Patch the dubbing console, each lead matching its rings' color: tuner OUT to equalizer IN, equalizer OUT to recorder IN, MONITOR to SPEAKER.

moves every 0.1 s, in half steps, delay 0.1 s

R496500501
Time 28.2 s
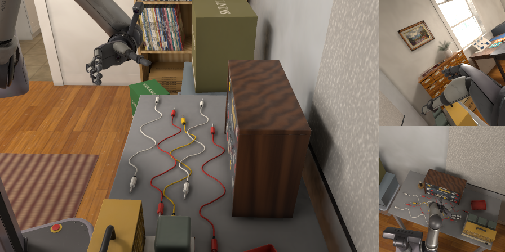C533 R470568409555506417417491445081t513490603i518589604m503590605r489590602e416515442

Rm500499500
Ri498500500m500484499r500491501
Ri496500500m500463488r500464495
Ri496500500m501454468r502447472
Rm502466464r502458456
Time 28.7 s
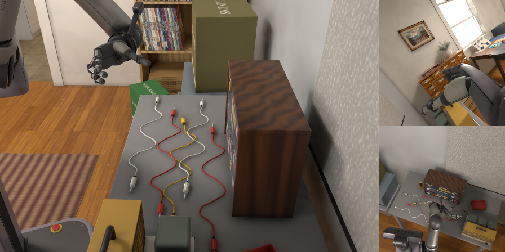C533 R470567409555506417417491445073t513490603i515589604m503561598r489564601e416515442

Rm501485474r502482465
Rr501497483
Rm500499494r500499494
Rr500500495
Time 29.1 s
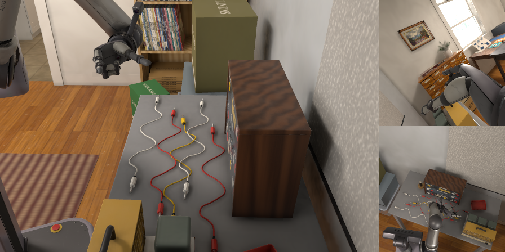C533 R470567409555506417417491445060t513489603i513588604m505536566r492533560e416515442

B502505497
B507516491
B514531483
Rm500500499 B520543477
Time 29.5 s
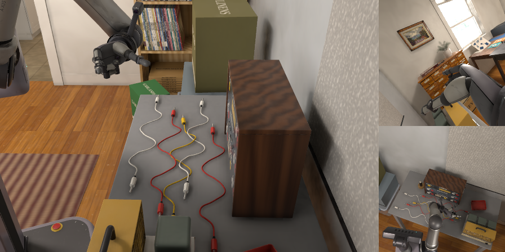C533 R469568410554507416416491446060t513489603i513588604m505536563r491533555e416515447

B523549474
B521546475
B517536480
B510520488
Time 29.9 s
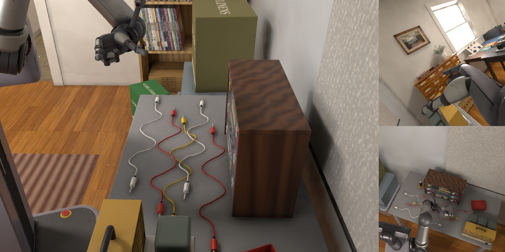C533 R466567426548506412413490452060t513489603i513588604m505536562r491533555e415515463

hold
hold
hold
hold
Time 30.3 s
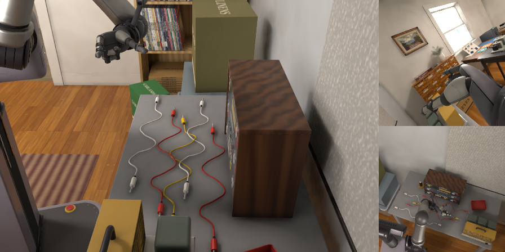C533 R466568426546506412412491453060t513489603i513588604m505536562r491533555e416515464

hold
hold
hold
hold
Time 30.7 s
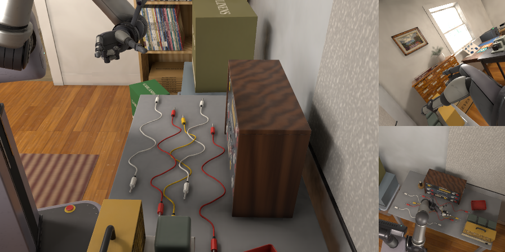C533 R466567427546506412412491453060t513489603i513588604m505536562r491533555e416515464

R503504500498498507500t500508501i499491501e521510513
R513508499495494518500t500512501i499488501e526514530
R531516495490486535500t500514501i500489500e536520552
R548522489485480551500t500512500i500494499e546528550
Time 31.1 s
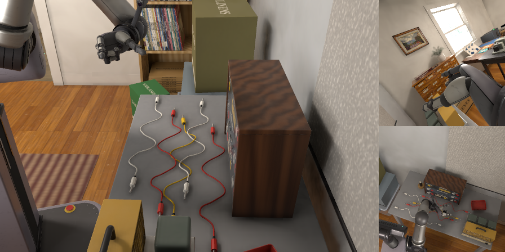C533 R467568426548507412413486452045t513499605i512577607m505536562r491533555e417516468

R561528485483474563500t500512500i500492499e553532535
R568530484482472570500t500512500i500489500
R571536484482472576500t500511500i500489500
R571542484480470577500t500505499i500495499
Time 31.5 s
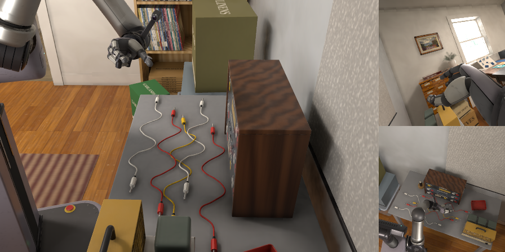C533 R477572424555517418430456444025t513513605i513566606m505536562r491533555e422519474

R567552486480470577500t502523494i503477494m500500498r500501498
R561562488480470577500t500502500i500497500m501500500r500501500
R558572491480470577500t501516495i502483495m500500499r500500499
R557578492480470577500t499491502i498509502m500500501r500500501
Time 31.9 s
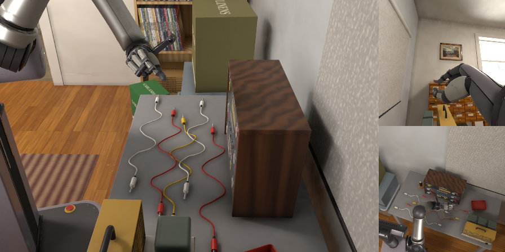C533 R488581421556532424464427442006t513526603i514553604m505536561r491534555e429524474

R552582494482470576500
R548586492482470576500r500500501
R538592494482470576500
R530598493480470577500
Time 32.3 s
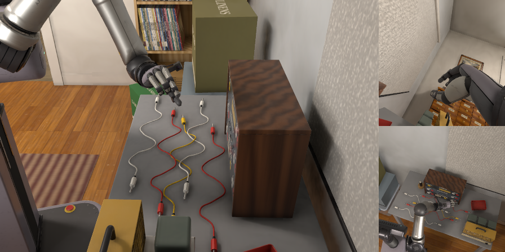C533 R497594420551548429505415447016t513520604i513559605m505536562r491534555e435529475

R520604495480468577500
R513608493480468577500
R507612493482470576500
R503612492482470576500
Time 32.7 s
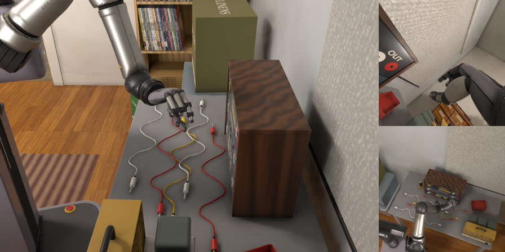C533 R500610419541559431548421461017t513519604i513560605m505536562r491534555e440536475

R492612491482470576500
R482612490480470577500
R469612488480470577500
R462610487480470577500
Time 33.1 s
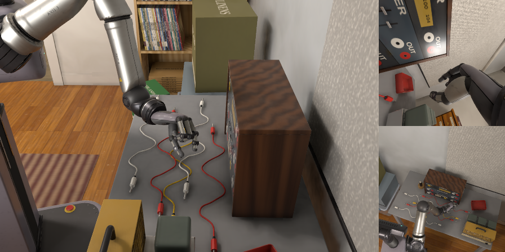C533 R499628417525566429581445478017t513519604i513560605m505536562r491534555e445543475

R458608485482472573500
R458600485482474570500
R465584490486478558500
R472562494489484544500
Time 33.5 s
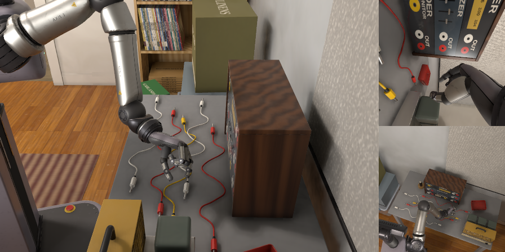C533 R493644414510566425598480495017t513519604i513560605m505536562r491534555e449551476

R482536498494490525500
R489518500
hold
R496502501
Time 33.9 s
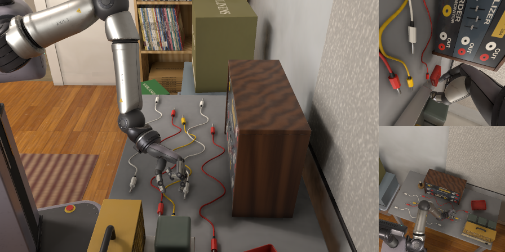C533 R490650413504564424600494501017t513519604i513560605m505536562r491534555e450554476

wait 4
R496500504
hold
hold
hold
R496500501
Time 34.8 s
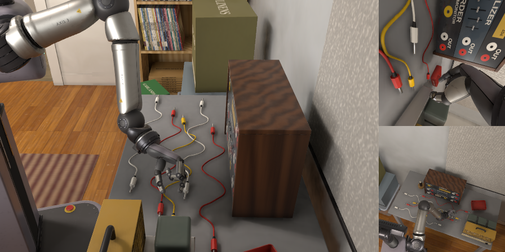C533 R490651414504564424600494501017t513519604i513560605m505536562r491534555e450554476

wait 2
R496514501t500501500i500499500
R496532499t501515497i502486497m500500499r500500499
R497558497500498500500t500503500i500497500m500500501r500499500
R497576491t501513497i501488497m500501500r500500499
R496578487t503528487i504474487m500500498r500500498
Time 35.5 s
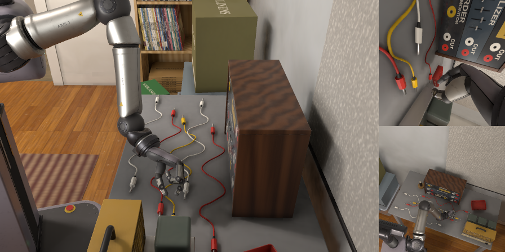C533 R490656413505564424600495502006t513526603i513553604m505536562r492534555e453560475

R496568484t500505499i500494499m500500499r500501500
R496552484t499487504i498513504m500500501r500500501
R496536487
hold
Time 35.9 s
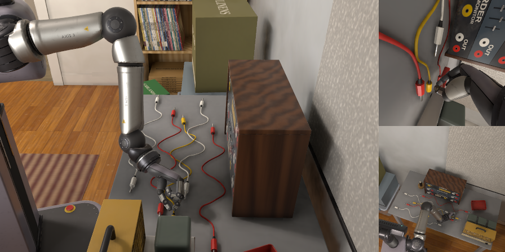C533 R490666411505564424600495502003t513528603i513550604m505537562r491534555e455569472

R497510497500500500500
hold
hold
hold
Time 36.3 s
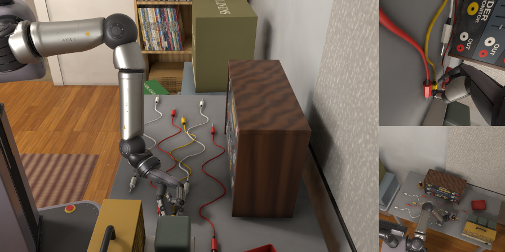C533 R490668410505564424600495502012t513522605i513556605m505537562r491534555e455570471

hold
R496504501
R496508501
R496512501
R499514501
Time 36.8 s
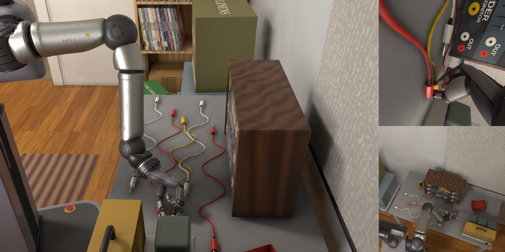C533 R490669410505564424600495502012t513522605i513556605m505537562r491534555e455571471

R499514501
R497516503
R496498501t502500500
hold
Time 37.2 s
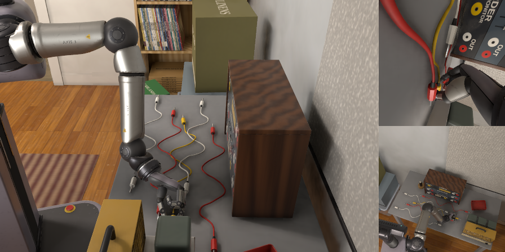C533 R490670410505564423600495502011t510523604i513556605m505537562r491534555e455572471

Rt504499500
hold
hold
hold
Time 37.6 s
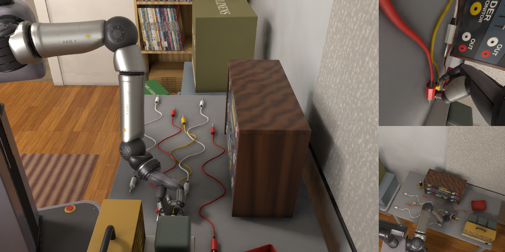C533 R490670410505564424600495502012t513523604i513556605m505537562r491534555e455572471

hold
Rt500501500
R497498500t500504500i500496500
R496498499t499505500
R497498497i500496500
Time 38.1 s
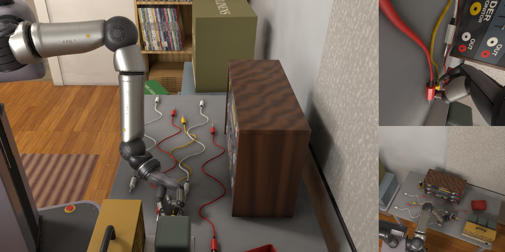C533 R490669410505564424600495502009t513525604i513554605m505537562r491534555e455571471

R497500497t499504500i500496500
R497500497t500504500i500496500
Rt500501500i500498500
Rt501505498i501494498m500500499
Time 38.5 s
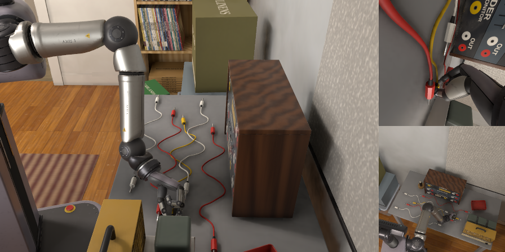C533 R490669409505564424600495502004t512528605i513552606m505537562r491534555e455571471

Rt501510497i502489496m500500497r500500497
Rt501512495i502488495
Rt501512496m500500497
Rt501513496i502488496m500500497r500500498
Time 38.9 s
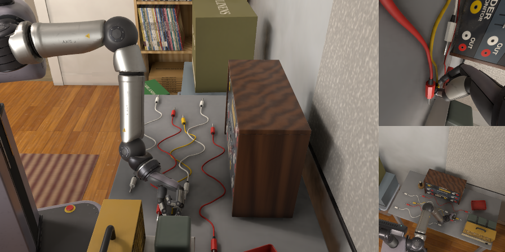C533 R490669409505564424600495502003t513528604i513550605m505537560r492534553e455571471

R497498503r500500498
R497490503m500500497r500500498
R497478503
R497460511500494500500m500500498r500501498
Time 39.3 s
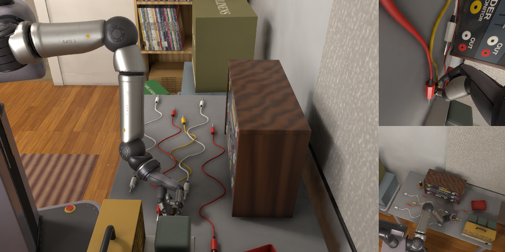C533 R490669409505564424600495502003t513529604i513550605m505537556r492534550e455570471

R497446523500488500500m500500498
R496444548499472501500
R497448575499456501500m500500498r500501498
R498460599499440501500
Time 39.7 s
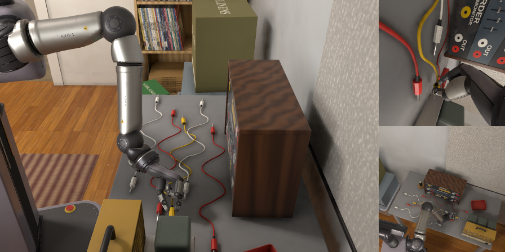C533 R490661413511564424599495510003t513529604i513550605m505537554r491535549e453562473

R499468617499428501500
R501476624499422501500
R501478624499420501500
R505482615500420503500
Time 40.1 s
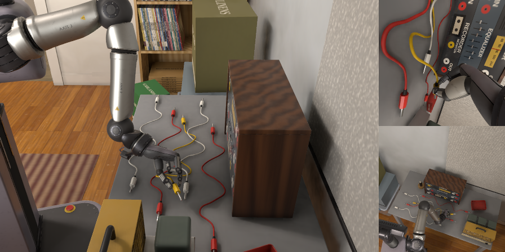C533 R492656430537563432589497546003t513529604i513550605m505537553r491536547e451558479

R511486601500420503500
R518490582500420503500
R523494567499418501500
R527498557499418501500
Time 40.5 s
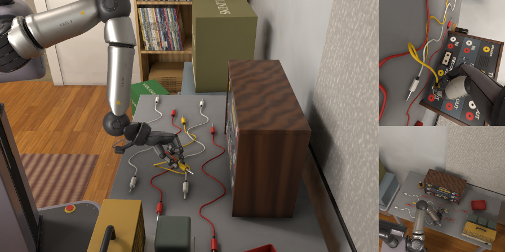C533 R495654446561564453562498578003t512529604i513550605m505537553r491536547e451557480

R529500550499420501500
R531506537497424503500
R528514523499432504500
R528526500500444503500
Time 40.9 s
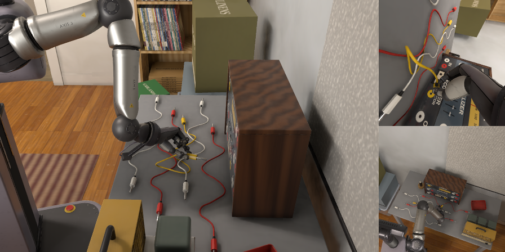C533 R501654454575564481525500597003t512529604i513550605m505537553r491536547e452561478

R526536483499458501500
R519538476500472500500
R512530478500482500500
R504520485500490500500
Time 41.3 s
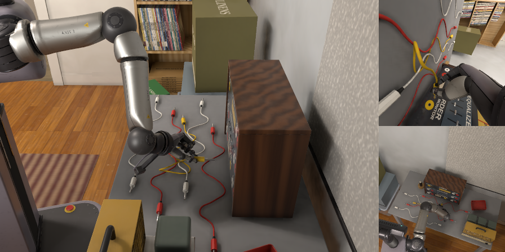C533 R505659452576565498502500600003t512529604i513550605m505537553r491536547e455570472

hold
hold
Rt503513496m500501500
hold
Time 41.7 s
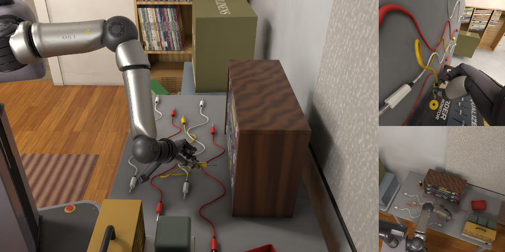C533 R506661451576565501499500600003t512529604i513550605m505537553r491536547e455571471

hold
hold
R511498503
R527498502
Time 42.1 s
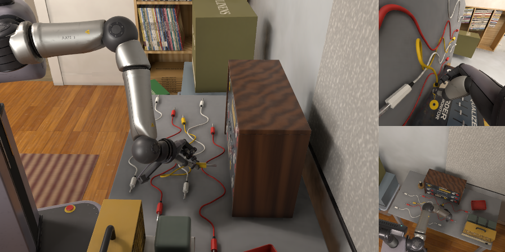C533 R506661451576565501499500600003t514529604i513550605m505538553r491536547e455571471

R541500502
R548500501
R545500501500498500500
R535500502
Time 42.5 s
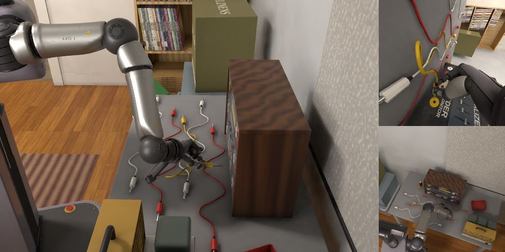C533 R512661451576565501499500600003t514529604i513550605m505538553r491536547e455573470

R524500502
R516498502500500500500
hold
hold
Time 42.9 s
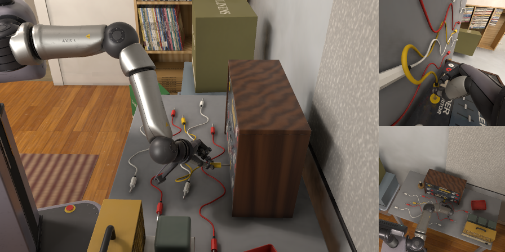C533 R517661451576565501498500600003t514529604i513550605m505538553r491536547e456574469

Rt501512496
R497500503
hold
hold
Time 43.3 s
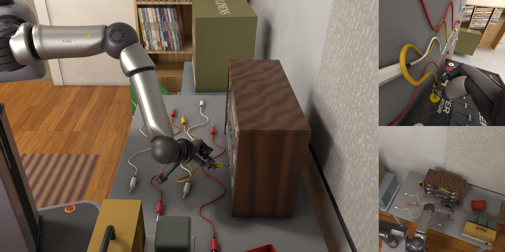C533 R517661450576565501498500600003t513529604i513550605m505538553r491536547e456575469

R501500501t502520492i504481492
R506500503t503527487i505474486
R510500502t503528487i505473486
R511498503
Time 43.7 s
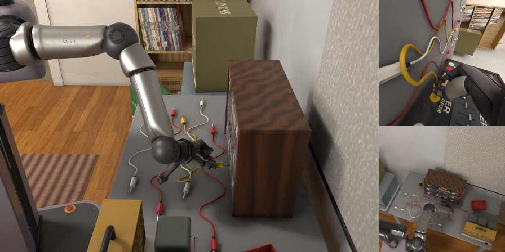C533 R518661450576565501498500600002t513529604i513549605m506538553r491536547e456575468

R513498502i505473486
R514498503
R514500503
R510500502
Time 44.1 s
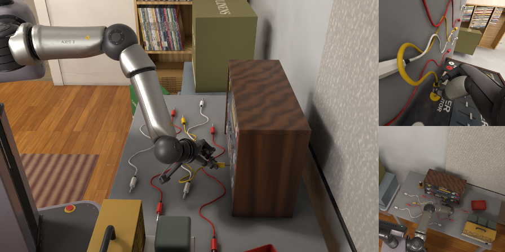C533 R520661450576565501498500600002t514529604i514549605m506538553r491536547e456576468

R510498502
R513498502
R517500503
R520500503
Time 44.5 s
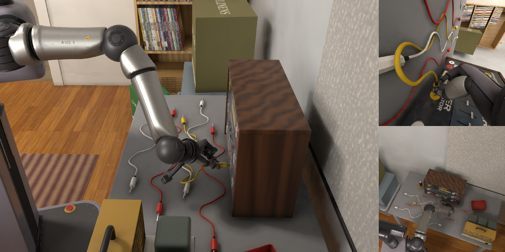C533 R521661450575566501498500600002t514530604i514549605m506538553r491536547e456576468

R523498503
R527498502
R528500503
R527502502
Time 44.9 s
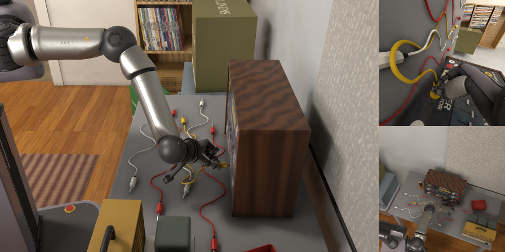C533 R523660450575566501498500600002t517530604i514550605m506538553r491536547e456577467

R525500503
R528500503
hold
hold
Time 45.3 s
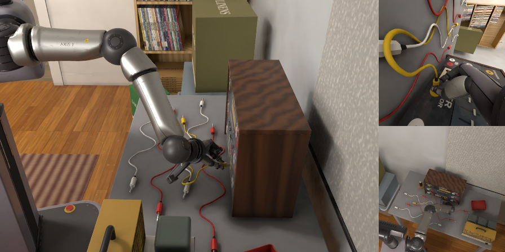C533 R525661450575566502498500600002t518530604i514549605m506538553r491536547e456578466

hold
hold
R516498502t499530484i506470483
R520498500t499532482i506468481
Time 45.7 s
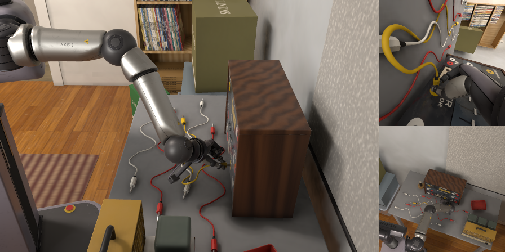C533 R525660450575566501498500600001t518530604i514549605m506538553r491536547e456578466

R523498500
R518498502t499532482i507468480
hold
hold
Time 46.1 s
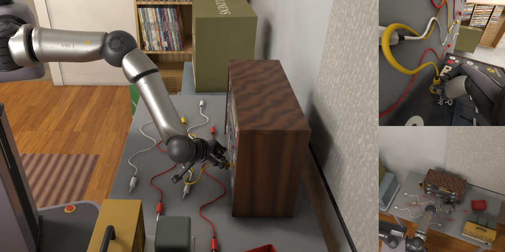C533 R527660450575566502498500600001t519530604i513549605m506538553r491536547e456579466

hold
hold
R499498501
R489498503
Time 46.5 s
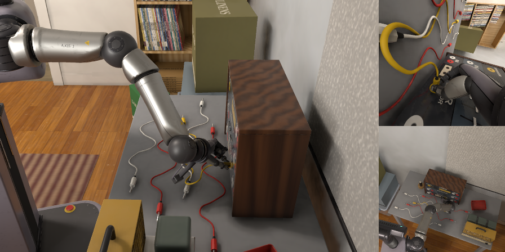C533 R527660450575566502498500600001t519530604i513549605m506538553r491536547e456579466

R487498501
hold
hold
hold
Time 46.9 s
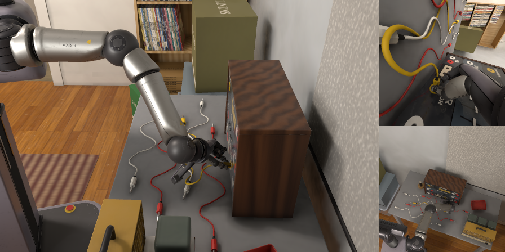C533 R527660450576565502498500600001t518530604i513549605m506538553r491536547e456578466

R491498503
hold
Rt499526488i505475487
R490498501t499509497i501491497
Rt500499500i500501500
R487498501t500498500i500502500
R487498501t500497500i500502500
R483492503t500496500i500503500
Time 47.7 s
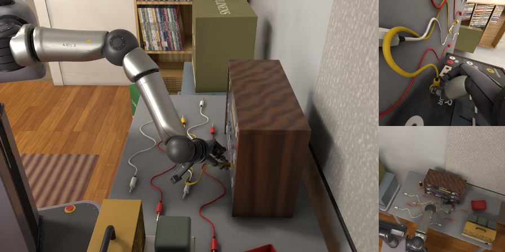C533 R526660450576565501498500600005t518528604i513552605m506538553r491536547e456578466

R477484502t498491500i500509500m500498503r500499504
R463472502500504500500t497493500i500507500m500499503
R452462502500510500500t496495500i500504500m500499506r500499505
R449460502500526500500m500500505r500499505
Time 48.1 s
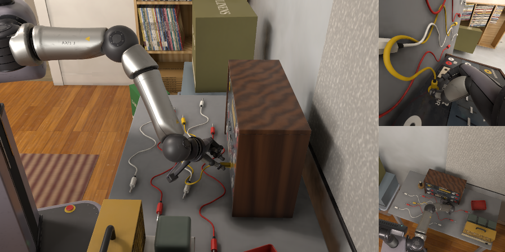C533 R523658450576565501499500600016t516520604i513560605m506537556r492535551e455573468

R453466501501542499500t498499500m500500505
R460478502501560499500
R466488499500572497500m500500502r500500501
R469492499500578497500
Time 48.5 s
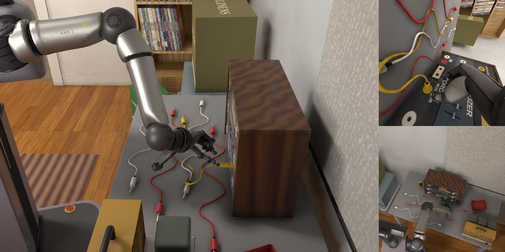C533 R517653449575565484522499598017t513519604i513560605m506536561r492534555e453563475

R470494498501580499500
R470494498501582499500
R472496497501582499500
R472496497501582499500
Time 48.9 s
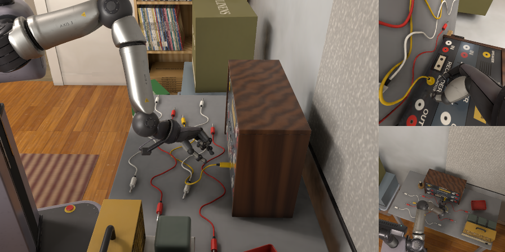C533 R513651448562564455560498580017t513519604i513560605m506536562r492534555e450558484

R473496495501584499500
R475494494500584497500e481506555
R476494495500584497500e485506539
R477494494500584497500e490506527
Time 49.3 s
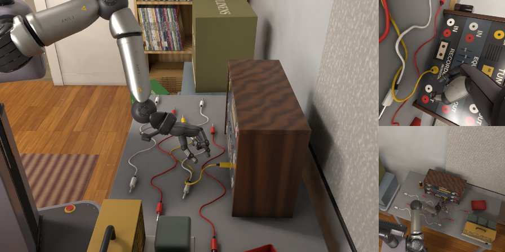C533 R509651446538563432588497547017t513519604i513560605m506536562r492534555e446557495

R476496495503582497500e496510515
R477496497503580497500e504512501
R477496497504574499500e515508478
R480498497503562500500e522504457
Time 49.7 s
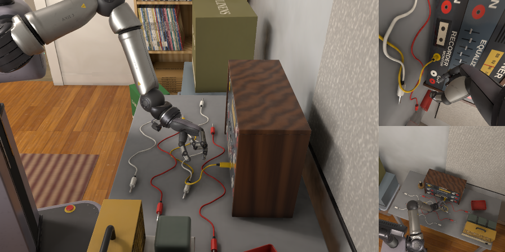C533 R505649444508563423600495506017t513519604i513560605m506536562r492534555e444556497

R482500495503548500500
hold
R490500498500516500500
hold
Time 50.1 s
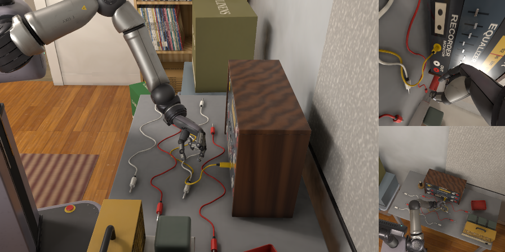C533 R502649443489564424598495481017t513519604i513560605m506536562r492534555e446555493

hold
hold
hold
R493510490t500504500i500496500
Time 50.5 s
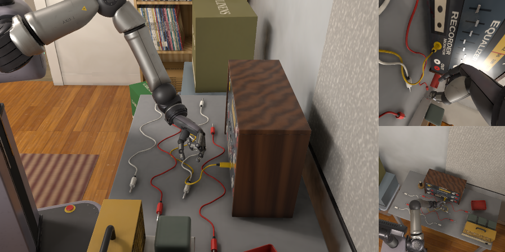C533 R502649443487564424598495479017t513519604i513560605m506536562r492534555e446555493

R489524477t500505500i500495500
R484546457i500495500
R480562445t500508498i501492498
R478572440t499501500i499499500
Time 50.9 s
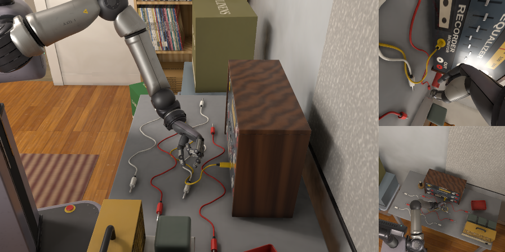C533 R501655438487564424598495479008t513525604i513553605m506536562r492534555e448560491

R480572445t500509498i501490497m500500499r500500499
R482566459t499498501i499502501m500500501r500500501
R488558473t500497501m500500501r500500501
R492544486
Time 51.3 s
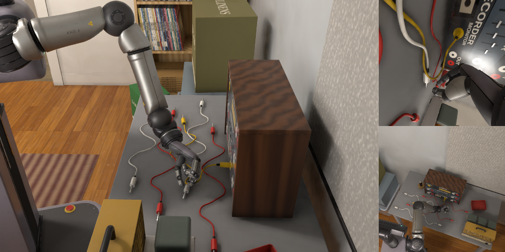C533 R498665431487564424598495479006t513526604i513552605m506536563r492534556e451569488

R494530494501498499500
Ri500501500
R494508500
R496502501500500500500
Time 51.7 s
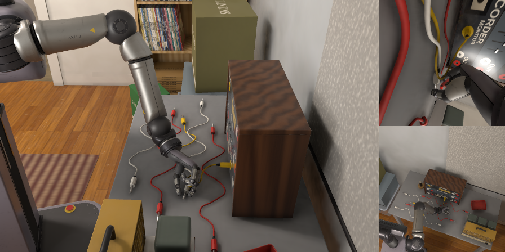C533 R498669430488564424598495480009t513524605i513554605m506536563r492534556e452572487

hold
R496500501
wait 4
R494500500
hold
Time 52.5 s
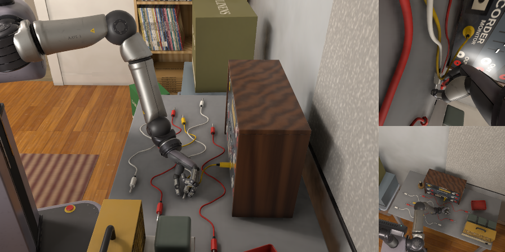C533 R498669430488564424598495480009t513524605i513554605m506536563r492534556e452572487

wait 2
Rt500505500i501495500
R496500499t500506500
Ri501494500
R494500497t500505500i500494500
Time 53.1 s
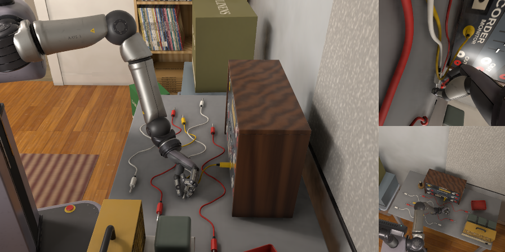C533 R498669429488564424598495480001t513529605i514549606m506536563r492534556e452572487

Rt500505500i500494500
Rt500505500i501494499
Rt500504498i501494498m500500499r500500499
Rt501508497i502490497m500500497r500500498
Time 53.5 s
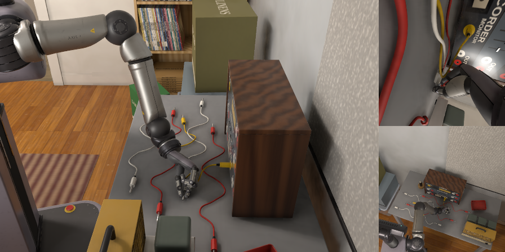C533 R498669429488564424598495480000t512532605i514545606m506536563r492534556e452572487

Rt501506498i501493498r500500497
Rm500500497
Rr500500498
Rt502504499i501495498m500500498r500500498
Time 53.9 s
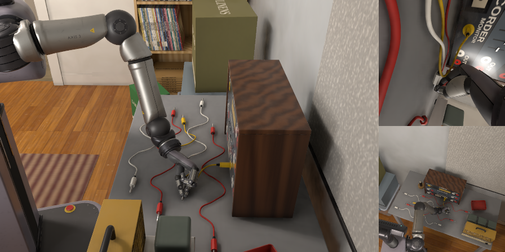C533 R498669429488564424598495480000t511535604i514542605m506537559r492534553e452572487

R496502496500496500500t502506499i501494498m500500498
R496500484500492500500t502508498i501493497m500500498r500501498
R495498469500486500500t503509498i501492497m500500498
R495496452500480500500t503508498i501494498m500500498r500501498
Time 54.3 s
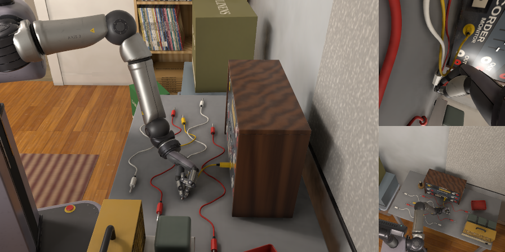C533 R498669427490564424598495483000t510535604i514542605m506537557r492535550e452572486

R492496443500474500500t503506498i501494498m500501499
R492500440500472500500i501494498
R494502448500476500500t503506498m500500501r500500501
R495504457500480500500t503508498i501492497
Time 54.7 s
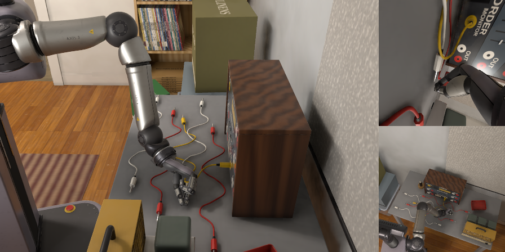C533 R498669418501564423600495497000t510535604i514542605m506537556r492535549e454572480

R495504472m500500499r500500499
R495502486501492499500
Rt503505499i501496499m500500499r500500499
Rt503504499i501497499m500500501r500500501
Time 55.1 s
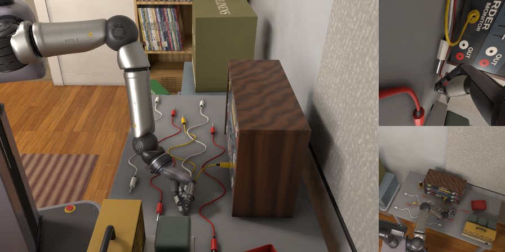C533 R498669415505564424600495502000t510535605i514542605m506537555r492535549e455572476

R497500503500500500500t503503499m500500503r500499502
Rr500499503
Rt502504498
Rr500500501
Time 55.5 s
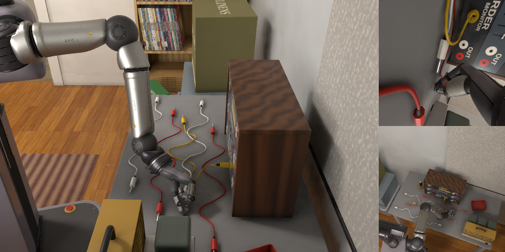C533 R498669415505564424600495502000t511535604i515543605m506537558r492534552e455572476

R497498500t501501499i500499499
Rt501492500i499508501m500499502r500500502
R497496500t501484500i498516500m500499504r500500503
R496496501t501484500i498517500r500500503
R496490501t501490500
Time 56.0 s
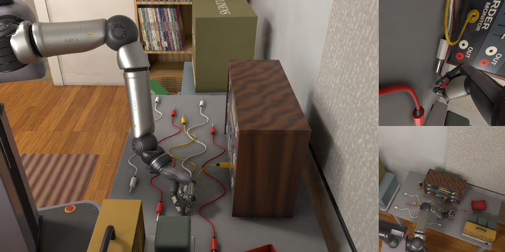C533 R498669415505564424600495502008t512525604i513553606m506536561r492534554e455572475

R497484503i500505500
R497470506i500501500
R497454514
R498440530
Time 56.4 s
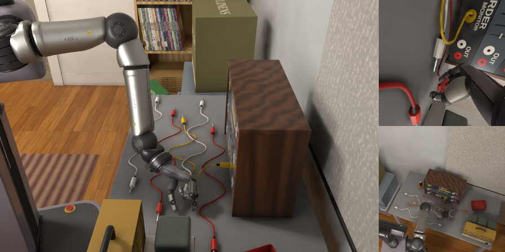C533 R498666415505564424600495502018t513518604i513561606m506536562r492534555e454568476

R496432548i500499500
R498430561
R497434569
R499444562
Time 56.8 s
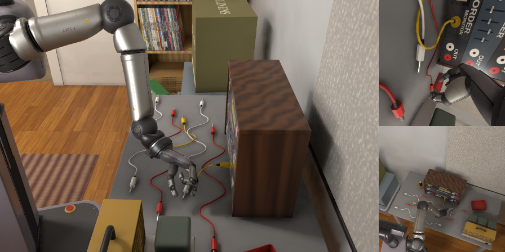C533 R498656422505564424600495502018t513518604i513560606m506536562r492534555e451559483

R498458549
R497474531
R495486518
hold
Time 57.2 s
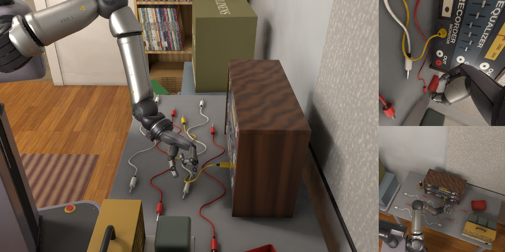C533 R498650429505564424600495502018t513518604i513560606m506536562r492534555e447554489

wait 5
R499500501
hold
hold
hold
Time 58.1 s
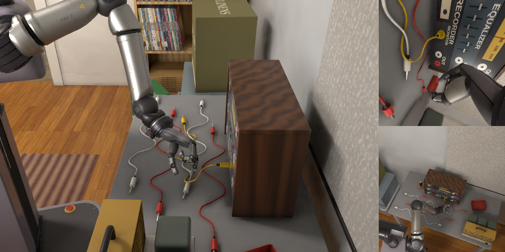C533 R498649429505564424600495502018t513518604i513560606m506536562r492534555e447554490

R498522507500510500500i500498500
R501546513500522500500t500504501i500495500
R504574518500534500500
R504590521500538500500t500504500
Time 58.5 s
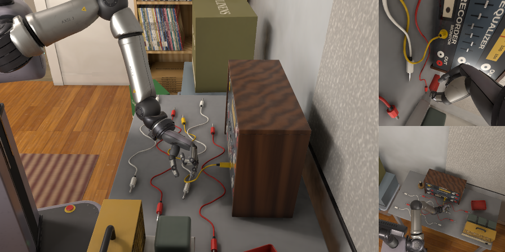C533 R499654430498564423600495493014t513520605i513556606m506536562r492534555e448560493

R500590511500530500500t500505499i500495499
R494578500t500502500i499500500
R492558491i500501500
R492540491i500502500
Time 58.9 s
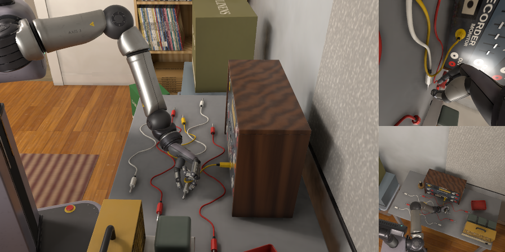C533 R499667431488564424598495481010t513524605i513555605m506536562r492534555e450573494

hold
hold
R494504500
hold
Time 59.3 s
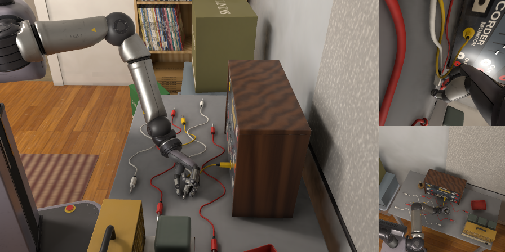C533 R498670430488564424598495480010t513523605i513555605m506536562r492534555e450575493

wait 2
R496500501
Rt500505499i500497500
Rt500506500i500496500
R496500499t500506500i500496500
Rt500504500i500495500
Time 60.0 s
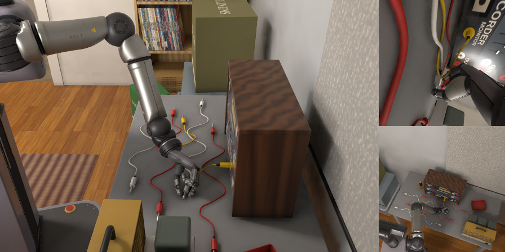C533 R498670430488564424598495480004t512528605i513553605m506536562r492534555e450575493

R494498497t500505500i500495500
R494498497t500505500i500495500
Rt500505500i501495500
R496500499t501503499i501496499
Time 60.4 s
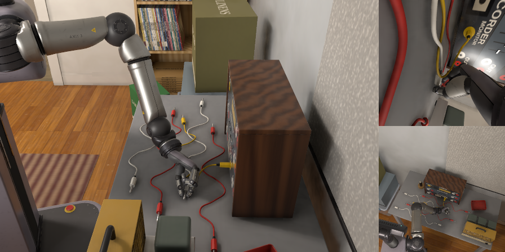C533 R498670430488564424598495480000t512532605i513548606m506536562r492534555e450575493

Rt501508497i501492497m500500499r500500499
Rt501512494i502488494m500500497r500500498
Rt501513495i502488495
Rt501513495i502487495m500500497r500500498
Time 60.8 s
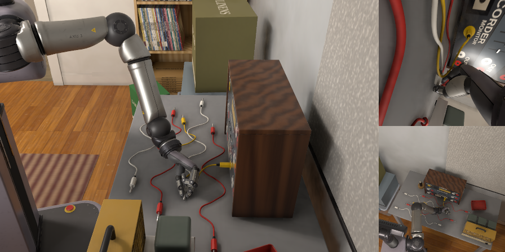C533 R498670430488564424598495480000t512533604i514547605m506536560r492534554e450575493

Rt502510497i502490497m500500497r500500498
Rt504508497i502491496r500500498
Rt504508497i502490496m500500497r500500498
R494504494500496500500r500500498
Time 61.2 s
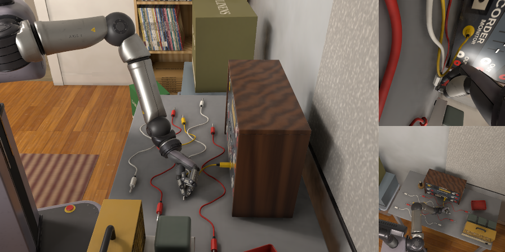C533 R498669429488564424598494480000t510538602i515544604m506536557r492534551e450575493

R493502484501492501500m500500498r500500498
R492502466500486500500m500501498r500501498
R492500452500480500500r500501498
R492500443500474500500t504504499i500494498r500501498
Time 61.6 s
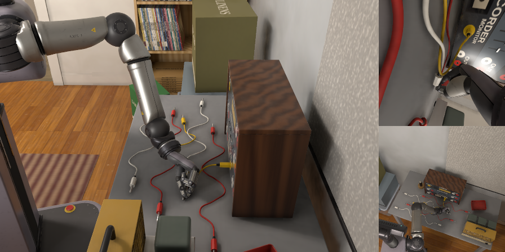C533 R498669427492564423599495485000t509538602i515543604m506537554r492535549e451576491

R494500442500474500500t504502500i500497499r500501499
R495500449501476499500t504504499i500495498
R495500457501480499500t504506498i501493497
R495500474t504508497i501492496
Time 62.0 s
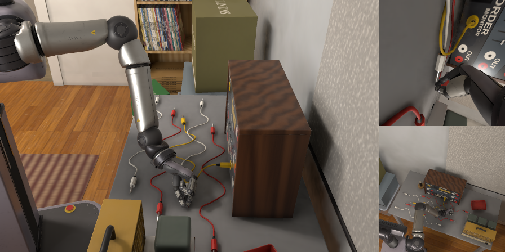C533 R498669418502564423600495498000t510537603i514543605m506537553r492536547e453575483

Rt504509497i501491496
R496500496t504510496i501490496
R497500500500498500500i502491496r500500499
Rt504501500i501499500m500501498r500501499
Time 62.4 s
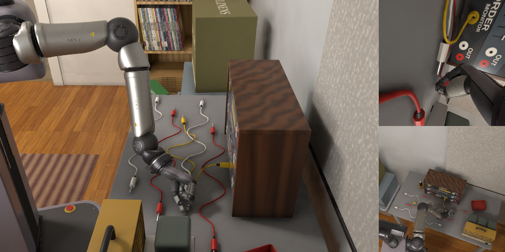C533 R498669415505564423600494502000t509537603i514543604m506537553r492536547e454575481

Rt504499500i501500500m500500501r500500501
Rm500499502r500499502
Rm500499503r500499503
R496494501t502499500i500501500m500500503r500499502
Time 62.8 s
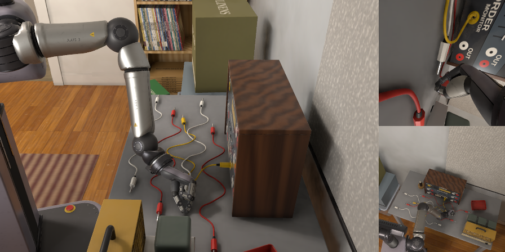C533 R498670415506564424600495503000t511535603i515544605m506537555r492535549e454575481

R497486503t502493501i499507501m500500504r500499503
R497472508t501485501i498514501m500500505r500499505
R498456518500502500500t501484501i498515501m499500505
R501446535500506500500t500489500i499510500r500499504
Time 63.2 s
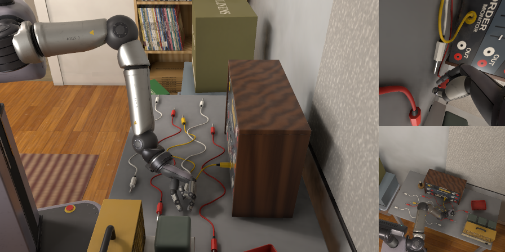C533 R498666416506564424600495503011t512523604i513556606m505537560r492534554e454572482

R503440555500512500500m500500502
R507442574500516500500i499501500r500500501
R510444591499520499500e466478577
R513448599500522500500e469476560
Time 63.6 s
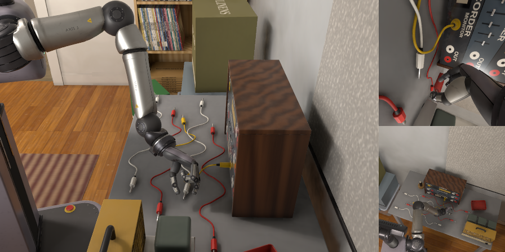C533 R499657425500564423600495496018t512518604i513561606m505537562r492534556e449565493

R514452601500522500500e477468534
R511460589501518501500e487466507
R506470569501514501500t500501501e497472489
R501480547500510500500e505484482
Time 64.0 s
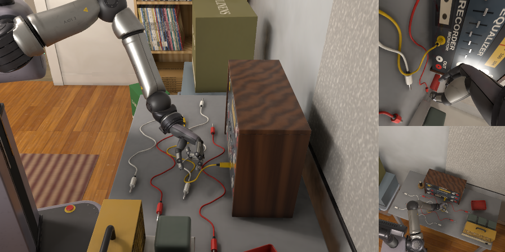C533 R502651439493564424599494486018t512518604i512561606m505537562r492534556e445559498

hold
R496496513500504500500
hold
hold
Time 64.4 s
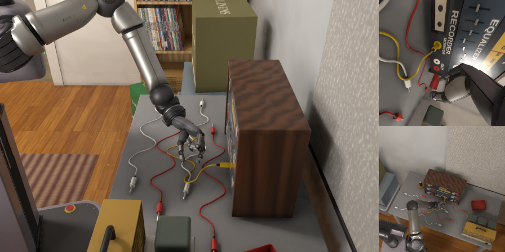C533 R502649442490564424598495483018t512519605i512561606m505537562r492534556e444557498

hold
hold
R494522500500498500500t501505499i501495499e522528476
R492546497500496500500t501509498i501490498m500500499r500500498e530542465
R489576494t500503499i500496499m499500500r500500499e536564462
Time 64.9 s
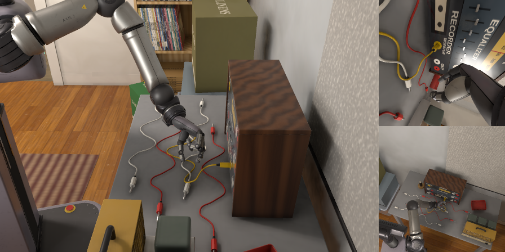C533 R502650442490564424598495483014t513521604i513558605m505537562r492534555e445558496

R487590490500494500500t500506499i500495499m500500499r500500499
R487588487t499497501i499503501m500500501r500500501
R488574484t500497501
R490554487
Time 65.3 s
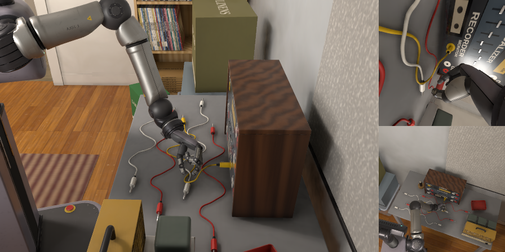C533 R501663441492564424599495486009t513525604i513555605m505537562r492534555e449568493

R493538490
R494524497
hold
hold
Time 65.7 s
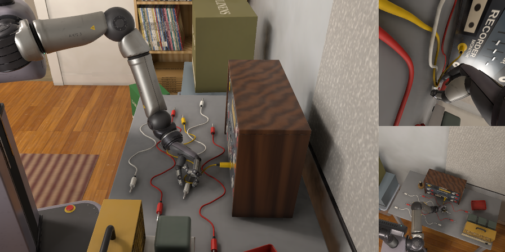C533 R500669439492564424599495486012t513523605i512557606m505537562r492534555e450572492

Ri501500500
hold
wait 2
R496500499t500505500i500494500
hold
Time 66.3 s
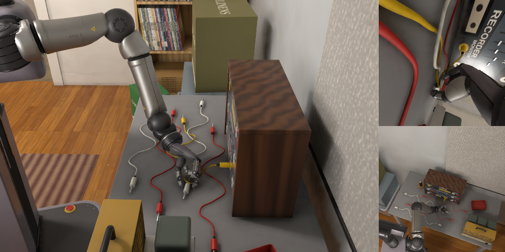C533 R500670439493564424599495486011t512523605i513556606m505537563r492534555e450573492

R496500496t500505500i500494500
Rt500499500i500493500
Rt500499500i501493500
R494500497t500502499i501496499
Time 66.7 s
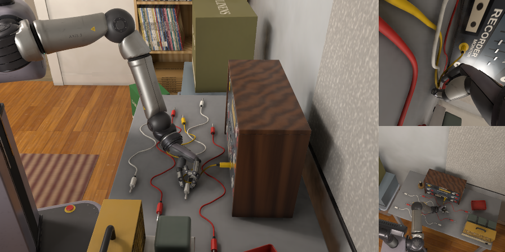C533 R500670439493564424599495486006t512525605i513549607m505537563r492534555e450573492

Rt501509498i502492497m500500499
Rt501514496i502488495m500500497r500500498
Rt501516495i502485494
Rm500500497r500500497
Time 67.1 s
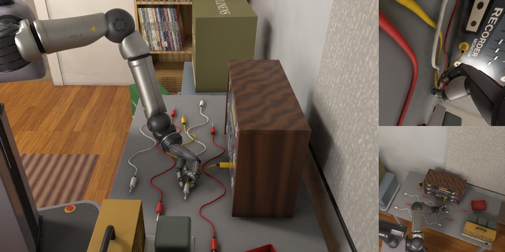C533 R500670438493564424599495486003t513527604i513548606m505537560r492534554e450573492

Rt501515496m500500497
Rr500500498
R496498501m500500497r500500498
R496488501
R496476501m500500498r500500498
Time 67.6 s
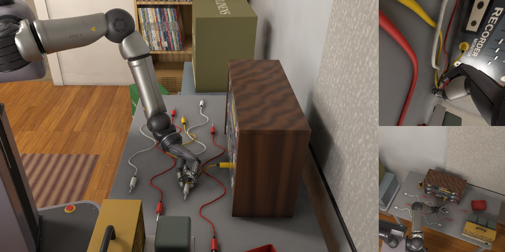C533 R500670438492564424599495486003t512527605i513548606m505537556r492534551e450572492

R497454500500496500500m500500498r500500498
R497436500500490500500
R497426497500474500500m500500498r500501498
R496428496499458501500
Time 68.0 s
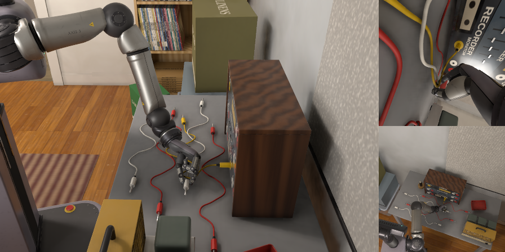C533 R500663438495564423599495489003t512527605i513548606m505537554r492534549e449565493

R493436493499440501500
R494446491499428501500
R494452491500420503500m500501499r500501499
R494456494500416503500
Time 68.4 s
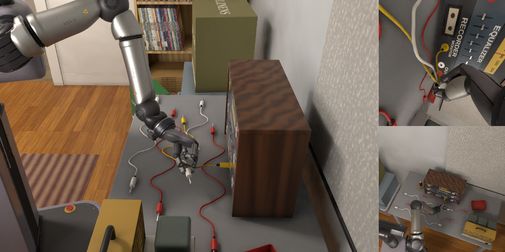C533 R501652436518563424598496519003t512527605i513548606m505537553r492535547e448554487

R494456494501414504500
R494456494501412504500
R494454491500412503500
R493454490500412503500
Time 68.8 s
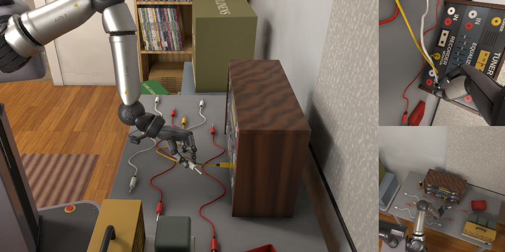C533 R502645435548563439580497560004t512527605i513548606m505538553r492536547e448546472

R495454489500414503500
R496456487499414504500
R497460486497416503500
R499470484497418503500
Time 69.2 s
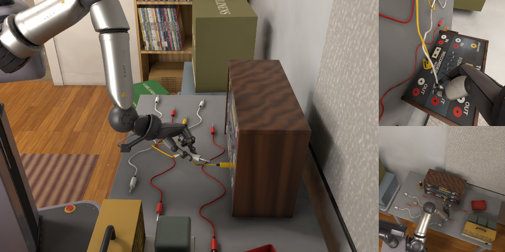C533 R503638434569564466546498589004t512527605i513548606m505538553r492536547e446543461

R504492487499426504500
R510514490499438504500
R511528495500454503500
R509530497499470501500
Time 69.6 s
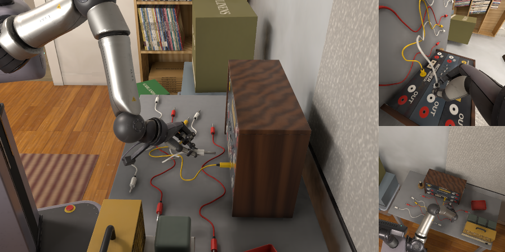C533 R505637432576565493509500600004t512527605i513548606m505538553r492536547e448549454

R503522500
R499512501500492500500
hold
R497502503
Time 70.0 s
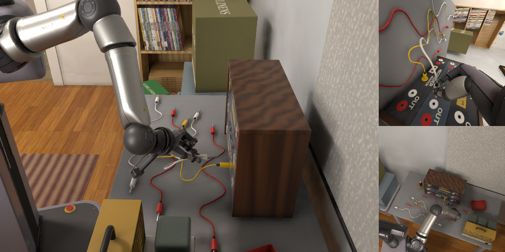C533 R506640432576565501499500600004t512527605i513548606m505538553r492536547e449553452

hold
hold
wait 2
R510498504499502501500
R524498505499504504500
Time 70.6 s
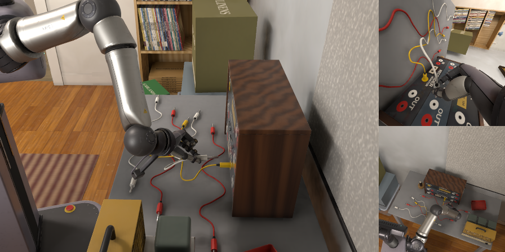C533 R506640432576565501499500600004t512527605i513548606m505538553r492536547e449553452

R539498506499506504500
R548498506500508506500
R542498506
R534498503
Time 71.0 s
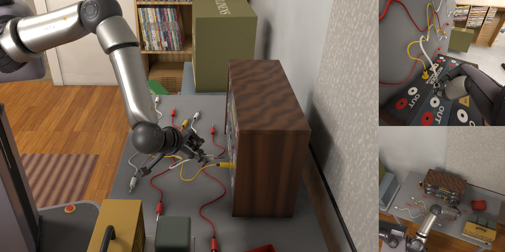C533 R512640433574567499502500600004t512527605i513548606m505538553r492536547e450554454

R523500503499502501500
R516500502
hold
hold
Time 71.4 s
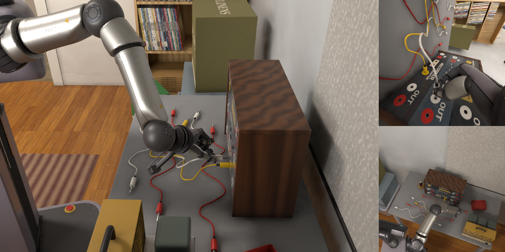C533 R516640432573568497503500600004t513527605i513548606m505538553r492536547e451556454

hold
hold
hold
R501498504t502522491i504479490m500499501r500500501
R506498503t503530486i506472484
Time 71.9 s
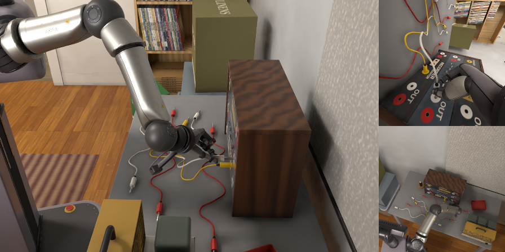C533 R517640432573568497503501600004t513527605i513548606m506538553r492536547e451556454

R511498503i506471484
R511500503
R510500502m500501499r500500499
R508498503
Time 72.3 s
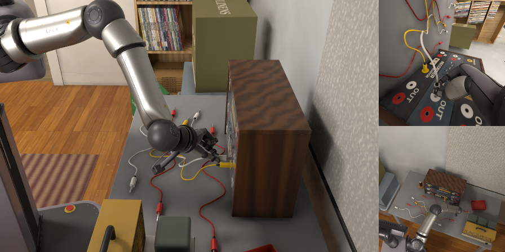C533 R519640432573568497503501600002t513528604i513548606m506537553r492536547e451557454

R511498503
R511500503
R511500503
R511500503
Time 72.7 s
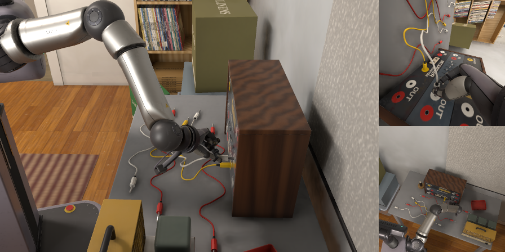C533 R520640432573568497503500600003t513528604i514548606m506538553r492536547e451558453

R511498503
R515498504
R520498503
R523500503
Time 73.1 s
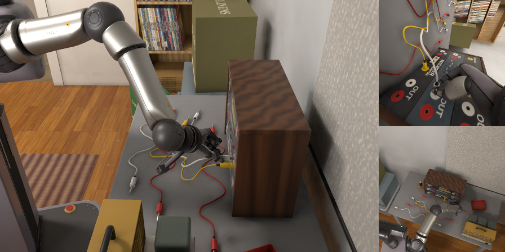C533 R521640432573568497503500600003t514528604i514548606m506538553r492536547e452559453

R525500503
R528500503
R523498503
R520498503
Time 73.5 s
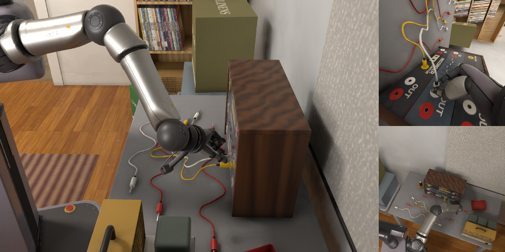C533 R524640432573569498503500600003t515528604i514548606m506538553r492536547e452560453

hold
Rt499528486
Rt501529486
hold
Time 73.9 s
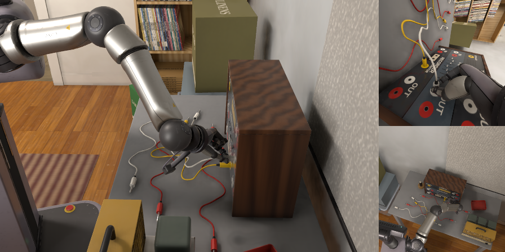C533 R524640432573569498503500600002t516529604i514548606m506538553r492536547e452561453

hold
hold
R506500506
R499500504
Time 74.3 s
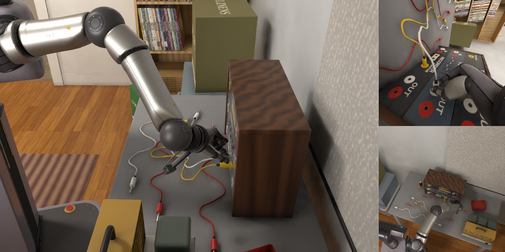C533 R525640432573569498503501600002t517528604i514548606m506538553r492536547e452561453

R491500506
R487500504
R489498505
R489498505
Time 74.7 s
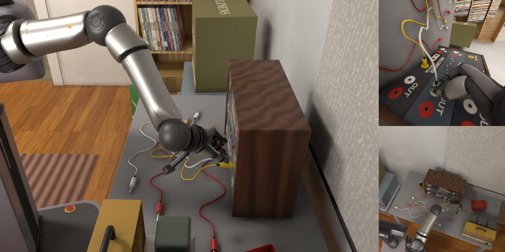C533 R524640432573568497503501600003t516528604i513548606m506538553r492536547e452560453

hold
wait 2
Rt501523490i504477489
R490498504t500508498i501492498
R487498504t500499500i500501500
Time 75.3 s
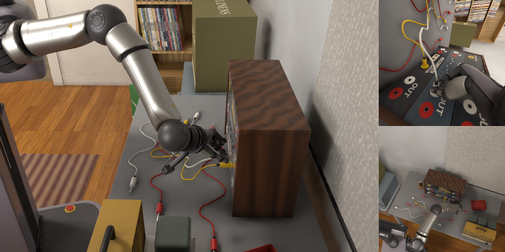C533 R524640432573568497503500600004t515528605i514549606m506538553r492536547e452559453

R487498504t500498500i499502500
R482492504t501497499i500503499
R477484502t501497499i500504499
R465472501500504500500t499491500i500510500m500498503r500499504
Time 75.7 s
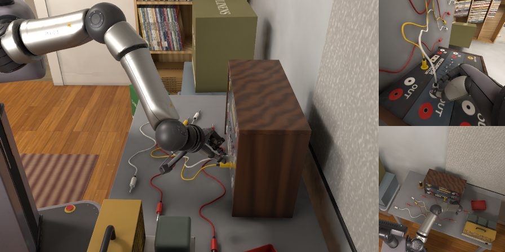C533 R522639432573568497503500600009t516524604i513552605m506538553r492536547e451558454

R451462498500510500500t498494500m500497505r500498505
R437462486500524497500i500505500m500500505r500498506
R428470475500540497500t498500500m500500505r500499505
R424486462500556497500m500501505
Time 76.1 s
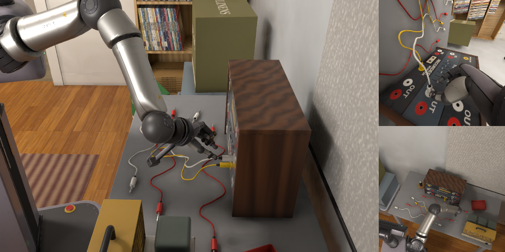C533 R514634430573567490513500599018t514518604i513560605m506537558r492533553e448549456

R424496453500568497500r500500502
R426504446500574497500
R427508442500578497500
R440514441500580497500
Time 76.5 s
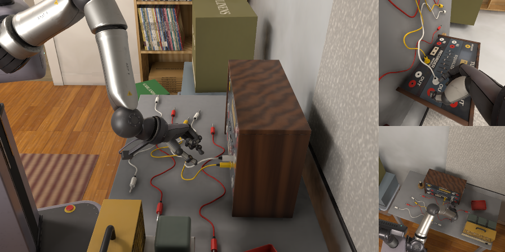C533 R503633421566566464548499588017t513519604i513560605m506537562r492533555e445542457

R457522441500580497500
R487532440500580497500
R512542438500580497500
R534550437499582496500
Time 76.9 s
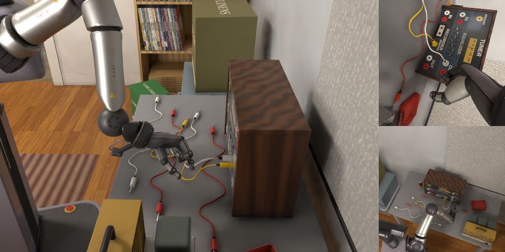C533 R499637411546565440580498560017t513519604i513560605m506537562r492533555e446543460

R543554436499582496500
R548554440499578496500
R545550446501572496500
R537542458501558496500
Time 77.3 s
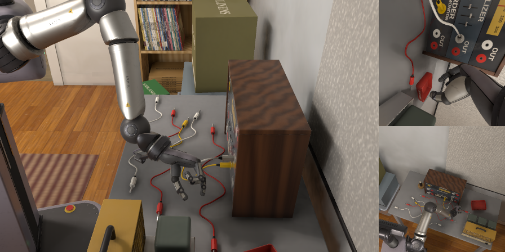C533 R505645400519564425598497522017t513519604i513560605m506537562r492533555e452555466

R527532471501544496500
R516520485500526497500
hold
hold
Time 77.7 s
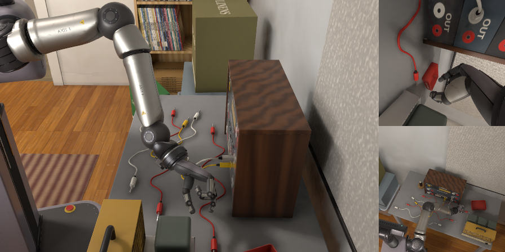C533 R508650396505564423600495503017t513519604i513560605m506537562r492533555e454563470

hold
R499498501
hold
R499500501
R503512500500502500500
R511526497
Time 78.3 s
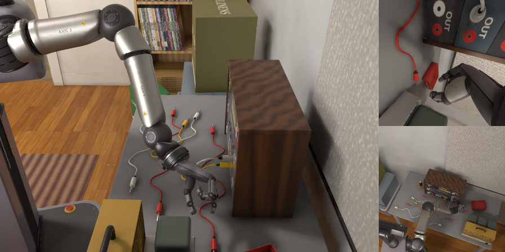C533 R509650396505564423600495502017t513519604i513560605m506537562r492533555e454564470

R524550493500504500500
R534568489501506499500
R534576486
R526574486501504499500
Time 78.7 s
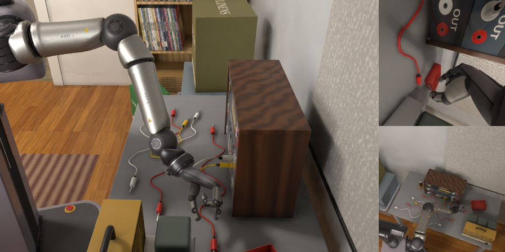C533 R513657394503564423600495500017t513519604i513560605m506537562r492533555e456576469

R513564485
R503552486499502499500
R497536489
R494524494
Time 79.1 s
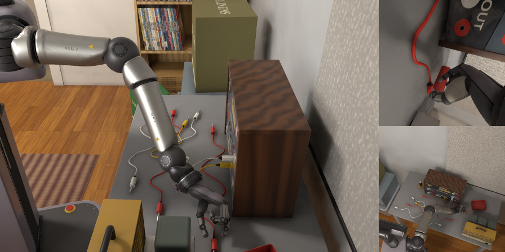C533 R516667392502564423600495498017t513519604i513560605m506537562r492533555e455587467

R493512498
hold
R494500500
hold
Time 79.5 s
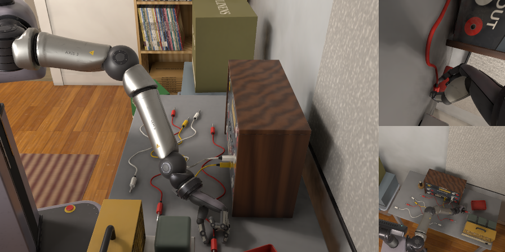C533 R516670391502564423600495498017t512519604i513560605m506537562r492533555e455589467

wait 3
R493496498t501504500i500496500
Ri500495500
R494496497t501505500i500495500
R494496497t500504500i500495500
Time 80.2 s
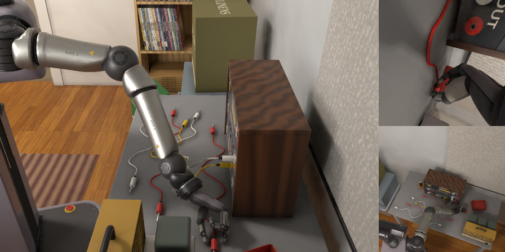C533 R516670391502564423600495498012t513522604i513556605m506537562r492533555e455589467

R494496497t500504500i500495500
R494496497t500503500i500495500
Rt500504500i500494500
Rt500504500i501494500
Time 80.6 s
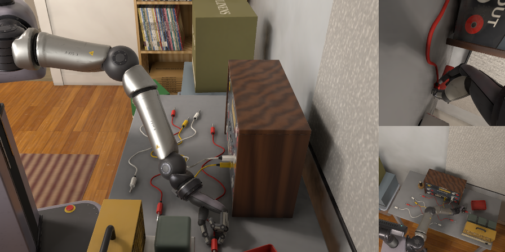C533 R516670390502564423600495498006t513526604i513551606m506537562r492533555e455589466

Rt500503499i501496498
Rt500507498i501492497m500500499r500501499
Rt501512496i502488495m500500497r500500497
Rt501513496
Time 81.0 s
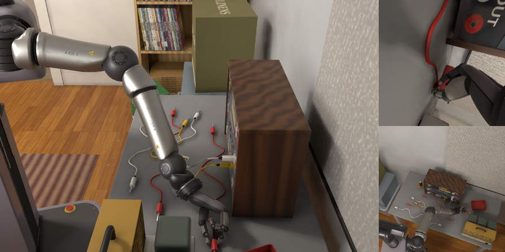C533 R516669390502564423600495498004t513526605i513549605m506537561r492534554e455589466

R493496501t501514496i502488496m500500497r500500498
R487490501m500500497r500500498
R479480501i502487495r500500498
R462464501500498500500m500500497r500500498
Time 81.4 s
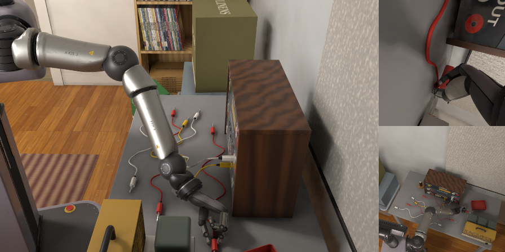C533 R516669390502564423600495498003t513528604i513549606m506537557r492534551e455587466

R448448503500496500500
R439430512500486500500m500500498r500501498
R437416524500472500500t502513496m500500498
R441402540499452501500
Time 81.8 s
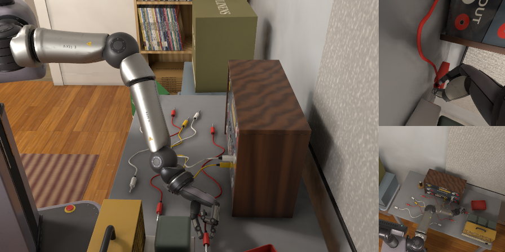C533 R509661391505564423600495502003t513527604i513549605m506537555r492534549e455573466

R448392553500436503500m500501498r500501498
R452386563500424503500
R456386567501418504500
R461396566500416503500
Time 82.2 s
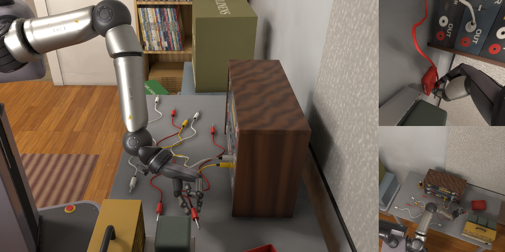C533 R502644398528563428594496534004t513527605i513549605m506538553r492536547e450552461

R466412563500416503500
R478440560500416503500
R489468558500416503500
R499492557499414504500
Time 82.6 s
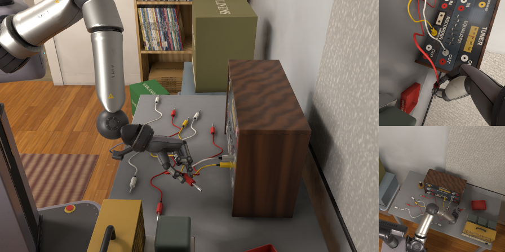C533 R499631408556563446571497571004t513527605i513549605m506538553r492536547e444541457

R506506555499416504500
R510514554497418503500
R512520550499422501500
R515532538499430501500
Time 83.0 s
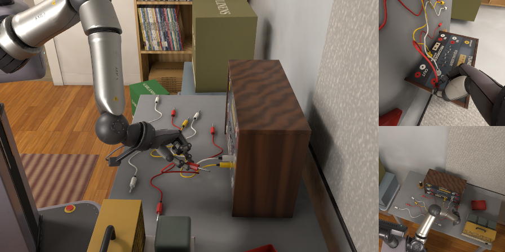C533 R501632417572564475534499594004t513527605i513549605m506538553r492536547e446546452

R517542526500442503500
R514544514500458503500
R511538509500472500500
R504524504
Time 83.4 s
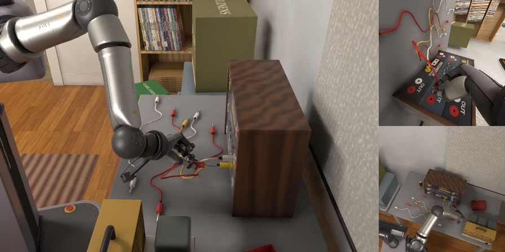C533 R504638422576565497504500600004t513527605i513549605m506538553r492536547e449555448

hold
hold
R497502503
hold
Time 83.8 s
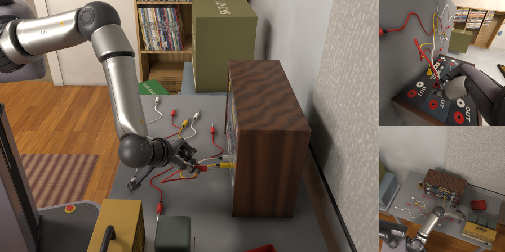C533 R505640422576565501499500600004t513527605i513549605m506538553r492536547e449557447

hold
R511500503500500503500
R525500503
R541500505499500504500
R549502505499500504500
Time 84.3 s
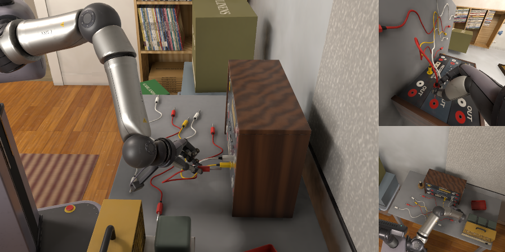C533 R509640422575566501499500600004t513527605i513549605m506538553r492536547e450558447

R544500505
R535500505
R523498503
R516498502
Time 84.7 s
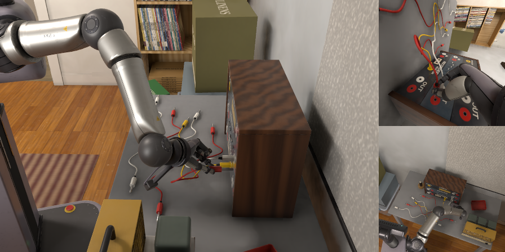C533 R515640422574567501499500600004t513527605i513549605m506538553r492536547e451561447

R508500503
hold
R499500504
hold
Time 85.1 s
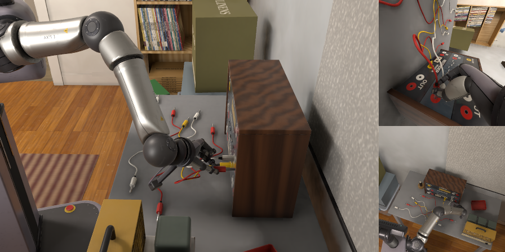C533 R517641422574567500499500600004t513527605i513549605m506538553r492536547e451562447

hold
R500498503t502521492i504481492m500499501
R506498503t503528486i505474486
R508500503t503529486i505473486
R510500504i506472485r500501500
R510500504m500500499
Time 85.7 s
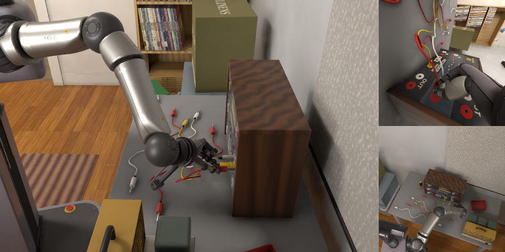C533 R518640422574567500499500600002t513529604i514549606m506537553r492536547e451563447

R511500506500500500500
R511500503
R510500504
R508498503
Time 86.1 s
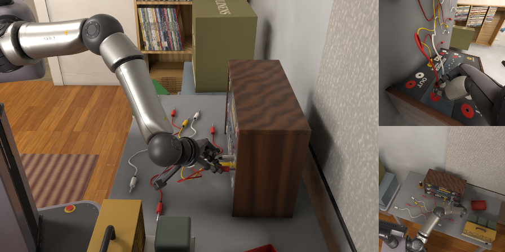C533 R520641422574567500499500600002t514529604i513549605m506537553r492536547e451564447

R510498504
R513498504
R518500505
R521500505
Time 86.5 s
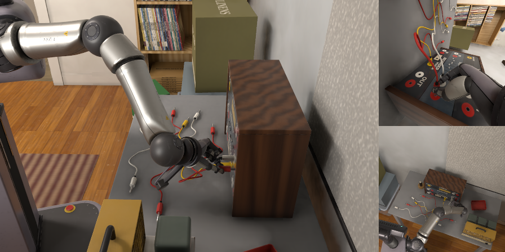C533 R520640422574567500499500600002t514529604i513549606m506537553r492536547e451564446

R523500503
R524500505
R527500505t499527487
R523500506
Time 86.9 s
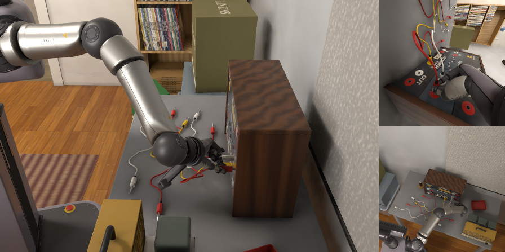C533 R523640422574568501499500600002t517529604i513549606m506537553r492536547e451566446

R520500506
R517500506
Rt498527487
Rt499527487i506471484
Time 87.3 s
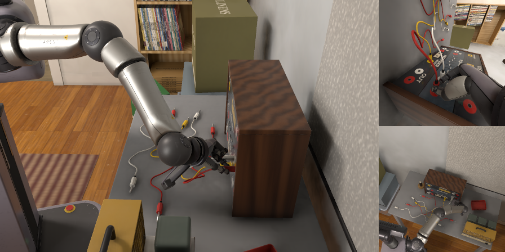C533 R524640421574568501499500600002t517529604i513549605m506537553r492536547e452567446

hold
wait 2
R506502506
R498502507
R493502507
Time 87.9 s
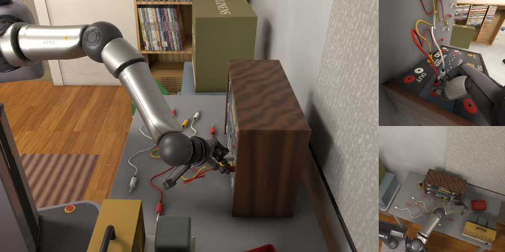C533 R524640421574568501499500600002t518529604i513549605m506537553r492536547e452567446

R487500507
R487500507
hold
hold
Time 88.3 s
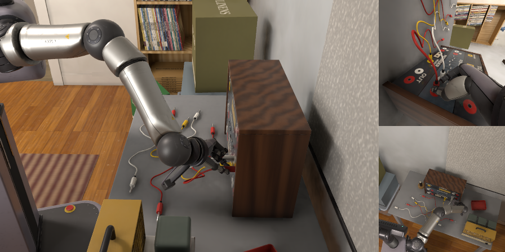C533 R524640422574567500499500600002t516529604i513549605m506537553r492536547e452565446

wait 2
Rt500515495i503485494
R489500505t501500500i500499500
Rt500499500i500501500
R486500505t500498500i499503500
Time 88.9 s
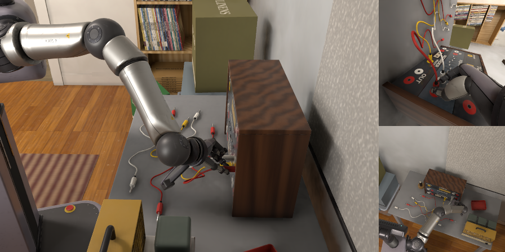C533 R523640422574567500499500600005t516526605i513550606m506537553r492536547e451565446

R482492504t500498499i499504499
R476484504t499494499i499508499m500500502r500499502
R459470506500504500500t498492500i500508500m500499506r500499504
R443458510500512500500t498495500m500499504r500499504
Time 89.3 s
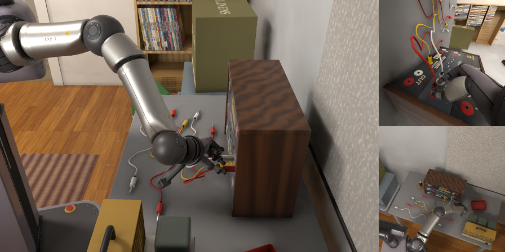C533 R520638422574567500500500600014t515521604i513557605m506537555r492536549e451562447

R423456521501526499500t498498500m499500505r500499505e483426525
R409460532500544497500i500501500m499500505r500499504
R397470546500560497500r500499504
R390478553500572497500m500500502
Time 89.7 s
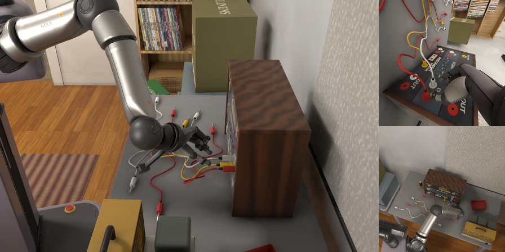C533 R509632425574566486519499598017t513519604i513560605m505536561r492534554e447547454

R387482559501578499500m500500501
R384488559501580499500
R387498559503582500500
R392512558500582500500
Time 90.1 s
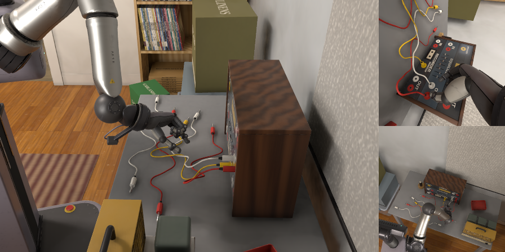C533 R492629433563565458557498582017t513518604i513560605m505536562r492534555e440534467

R399534556500584500500
R406552552500584500500
R410566551500584497500
R414574550500584497500
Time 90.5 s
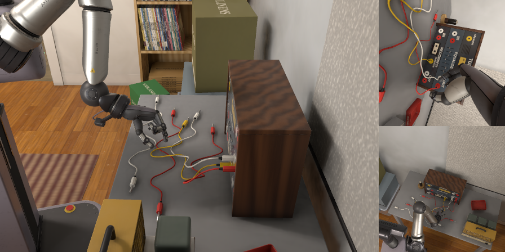C533 R478635441540565435586497550017t513518604i513560605m505536562r492534555e439536483

R417574550500582497500e520566564
R421572548500578497500e522560540
R433558540501564499500
R447544529500548500500
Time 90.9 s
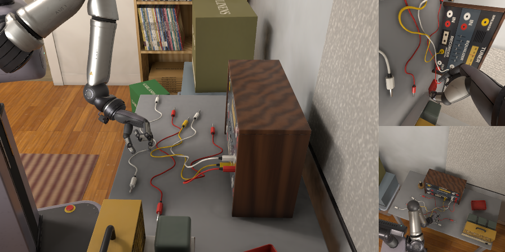C533 R466646448512564424599495512017t513518604i513560605m505536562r492534555e441545493

R467526518500530500500
hold
R491506506
hold
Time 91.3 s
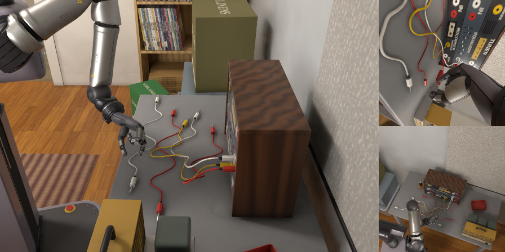C533 R462650450502564424600495499017t513518604i513560605m505536562r492534555e441547495

hold
hold
R497522500
R499546499
R497574494
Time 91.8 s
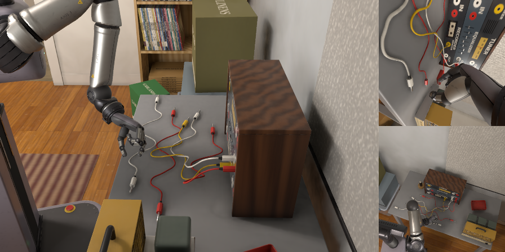C533 R461652449502564423600495499017t513518604i513560605m505536562r492534555e443550495

R497588491
R496586487501498499500
R497574483
R496556484
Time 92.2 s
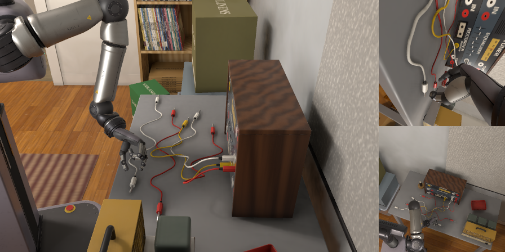C533 R462665447503564424600495499017t513518604i513560605m505536562r492534555e448564495

R497540491
hold
R497512500
hold
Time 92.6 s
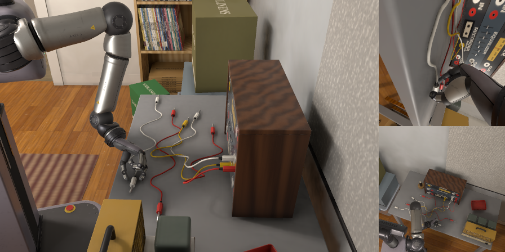C533 R461669446503565424600495500017t513518604i513560605m505536562r492534555e449569494

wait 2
R497500500t500504500i500495500
hold
R499498499i500495500
Rt500503500i500495500
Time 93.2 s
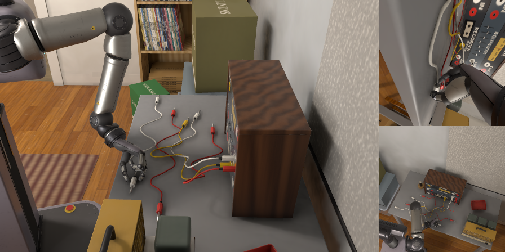C533 R461670446503565424600495500012t513522604i513556605m505536562r492534555e449569494

R497500497t500503500i500495500
Ri500495500
Rt500503500i501494500
Rt500503500i501494500
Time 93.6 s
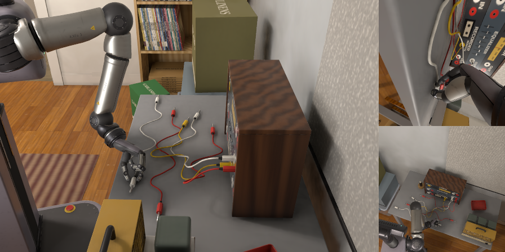C533 R462669445503565424600495500007t513524604i513550606m505536562r492534555e449569494

Rt499501501i500497500
Rt500503499i500495498
Rt501509497i502490496m500500498r500500498
Rt501513496i502488495m500500497
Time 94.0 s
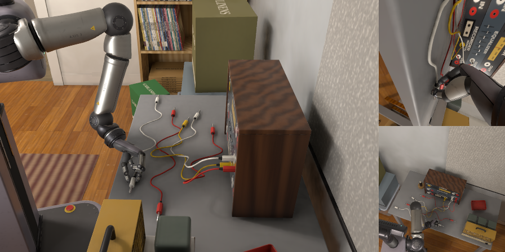C533 R462669445503565424600495500005t513525605i513548606m505536562r492534555e449569494

Rr500500497
R497498503t502514496i502488495m500500497
R497488503r500500498
R499476501m500500497r500500498
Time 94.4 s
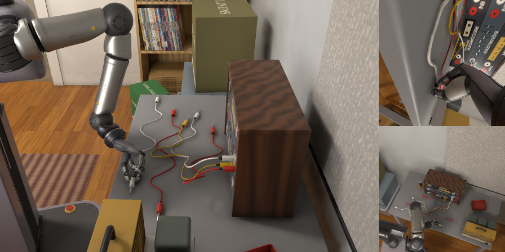C533 R462669445503565424600495500004t513526604i514547605m505536558r492534552e449569494

R507456504501498496500
R521440507504492493500m500500497r500500498
R551432515513484485500
R580434523520474478500m500500498r500500498
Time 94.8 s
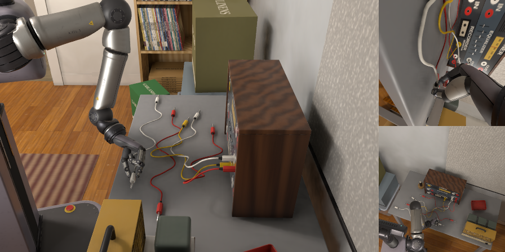C533 R464663446506566425600493502004t513526604i514547605m505537555r492534550e448561494

R604438527525466471500
R618440530527460468500
R621436530527456465500m500501499r500501499
R620428532527450465500
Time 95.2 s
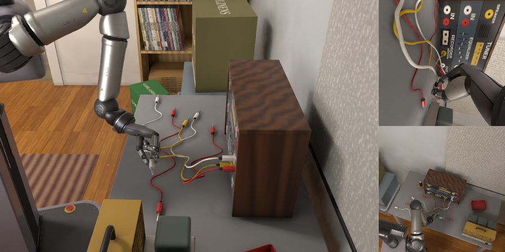C533 R480653450528572437596477517004t513526604i514547605m505537554r492534548e446552489

R613418530525446468500e504466435
R606408529520440469500
R593398524515434472500i501488496r500501499
R582392518508428473500
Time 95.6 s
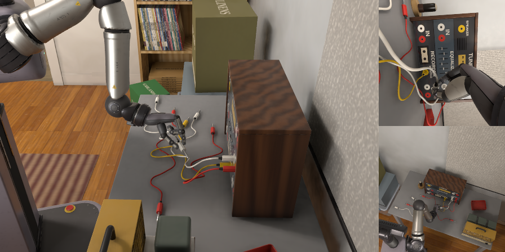C533 R499641455556571458582458538004t513526604i514547605m505538553r492535548e445545481

R561392508499424476500
R541396496489422483500
R517408478478422488500
R496424459466426497500
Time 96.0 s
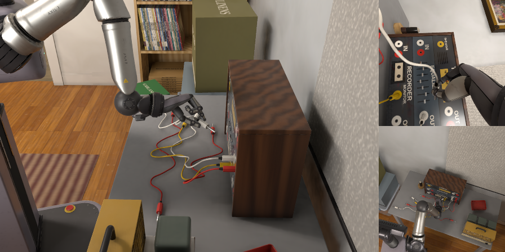C533 R510624456576563484556450566004t513526604i513547606m505538553r492536547e443539474

R477442436455432502500
R463460419446438508500
R458476405439446509500
R461490402438452510500
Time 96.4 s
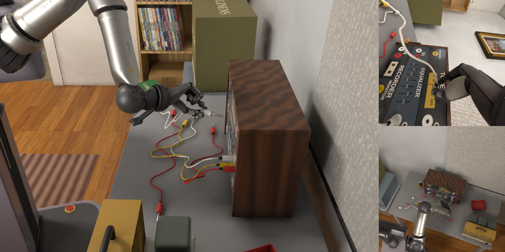C533 R508614447579562497527469591004t513526604i513547606m505538553r492536547e443538471

R472510416448460509500
R487526438460464508500
R498536463476472504500
R505536482487478501500
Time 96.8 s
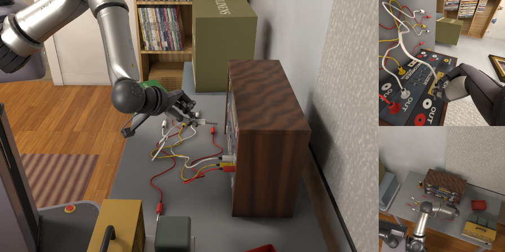C533 R504616434576565498506496600004t513526604i513547606m505538553r492536547e446543468

hold
R500512500
hold
R497502503
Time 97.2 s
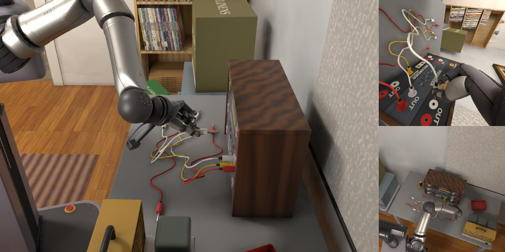C533 R505620432576565501499500600004t513526604i513547606m505538553r492536547e448546466

hold
hold
R511500503500500503500
R525500506500498503500
R542500506500496506500
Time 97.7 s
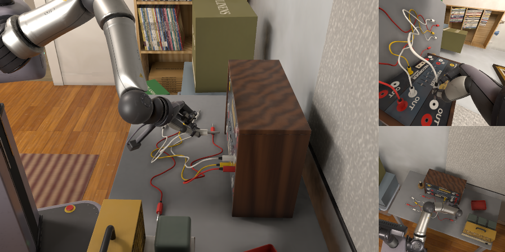C533 R506620432576565501499500600004t513526604i513547606m505538553r492536547e448547465

R549500508
R544500505
R534498503
R523498503
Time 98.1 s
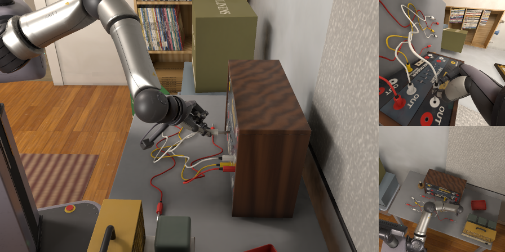C533 R514620433574567502497500600004t513526604i513547606m505538553r492536547e449549464

R516498502
R508500503
hold
hold
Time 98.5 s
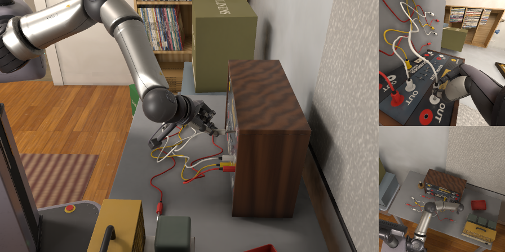C533 R517620433574567502497500600004t513526604i513547606m505538553r492536547e450550463

hold
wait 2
R501500501t502516495i503484494
R506500503t504524490i505476488
R510500502t504528487i506473484
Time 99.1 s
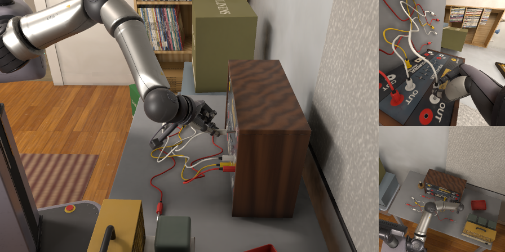C533 R518620433574567502497500600003t513527604i514547606m505538553r492536547e450551463

R511500503t504529487i506471484
R510500502
R511500503
R511500503
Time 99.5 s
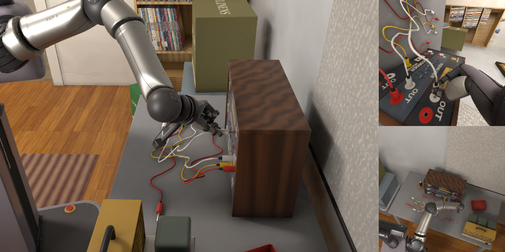C533 R519620433574567502497500600003t514527604i513547606m505538553r492536547e450551463

R511502503
R508500503
R508498503
R514500503
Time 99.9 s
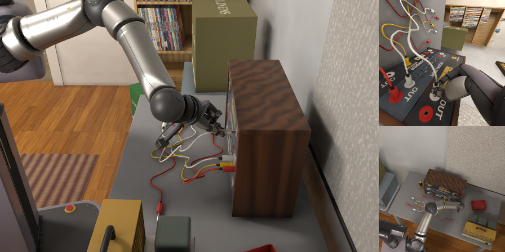C533 R520619433574567502497500600003t515527604i513547606m505538553r492536547e450552462

R517502503
R520502503500500500500
R523500503t500529486
R524502502
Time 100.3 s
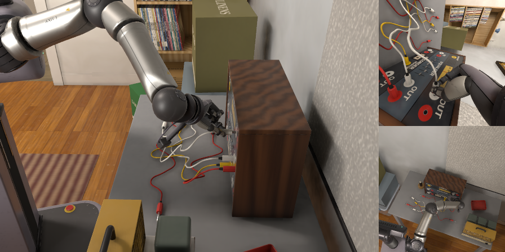C533 R522619433574567502497499600003t517527604i513547606m505538553r492536547e451553461

R524502502
R520502503
R518500505
hold
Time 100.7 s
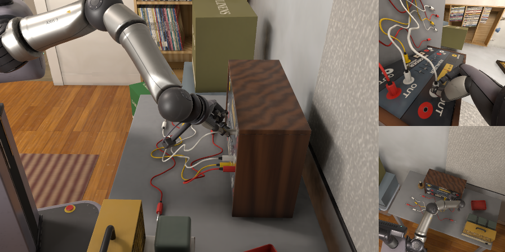C533 R524619432574568502497499600002t517528604i513547606m505538553r492536547e451554461

Rt498528487i506471483
R515502504t499527487i506470483
hold
hold
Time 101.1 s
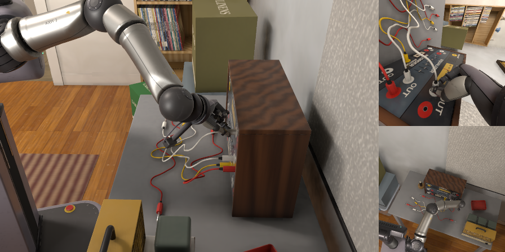C533 R525619432574568502497499600002t519528604i514547606m505538553r492536547e451555460

hold
R507502504
R499502504
R493502504
R489502505
R489502505
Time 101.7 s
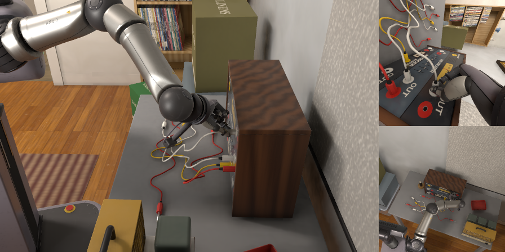C533 R524619432574567502497499600002t518528604i514547606m505538553r492536547e451554461

hold
hold
hold
hold
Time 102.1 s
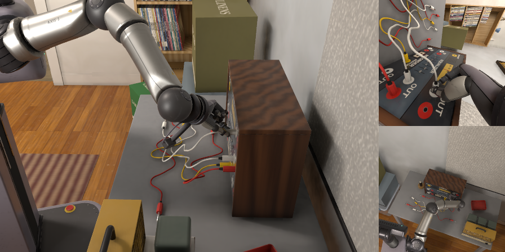C533 R524619432574567502497500600003t517527604i513547606m505538553r492536547e451553461

R490500504t500515495i503484493
Rt501500500i500499500
Rt500499500i499501500
R487500504t500498500i499503500
R483492503t500497499i499503499
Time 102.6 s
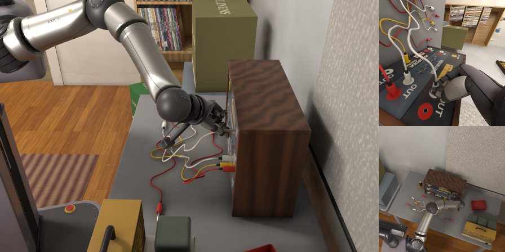C533 R523619433574567502497499600007t517524604i513549606m505538553r492536547e451553462

R476484504t499493500i499510499m500500502r500499502
R462470506503502503500t498492500i500511499m500499504r500499504
R450460515507506507500t497497500i500508500m500500503r500499504
R441460532517514517500m500499506r500499505
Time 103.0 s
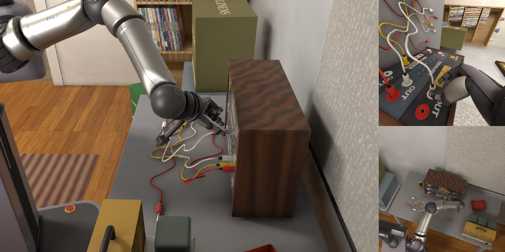C533 R519616433573568502498498600018t515518604i513559605m505537556r492535550e449549464

R441466551526524527500t498501500m500500505r500499504
R445476570536532537500m500500505r500499504
R449484583545540543500m500500502r500500502
R450488590549542547500m500500501
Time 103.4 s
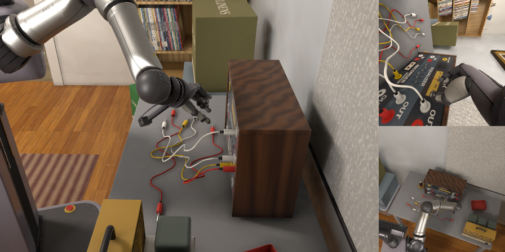C533 R510612442562579504515483597018t513519604i513560605m505536562r492534555e445541471

R450490593550544549500
R450492593550544549500
R450494593550546549500
R450500590550546549500
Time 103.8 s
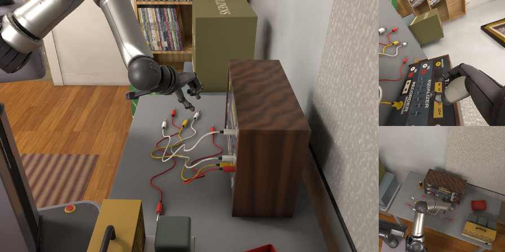C533 R503611456542589514544466583018t513519604i513560605m505536562r492534555e439535479

R452510588550544549500
R453530584547542546500
R455550580546540545500
R456572576543538542500e524528505
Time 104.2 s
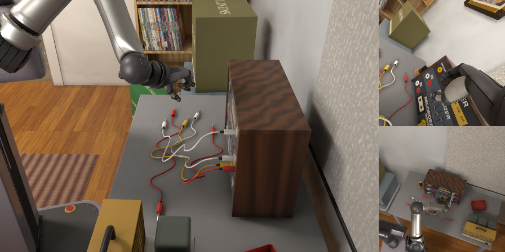C533 R496614469525592530570461560018t513519604i513560605m505536562r492534555e435532484

R458586574542536540500e534538498
R459594573540536539500e541546494
R459596573540536539500e543552487
R458596571540536539500e546556484
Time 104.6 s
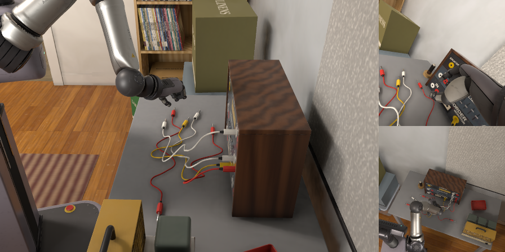C533 R490628481513587547587467537018t513519604i513560605m505536562r492534555e438537485

R458598571540536539500e548562481
R458598571540536539500e550568480
R458598571540536539500
R458594569539536537500
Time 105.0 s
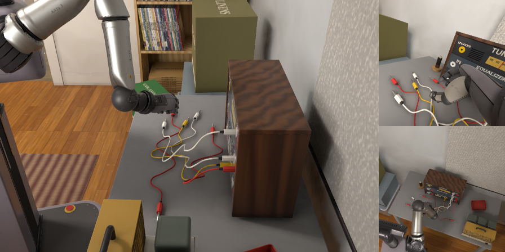C533 R484642492507577563597481513018t513519604i513560605m505536562r492534555e445545484

R461588566536534535500
R467574555531528529500
R475554541522520523500
R483534525513512513500
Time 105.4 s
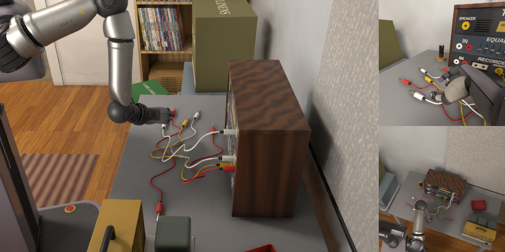C533 R479654501506566575600497495018t513519604i513560605m505536562r492534555e450555481

hold
hold
hold
hold
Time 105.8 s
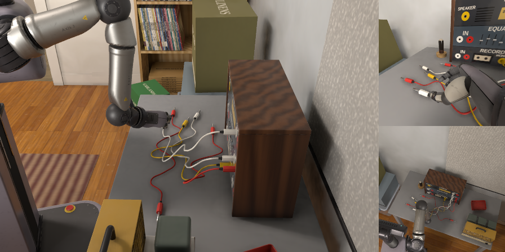C533 R478656503506564576600500492018t513519604i513560605m505536562r492534555e450557481

R498512513
R500526525
R501546541500502500500
R502558548
R501562544
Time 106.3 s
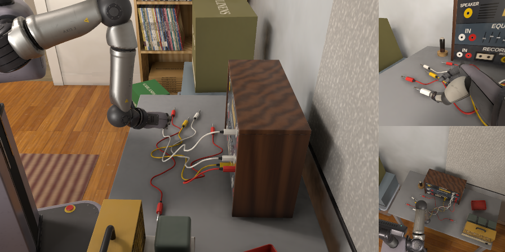C533 R478660506506564576600500492018t513519604i513560605m505536562r492534555e451562483

R498558535e508564514
R497544523
R497532514
hold
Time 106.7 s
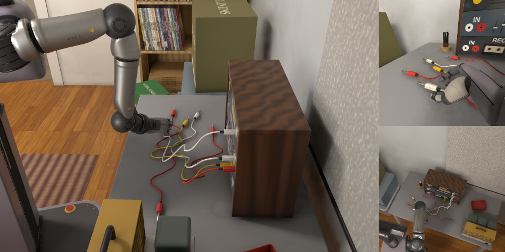C533 R478669511506564576600500492018t513519604i513560605m505536562r492534555e452569486

hold
hold
hold
hold
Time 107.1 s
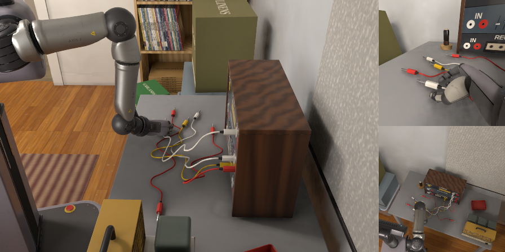C533 R479670512507564576600500491018t513519604i513560605m505536562r492534555e452570486

Ri499499500
Rt499504500i499495500
R497500503i500495500
R496500504t500504500i500494499
R497500506t500504500i500493499
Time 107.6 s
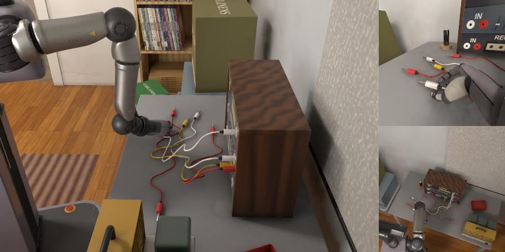C533 R479670512507564576600500491012t513522604i513556605m505536562r492534555e452570486

Ri500495500
R497498506t499503500i500496500
R497498506t500503500i501496500
Rt500504500i501495500
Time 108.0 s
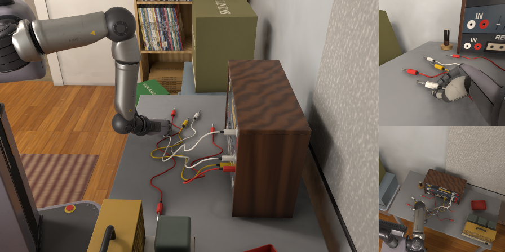C533 R479670512507564576600500491006t513526604i513551605m505536562r492534555e452570487

Rt500502500i500497500
Rt500505499i500495499
Rt501511497i502489496m500500498r500500498
Rt501515496i502486495m500500497
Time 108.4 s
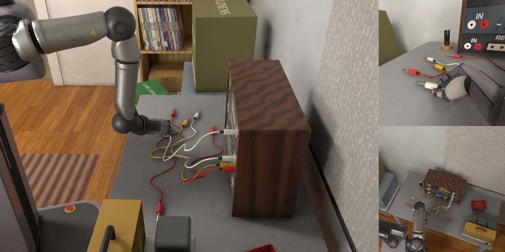C533 R479670513507564576600500491004t513527605i513549606m505537562r492534555e452570487

Rr500500497
Rm500500497
Rr500500498
R499496501m500500497r500500498
R497488503
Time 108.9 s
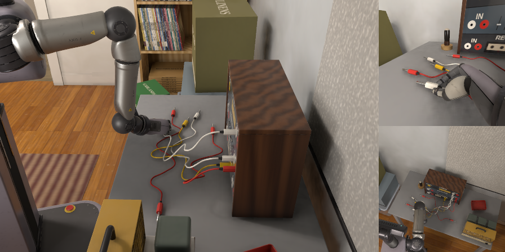C533 R479670513507564576600500491003t512528605i513549606m505537558r492534551e452570487

R497470500500502500500m500500497r500500498
R499448499500508500500i503486495r500500498
R501428496500518500500
R506414492500534500500m500501498r500501498
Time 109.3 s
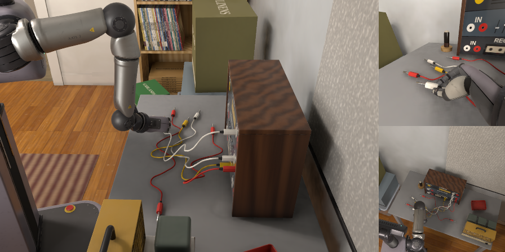C533 R479665512508564576599500489003t512528605i514549606m505537555r492534549e451563486

R509408486500550500500e472414500
R512406480500566500500e465412506
R513406479500574500500e456412512
R516408476500578500500t502514495r500501499
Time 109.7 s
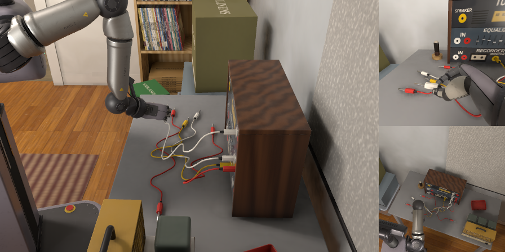C533 R482651510528564571593500464003t512528605i515549606m505538553r492535547e445549488

R520418475499580501500
R529430475499582501500
R541448477499582501500
R554464478500582500500
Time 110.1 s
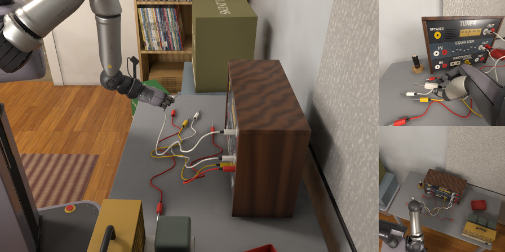C533 R487638505554565553570500429003t511528604i515549606m505538553r492536547e436538492

R564478480501582501500e503510511
R570486480501582501500e526528492
R570492480501578501500e540544484
R570502480500574503500
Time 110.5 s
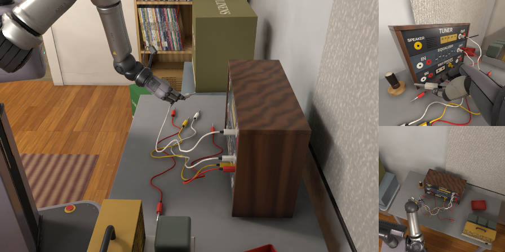C533 R498634501572565526534500406003t511528604i515549606m505538553r492536547e437539493

R567516486500564503500
R561530491499552501500
R551538495500538500500
R537536498500526500500
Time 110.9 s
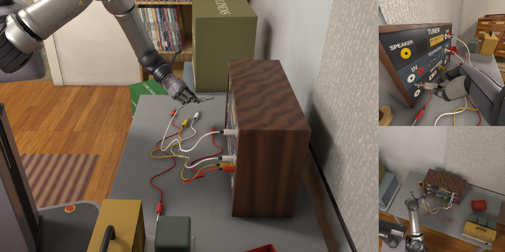C533 R509636498575566501501500400003t511528604i515549606m505538553r492536547e443549494

R524528499500516500500
hold
hold
hold
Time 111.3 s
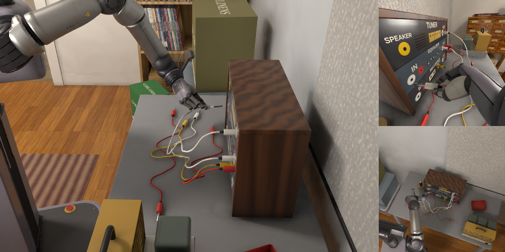C533 R513641497575566494492500400003t511528604i515549606m505538553r492536547e445555494

hold
hold
R504500504500514497500
R511500506500528494500
R517502506500528494500
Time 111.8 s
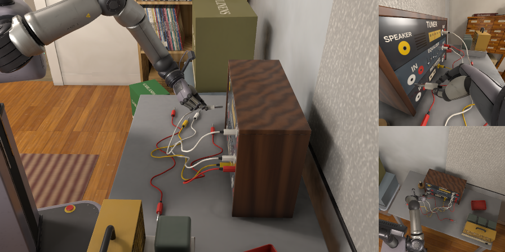C533 R513641497575565492489500401003t511528604i515549606m505538553r492536547e446557495

R518502505500520497500
R517500500
R514500500
hold
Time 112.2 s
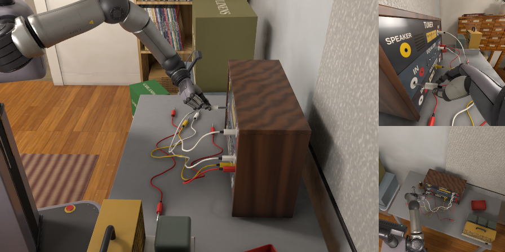C533 R517641497575564483478500402003t511528604i515549606m505538553r492536547e447561495

hold
hold
hold
hold
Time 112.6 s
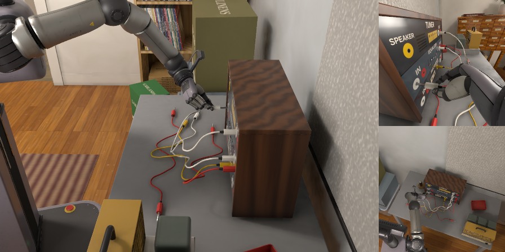C533 R518641497575564483478500402003t511528604i515549606m505538553r492536547e447562495

R501500501
R507500502
R510500502
R511498500
hold
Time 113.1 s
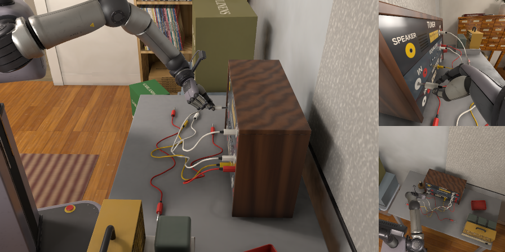C533 R519641497575564483478500402003t511528604i515549606m505538553r492536547e447563495

hold
hold
hold
R497500500
hold
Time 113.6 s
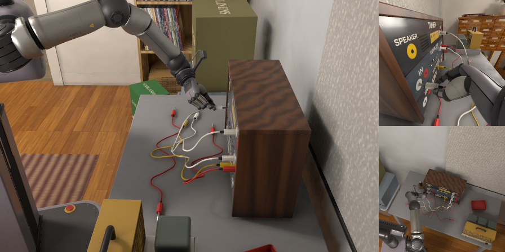C533 R520641497575564483478500402003t510529604i515549606m505538553r492536547e447563495

hold
hold
R497500500
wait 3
Rt503509497i500489496
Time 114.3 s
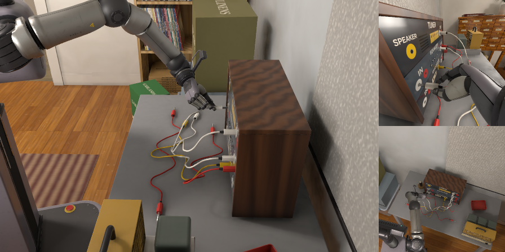C533 R520641497575564483478500402003t511528604i515549606m505538553r492536547e447563495

Rt501503499i500497499
Rt500499500i500501500
Rt500498500i501502500
Rt500497500i500503500
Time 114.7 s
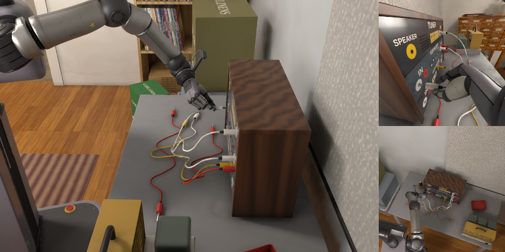C533 R520641497575564483478500402006t510526604i515551606m505538553r492536547e447563495

Rt500496500i500505500
Rt502497500i499505500m500499504r500499504
Rt502499500i498503499m500498506r500499505
Rm500499506r500500505
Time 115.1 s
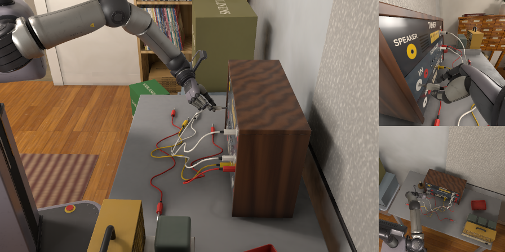C533 R520641497575564483478500402011t512523604i514556606m505537556r492535550e447563495

Rm500500505r500499505
R496500501500496500500m500500502
R497504503500484503500i500499500m500500502
R499506501501472504500m500500502r500500501
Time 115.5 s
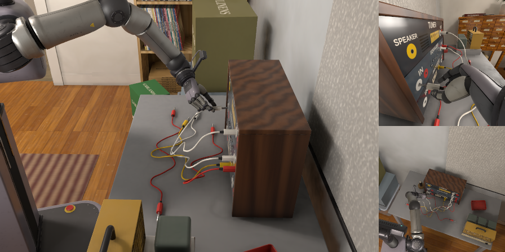C533 R520641497575564485480500402010t512523604i513556605m505536561r492534555e447562495

R499506501501474504500
hold
hold
hold
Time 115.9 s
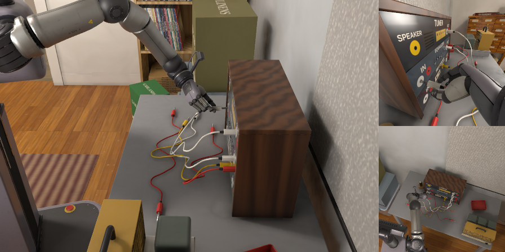C533 R520641497575566494491500400010t512523604i513555605m505536562r492534555e447559493

hold
hold
Rt501504500i500496500
hold
Rt501504500i500496500
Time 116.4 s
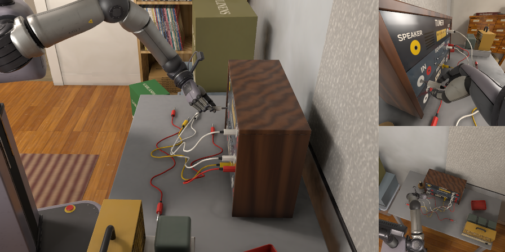C533 R520642497575566494491500400006t513526604i513553605m505536562r492534555e447559493

Rt500504500i500495500
Ri500501500
Rt500502499i500497499
Rt501508497i502490496m500500498r500500499
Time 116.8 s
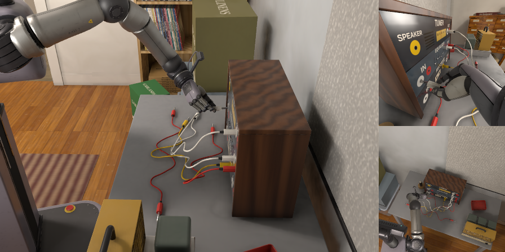C533 R520641497575566494491500400004t513528604i513553606m505536562r492534555e447559493

Rt502513495i503483494m500500497r500500497
Rt502515495i503483494
Ri502485494m500500497r500500498
Rt501512496i501488496r500500498
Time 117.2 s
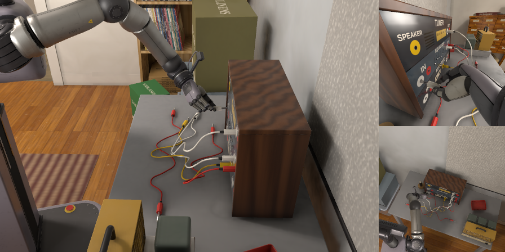C533 R520642497575566494491500400002t513529604i514549605m505536559r492534552e447559493

Rt500507498i500493498m500500497r500500498
Rt500506498i500495498r500500498
Ri501494498m500500497r500500498
Rr500501498
Rm500500498
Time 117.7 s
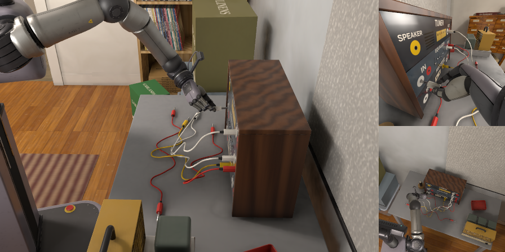C533 R520641497575566494491500400003t513529604i513550605m506536555r492535549e447559493

hold
R500498500t501510497i501489497m500501499r500501499
R504498501500502500500t501511496i501488496m500501499
R507496502t501512496i502487495m500501499
R510496502500504500500t502514496i502486495
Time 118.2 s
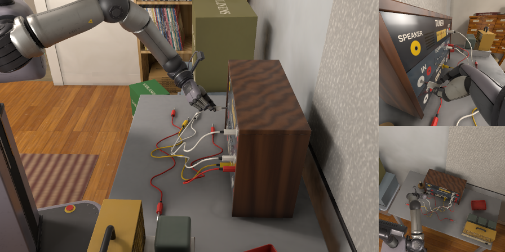C533 R520641497575566493491500400002t512529604i513550605m506537553r492536548e447560493

R510496502t503516494i503484493
R510498502499504499500t505519493i504481492r499500499
R513498502499504499500t506521491i504479490
R516500502499504499500t507523489i505477488
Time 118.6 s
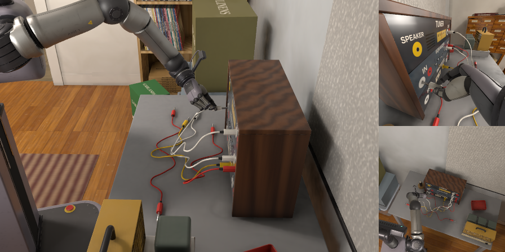C533 R521641497575566491489500401000t510531603i513549605m506538553r491536547e448561493

R518500502500504500500t507525488i505475487
R520500500
R523500500501504499500
R525502500t509524489
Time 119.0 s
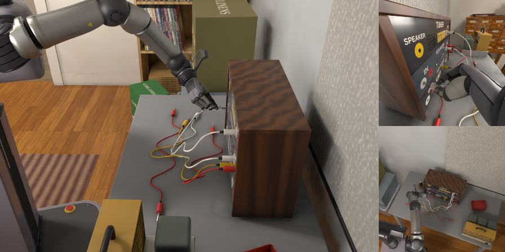C533 R523640497575566490486500401000t511535602i514547604m506538553r491536547e448562493

R523508500500504500500t505521490i505476487
R521510502500504500500
R521510502
R520512503501504501500
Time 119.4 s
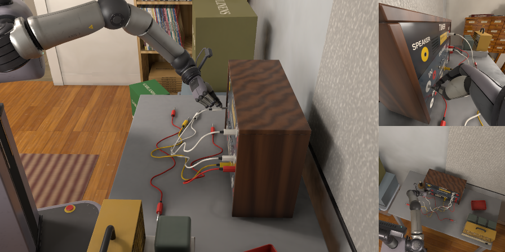C533 R526639497575565488484500401000t512536602i514542603m506538553r491536547e449565493

R514510500i504481489
Rt505521489i504480489
Rt503495503i499505504m500499509r501498509
Ri499505504
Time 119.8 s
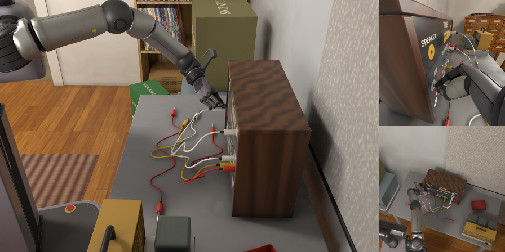C533 R528640498574566488483501401000t509534603i515539603m506537555r491535549e449567494

Ri499503503
Rt504514496i501495498m500500501r500500501
Rt504526489i503485491m500500498r500500498
Rt505532484i504479486m500500497
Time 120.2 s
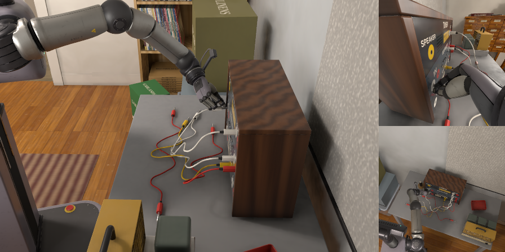C533 R528640497574566488483501401000t510533604i515537603m506537561r492534554e449567494

Rm500500497r500500498
Rt508524488i503485490m500500497r500500498
Rt508522488i502492494m500500497r500500498
Rt506518491i501495497r500500498
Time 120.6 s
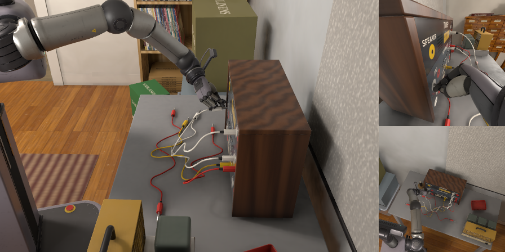C533 R528640498574566488483501401000t509541601i517527597m506537557r492534552e449567494

R496500499500500500500t505513494i500499500m500500497r500500498
Rt505508497i499503502m500501498r500500498
Rt505502500i499507504m500501500r500501499
Rt504500501i498509504m500500502r500501500
Ri499508504m500499503r500500501
Rt504499501i500508504r500500502
R494500497t503494502i499514506m500500503r500499502
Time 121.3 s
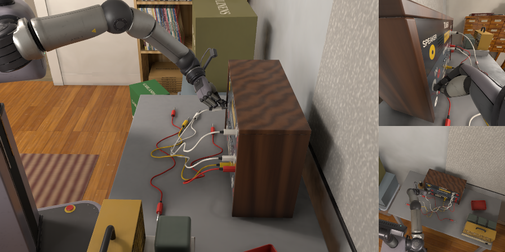C533 R529640498574566488483501401000t508541602i516530599m506537557r492535550e449567494

R494498497t503486503i499522506m500500504r500499504
Rt503483502i499524504m499500505r500499504
R493496498t503485502
R484496498500498500500i498515502
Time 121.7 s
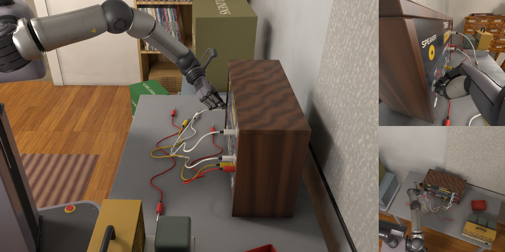C533 R528639498574566488483501401003t510527604i516549604m505536562r492534555e449566493

R473490498500496500500t501497500i499505501
R455486499499494499500i499501501
R441482499499492499500
R432482499499490499500t501499500
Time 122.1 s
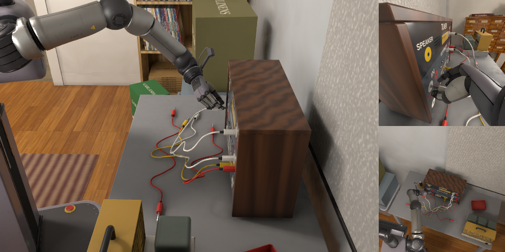C533 R525638497575566489485500401012t511523604i514557606m505536563r492534555e448560493

R434482497500490500500
R443486496499492501500i499500499
R456490498t501500500
R473494498i499500500
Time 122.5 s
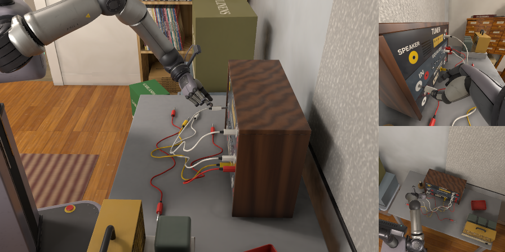C533 R515635497575566493490500400012t512522604i514557605m505536563r492534555e445552493

R486496500500498500500
R493498501
hold
hold
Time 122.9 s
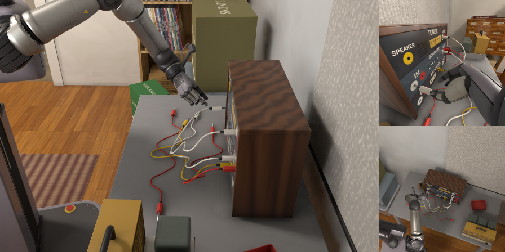C533 R513635497575566493492500400012t513522604i513557606m505536563r492534555e444551492

R503508503
R508516503
R517526503
R523532503
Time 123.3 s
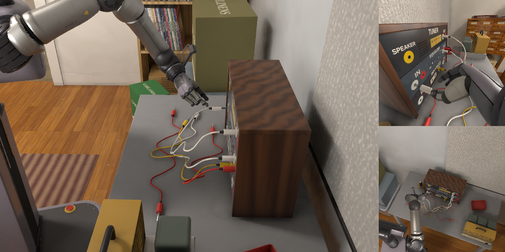C533 R515637497575566493492500400012t513522604i513557606m505536563r492534555e445553493

R523532503
R518528505
R511518503
hold
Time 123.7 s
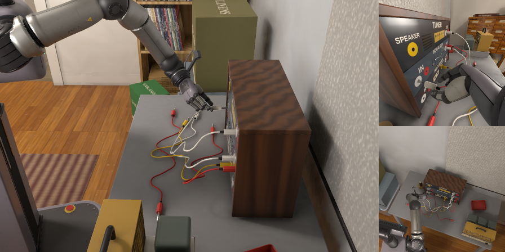C533 R518641497575566493491500400012t513522604i513557606m505536563r492534555e447558493

R500504503
hold
hold
hold
R497500500t500503500i500495500
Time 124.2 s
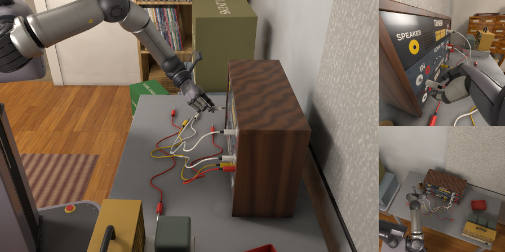C533 R519642498575566494492500400012t513522604i513557606m505536563r492534555e447559493

R499500501t500504500i500494500
R500500500t500504500i500494499
R501500501t500504500i500494499
Rt500503500i500499500
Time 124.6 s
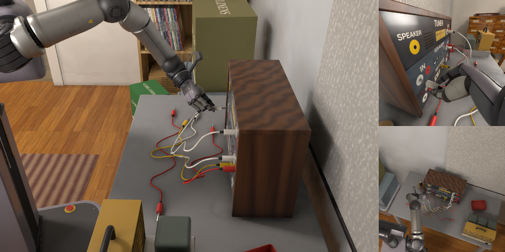C533 R519642497575566494492500400005t513526604i513551605m505536563r492534555e447559493

Rt500499500
Rt501503499i501495498m500500499
Rt501507498i501491497m501500497r500500498
Rt501510497i502489496
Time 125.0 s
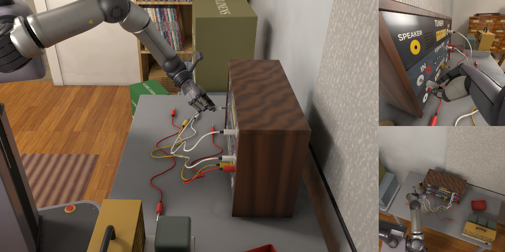C533 R519642497575566493492500400004t513527604i513550605m505537562r492534555e447559493

Rt501510497m500500497r500500497
Rt501512496i502487496m500500497
R500500500500502500500t502517494i503483493r500500498
R504498499t502518493i503482492m500500497r500500498
R510498499500504500500t502519493i502481492r500500498
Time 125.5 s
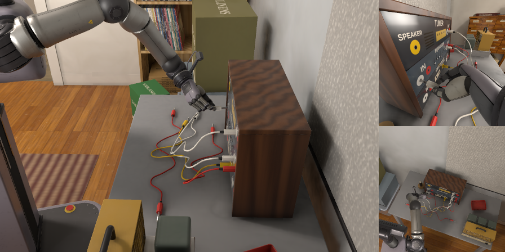C533 R520641497575566493491500400000t513529604i518548605m505537557r492534551e447560493

R513496499500504500500i499482492m500500497r500500498
R514498500500504500500r500500498
R514500500500504500500t506519492m500500498r500501498
R518500502500504500500
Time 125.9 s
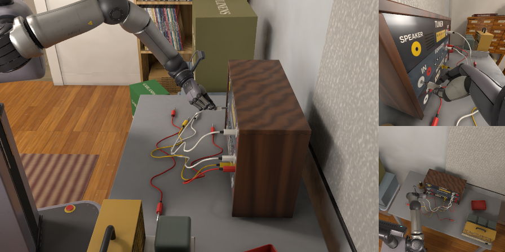C533 R521641497575566491489500401000t510530603i516547605m505537554r492534549e448561493

R517500500500506500500
R513506502t502515494i501484492m500501499r500501499
hold
R504508501
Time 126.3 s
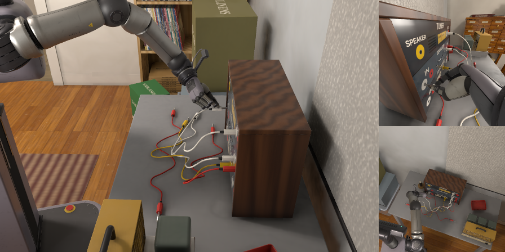C533 R523640497575566489486500401000t513534602i515544604m505537553r492535548e448562493

hold
hold
hold
R496510501r500501499
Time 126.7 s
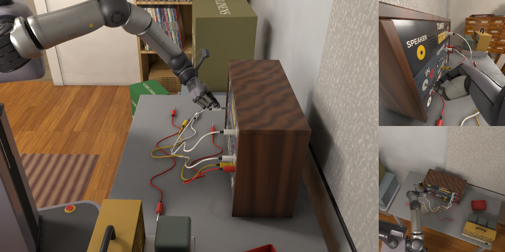C533 R523640497575566489486500401000t513534602i515544604m505538553r492535547e448562493

R491510503t501510496i501489495m500500501r500500501
R490510501t500499500i499501499m500500505r500499504
R487510501t499489502i498512502m500498506
R480508503500496500500t499487502i498514502m500499504r500498506
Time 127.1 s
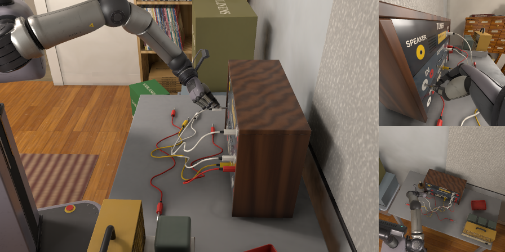C533 R522640497575566489486500401000t514532603i514547604m505537557r492535550e448562493

R473506501500494497500t498486502i498513502m500500502r500499505
R469502499500492497500t499493501i499505500m500500502
R466500499500492497500t500498500i500501500
R475500500500494497500t500501500i500499500m500500502
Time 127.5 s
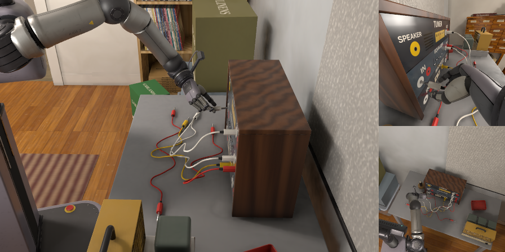C533 R519641497576565492490500401016t513519605i513559606m506536560r492534555e447559493

Ri500499500m500500502
hold
hold
R496500501
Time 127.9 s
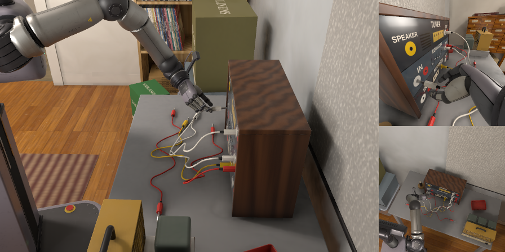C533 R517641497576564493491500400014t513520605i513558606m506536562r492534555e447558493

hold
Rt500505500i500495500
R493500501t500506500i500494500
Rt500506500i501494500
Rt500506500i501493500
R497500503t500505500i501494500m500500501
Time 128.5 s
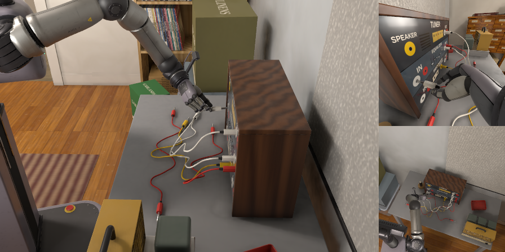C533 R517641497576564493491500400004t513527605i513551606m506536562r492534555e447558494

Rt500506500i501493500
Rt500506500i500495500
Rt500506499i500499499
Rt500505498i501492497
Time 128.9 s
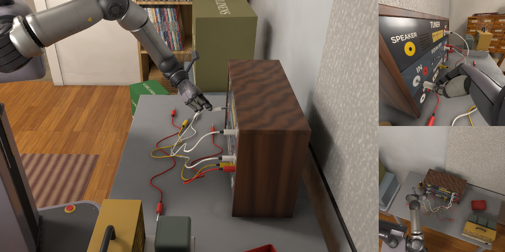C533 R517641497576564493491500400000t513533605i513547606m506536563r492534555e447558494

Rt501507497i502490496m500500498r500500499
Rt501509497i502489496r500500498
Ri501493497m500500497r500500497
Rt501509498i501495498
R501502501t501508498i501497499
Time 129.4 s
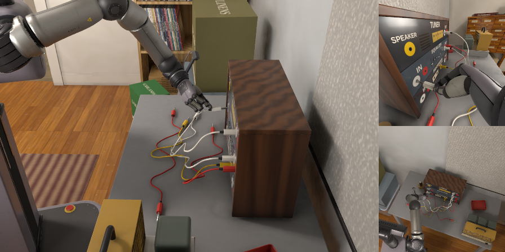C533 R517641497576564493491500400000t512533605i514541605m506536560r492534553e447558494

R504502501t501506499i500498500r500500501
R507502502t501504499i499500500m500500501
R508502500t502514496i502489496
R511504500t502519493i503483493m500501499r500501498
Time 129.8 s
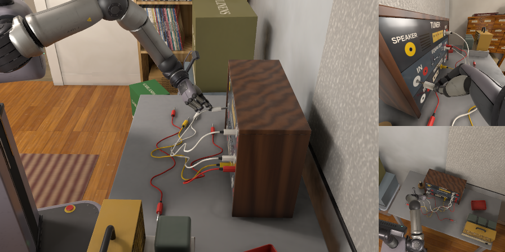C533 R517641497576564493491500400000t512534605i514543606m506536560r492534553e447558493

R511504500t502517494i502481492m500500497r500500498
R511504497t502500500i497501500m500500498r500501498
R511506497m500500501r500500501
R514508497m500500503r500500503
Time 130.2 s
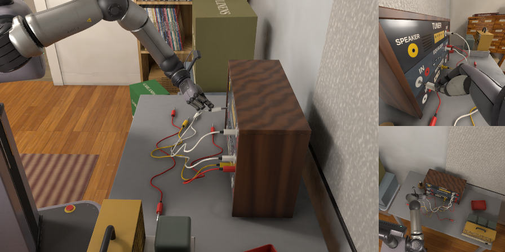C533 R518640497576564493491500400000t508536604i515542605m506536558r492535551e447558493

R516508499t505518493i503483492m500500501r500500501
R514508500t504522491i504478490m500500498r500500498
R516508499t504523491i505475488
R518508499m500500497r500500498
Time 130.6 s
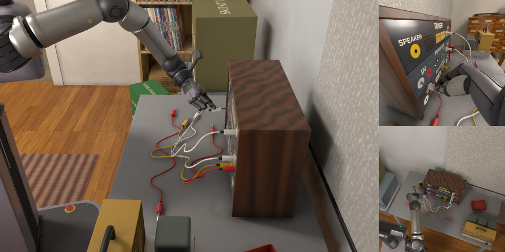C533 R520640497577564493491500400000t509537604i514542605m506537558r492534552e447559493

R517512497m500500497r500500498
R518512496i503484491r500500498
R520512492t508518492i503488493m500500498r500500498
Ri502489493m500500498r500501498
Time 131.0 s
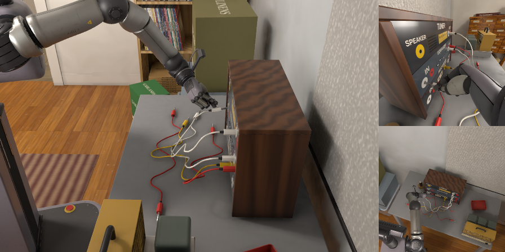C533 R522639498576564493491500400000t507541603i516531601m505537556r492534549e448561493

R513512490t508517493m500500498
Ri502490494m500500498
Rm500500498r500501499
Rt507509497i501497498m500500498r500501498
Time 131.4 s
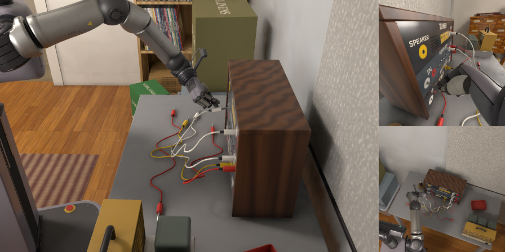C533 R523639498576564494491500400000t507542603i516530601m505538555r492535548e448561493

Rt506500500i500505502m500500498
Rt505499500i500506503m500499499r500500501
Rm500499501r500499503
R506510494m500499502r500499503
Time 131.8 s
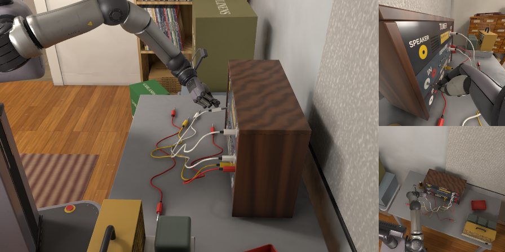C533 R524639498576564494491500400000t507540603i516533602m505538553r492536547e448561493

R509506497t505508497i501497498m500499503r500499503
R511506497t506515493i503490494m500500501r500500501
R513506496t506516493i503490494m500500499r500500499
Rt505511495i503496498m500500498
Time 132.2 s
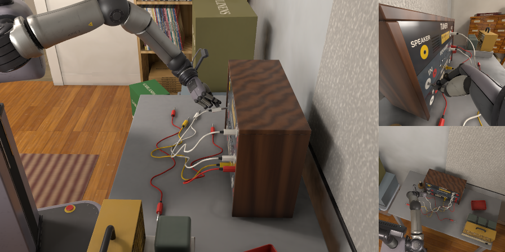C533 R525639498576564494491500400000t508542602i516530600m505537556r492535550e448562493

Rt504502500i501504502m500500498r500501498
Rt503498501i501507503
Rt503499502m500501500r499500500
R503508494t504502500i502502500m500500502r500499502
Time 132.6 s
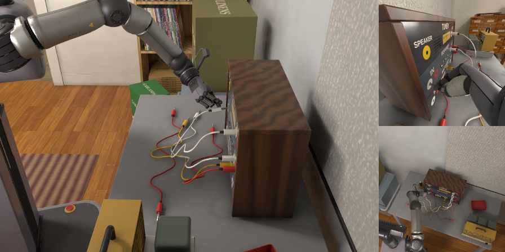C533 R525639498576564493491500400000t507541602i517533601m505537554r492536548e448562493

Rt504510496i502494496
Rt504515493i503490494m500499500r500500501
Rm500500499r500501499
R501506496t503506498i501498500m500500498r500501498
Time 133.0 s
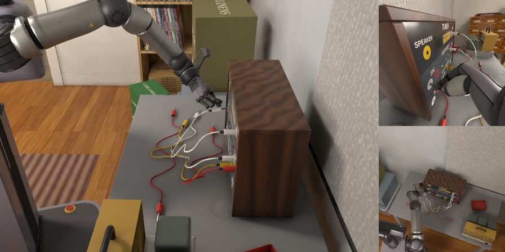C533 R526639498576564493491500400000t507542602i517530599m505537555r492535549e448562493

R504504499t502498502i502508504m500500498
R507502499m500500499
R511504500i503505502m500500501r500499501
Rt502499500i502505502m500499502r500499502
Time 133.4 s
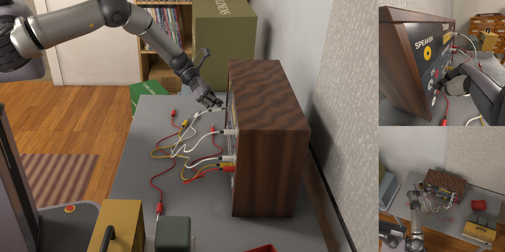C533 R526639498576564493491500400000t508541603i517535602m505538554r492536548e448563493

Ri501505502m500499502r500499502
Rm500499502r500500502
R494500500i501500500r500500501
hold
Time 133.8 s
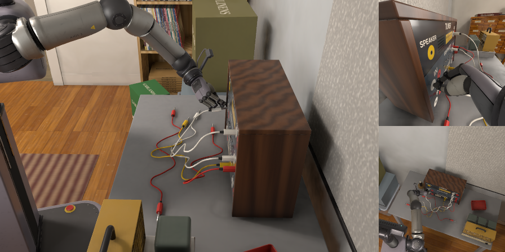C533 R528639498576564493491500400000t509541603i518537603m505537556r492535550e449563493

Rm500500501
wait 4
Ri500501501
Rt501500501
hold
hold
Ri500500499
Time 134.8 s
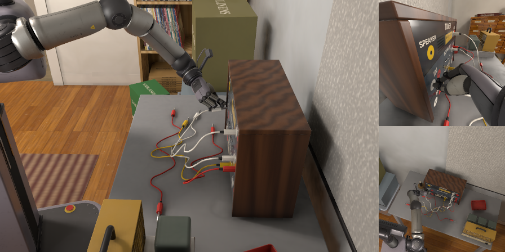C533 R527639498576564493491500400000t509541603i519537603m505537557r492535550e449563493

hold
R493498501t501498500i500501500r500500501
R490492501t500490502i499508503m500500502r500499503
R480486500t500482502i498518504r500499504
R466482499t500480501i498521502m500500505r500499504
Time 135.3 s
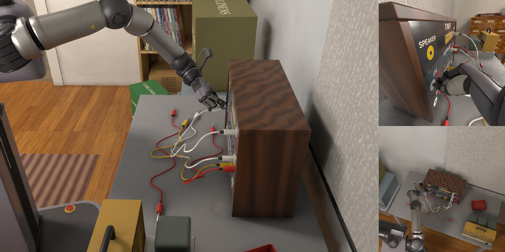C533 R527639498576564493491500400000t509537604i518540604m505537558r492534552e448562493

R452482499501498501500t501487500i498515501e493468496
R441484499500498503500t501494499e490464496
R439488498t502498500i499502500e489466497
R442490498500500503500i499500500
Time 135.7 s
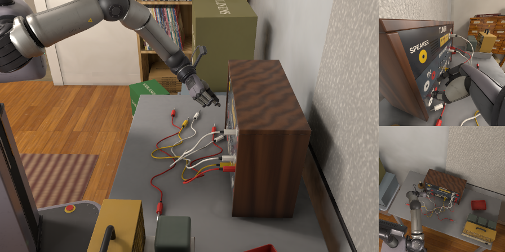C533 R521636498576565494492500400015t510521605i516559606m505537562r492534555e446555493

R453492498i498500500
Rt501500500i498500500
Ri498499500
hold
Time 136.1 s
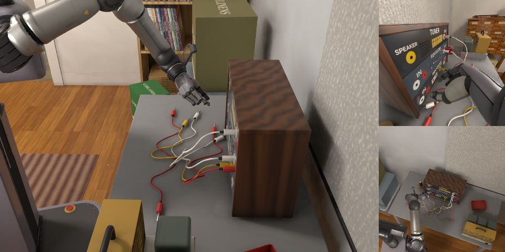C533 R514635497575566494492500400015t511520605i514559605m505537563r492534555e444551493

Rt501501500i499499500
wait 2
R494510497500492500500t501501500i500499500
R494520491500482500500t500501500
R492536480499464499500
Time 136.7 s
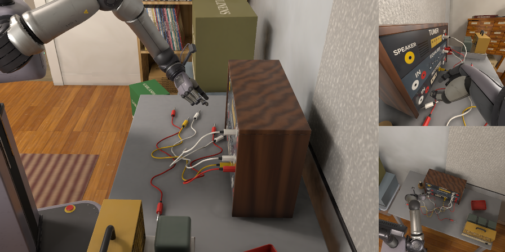C533 R514636497575566495494500400014t513521605i513557606m505537563r492534555e444551493

R492552472500446497500
R489566463500432497500
R487574460500424500500
R485578459501422501500
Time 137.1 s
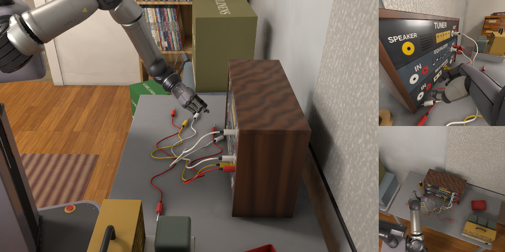C533 R514643493575564516521499402013t512522605i513557605m505537563r492534555e445551491

R484576463500426503500
R485562470501438501500
R486548480501452501500
R490528490500470500500
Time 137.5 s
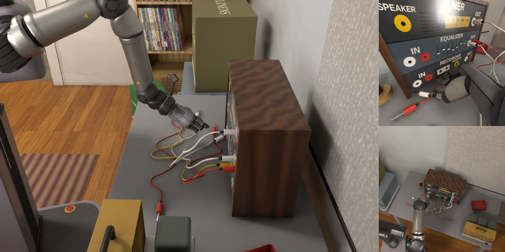C533 R512654488564565542555500417013t512522605i513557606m505537563r492534555e450556482

hold
hold
hold
hold
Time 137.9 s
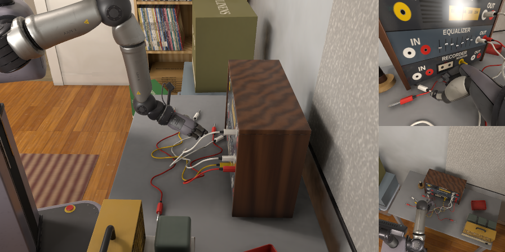C533 R511656487559565548563500422013t512522605i513557605m505537563r492534555e451558480

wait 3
R500498503
hold
R500498503
hold
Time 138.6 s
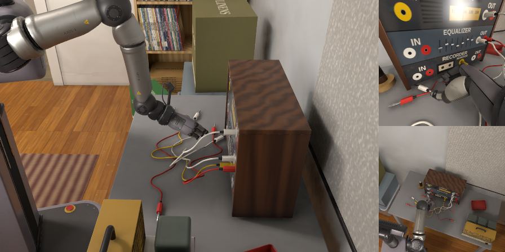C533 R511656487559565548563500422013t512522605i513557606m505537563r492534555e451557480

hold
R515510510t500501500i499499500
R535522519t500507498i500494498m500500499
R556534529501500499500t500501500i500499500m500499500
R567542535i500500501m500499500
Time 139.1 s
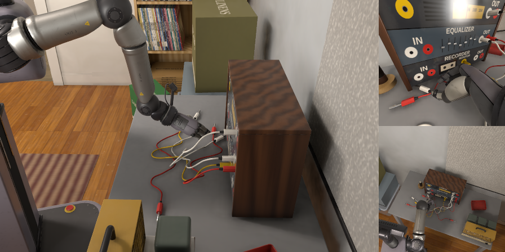C533 R516659489559565548563500422007t512525604i513554605m505536562r492534555e452561481

R560546534t500498501i500501501m500500501
R545548529m500501500
R528544520
R515540516
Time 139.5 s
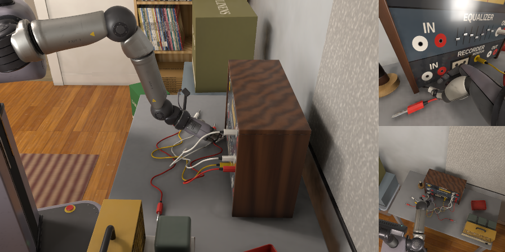C533 R524666494560564548563500422010t512523605i513555606m505537562r492534555e453571483

R504528507
R494518500
R490508496
R487504493
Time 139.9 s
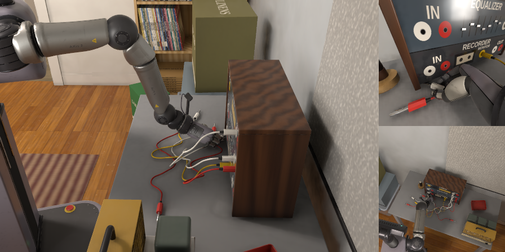C533 R525669494560564548563500422010t513523605i513555606m505537562r492534555e453574484

R489502494
hold
Rt500500499
hold
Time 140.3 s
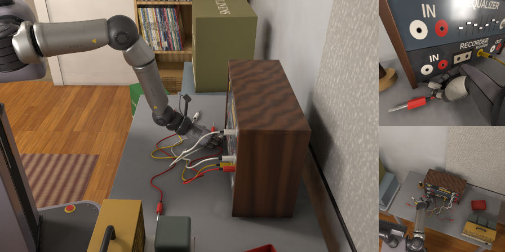C533 R524670493560564548563500422010t513523605i513555606m505537562r492534555e453574483

hold
Rt499500500
hold
hold
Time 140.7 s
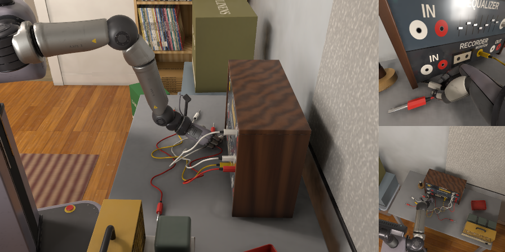C533 R524670493560564548563500422010t513523604i513555606m505537562r492534555e453574483

Rt499504500i500494500
hold
Rt500504500i501493499
Rt500504500i501494500
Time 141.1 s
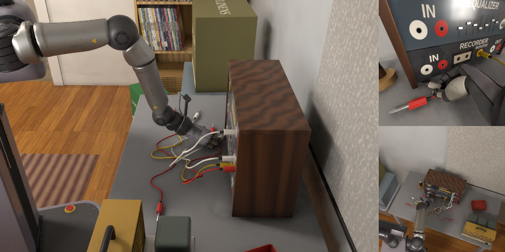C533 R524670493560564548563500422005t513526604i513550606m505537562r492534555e453574483

Rt500504499i501494498
Rt501510497i502488496m500500498r500500498
Rt501515496i502484494m500500497
Rr500500497
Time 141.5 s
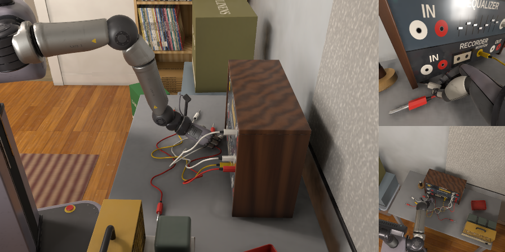C533 R524670493560564548563500422004t513526605i513548606m505537561r492534554e453574483

Rm500500497
Rt501515495i503485494r500500498
Rm500500497r500500498
hold
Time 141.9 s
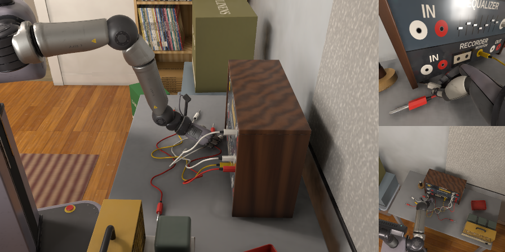C533 R524670493560564548563500422003t513527605i514548606m505537557r492534551e453574483

Rm500500497r500500498
hold
Rm500500498r500501498
hold
Rm500501498r500501498
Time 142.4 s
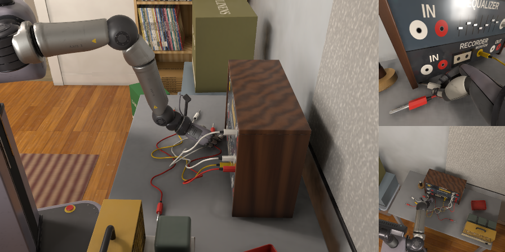C533 R524670493560564548563500422004t512527605i515548606m505538553r492535548e453574483

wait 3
R496500501r500501500
hold
hold
R487496501
R476492501
R460476502
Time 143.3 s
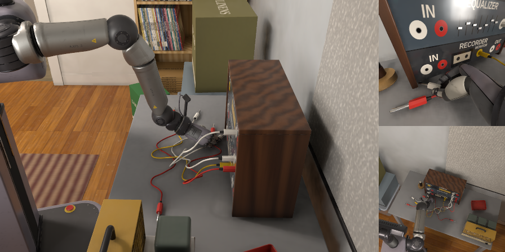C533 R523669493560564548563500422004t512527605i515548606m505538553r492536547e453573483

R445460503500502500500
R439442506500510500500
R440430510501524501500
R453424515501544501500
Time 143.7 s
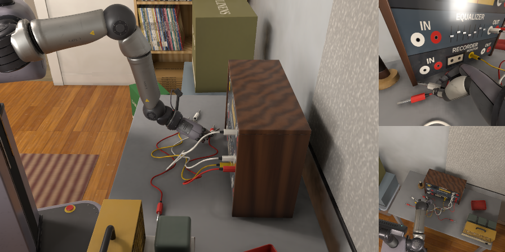C533 R515662494562564546560500420004t512527605i515548606m505538553r492536547e452564485

R466422519499562501500
R474422522499576501500
R480424522499582501500
R488428522500580503500
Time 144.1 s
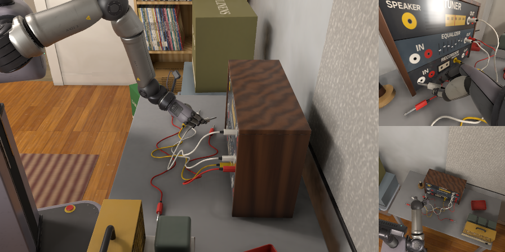C533 R511650496574564521528500404004t511527605i515548606m505538553r492536547e446555492

R500438520501572504500
R511454514501556504500
R520472509501538504500
R515486504
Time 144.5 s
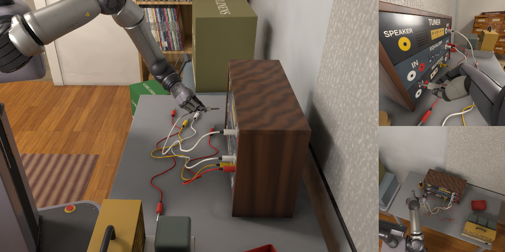C533 R513641497576565497495500400004t511527605i515548606m505538553r492536547e445555494

hold
R501498501
hold
hold
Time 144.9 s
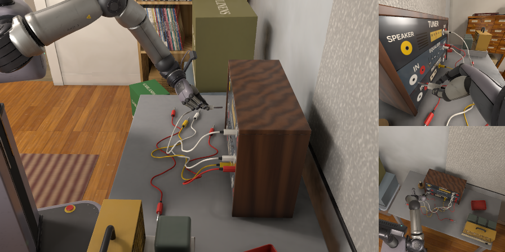C533 R514641497575566494492500400004t511527605i515548606m505538553r492536547e446556494

hold
hold
hold
R506500500499508499500
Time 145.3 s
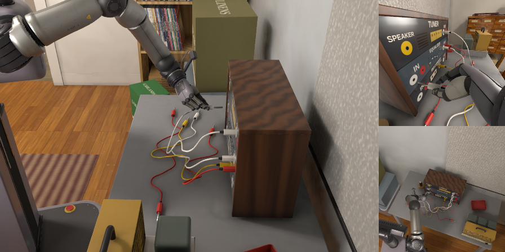C533 R514641497575566494492500400004t511527605i515548606m505538553r492536547e446556494

R514500500499516496500
R521500499499516496500
R523500500
R518498499
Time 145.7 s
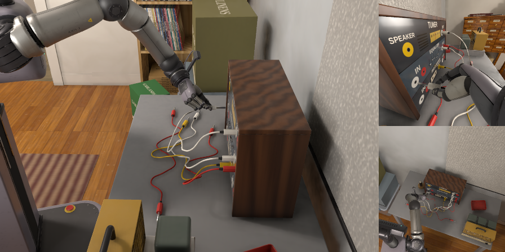C533 R518641497575565488485500401004t511527605i515548606m505538553r492536547e447559494

R513498499
hold
R501500501
hold
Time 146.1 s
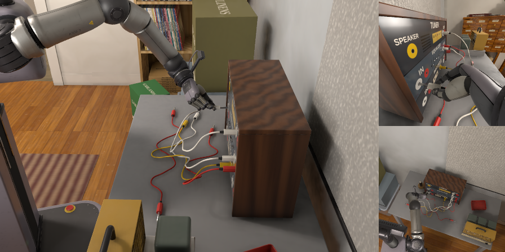C533 R520640496576564488484500401004t511527605i515548606m505538553r492536547e447560494

hold
hold
R501500501t504518494i502482492
R504500501t504519494i502481492
R507500502t504519493
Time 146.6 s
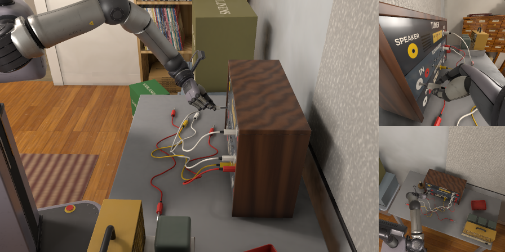C533 R520641497576564488484500401004t511527605i514547606m505538553r492536547e447561494

R508500500
R508500500500502500500
R508500500
R507500502
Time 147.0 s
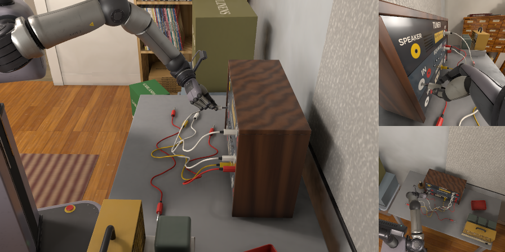C533 R521640497575564487484500401003t511528604i514548606m505538553r492536547e448562494

hold
hold
hold
hold
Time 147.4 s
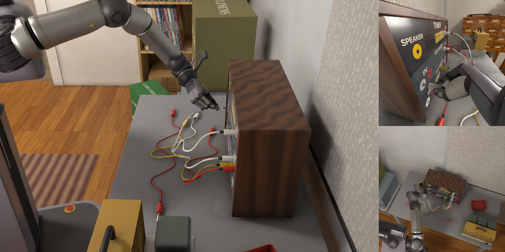C533 R522640497575564487483500401003t510528604i514548606m505538553r492536547e448563494

hold
hold
R501500501t505521492i504476489
R503500500t506528487i506470483
R506500500t506529487i506469483
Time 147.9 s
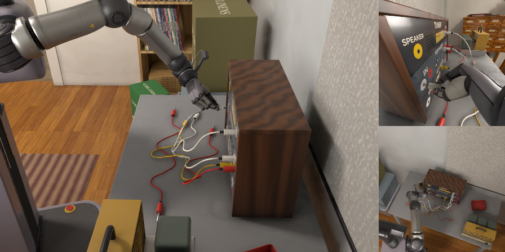C533 R523640497575564487483500401003t510528604i513548606m505538553r492536547e448563494

R506500500
R507498502
R510498502
R513500502
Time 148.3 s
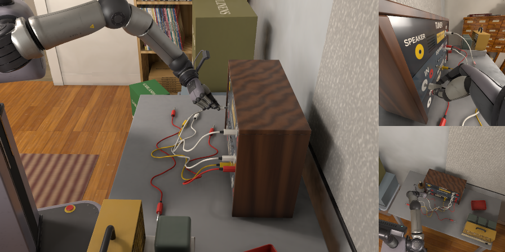C533 R523640497575564487483500401003t509528604i513547606m505538553r492536547e448564494

R517500500
R520500500500502500500
R521500502
R524500502t510529487
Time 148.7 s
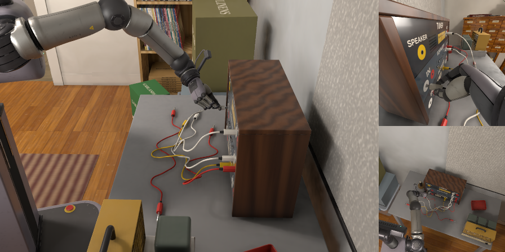C533 R525640496575565486482499402002t506529604i513548606m505538553r492536547e449565494

R524500502
R527502502t510528487
R521502502
R514500500
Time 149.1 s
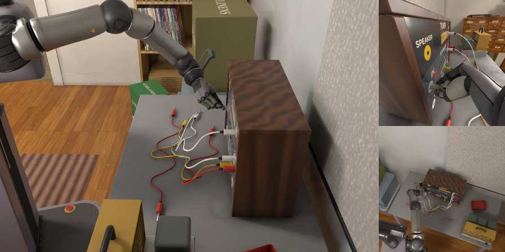C533 R527640497575565486482499402001t505529603i513548606m505538553r492536547e449567494

hold
hold
R511502500
hold
hold
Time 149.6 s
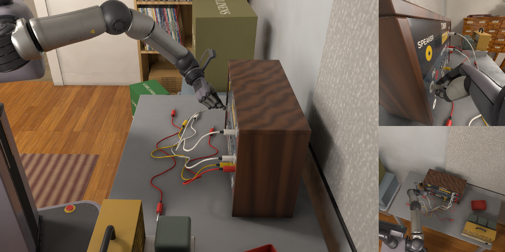C533 R528640497575565486482499402001t504530603i513548606m505538553r492536547e449568494

hold
R503502500
R497502500
R492502500
R487502501
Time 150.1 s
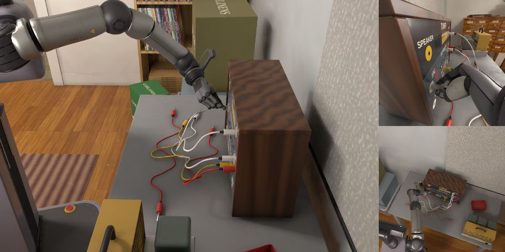C533 R527640497575565486482500402001t505529603i513548606m505538553r492536547e449567494

hold
hold
hold
hold
R490500501t507522491i504476488
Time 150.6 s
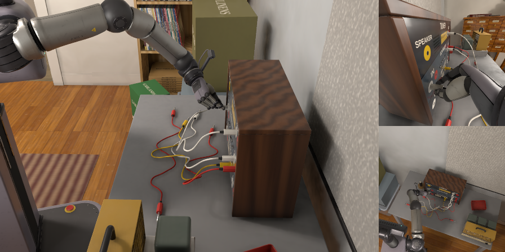C533 R527640497575564486482500402002t506529604i514548606m505538553r492536547e449566494

Rt502508498i501491497
R489500503t500499500i500501500
R486500503t500498500i500502500
R482494504t500498500i500503500
R476484504t500497499i499503499
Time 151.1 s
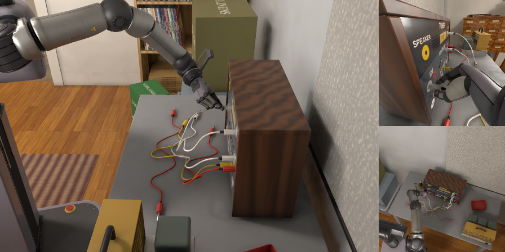C533 R525640497575565486482500402006t506526604i514551606m505538553r492536547e449565494

R462472501497498503500t503490500i499512499m500499504r500499504
R448462495493494507500t505493500i499510499m500499503e489450494
R435464476483486517500i499506500m500499506r500499505
R430470456474476528500t503499501m500500505r500499504
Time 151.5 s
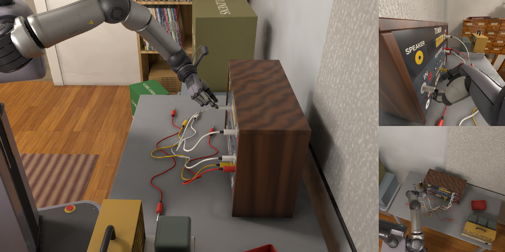C533 R519635496574566486485496401018t510519604i513560605m505537556r492535551e446556493

R430482437464468538500m500500505r500499504
R432492421460462545500m500499503
R432498413455458549500t501501500m500500502
R432502410452456552500
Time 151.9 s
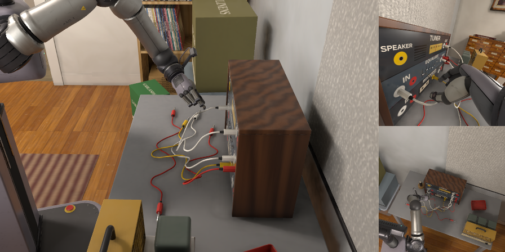C533 R509633485561578485507476403018t512518605i512561606m506536561r492534555e443546489

R432502410452454552500
R432502410451454553500
R435504410452456552500
R436508411451456553500
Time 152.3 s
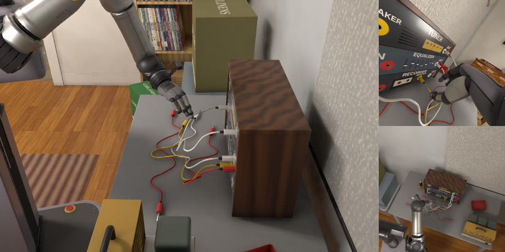C533 R498634471542587476539459417017t512519605i512561606m506537562r492534555e440538484

R445514411452456552500
R453522412452456552500
R463528410452456552500
R469536410452456552500
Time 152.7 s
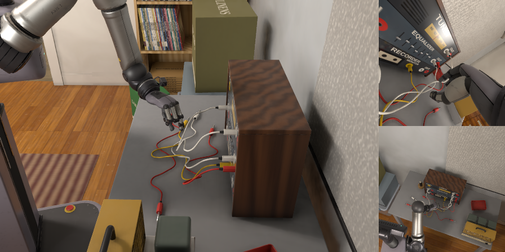C533 R491637456525589462568456441017t512519605i512561606m506537562r492534555e439536482

R472540410452456552500
R473540412451454550500
R473540412451454550500
R473540412451454550500
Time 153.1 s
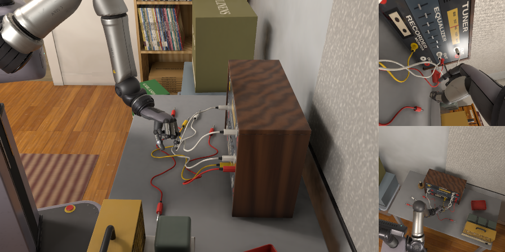C533 R486642442513582444590466471017t512519605i512561606m506537562r492534555e442541482

R473540415454456550500
R474538419457460547500
R478532435464468538500
R484524452473476529500
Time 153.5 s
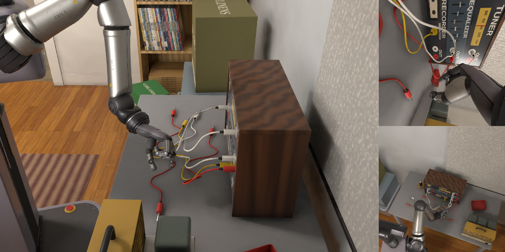C533 R483648428508569428599487498017t512519605i512561606m506537562r492534555e446547481

R489514472483484517500
R493508487491492508500
hold
hold
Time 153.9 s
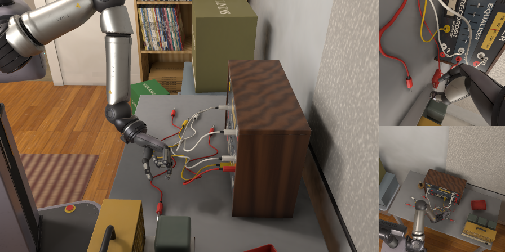C533 R482650424507564424600495505017t512519605i512561606m506537562r492534555e448550481

hold
R497522500500502500500
R499546499500506500500
R499574493500508500500
R499588490500510500500
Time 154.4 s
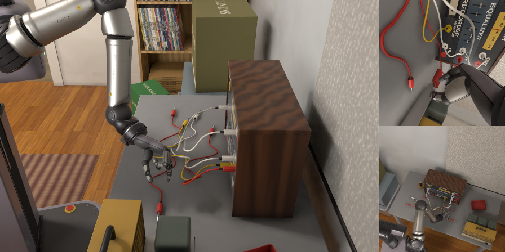C533 R482653424506564424600495504017t512519605i512561606m506537562r492534555e450555481

R499586484
R496574482
R496556484
R496538490
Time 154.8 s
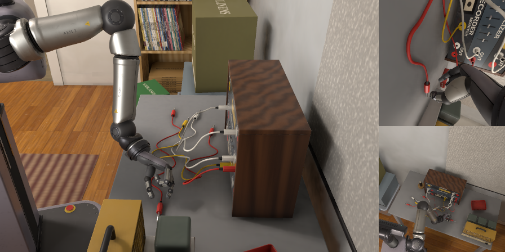C533 R482666421503564423600495500017t512519605i512561606m506537562r492534555e454567479

R497522497
R497510500
hold
hold
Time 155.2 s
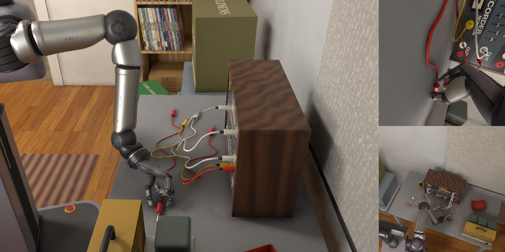C533 R482670421503564423600495500017t512519605i512561606m506537562r492534555e454570478

hold
Rt500505500i500493500
R497500500
Rt500505500i500493500
R497500497t500504500i501493500
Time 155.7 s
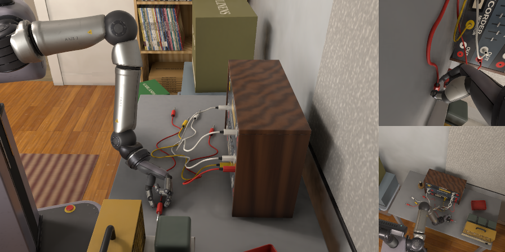C533 R482670420503564423600495500010t512523605i513554606m506537562r492534555e454570478

Rt500504500i501493500
R497500497t500504500i501492500
Rt500501500i500495499
Rt501506498i501492497
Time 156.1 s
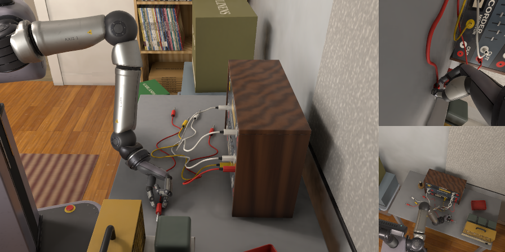C533 R482670420503564423600495500005t512525605i513549607m506537562r492534555e454570478

Rt501511496i502489495m500500497r500500498
Rt502516495i502489495
Rr500500497
Ri502488495m500500497
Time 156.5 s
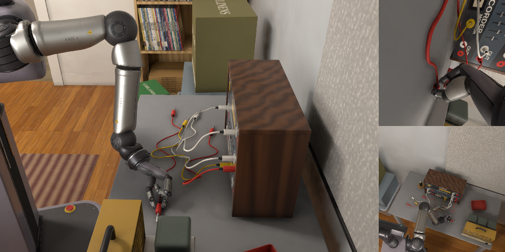C533 R482670420503564424600495500004t513526604i513547606m506537559r492534553e454570477

R497498503t501513496r500500498
R496490501m500500497r500500498
R496476501
R497450503500496500500t502513496m500500498r500500498
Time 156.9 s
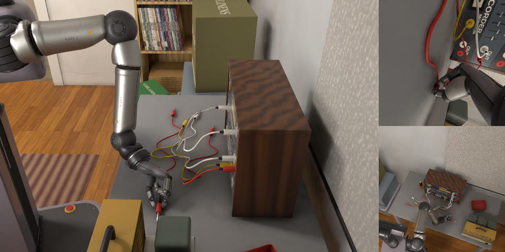C533 R482669420503564423600495500004t512526604i513547606m506537556r492534551e454569478

R499424504500488500500
R499398504500474500500m500500498r500501498
R499378504499458501500
R500366506499444501500
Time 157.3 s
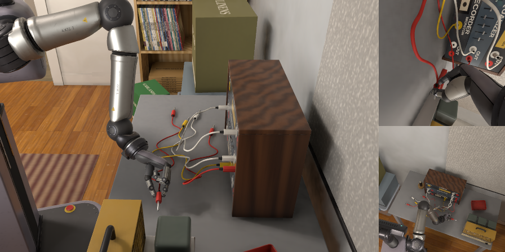C533 R482655420511564424599495511004t513526604i513547606m506537554r492535548e451556477

R500358506499436501500m500501499r500501499
R500356508499432501500
R500356508499428501500
R506368509499426501500
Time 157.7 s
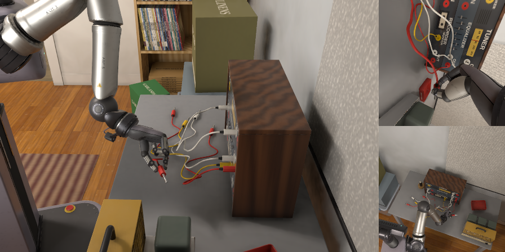C533 R484633421536564432590496544004t513526604i513547606m506538553r492536548e441536472

R511386506499424501500
R525416503497422503500
R538442499497420503500
R550462499497418503500
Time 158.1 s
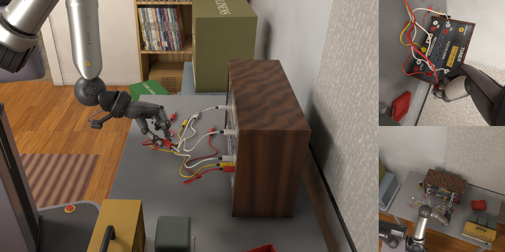C533 R489617422560563451565497576004t513526604i513548606m506538553r492536548e431525464

R555474497499418504500
R557484498499420504500
R554496495499424504500
R548514498497434503500
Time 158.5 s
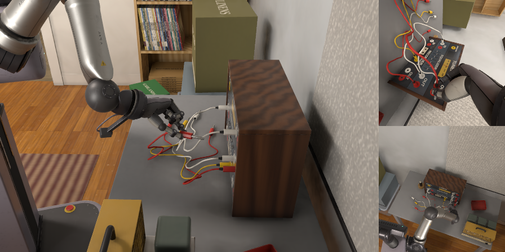C533 R499614422574564480528499596004t513526604i513548606m506538553r492536548e434529454

R540530498497444503500
R527536499499460501500
R516532499500474500500
R506522500500486500500
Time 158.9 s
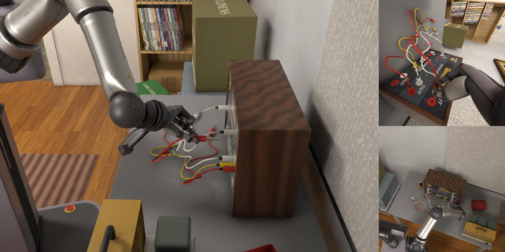C533 R505618422576565498502500600004t513526604i513548606m506538553r492536548e439538447

R500512503
hold
hold
hold
hold
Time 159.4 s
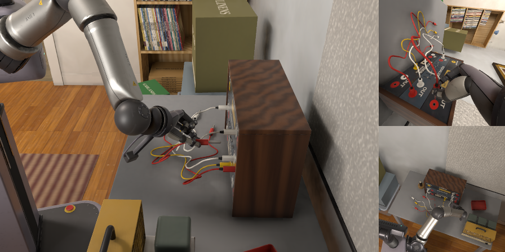C533 R505620422576565500500500600004t513526604i513548606m506538553r492536548e440540446

hold
R510500504
R524498505
R539498506
R547498505
R541498505
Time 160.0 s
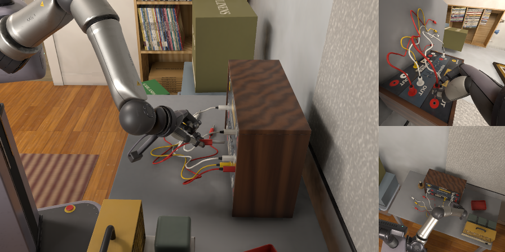C533 R510620422576565500500500600004t513526604i513548606m506538553r492536548e442542446

R531500503
R521500505
R514500503
hold
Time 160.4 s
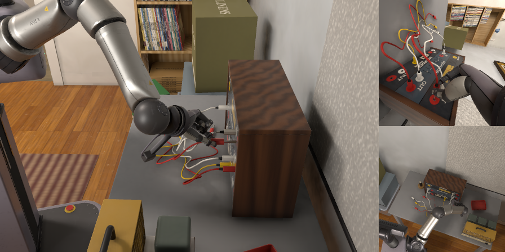C533 R515620422576565501499500600004t513526604i513548606m506538553r492536548e443544446

hold
hold
hold
R501500504t502516494i503485493
R506500503t503525490i505476488
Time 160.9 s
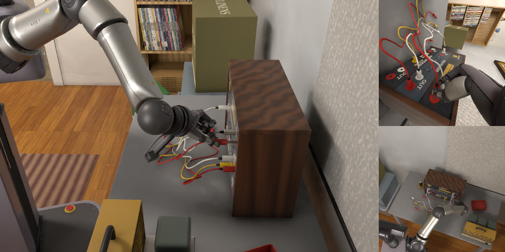C533 R516620422576565500500500600004t513526604i513547606m506538553r492536548e443545446

R511500503t503528487i505473485
R511500503t503528487i505472484
R510498504
R510498504r500501499
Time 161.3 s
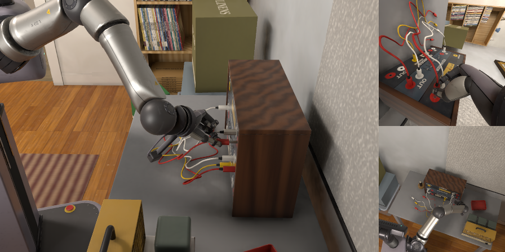C533 R518620422576565500500500600003t513528604i514548606m506538553r492536548e444546445

R511500503
R511500503500500500500
R514500503
R513500504
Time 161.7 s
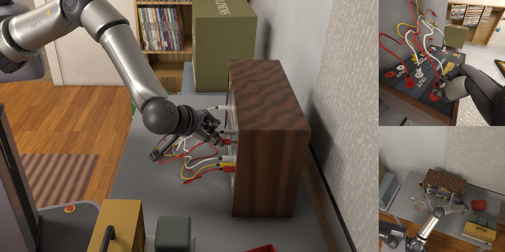C533 R519620422576566500500500600003t513528604i514548606m506538553r492537547e445547445

R513498504
R515498504
R520500503
R524500505
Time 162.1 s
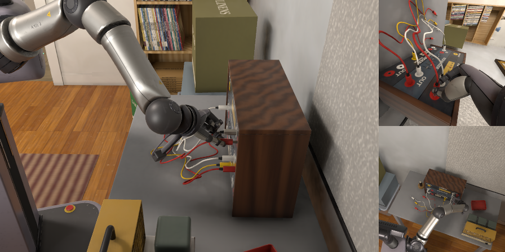C533 R520620422575566500500500600003t514528604i514548606m506538553r492537547e445548445

R527500505
R528500503
R530502505
R527502505
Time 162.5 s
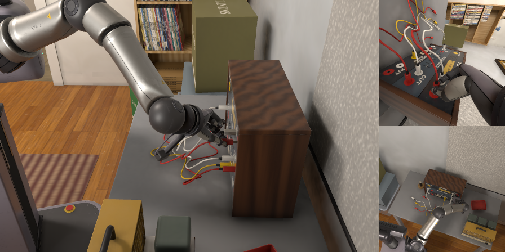C533 R523619422575566500500500600003t517528604i514548606m506538553r492537547e446550445

hold
R513500504
hold
hold
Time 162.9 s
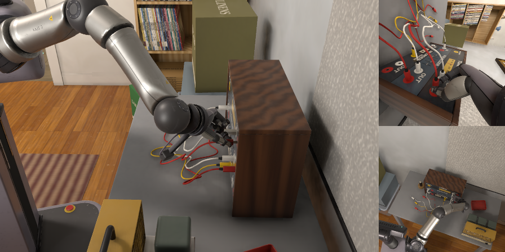C533 R524619422575566501500500600002t517528604i514548606m506538553r492537547e446551445

hold
R515502504t500531484i506467480
R518502505t501532483i507466478
R521502505t500532483
R523502503
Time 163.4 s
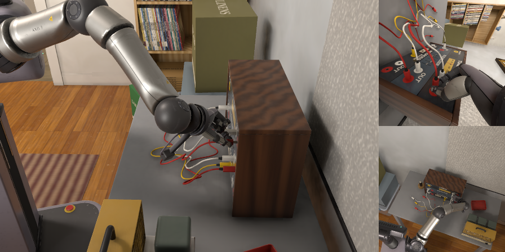C533 R525619422575566501500500600002t519528604i514547605m506538553r492537547e446551444

Rt499532483
hold
hold
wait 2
R499502504t499518494i504481492
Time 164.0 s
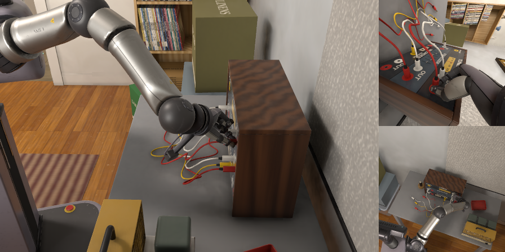C533 R526619422575566501499500600002t519528604i513547605m506538553r492537547e447552444

R490502504t500499500i500499500
R487502504t500499500i500501500
R486502505t500498500i500502500
R479502504499502499500t500497499i500503499
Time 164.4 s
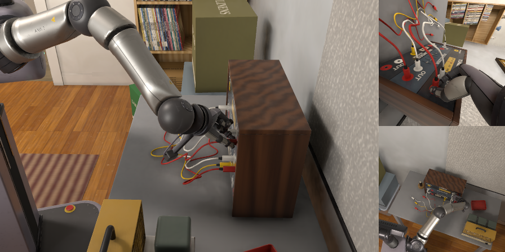C533 R526620422576566500500500600006t519525604i513550606m506538553r492537547e446551445

R470502504t498494500i499509499m500500502r500499502
R465500504500504497500t496494500m500499505r500499504
R462502504500504497500t495498501m500499503r500499504e496500487
R462502504500504497500i500501500m500498504r500499505e496500487
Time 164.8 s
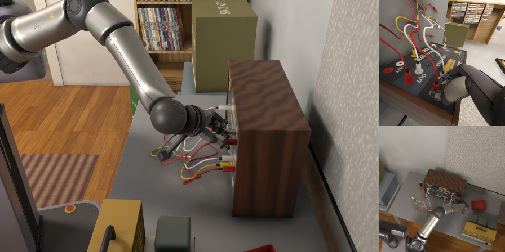C533 R522620422576565499501500600015t515520604i512558605m506537557r492535550e445548445

R463502502499504499500m500499504r500499504e496500487
R472502502t498501500r500499504
Rt499500500
Rm499500502
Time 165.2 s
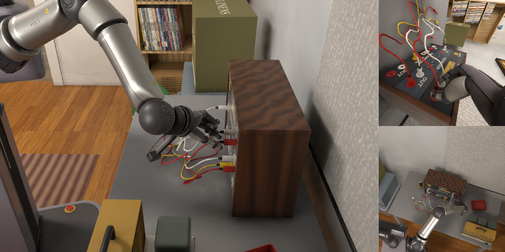C533 R518620421577564497503500600014t513521605i513558605m506536560r492534555e443544445

hold
Rm500501501
Rm500501501
Rt500505500i500497500
R493500504
Rt500505500i500496500
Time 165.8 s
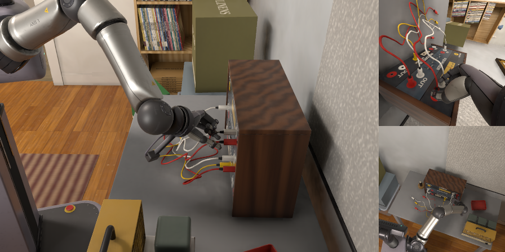C533 R517620421576564497503501600010t513524605i513556605m505536562r492534555e443544445

Rt500505500i500496500
R496500504t499505500i500496500
R497500503t499505500i500496500
Rt500505500i501496500
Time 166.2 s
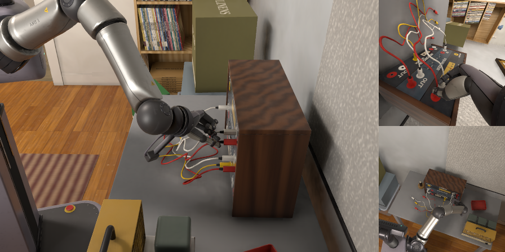C533 R517620422577564497503501600002t512530605i513551605m505537562r492534555e443544445

Rt500505500i500496500
Rt500505500i500496500
Rt500506500i500496500
Rt500502500i500495500
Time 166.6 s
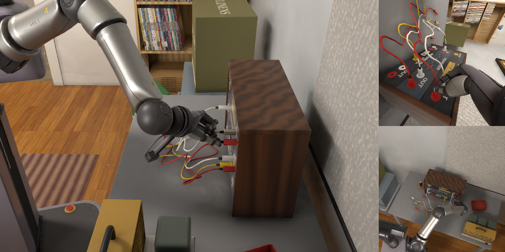C533 R517620421576564497503500600000t512534605i513548606m505537562r492534555e443544445

Rt500501499i501494499
R501500504t500504499i501496499
R504500504t501513496i502491496m500500499r500500499
R506500503i501491497m500500497r500500498
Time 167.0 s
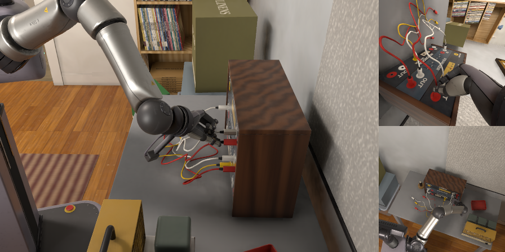C533 R517620421576564497503501600000t513534606i514547606m505537562r492534555e443544445

R510502504
R514502506m500500497r500500498
R518502505r500500498
R521502505
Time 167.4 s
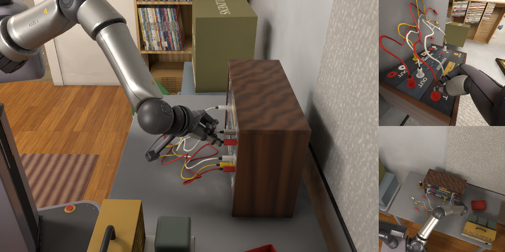C533 R518620421576565497503500600000t513534606i513547606m505537559r492534552e443545445

R523502503
R524502505
R527502505t501513496i502489496
Rt500514495i502488495m500500499r500501499
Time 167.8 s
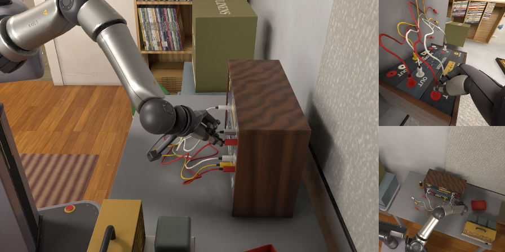C533 R519620421576565497503500600000t515534606i513547606m505537558r492534552e444546445

Rt499516495i503486495
hold
Rt498519493i502485494m500500498r500500499
Rt498520492i501484493r500500498
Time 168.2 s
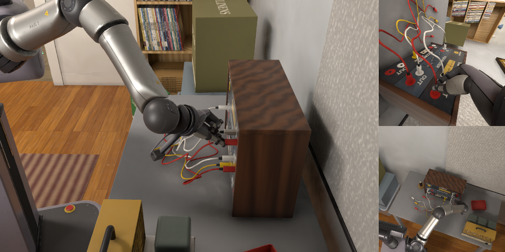C533 R520620421576565497503500600000t516533606i515547606m505537557r492535550e444547445

Rt498521492i501482493m500500498
Rt499522491i502481492
R504504504
R497504506500500497500t498524490i500478490m500501498r500501499
R493500507i503477489
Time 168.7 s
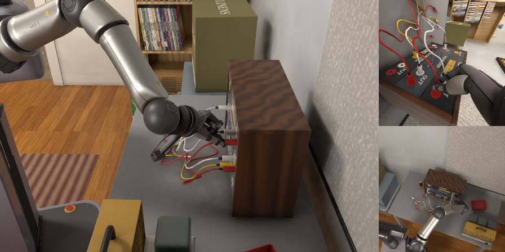C533 R520620421576565497503500600000t515534606i514547606m505537555r492535549e444547445

R487500507
hold
R489498505
Rm500500499r500500499
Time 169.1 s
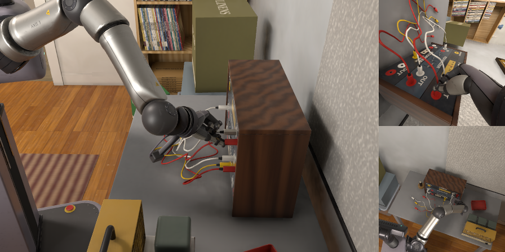C533 R520620421577564497503500600000t514534606i514546606m505538553r492536548e444545445

hold
hold
Rt502522491i503481491m500500501
R490498504t501508496i501494496r500499503
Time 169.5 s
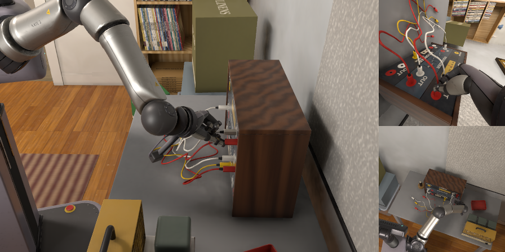C533 R519620421577564497503500600000t513534606i514546606m505538553r492536547e444545445

Rt500491499i499508499m500500505r500499504
R486496505t500485499i499513500m500499505r500497506
R479490504t500484499i498514500r500499506
R472482505501500501500t500491499i499508500m500500502
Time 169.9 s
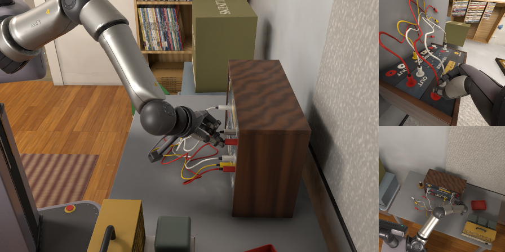C533 R518620422577564497503500600010t513524605i513555605m505537558r492534553e443544445

R462472512506502503500t500497500m500500502
R453466526513504504500
R458476554528510512500i500499500m500500502
R469494583544516519500m500500502
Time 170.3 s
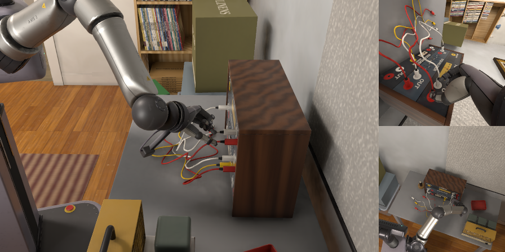C533 R513616423576565499505497600018t513518605i513561605m505537560r492534556e440539447

R483512609559522526500
R491524623567524532500m500500502
R494528631570526535500
R492528633571528539500
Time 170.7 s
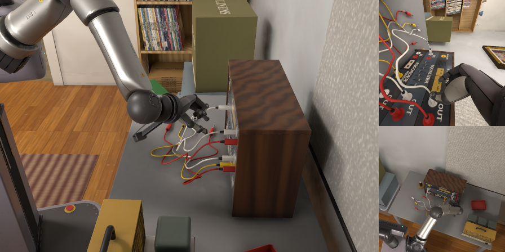C533 R511618439567573511518469593018t513518605i513560605m505537562r492534556e440537449

R491530631569528542500
R487532627567530544500
R481538621564530546500
R475542616564532549500
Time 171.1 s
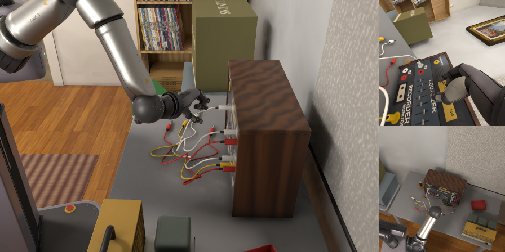C533 R509623460554579530541444572018t513518605i513560605m505537563r492534556e441538451

R470546610563532551500
R466550603559534552500
R459556596557534553500
R453560590553536555500
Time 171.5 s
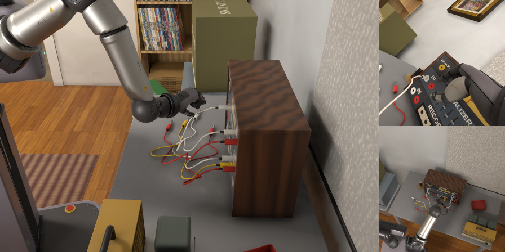C533 R505630477539578548567440543018t513518605i513560605m505537563r492534556e443542451

R445564584551538556500
R439568578549540559500
R432572571546542559500
R425576564541544560500
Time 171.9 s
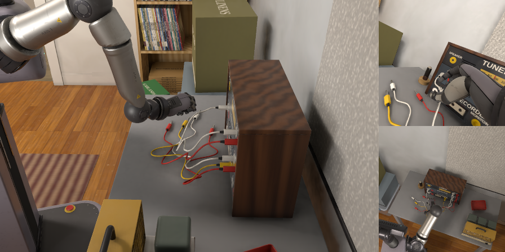C533 R497640490528573563589456512018t513518605i513560605m505537563r492534556e447549451

R418576554537544559500
R416574545533542557500
R426564536526536547500
R440550527519528537500
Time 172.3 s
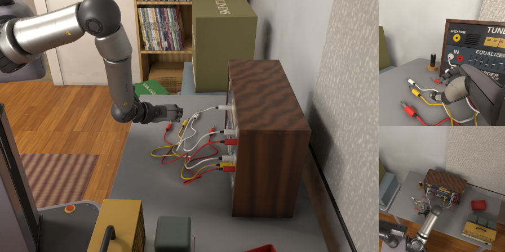C533 R485651498522567571598486483018t513518605i513560605m505537563r492534556e450557451

R462530518
R479516510505508511500
hold
hold
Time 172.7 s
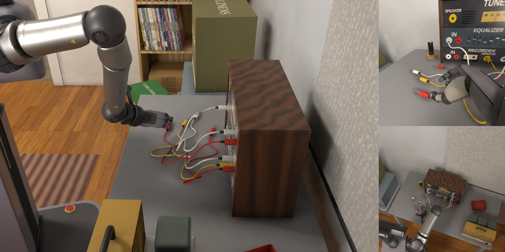C533 R480656501521565573596499473018t513518605i513560605m505537563r492534556e452560452

R497500503
hold
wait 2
R501512513t500502499
R504526524t500508498i500494499m500500499r500500499
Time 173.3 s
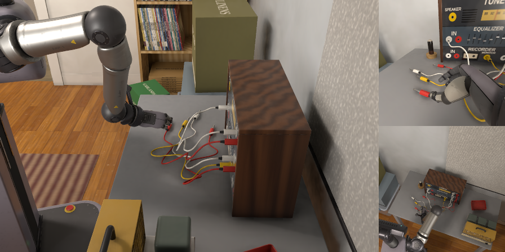C533 R480656501520565573596500473017t513519605i513560605m505537563r492534556e452560452

R509546538501500501500t500504500i500497500m499500500r500499500
R511558545t500503500i500497500m500500499r500500499
R511560543t501509498i502490498m500500498r500500498
R505556534t500502500i500498500m501500500r499500500
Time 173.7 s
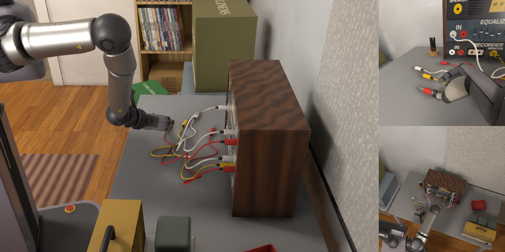C533 R482664507520564574596501474008t513525604i513554605m505537561r492534554e454568457

R501544521501502499500t500508498i501492498m500500499r500500499
R498530513t499495501i499505501m500500502r500500501
R498518507
Rt500493502
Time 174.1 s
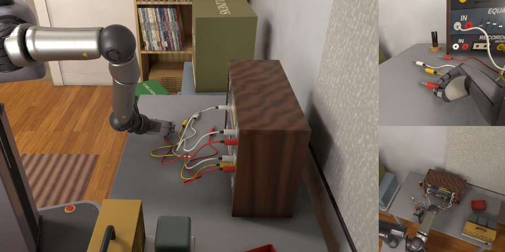C533 R482670509521564574596500473007t513526604i513554605m505537562r492534555e455574460

Rt500497501r500500501
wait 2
Rt500506500i500497500
R497500503
R499500504t500506500i500496500
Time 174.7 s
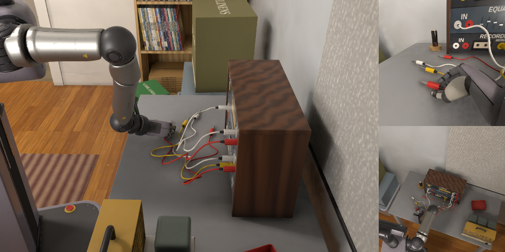C533 R482670510521564574596500473008t513525605i513555605m505537563r492534556e455574460

R497500506t500505500i500496500
R498500507i500496500
Rt500505498m500500499
Rt500509497i501492498m500500498r500500498
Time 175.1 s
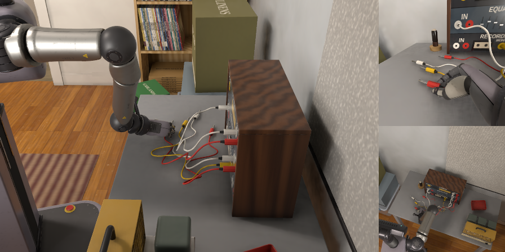C533 R482670510521564574596500473003t513529605i513552606m505537563r492534556e455574460

Rt501514495i502487495m500500497
Rt501514495i502486495m500500497r500500497
Rm500500497
Rm500500497r500500498
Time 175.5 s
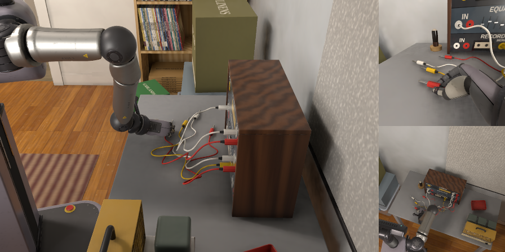C533 R482670510521564574596500473002t513530604i513551605m505537559r492534553e455574460

Rr500500498
R497498503m500500497r500500498
R497490503
R497476503m500500498r500500498
R499454499500506500500m500500498
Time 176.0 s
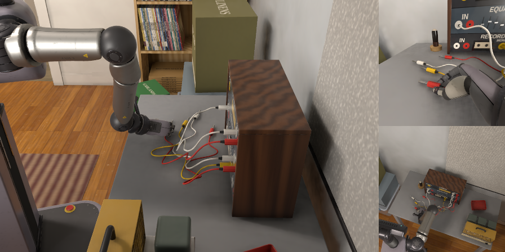C533 R482669510521564574596500473002t513530604i513551605m506537555r492534550e455573460

R502430493501514501500
R506412483504530504500m500501498r500501498
R509400472507546507500
R510396465510562510500
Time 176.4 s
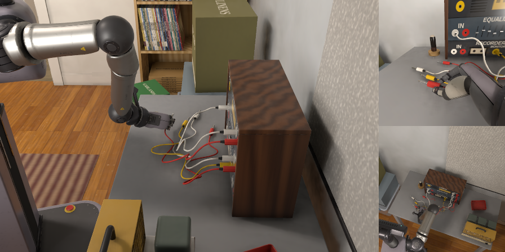C533 R484659509527564573593502464002t513530604i513551605m506538553r492534548e453563457

R513394459513572510500
R519402456513578510500r500501499
R526412455513580510500
R539432454511582511500
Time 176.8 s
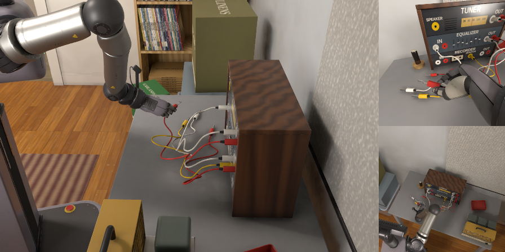C533 R487643502549561562574509433002t513530604i513551605m506538553r492535547e449551454

R550452454513582513500
R562468454513582513500
R569480456513582513500
R571492459511576511500
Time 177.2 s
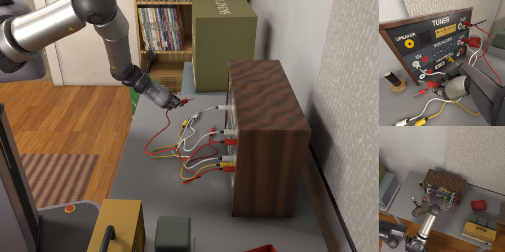C533 R496635494567561541538518409002t513530604i513551605m506538553r492536546e447547454

R571504464510570510500
R565522476508558509500
R558534485506544506500
R545536495504530504500
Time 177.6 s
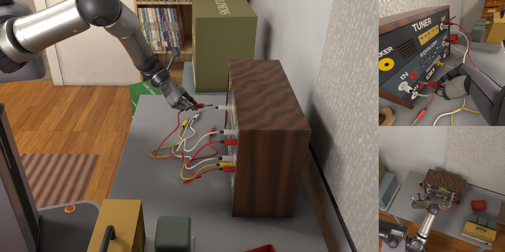C533 R508636487575564518502524403002t513530604i513551605m506538553r492536546e450552458

R533532496504518501500
R517520500503510500500
hold
hold
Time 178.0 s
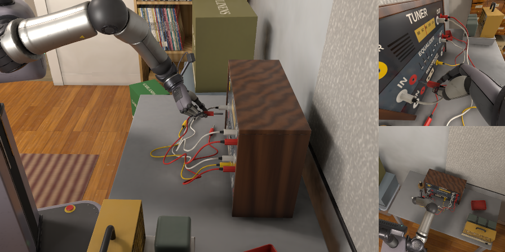C533 R513640486576565511492526404002t513530604i513551605m506538553r492536546e452556461

R499502501
hold
hold
hold
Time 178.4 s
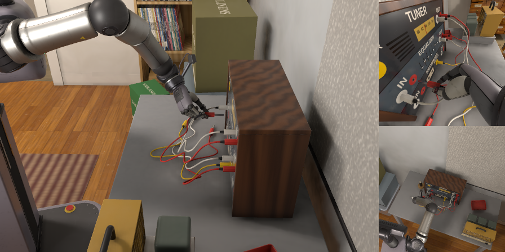C533 R514641486576564511491526404002t513530604i513551605m506538553r492536546e452557461

hold
hold
R506498503
R513498504499502501500
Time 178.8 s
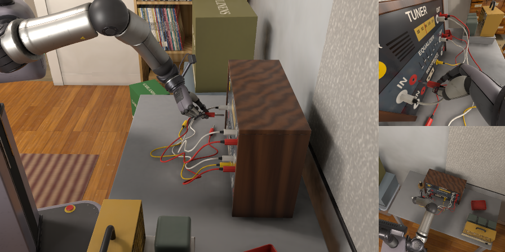C533 R514641486576564511491526404002t513530604i513551605m506538553r492536546e452557461

R518498505
R520498503
R516500502
R511500500
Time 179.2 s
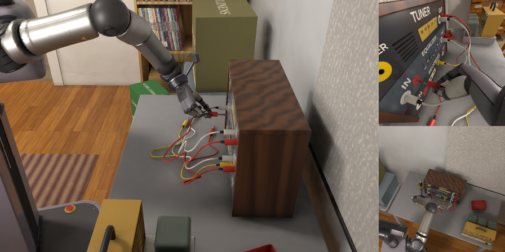C533 R517640487575565510490526404002t513530604i513551605m506538553r492536546e452558462

R506500500
hold
hold
R499500501
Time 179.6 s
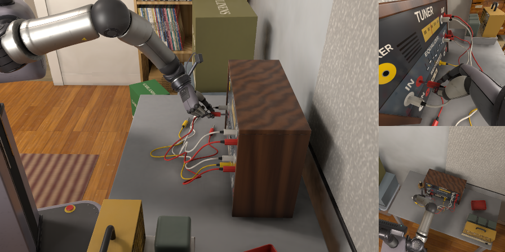C533 R518640487575565510490526404002t513530604i513551605m506538553r492536546e452558462

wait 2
R501500501500502500500t502517494i503484494r500500501
R506500500t503525489i505476489m500500501
R510500502t504529486i506472486
R513500502500502500500
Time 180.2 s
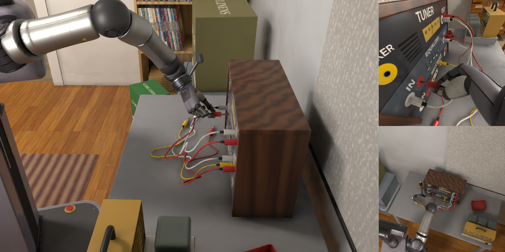C533 R519640487575565509490526404001t513531604i513551605m506538553r492536547e453558463

R510500502500504500500m500500499
R510500502
R510500502
R510500502500502500500
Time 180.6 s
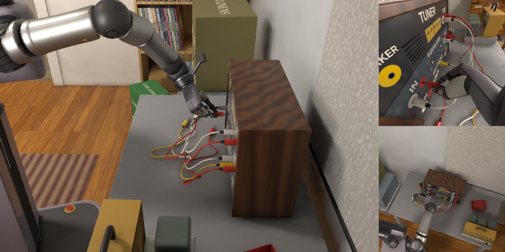C533 R521640487575565508488526404001t512531604i513551605m506538553r492536547e453559463

R510498502500502500500
R510498502500504500500
R513498502
R516500502500504500500
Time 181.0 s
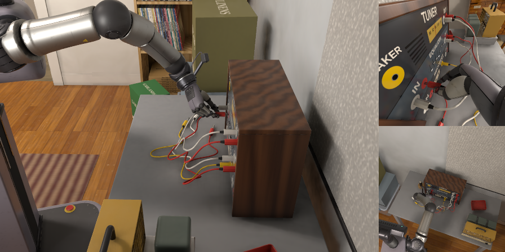C533 R522640486575566507487525404001t511531604i513551605m506538552r492536547e453560464

R518500502
R520500503500502500500
R523498503500502500500t509527486r500501499
R523498503500502500500
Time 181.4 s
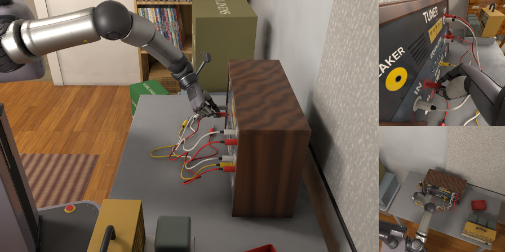C533 R524640486575566506485525404000t509532604i513551605m506538552r492536547e453561465

R521498502500502500500
R521498502
R518498502500502497500
hold
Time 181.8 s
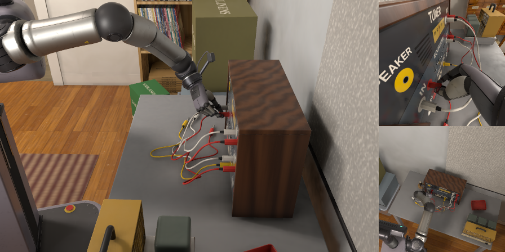C533 R526640487574567505483525405000t508533603i513552606m506538552r492537546e454562466

Rt511526487
Rt508526487i506471485
hold
hold
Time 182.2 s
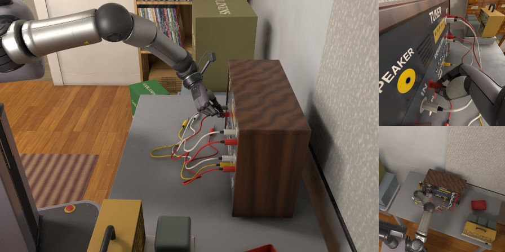C533 R526640487575566504483525405000t506533603i513552606m506538552r492537546e454563466

R504500501
R499500501
R493500501
R487500501500500500500
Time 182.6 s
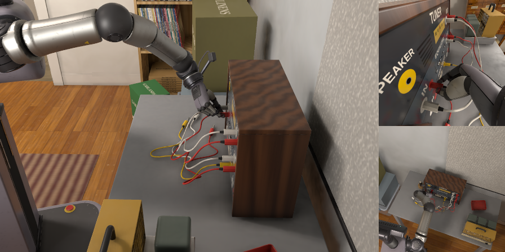C533 R526640487575566504483525405000t506533603i513552606m506538552r492537546e454562466

hold
hold
hold
hold
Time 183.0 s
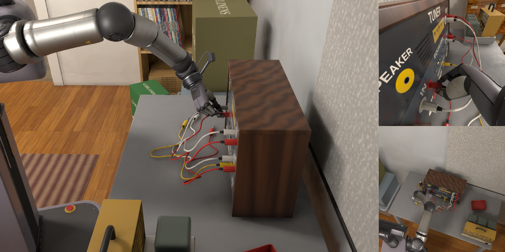C533 R526640487575566504483525405000t507533603i513552606m506538552r492537546e454562466

Rt507521491i504478490
R490498501t502507498i501492498
Rt500499500i501501500
R487498501t500498500i500502500
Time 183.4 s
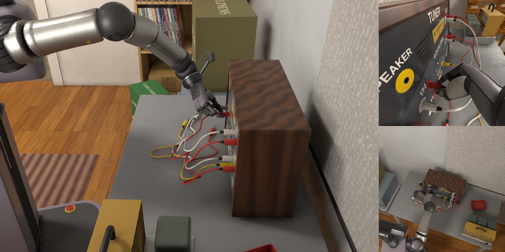C533 R525640487575566504483525405002t507531604i513553606m506538552r492537546e454561466

R482492501t500498500i500503500
R475484500t500497500i500504500
R463474499499496499500t502490500i500508499m500499504r500499504
R449466499499490499500t504490500i500504499m500498506
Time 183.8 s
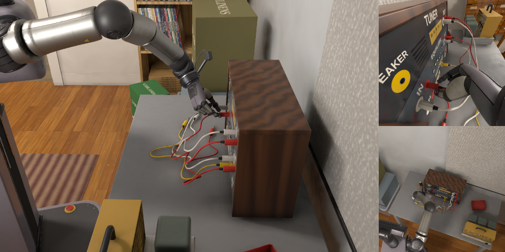C533 R522638487575566504483525405009t508526604i513558606m506537553r492536547e453559464

R436468503496476496500m500499506r500499504
R429474507494460494500t503496500m500500505r500499504
R426488513492444491500m500500504r500499504
R426500516492432491500t501499501r500499504
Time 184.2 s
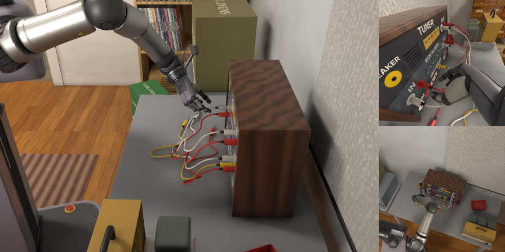C533 R513633487575564516501523403017t512519604i513560605m506536561r492535553e450551459

R426508519490424490500
R428514520489422491500i499500500
R433522520489420491500e488502442
R445532520490420490500
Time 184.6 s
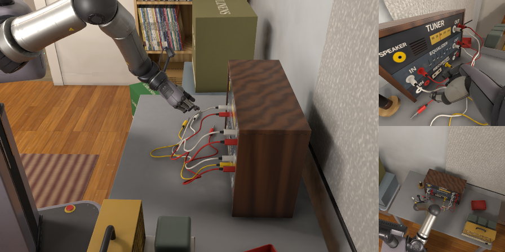C533 R503635491567562541540516410018t512518605i513560605m506536562r492534555e447547452

R459548521490420490500
R473564521490420490500
R481576521489420489500
R487584521489420489500
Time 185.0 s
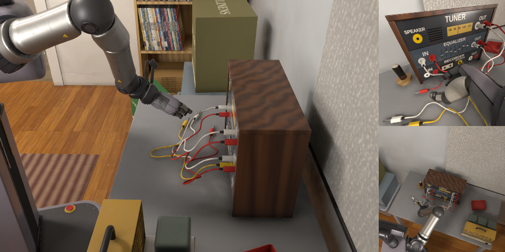C533 R497643494548562562574509434017t512518605i512560605m506536562r492534555e447553445

R488584520489422489500
R488580517490426490500
R490564513492440491500
R491548508493456493500
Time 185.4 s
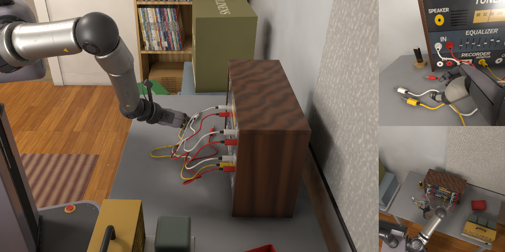C533 R496655497524563574594502467017t512518605i512560605m506536562r492534555e449563441

R493530507496474496500
hold
hold
R497500503500498500500
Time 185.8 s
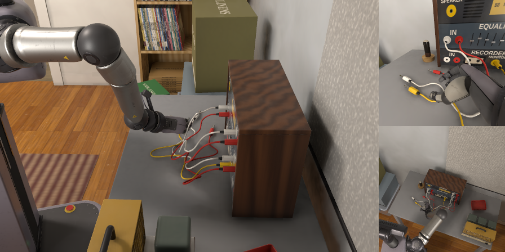C533 R495659498517564575598500478017t512518605i512560605m506536562r492534555e449566440

hold
R497498503
R500500503
R511504506500502500500
R527510508500504500500
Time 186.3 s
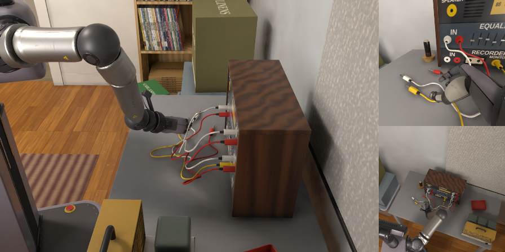C533 R495659498517564575598500478017t512518605i512560605m506536562r492534555e449566440

R552518511500506500500
R573522513500508500500
R589520511500508500500
R596514510
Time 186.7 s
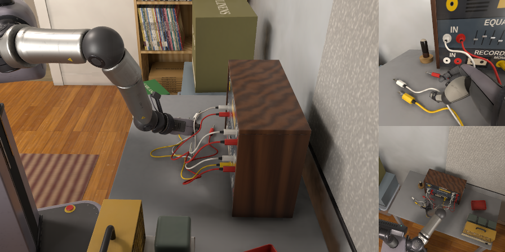C533 R505662499519564574597500475017t512518605i512560605m506536562r492534555e452570444

R585514510
R568518512
R542528515
R522534517
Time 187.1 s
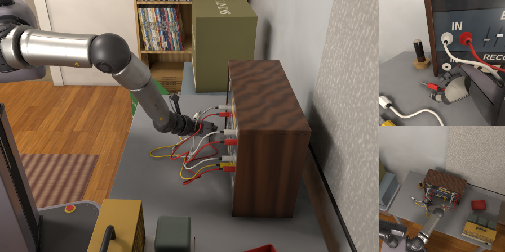C533 R518665500520564574597500474017t512518605i512560605m506536562r492534555e453576448

R507532516
R500524511
hold
R496506504
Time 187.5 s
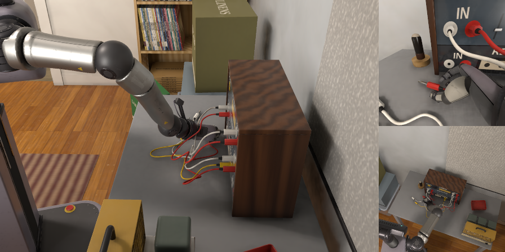C533 R519670502520564574596500474017t512518605i512560605m506536562r492534555e454580451

hold
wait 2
R496498504t500506500i500496501
R497496506
Rt500506500i501495500
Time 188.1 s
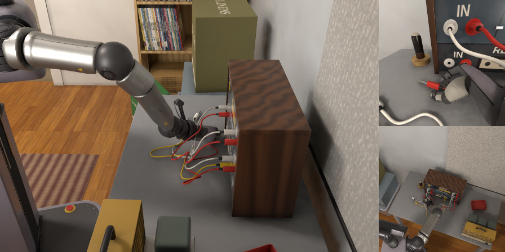C533 R519670502520564574596500474014t513521605i512559606m506536562r492534555e454580451

R496496507t500505500i501492500
R496496507t500505500
R496496507t499505500i500494500
Rt500505500i501493500
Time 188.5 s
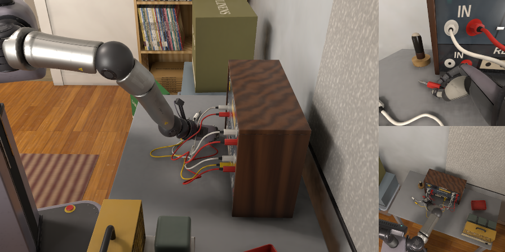C533 R519670503520564574596500474005t513527605i513552606m506536562r492534555e454580451

Rt501505498i501493498
Rt501509497i502489496m500500498r500500498
Rt501514495i502486494m500500497
Ri502487495r500500497
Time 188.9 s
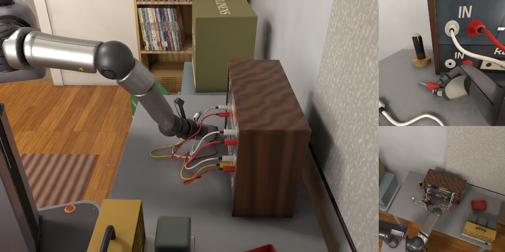C533 R520670503520564574596500474003t513527605i514549606m506536561r492534554e454580451

Rt502514495i502488495m500500497
R493498504r500500498
R487492504t502513496m500500497r500500498
R477484505
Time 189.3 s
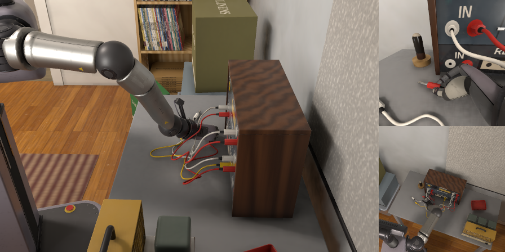C533 R519670503520564574596500474002t513529604i514550606m506536557r492534552e454580451

R460470505500502500500m500500497r500500498
R446460505500506500500
R443456505500520500500r500500498
R450462506500534500500m500501499r500501498
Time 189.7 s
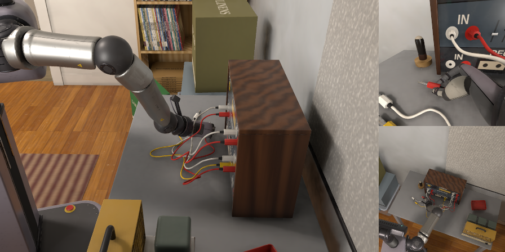C533 R514665503522564573596500472002t513528605i514550606m506536554r492534550e454573450

R465474504500554500500
R477484502499568501500
R486492503499578501500
R489496503499582501500m500501499r500501499
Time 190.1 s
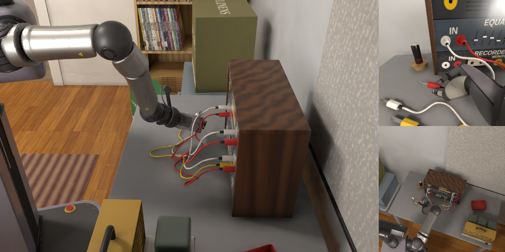C533 R510661503541564565585500447003t513528605i514550606m506537553r492535548e454568458

R490498501499584501500
R491498503497584503500
R493498504497586503500
R491498506497584503500
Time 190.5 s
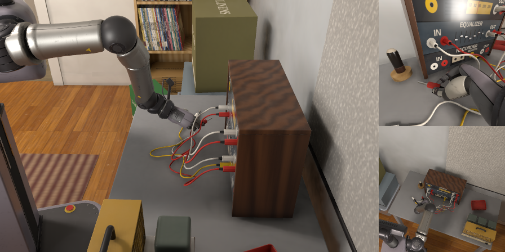C533 R510660503564565541554500416003t513528605i514550606m506538553r492536547e455571469

R493498501500582503500
R496500493500576503500
R500502475500564503500
R505504456499548501500
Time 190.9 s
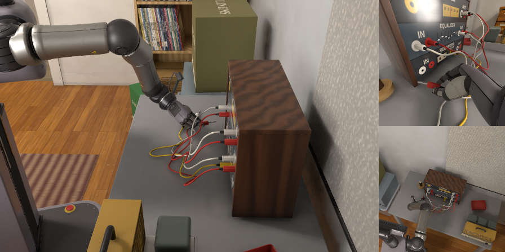C533 R511660502575566511514500401003t513528605i514550606m506538553r492536547e455577477

R510506438500534500500t503513495
R512508429500524500500
R512506435500516500500
R508504451500510500500
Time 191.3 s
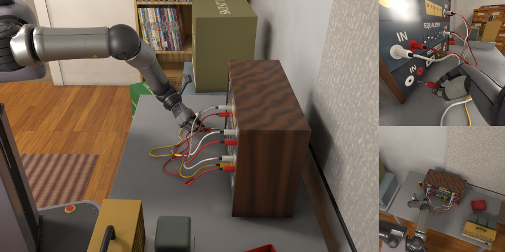C533 R512661492575566496495500400003t514528604i514550606m506538553r492536547e455578474

R505502470
hold
Rt500512496i502487495
R496500499
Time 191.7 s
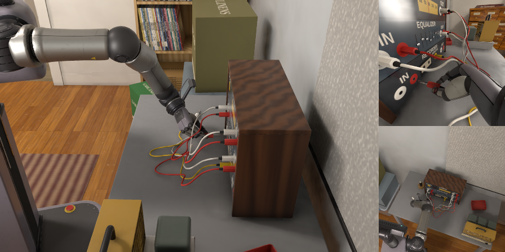C533 R514661487575566494492500400003t514528604i514550606m506538553r492536547e455578472

hold
hold
hold
R507500502499506501500
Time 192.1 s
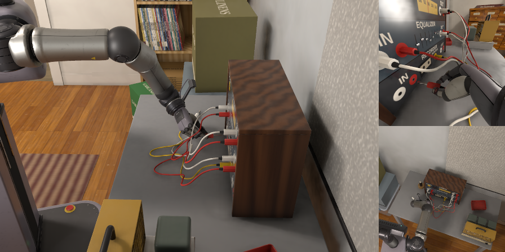C533 R513661487575566494492500400003t513528604i514549606m506538553r492536547e455578472

R514502500500510503500
R520502500500510503500
R520500500
R517500500
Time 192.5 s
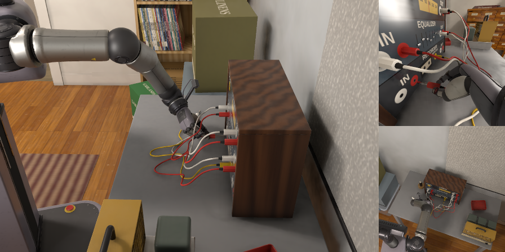C533 R516661487574567491488500401003t512528604i514550606m506538553r492536547e455580473

R513500502
R507500502
hold
hold
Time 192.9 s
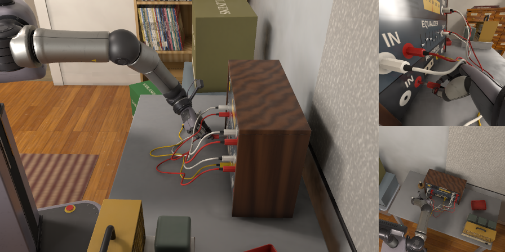C533 R518661486574567490487500401003t512528604i514550606m506538553r492536547e455581474

hold
R501500501t502515495i502484494
R507500502t503524490i504476488m500499501
R510500502500502500500t504527487i504472485
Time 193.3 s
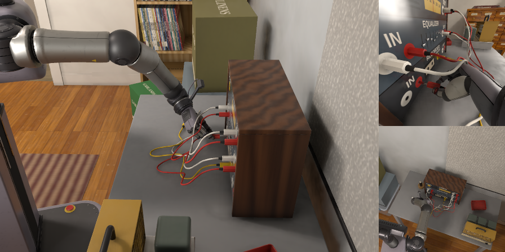C533 R519661486574567490487500401002t513529604i515549606m506538553r492536547e455581474

R513500502t503527487
R511500500m500500499
R510498499500502500500t504527487
R508498500
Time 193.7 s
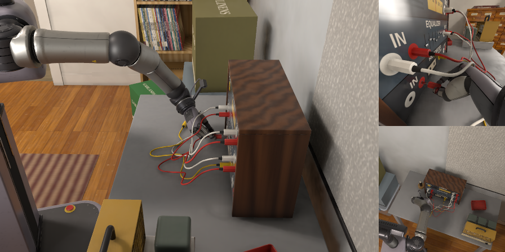C533 R521661487573567490486500401001t511530604i513549605m506537553r492536547e455582475

R510500502500502500500
R511500500
R511500500
R513498502499502499500
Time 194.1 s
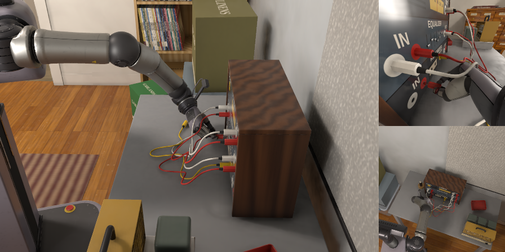C533 R522661487573567489485500401001t511530604i513549605m506537552r492536547e455583476

R516498502
R517498500
R520498500501502499500
R523500500501502499500
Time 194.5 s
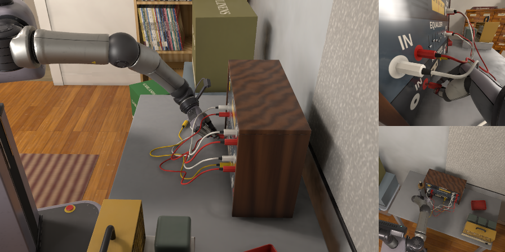C533 R523661487573567488484499401001t508530603i513550605m506537552r492536547e455584477

R525500500
R525500500
R525500500499502499500
R523500500
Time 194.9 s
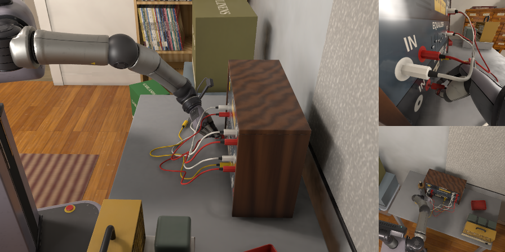C533 R525661487573567487483500401000t504531602i513550605m506537552r492536547e454586478

hold
hold
hold
hold
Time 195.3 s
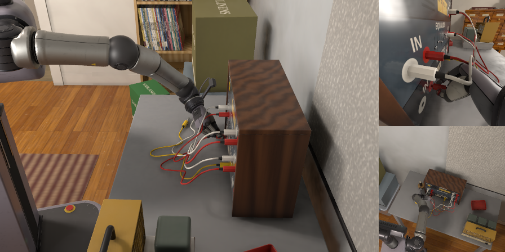C533 R527660487573567486482499402000t503531602i513549605m506537552r492536547e454587478

hold
R510500499t512528486i506469482
R513498496t513530484i507467480
R516498496
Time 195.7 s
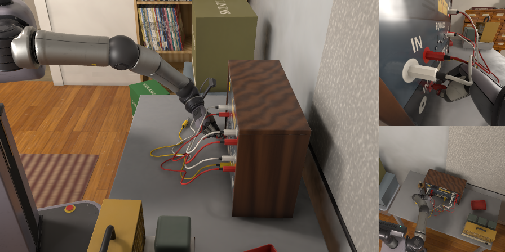C533 R527660486573567486482499402000t503532602i514549605m506537552r492536547e454587478

R518498496
Rt514531484
hold
hold
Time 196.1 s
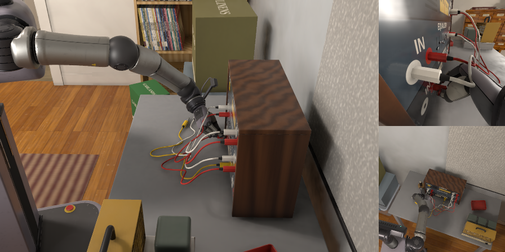C533 R528660486573567486482499402000t501531602i514547605m506537552r492536547e454587479

hold
hold
R500500500t509517494i503483493
R490500501t501500500i500500501
R487500501t500499500i500501500
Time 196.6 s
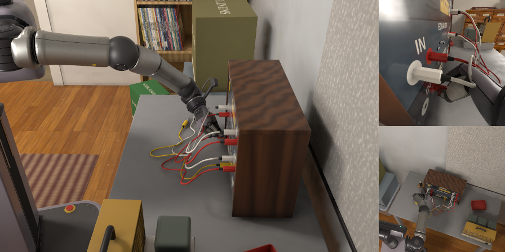C533 R528660486573567486482499402000t501530602i513548605m506537552r492536547e454587478

R486500500t500498500i500502500
R479502501501496499500t501497500i500503499
R470502501500494497500t504492501i500508500m500500502r500499502
R465504501500490497500t508493502i500509500m500499503r500498505
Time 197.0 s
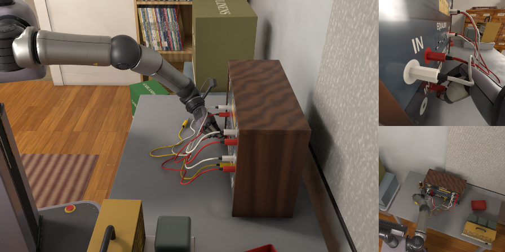C533 R527661486574567487483500401006t501526602i513551605m506537552r492536547e455585477

R463504499499490496500t508496501i499505500m499499507r500498505
R462506501499490496500t506499501m499500507r500499505
R462504501500490497500t504500500r500500504
R470502501500492497500m500500502
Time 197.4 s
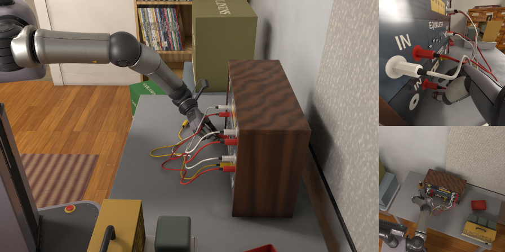C533 R522661486576565491489500401014t510521604i513558605m505536560r492534553e455582475

Rt502500500m500500502
hold
hold
hold
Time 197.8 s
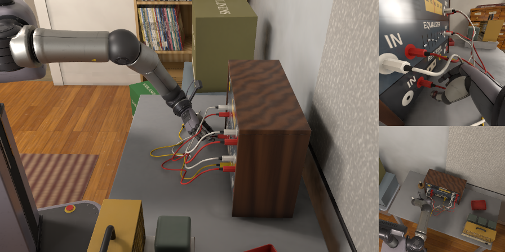C533 R519661486576564493492500400014t512521604i513558605m505536562r492534555e455580474

hold
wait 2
Rt500504500i500496500
R499502501
R500502500t500504500i500496500
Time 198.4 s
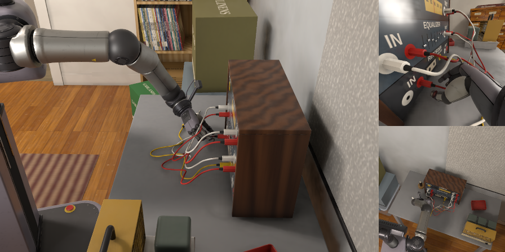C533 R519661486576564493492500400011t512523604i513557605m505536562r492534555e455580474

R501502501t500503500i500496500
Rt500503500i500496500
Rt500503500i500495500
Rt500503500i500495500
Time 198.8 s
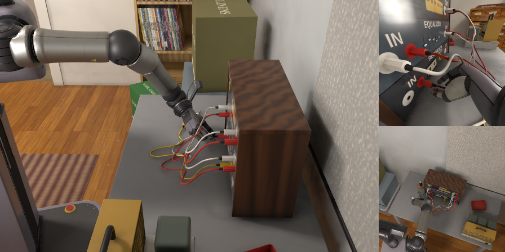C533 R520662486576564493492500400005t512527604i513552605m505536562r492534555e455581474

Rt500503500i501495500
Rt500503500i501495500
Rt500504500i501495500
Ri500500499
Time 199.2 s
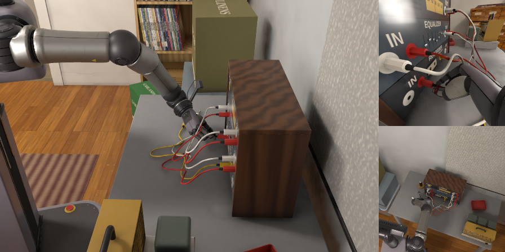C533 R520662486576564493492500400000t513530604i514547606m505536562r492534555e455581474

Ri500500499
R500500500t500506498i501490497
R503500500t501511496i502485495m500500497r500500497
R507498499t501508497i502488496
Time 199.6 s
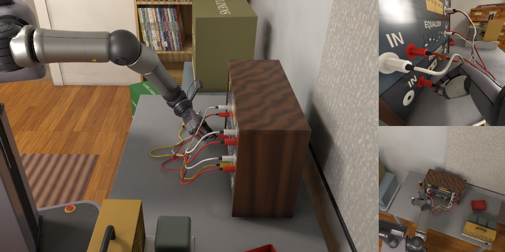C533 R520662486576564493492500400000t512532604i514546606m505537562r492534555e455581474

R511500500t501509497i502488496
R516500502t502512496i503486495m500500497r500500498
R518500502t503513495i503484493r500500498
R520500500t504516494i502482492m500500497r500500498
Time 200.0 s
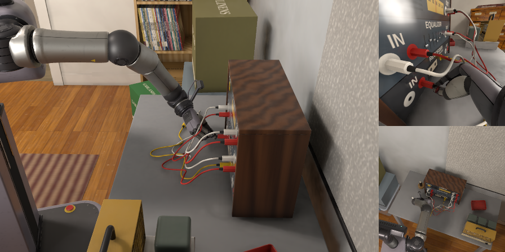C533 R521661486576564493491500400000t510532604i517544606m505537558r492534551e455582474

R520502500t505517494i500481491m500500497r500500498
R518504502t507519493i503479490r500500498
R517506500m500500498r500501498
Rt508518493i504480490m500501498
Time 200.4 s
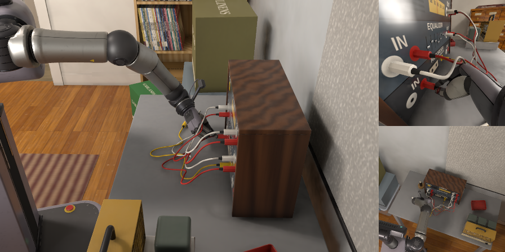C533 R521661486576565493491500400000t506533603i514544606m505537555r492534549e455582475

Rt507512496i502485494
Rt507506499i502491497m500500501
Rm500500503r500500502
Rt505508498i498490496
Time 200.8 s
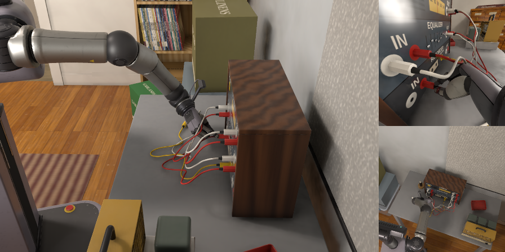C533 R522661486576565493491500400000t509532604i517544606m505537554r492535548e455582475

Rt505510497i500489495m500500502
R507506502t505511497i501488495
R497506503t505512496i502487495
R489506503t506513496i503485494m500500499
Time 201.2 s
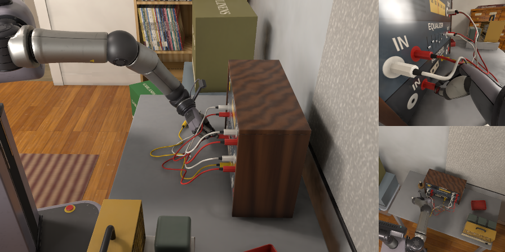C533 R522661486576564493491500400000t508532604i514544606m505537556r492535550e455582474

R482506501t505514495i503484493r500500499
R480506503i503486494
Rt503508498i501492497
Rm500500501r500500501
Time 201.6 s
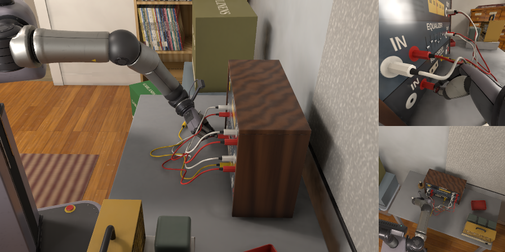C533 R521660486577564493491500400000t512532604i514540604m505537556r492535549e455581474

hold
Rt501508497i502493497
Rt501509497i502491497
Rt500508497i501493497
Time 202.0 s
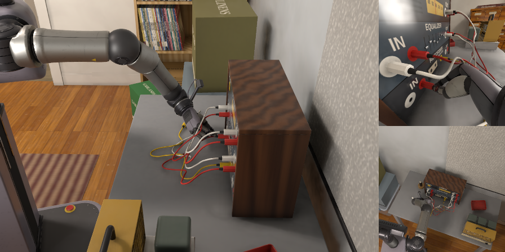C533 R520661486577564493491500400000t513533604i516540605m505537556r492535550e455580474

R493506501t500506498i500494498
Rt500503499i499497499m500500501r500499501
R492506500t500495500i499507501m500499503r500499503
R490506501t500488500i498517501m500500505r500499504
Rt500487500i498519500m500500505r500499504
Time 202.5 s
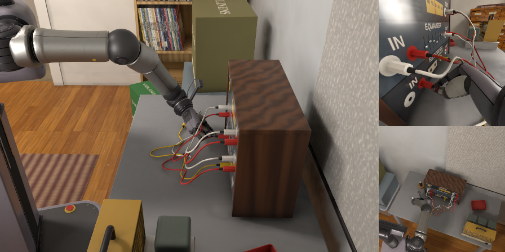C533 R520661486577564493492500400000t512530604i515542605m505537559r492534552e455580474

R484500501i497520498
R480488503i498509499
R466478508i499502500
R453474515
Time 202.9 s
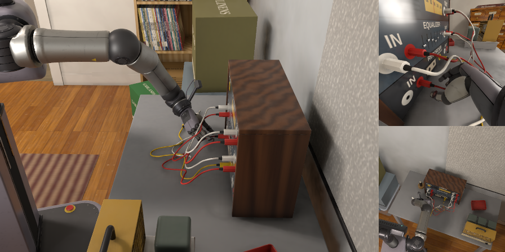C533 R518660487576564493492500400018t512519604i512562605m505537563r492533555e455579473

R447490532
R447514549500498500500
R454532564500488500500
R462538570500476500500
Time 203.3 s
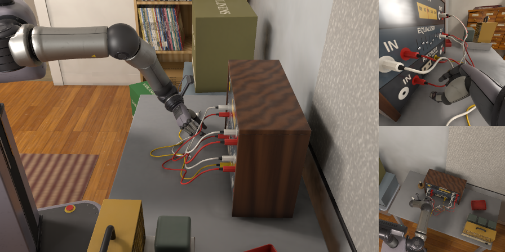C533 R511659491576564494492500400018t512518604i513561605m505537563r492533555e455578476

R471528565500458500500
R478510555500440500500
R482496545500428500500
R487486541500420500500
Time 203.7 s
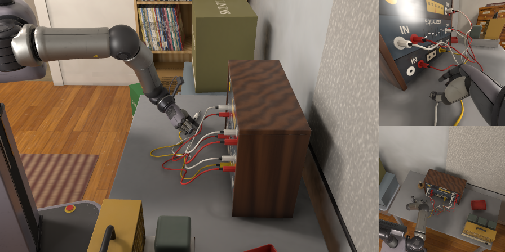C533 R507663502576564511515500401018t512518604i513561605m505537563r492533555e455577478

R485482539500418500500
R487480541500416500500
R488480539500416500500
R489482541500416500500
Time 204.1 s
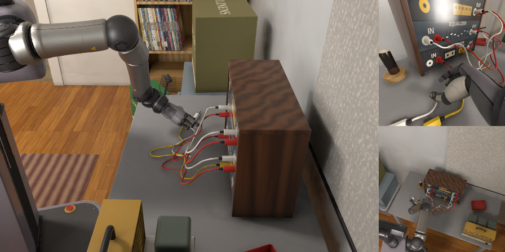C533 R505660509564564542555500416018t512518604i513561605m505537563r492533555e455569474

R489482541500418500500
R491482539500422500500
R491484534499434501500
R492488527499448501500
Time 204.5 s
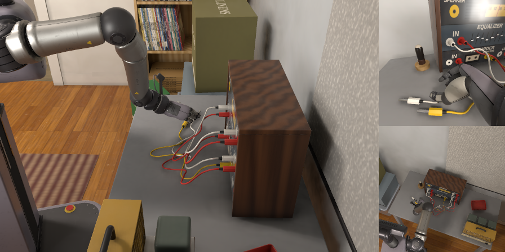C533 R504657516541564565585500447018t512518604i513561605m505537563r492533555e454564468

R494492517500466500500
R496496510500482500500
hold
hold
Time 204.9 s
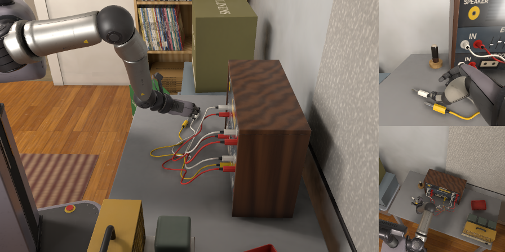C533 R503656518528564571593500464018t512518604i513561605m505537563r492533555e454563465

hold
R501512516t500502500
R507526527t500505500i500496500
R511544543
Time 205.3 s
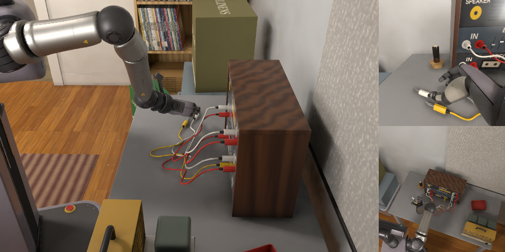C533 R503657520527564571593500464016t512520604i513560605m505537563r492533555e454565466

R515556550i500496500
R512560547t500502500i500498500
R509556536t501508498i501493498m500500498r500501499
R505544523t500502500i500498500m500500499r500501500
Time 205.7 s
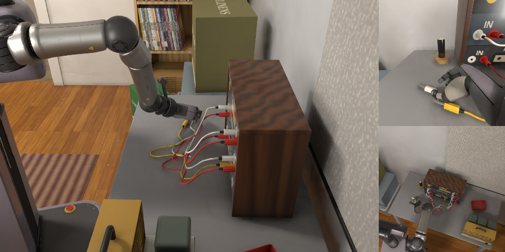C533 R506666526527564571593500464009t513525604i513555605m505537562r492534555e455574472

R501530513t501508498i501492498m500500499r500500499
R498518507t500499500i500501500m500500501r500500501
Rt499496501i499503501
Rt499494502
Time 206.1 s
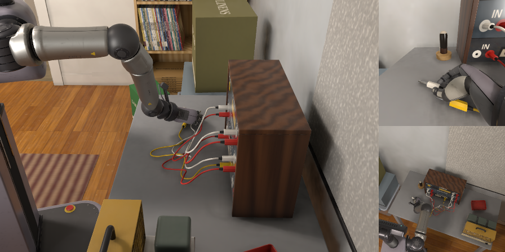C533 R506670528527564572593500464006t513527604i513553604m505537562r492534555e455577474

Rt499496501
hold
hold
hold
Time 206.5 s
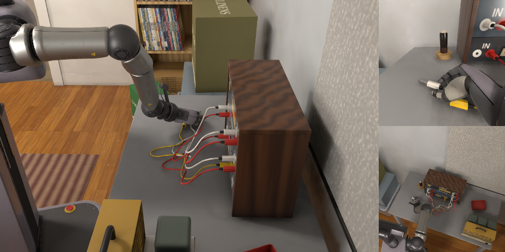C533 R506670528527564572593500464010t513524605i513555605m505537562r492534556e455578474

hold
R497500503t499506500i500495500
R497498503
R499498504t500506500i501495500
R500498506i500498500
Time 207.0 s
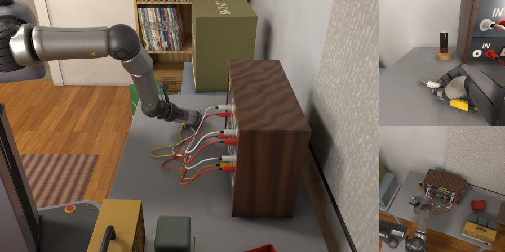C533 R506670528527564571593500464004t513527605i513552606m505537562r492534556e455577474

Rt500505498i501495498r500500499
R498498507t500509497i501490497m500500497r500500497
Rt500508498i501492498
Rr500500498
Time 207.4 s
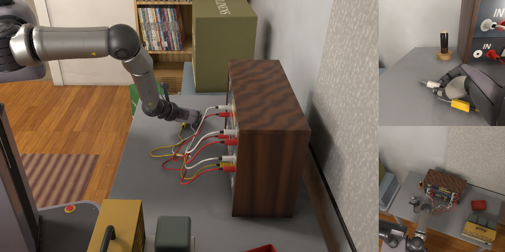C533 R507670528527564571593500464003t513528605i513551606m505537560r492534553e455577475

Rm500500497r500500498
Rr500500498
hold
Rm500500498r500501498
Rt501509497i502491497
R497490500t501511496i502489496m500500498r500501498
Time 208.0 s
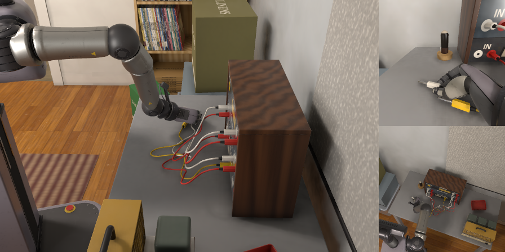C533 R507670529527564571593500464003t513529605i513551606m505537556r492535550e455577475

R497478500501502499500t501512496i502488496m500500498r500501498
R497460500500506497500m500500498
R497450497500514500500m500501498r500501498
R499450493500528500500
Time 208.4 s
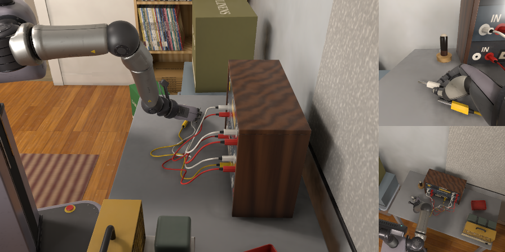C533 R507665528530564571592500462003t513529605i513550606m505537554r492536548e455573474

R500460489500544500500
R500474483499560501500
R502486479499572501500
R500494477499578501500t502513496i502487496
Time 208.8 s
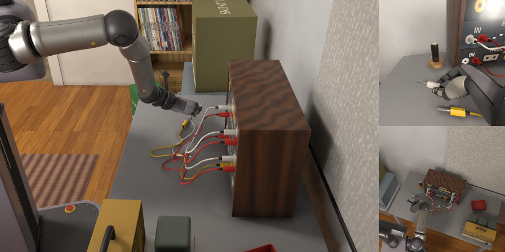C533 R508660525547564560579500438003t513529605i513550606m505538553r492536547e454569479

R502498476499580501500t502515495i502485495
R503498477499582501500t502517493i503483493
R503498477499582501500t501512496i501489496m500500499
R503498477499580501500i501489496
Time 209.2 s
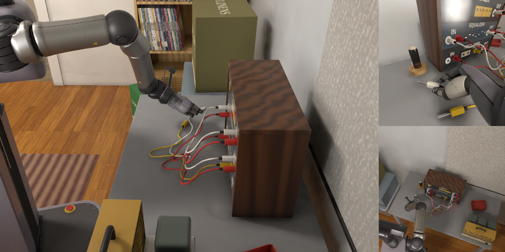C533 R510659521568565535546500411003t513529604i514550606m505538553r492536547e453573486

R505498476499578501500
R506500466500570503500t502511497i502488496
R505502456500560503500
R507506441499544501500
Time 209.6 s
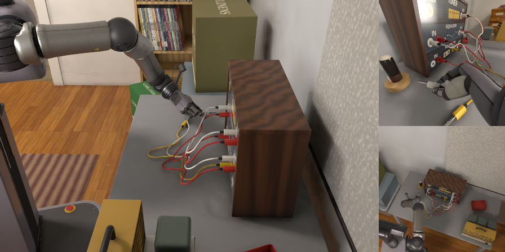C533 R512659515575565507509500400003t513529605i513550606m505538552r492536547e451579490

R508508428499530501500
R508510422500520500500
R508510422500514500500
R505508436500510500500
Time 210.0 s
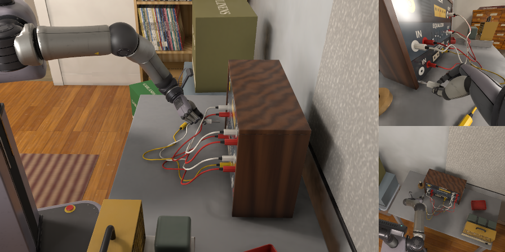C533 R513660504575566496495500400003t513529605i513550606m505538552r492536547e453580486

R504506452500508500500
hold
R499502487
hold
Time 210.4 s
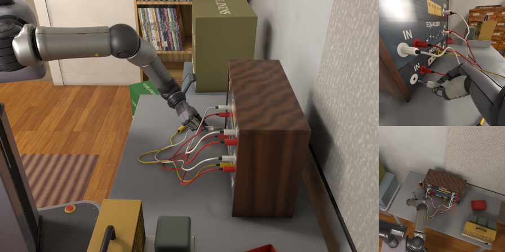C533 R514661498575566494492500400003t513529605i513550606m505538552r492536547e454580482

hold
hold
R504500499499502501500
R513500499499502504500
R517500500
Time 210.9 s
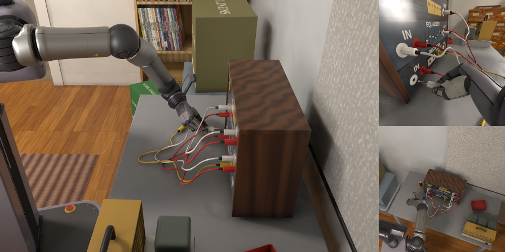C533 R515661497575566493491499400003t513529605i513550606m505538552r492536547e454580482

R517498500
R514498500
R513498499
Rt500511496
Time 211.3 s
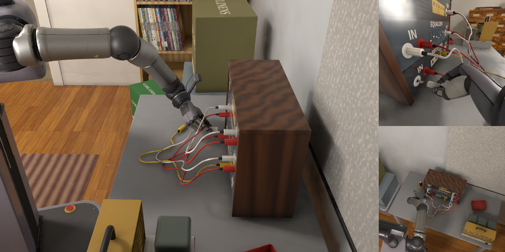C533 R518661497574567493491499400003t513529605i513550606m505538552r492536547e454581483

R503500500
hold
hold
hold
R501500501t502514496i503486495
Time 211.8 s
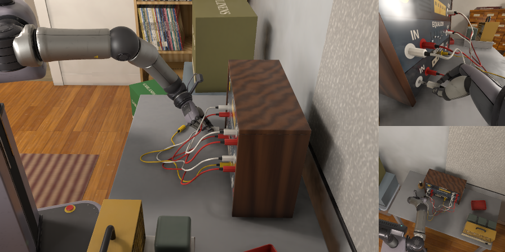C533 R519661497574567493491499400003t512529604i513550606m505538552r492536547e454582483

R506500500500502500500
R510500502t502514495i502485494
R510500502500504500500
R510500502
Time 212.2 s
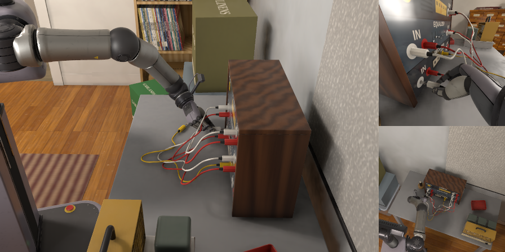C533 R520661497573567492490499401003t512529605i513550605m505538552r492536547e453583484

R510498502
R508498500500502500500t503517494i503483494
R508498500501504499500t504520493i504480492
R508500500t504523491i504477490
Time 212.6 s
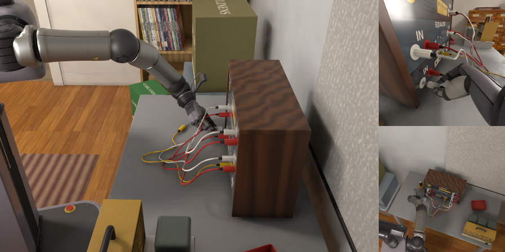C533 R522661497573567491488499401002t512530604i513550606m505538552r492536547e453584484

R508498500500504500500t504525489i505475488
R511498500t505527487i506472486
R514498500500504500500t506528486i506471484
R517498500
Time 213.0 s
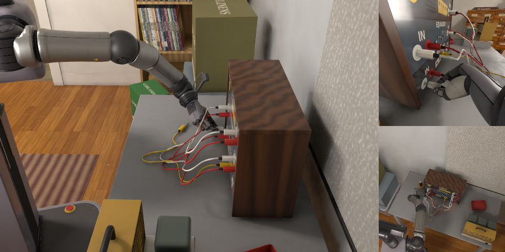C533 R523661497573568489486499401001t511531604i513550606m505538552r492536547e453586485

R520498500
R521498499500504497500
R523498500
R521498499499504499500
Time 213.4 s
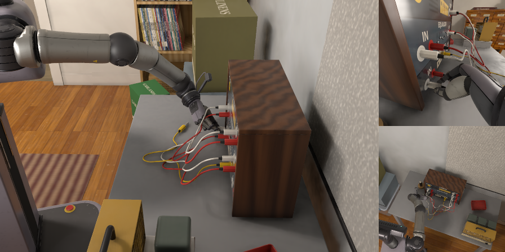C533 R525661497573568488484499401001t509531604i513551606m505538552r492536547e452588487

R516496499500504500500
R513496499
Rt510526487
hold
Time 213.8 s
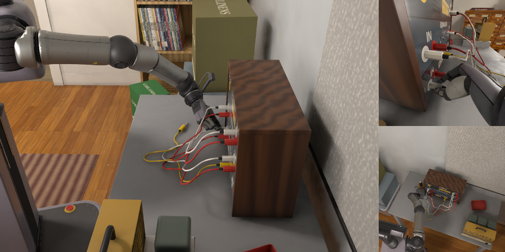C533 R526661497572568486482499402000t508532603i513551606m505538552r492536547e451590488

hold
R509498497
hold
Rt512526488i506471485
R503498497
R496498499
R492498500
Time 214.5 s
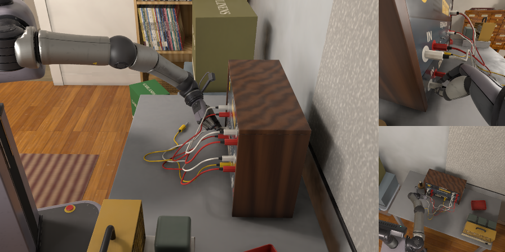C533 R526661497572568487482499402000t509531604i513551606m505538552r492536547e451590488

R487498498
hold
R489496500
Rt511527486
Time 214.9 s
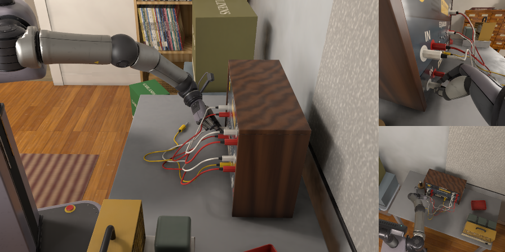C533 R526661497572568487483499402001t511531604i513550606m505538552r492536547e452588487

R492496500
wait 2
R492496500t505515495i502484494
Rt499500500i500499500
R489496500t500499500i500501500
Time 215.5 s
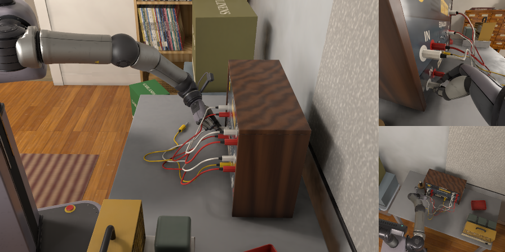C533 R525661497573568487483499402002t511530604i513551606m505538552r492536547e452588487

R487496501t501498500i500503500
R483492503t501497499i500503499
R477486505t501492499i500507499m500500502r500499502
R463478508t501491500i500507500m500497504r500499504
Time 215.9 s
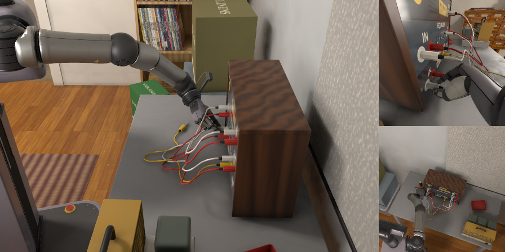C533 R524660497573567487482499402007t512526604i513554605m505538552r492536547e452586486

R449476513m500498506r500499504
R437494522500498500500m500499506r500499505
R432518530500494500500t500499500m500500505r500499504
R432536530499482499500m500501504r500499504
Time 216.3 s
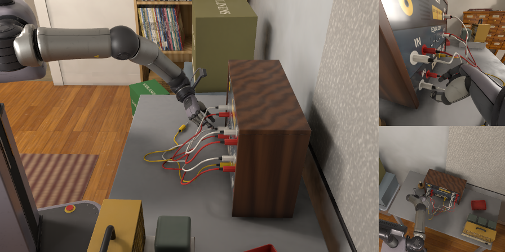C533 R517657500573568487483499401017t512518604i513560606m505536559r492535552e453581485

R436538523500468497500
R440524508500450497500
R443506496501436499500
R446494488501426499500e511438439
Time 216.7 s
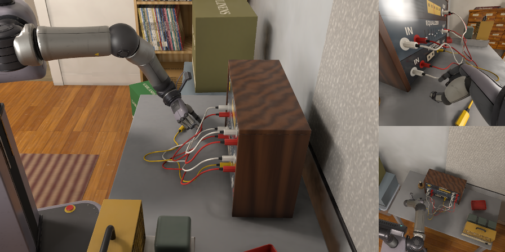C533 R508662503575566500501499400018t512519604i513560606m505537562r492534555e453577484

R448488486501420499500e508440436
R449486485501418499500e505444434
R449484485501418499500
R449484485501420499500
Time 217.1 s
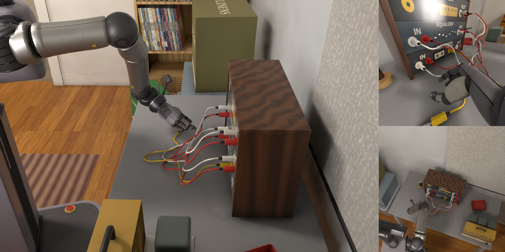C533 R501660502569565531542499409018t512519604i513560606m505537562r492534555e454568475

R451484486501420499500
R452484488501422499500
R456484489501426499500
R463488494500438500500
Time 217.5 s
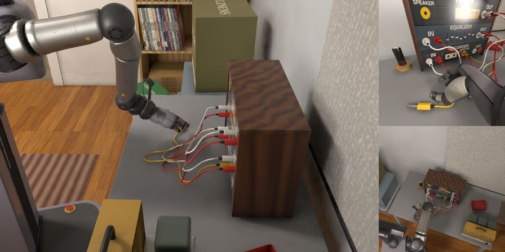C533 R494658500551564557575499434018t512519604i513560606m505537562r492534555e453561466

R472492497500454500500
R482496498500472500500
hold
hold
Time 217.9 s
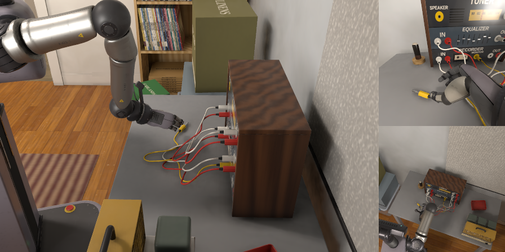C533 R489656500535564568589499454018t512519604i513560606m505537562r492534555e453559461

hold
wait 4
R499500504
hold
hold
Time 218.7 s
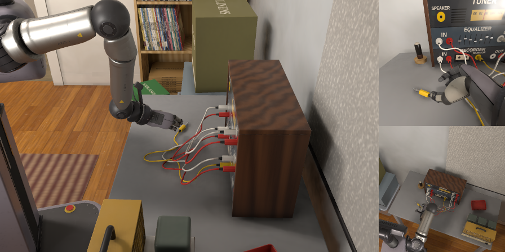C533 R489656500535564568589500455018t512519604i513560606m505537562r492534555e453559461

hold
hold
R501512513
R508526523
R515544536
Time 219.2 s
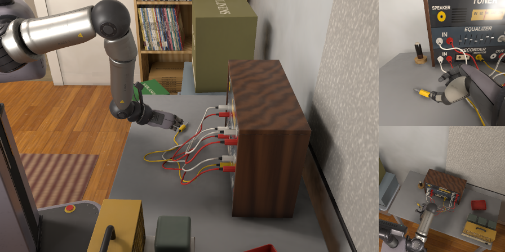C533 R489657501534564568589500455018t512519604i513560606m505537562r492534555e453560462

R519556543
R518560541501500501500
R512556533
R505542523
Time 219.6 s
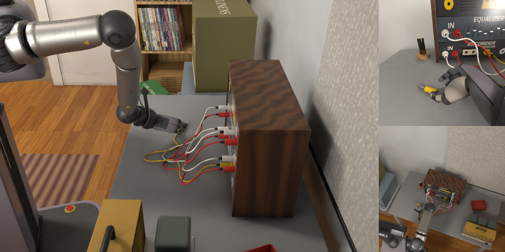C533 R493666507534564569590500455018t512519604i513560606m505537562r492534555e455569467

R501530513
hold
R499508504
hold
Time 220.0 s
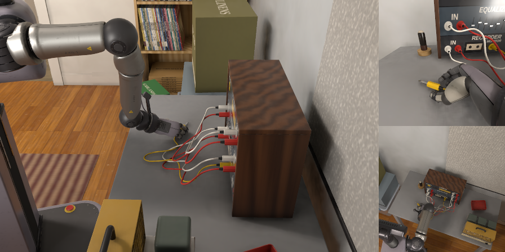C533 R493670508534564569590500455018t512519604i513560606m505537562r492534555e455572469

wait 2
Rt500504500i499494499
R499500504
Rt500504500i500495500
Rt500504500i500496500
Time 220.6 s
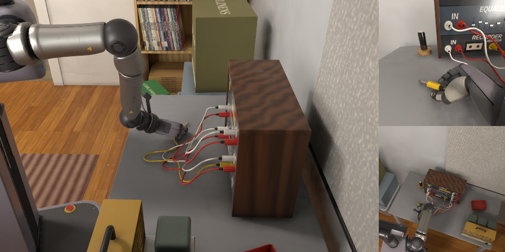C533 R493670508534564569589500455012t513522604i512556605m505537562r492534555e455572469

R499500504i500496500
R499500504t500503500i501495500
Rt500504500i501496500
Rt500504500i501495500
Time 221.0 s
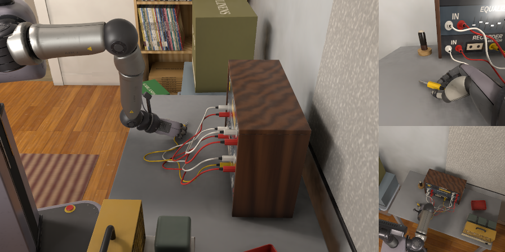C533 R494670509534564569589500455006t513525604i513551605m505537562r492534555e455572469

Rt500499500i500499500
Rt500504499i500495498r500500499
R497502503t501509497i501490496m500500497r500500497
Rt501513496i502488496
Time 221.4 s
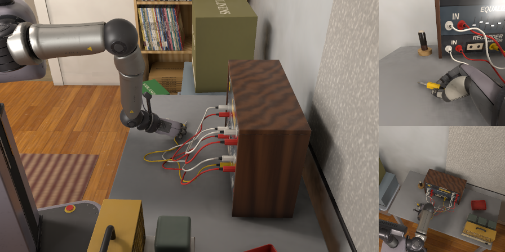C533 R494670509534564569589500455005t513526604i513549605m505537562r492534555e455572469

R497498503i502490496r500500498
R497488503i502489496m500500497r500500498
R497474503500502500500t501512496r500500498
R497446500500506500500m500500497r500500498
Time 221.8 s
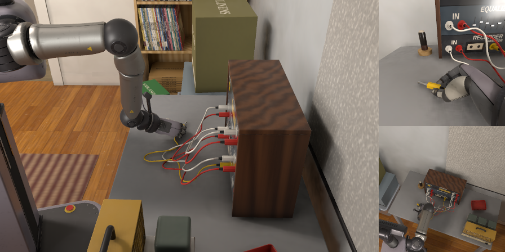C533 R494669509534564569589500455003t512527604i514548605m506537558r492534552e455571469

R500418497500512500500
R500390492500522500500m500500498r500500498
R502370487500534500500
R502358484500546500500m500500498r500501498
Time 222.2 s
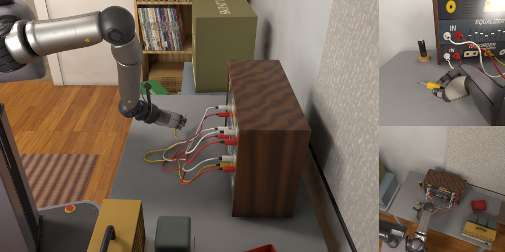C533 R494657508539564566586501449003t512527604i514549605m506537555r492534549e453558467

R503350483500552500500
R503350483497556500500
R505352482499558501500m500501498r500501499
R510368479499562501500
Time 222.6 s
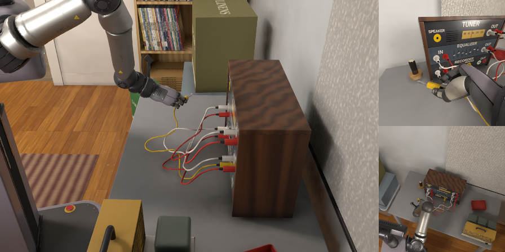C533 R496634504555565553569500428003t512527604i514549605m506537554r492535548e443539468

R517390478500566500500
R529420475499574501500
R536446474499578501500
R543470475500580503500
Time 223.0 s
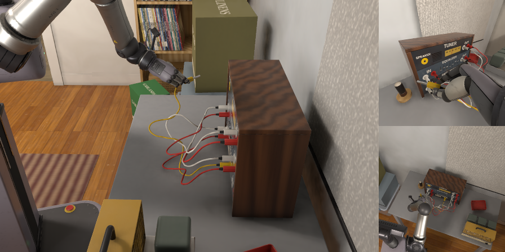C533 R500617500570565530540500408004t512527604i514549605m506538552r492536547e437531472

R547490477500574503500
R548512484501562501500
R550528488499546501500
R543536495500532500500
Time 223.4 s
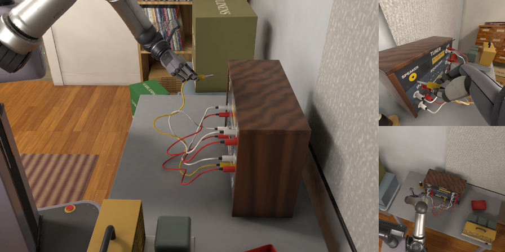C533 R508615495575566502503500400004t512527604i514549605m506538552r492536547e441537478

R533532499
R517522500500510500500
hold
Rt503512497
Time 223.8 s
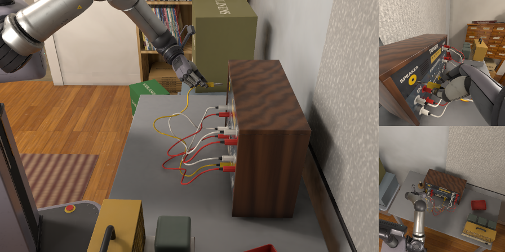C533 R513620494575566494492500400004t512527604i514549605m506538552r492536547e444543481

hold
hold
hold
hold
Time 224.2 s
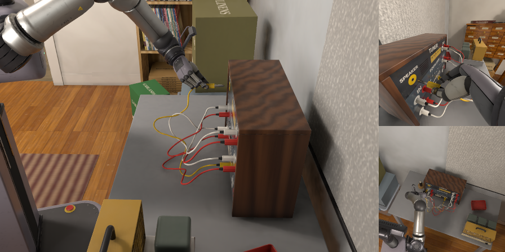C533 R514620494575566494491500400004t514527604i514549605m506538552r492536547e444543481

R507500502501502501500
R517500500500504503500
R523500500
R523498500t500512496
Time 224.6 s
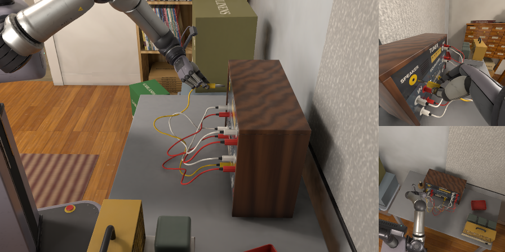C533 R515620494574567493490500400004t514527604i514549605m506538552r492536547e445544481

R518500502
R514500500
hold
hold
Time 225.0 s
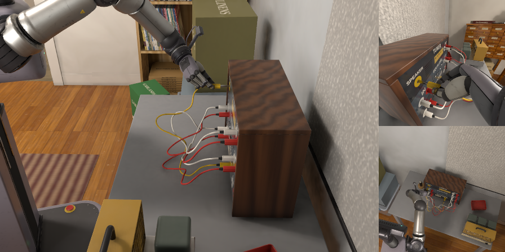C533 R519620494574567492490500401004t513527604i514549605m506538552r492536547e446546481

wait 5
R496500501
hold
hold
R500500500t503519493i503482492m500500501
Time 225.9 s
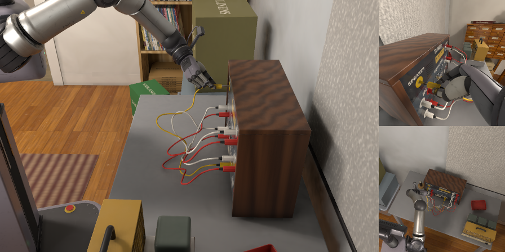C533 R519620494574567492490500401004t513527604i514549605m506538552r492536547e446546481

R504500501500502500500t504527488i505475487
R510500502t504527487i505474486
R511500503t504527487i505473486
R510500502500502500500
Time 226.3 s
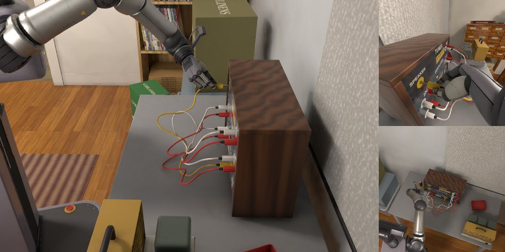C533 R520620494574567492489500401002t512529604i513549605m506538553r492536547e446547481

R510500502500504500500
R510500502
R513500502i506471485m500500499
R514500503500502500500
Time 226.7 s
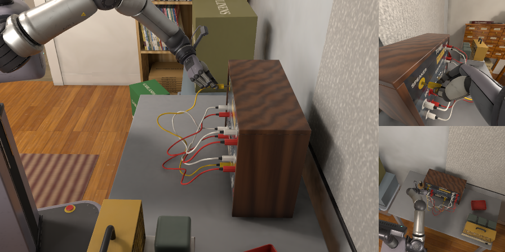C533 R521620494573567490487500401002t511530603i513550606m506538553r492536547e447548482

R516500502500502500500
R516500502500504500500
R516500502
R518500502
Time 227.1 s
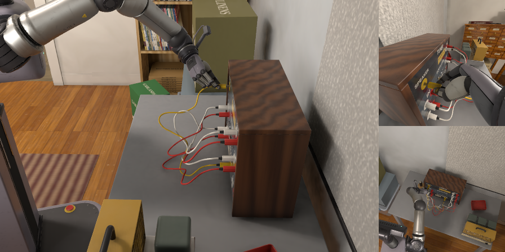C533 R523620494573568489485500401002t511530603i513549606m506538552r492536547e447549482

R521502502501502499500
R524502502
R525502500501504499500t509524489i506471485
R528502500
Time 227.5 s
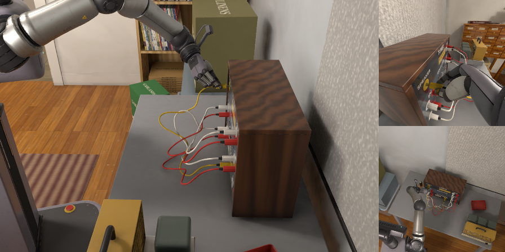C533 R524620494573568488484500401000t507531603i513550606m506538552r492536547e448551483

R528502500499502499500t508524489i506471484
hold
hold
hold
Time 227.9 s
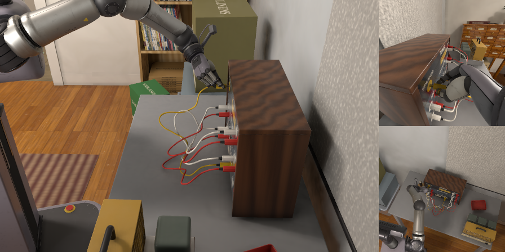C533 R526619494572568487483500402000t504532602i513550606m506538552r492536547e448553484

R514502500
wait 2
R517502500t512526487i507469482
R520502500t512528486i507467480
R523502500t512529485i507466479
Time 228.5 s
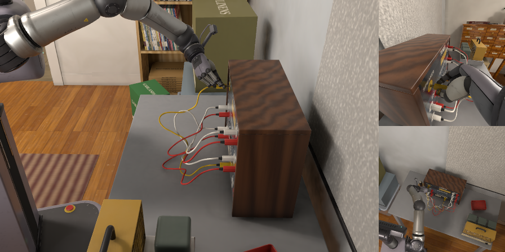C533 R527619494572568487482500402000t503532602i513550606m506538552r492536547e449553484

R524504499
hold
hold
hold
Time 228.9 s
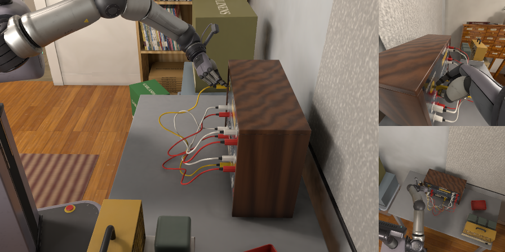C533 R528619494573567486482500402000t501532601i514547605m506538552r492536547e449554484

hold
R503508500t512522491i504476487
R490508501t504508498i501491497
R487508501t500499500i500501500
R486508500t500498500i500502500
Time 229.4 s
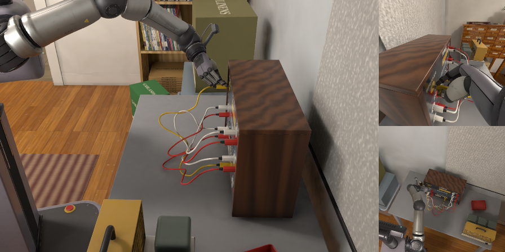C533 R528619494573567487482500402000t500531601i514547605m506538552r492536547e448553484

R480508500501498499500t500497500i499504500
R473508501501496499500t500497500i499505500
R466506502500494497500t506492501i498509500m500499504r500499504
R465502501500492497500t509493502i499508500m500498506
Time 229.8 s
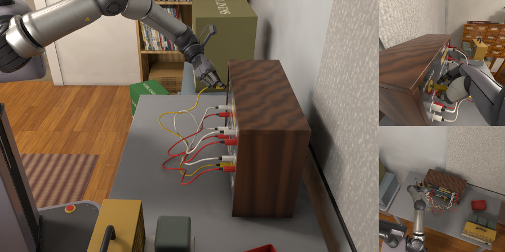C533 R526620494573567488484500401006t500527602i514552605m506538552r492536547e448550483

R465502501499492496500t509495502i499505500m500499507r500499505
R466502499499492496500t506498501i500501500m500500505r500499504
R467504501499492496500t504500501m499500504r500499504
R467504501500492497500
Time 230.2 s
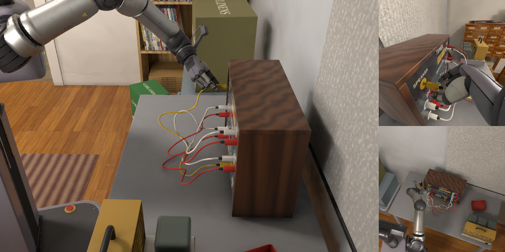C533 R521620494575565491488500401014t511521604i513558605m506536560r492534553e446547482

R475502502
Rt501500500
hold
hold
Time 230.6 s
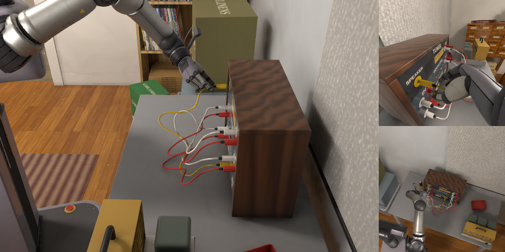C533 R518620494576564493491500400014t512521604i513558605m505536562r492534555e445545481

hold
Rt500504500i500497500
Ri500496500
Rt500504500
Rt500504500i500496500
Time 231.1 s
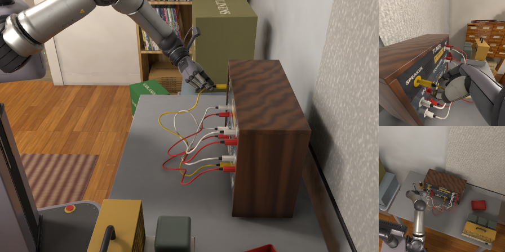C533 R517620494576564493491500400009t513524604i513556605m505536562r492534555e445545481

Ri500496500
Rt500504500i500496500
Rt500504500i500496500
Rt500504500i500496500
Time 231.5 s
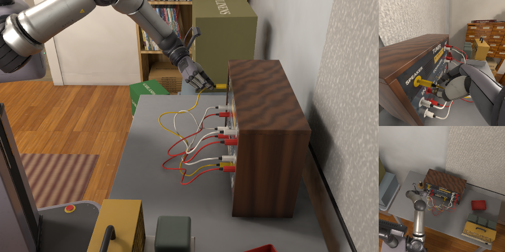C533 R517620494576564493491500400003t513529604i513551605m505536562r492534555e445545481

Rt500504500i501495500
Rt500504500i501495500
Rt500504500i501495500
Rt499505500i500494499
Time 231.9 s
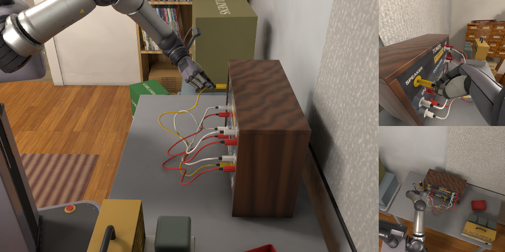C533 R517620494576564493491500400000t513532605i514547606m505536562r492534555e445545481

Rt500506498i501494498
Rt500509497i501490497m500500498r500500498
R499502501t501509497
Rm501500497r500500497
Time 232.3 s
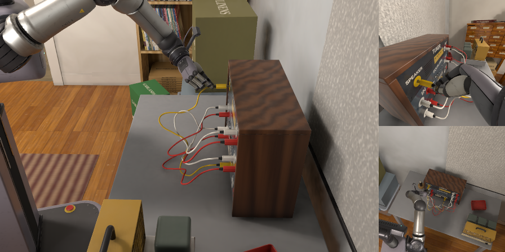C533 R517620494576564493491500400000t513533605i513546606m505536561r492534554e445545481

R501502501t501510497i502490497m501500497
Rt501511497r500500498
Rm500501498r500501498
Rm500501499
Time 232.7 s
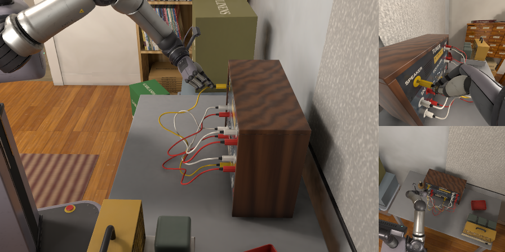C533 R517620494576564493491500400000t513532606i514545606m506537557r492534551e445545481

Rt500512496i501490496r500501500
Rm500500501
Rr500500501
hold
R503502500
R506502500
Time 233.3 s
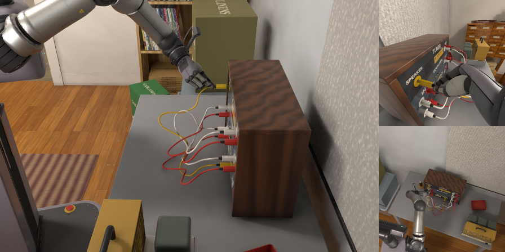C533 R517620494576565493491500400000t513533605i513546606m506537558r492535551e445545481

R508502500
R511502500
R513502502
R514502500
R517502500
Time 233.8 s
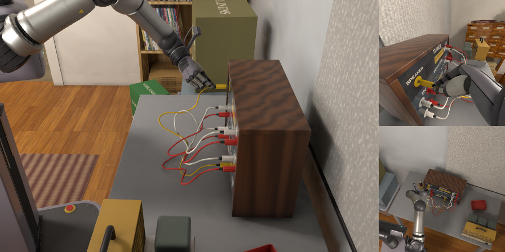C533 R518620494576564493491500400000t510534605i513546606m506537558r492535551e446546481

R518504499
R521506499
R523508498
R525508498
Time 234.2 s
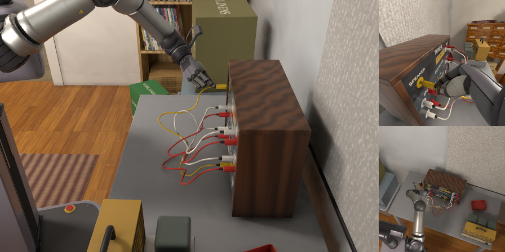C533 R519620494576565493491500400000t507535604i514545606m506537558r492535551e446546481

R530508499
R534508498
R537508498500498497500
hold
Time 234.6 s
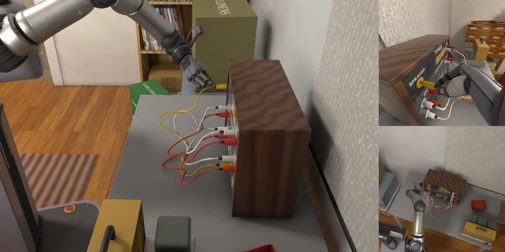C533 R520619494576565493490500400000t508535604i514545606m506537558r492535551e446548482

hold
R521516499
hold
hold
hold
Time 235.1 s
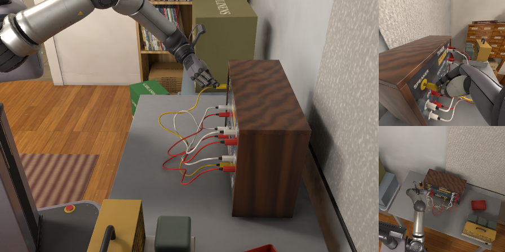C533 R522618495576564493491500400000t504537603i513547606m506537558r492535551e447548482

R520512497
R523510498
R525508498
R528510498
hold
R524514496
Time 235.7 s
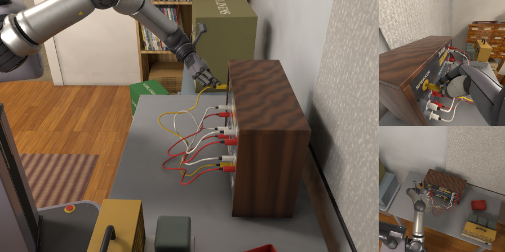C533 R523618495576564493491500400000t500538602i514545606m506537558r492535551e447548482

hold
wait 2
R523512498
R525508498
R528508498
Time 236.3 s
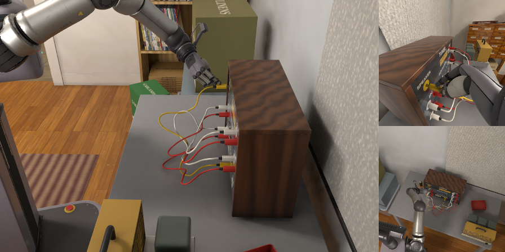C533 R523617495576565493491500400000t498538601i514544605m506537558r492535551e447548482

R530508496
Ri501496499
R526508492i500499500
Rt517502503
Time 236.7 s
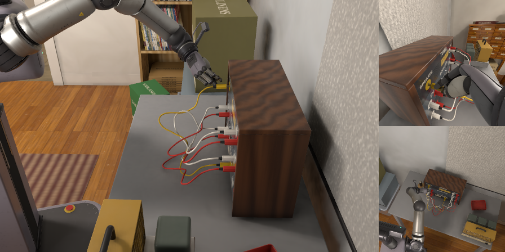C533 R524617496576565494491500400000t496541599i515535603m506537558r492535551e447548482

Rt517504503i500499500
Ri500499500
hold
Rt518501503i500502501
hold
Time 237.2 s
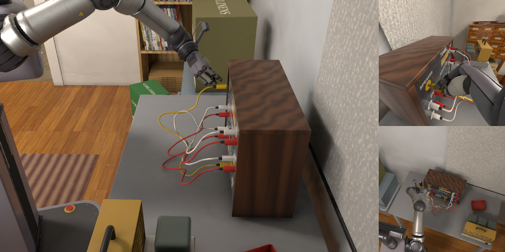C533 R524617495576565493491500400000t495541600i515535603m505538558r492535551e447548482

R526510495m500499499r500500499
R527506496
R530506496
R531506495t518503503i500499499
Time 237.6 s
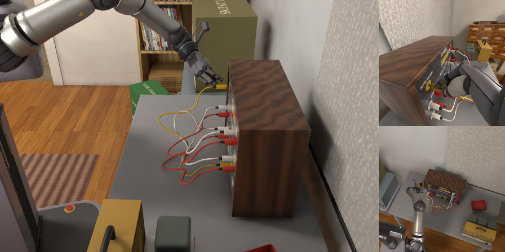C533 R525616496576565494491500400000t498539601i515537603m505538558r492535551e447549482

Rt515504502m500499500r500500501
R501504499t506508499i500497499m500499501
hold
Rt506505499i501500500
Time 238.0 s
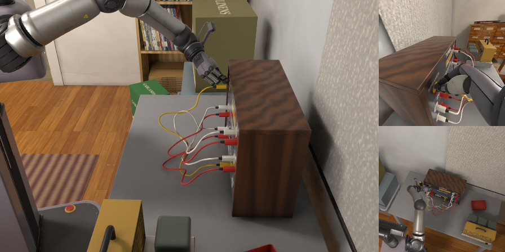C533 R529617495577564494491500400000t506538604i515536603m505538558r492535551e448550482

Rm500499499
Rt505506498r500500499
Rt504505498
hold
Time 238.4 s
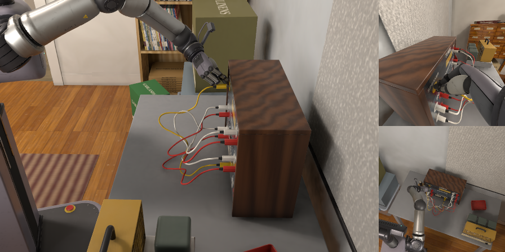C533 R529617495577564494492500400000t507538604i516535603m505537557r492535551e447550482

hold
Ri501501501
hold
Rt503508498i501499499r500500501
Ri501498499m500500501
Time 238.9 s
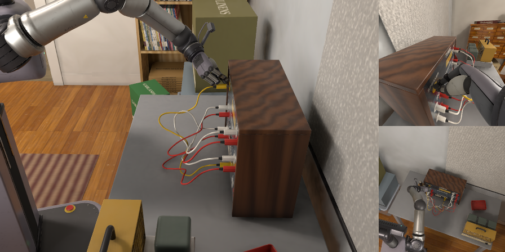C533 R529617495577564494492500400000t508538604i517535603m505537557r492535551e447550482

Ri501499499
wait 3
R494500497t502506498i499500500
R492496497t502500500i499505502m500500501r500500501
R487496496t502489501i498514504m500500502r500499503
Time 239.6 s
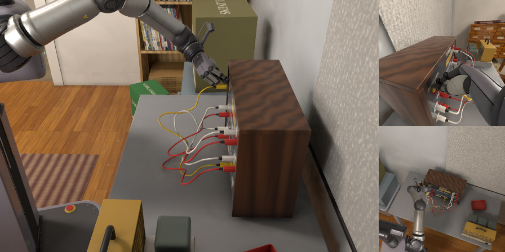C533 R529617495577564494492500400000t509540604i518536603m505537558r492535552e447549482

R480496497t501481500i498521503r500499504
R472500500t501481500i498520502m500500504
R465504501t501488500m500500503
R459508498t501495500i498505500
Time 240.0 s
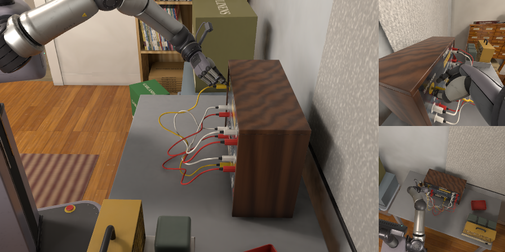C533 R525617494577564493491500400013t510522604i516557606m505537562r492534556e446547481

R459510498
R463514497t501500500i498500500
R469518499
R476520501
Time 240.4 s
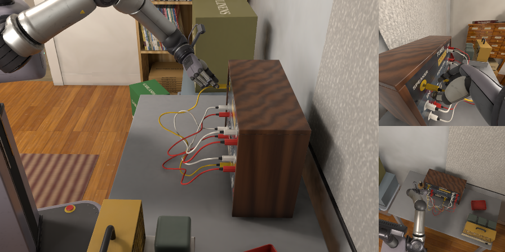C533 R520619494577564493491500400015t511520604i514559606m505537562r492534556e446545481

R483518503
Rt501500501i499499500
R493508501
hold
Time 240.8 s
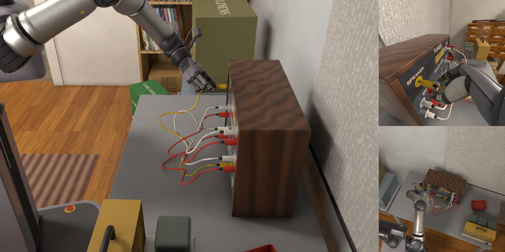C533 R518621494577564493491500400015t512520605i513558606m505537562r492534556e446546481

hold
hold
R497498503t500506500i500495500
R499496501i500494500
R499494501t500507500i500493500
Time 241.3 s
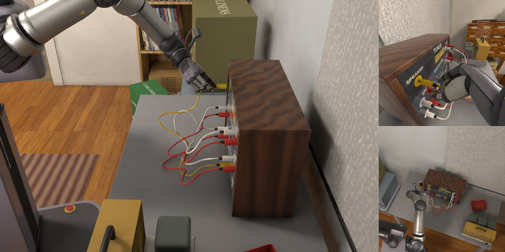C533 R518621494576564493491500400009t512524605i513554606m505537562r492534556e446546481

R499496501t501507500i501493500
R499498501t501506500i501493500
Rt500507499i501493499
Rt500504499i501494499
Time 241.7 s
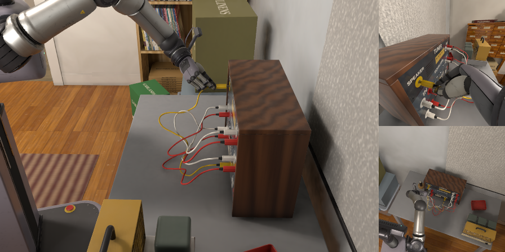C533 R519621494576564493491500400000t513531605i514547606m505537562r492534556e446546481

Rt501510497i502490497m500500499r500500499
Rt502517493i503483493m500500497r500500497
Rt503522491i504478490
Rm500500497r500500497
Rm500500497
Rt502522491r500500498
R499502501m500500497r500500498
R501502501
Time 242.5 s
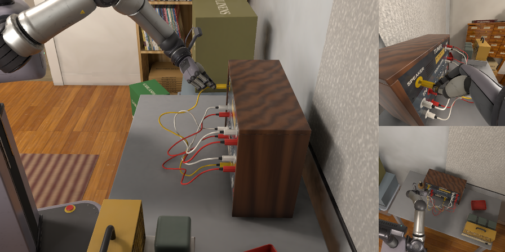C533 R519620494577564493491500400000t513532605i514545606m505537557r492534551e446546481

R504502501m500500498r500500498
R507504502m500500498r500501498
R508504500
R510504502
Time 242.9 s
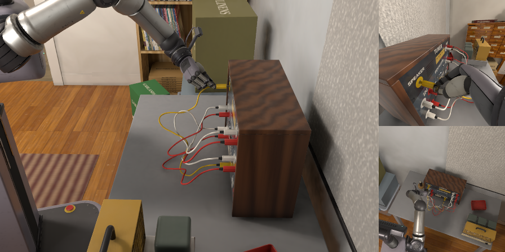C533 R519620494577564493491500400000t511532605i514545606m505537554r492535548e446546481

Rm500501499r500501499
R508506500
R508506500
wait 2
R510504502
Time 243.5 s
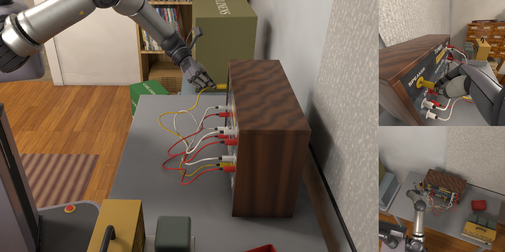C533 R519620494576564493491500400000t510533605i514545606m505538553r492536547e446547481

R513502502
R517500500
R520500500
hold
hold
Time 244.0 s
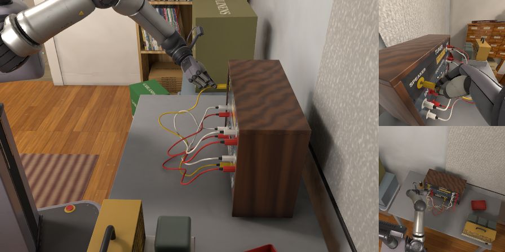C533 R520620494576564493491500400000t508533604i514545606m505538553r492536547e446547481

hold
hold
R523502500
R525502500
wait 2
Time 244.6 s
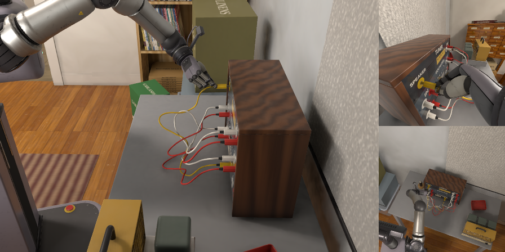C533 R520620494576565493491500400000t508533604i514545606m505538553r492536547e447547481

hold
hold
hold
R517504500
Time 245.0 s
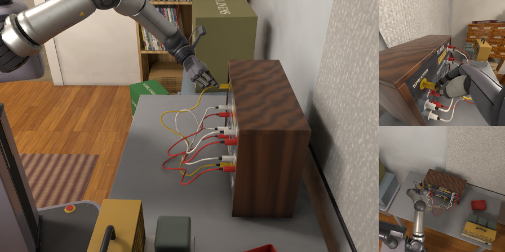C533 R522619494576564493491500400000t508533604i514545606m505538553r492536547e447548481

R520502500
hold
hold
hold
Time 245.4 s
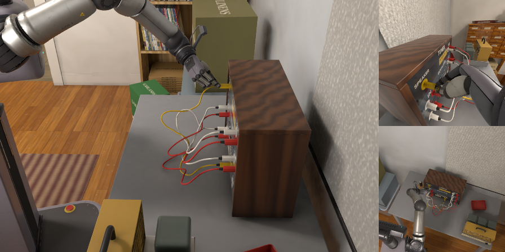C533 R522619494576564493491500400000t508533604i514545606m505538553r492536547e447548481

R514504500
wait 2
R507504502
R500504500
R493504501
R487504501e500500500
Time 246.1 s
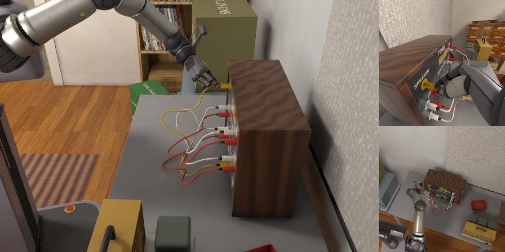C533 R522619494576564493491500400000t508533604i514544606m505538553r492536547e447547481

hold
Rt505517494i503484493
R490502501t504512496i502490496m500500501
Rt504509497i501492497m500499502r500500502
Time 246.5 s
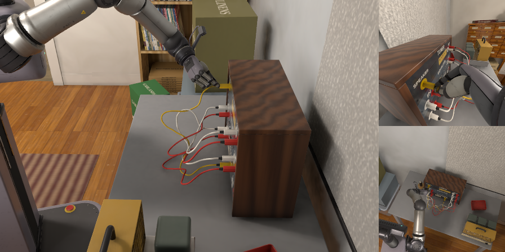C533 R522620494577564493491500400000t509532605i514544606m505538553r492536547e446546482

hold
Rm500499503r500499503
Ri501492497
R491502503t502502499i500500499m500500503r500499502
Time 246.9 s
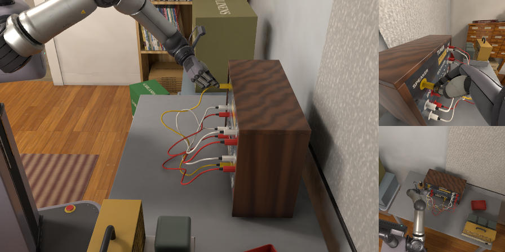C533 R521619494577564493491500400000t511533605i514544606m505536557r492535550e446546482

Rt501489501i499513501m500500504r500499504
R491502503t501480500i499522500m500500505r500499504
R490500501t500480500i499522500r500500503
R487494501i500513499
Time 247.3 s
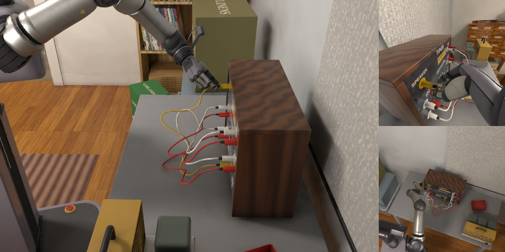C533 R521620494576564493491500400021t513516605i513563606m505536562r492534555e445546482

R479486501
R465470504i500501500
R446456505
R429440507
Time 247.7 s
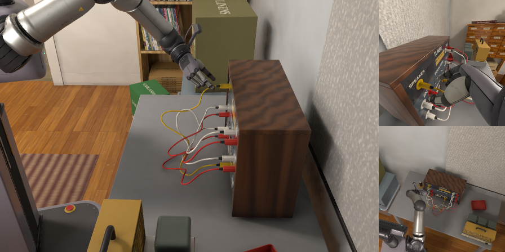C533 R517616494577564493491500400029t512511605i513568605m505536562r492534555e443542481

R414430506
R404420504
R397416503
R400416503
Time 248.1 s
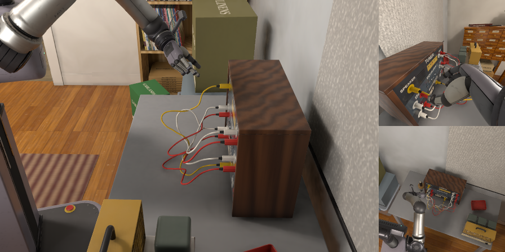C533 R503605495577564494492500400029t512510605i513568605m505536562r492534555e435530477

R404422504
R422438503
R441454502
R463474502
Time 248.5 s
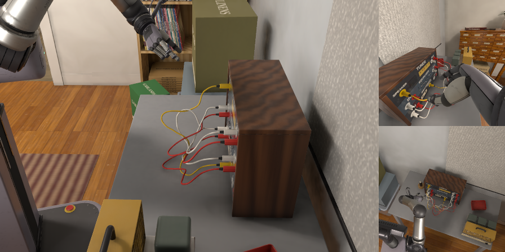C533 R491594495577564494491500400029t512510605i513568605m505536562r492534555e427522473

hold
hold
hold
hold
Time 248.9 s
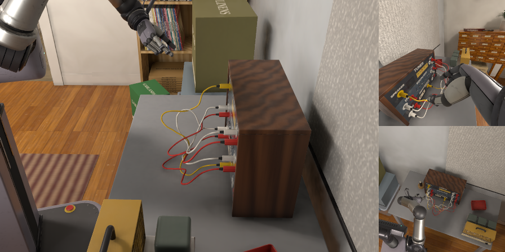C533 R489592495576564493491500400029t512510605i513568605m505536562r492534555e425521472

hold
hold
hold
hold
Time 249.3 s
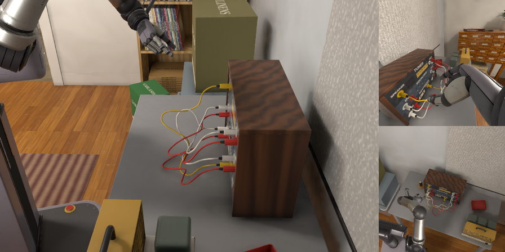C533 R489592495576564493491500400029t512510605i513568605m505536562r492534555e425521473

hold
hold
hold
hold
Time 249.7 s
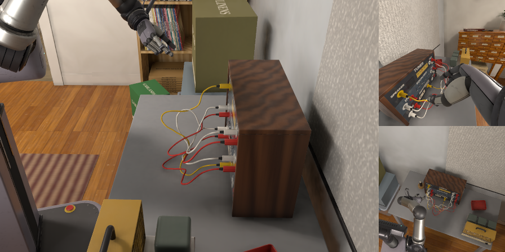C533 R489592495576564493491500400029t512510605i513568605m505536562r492534555e425521473

done
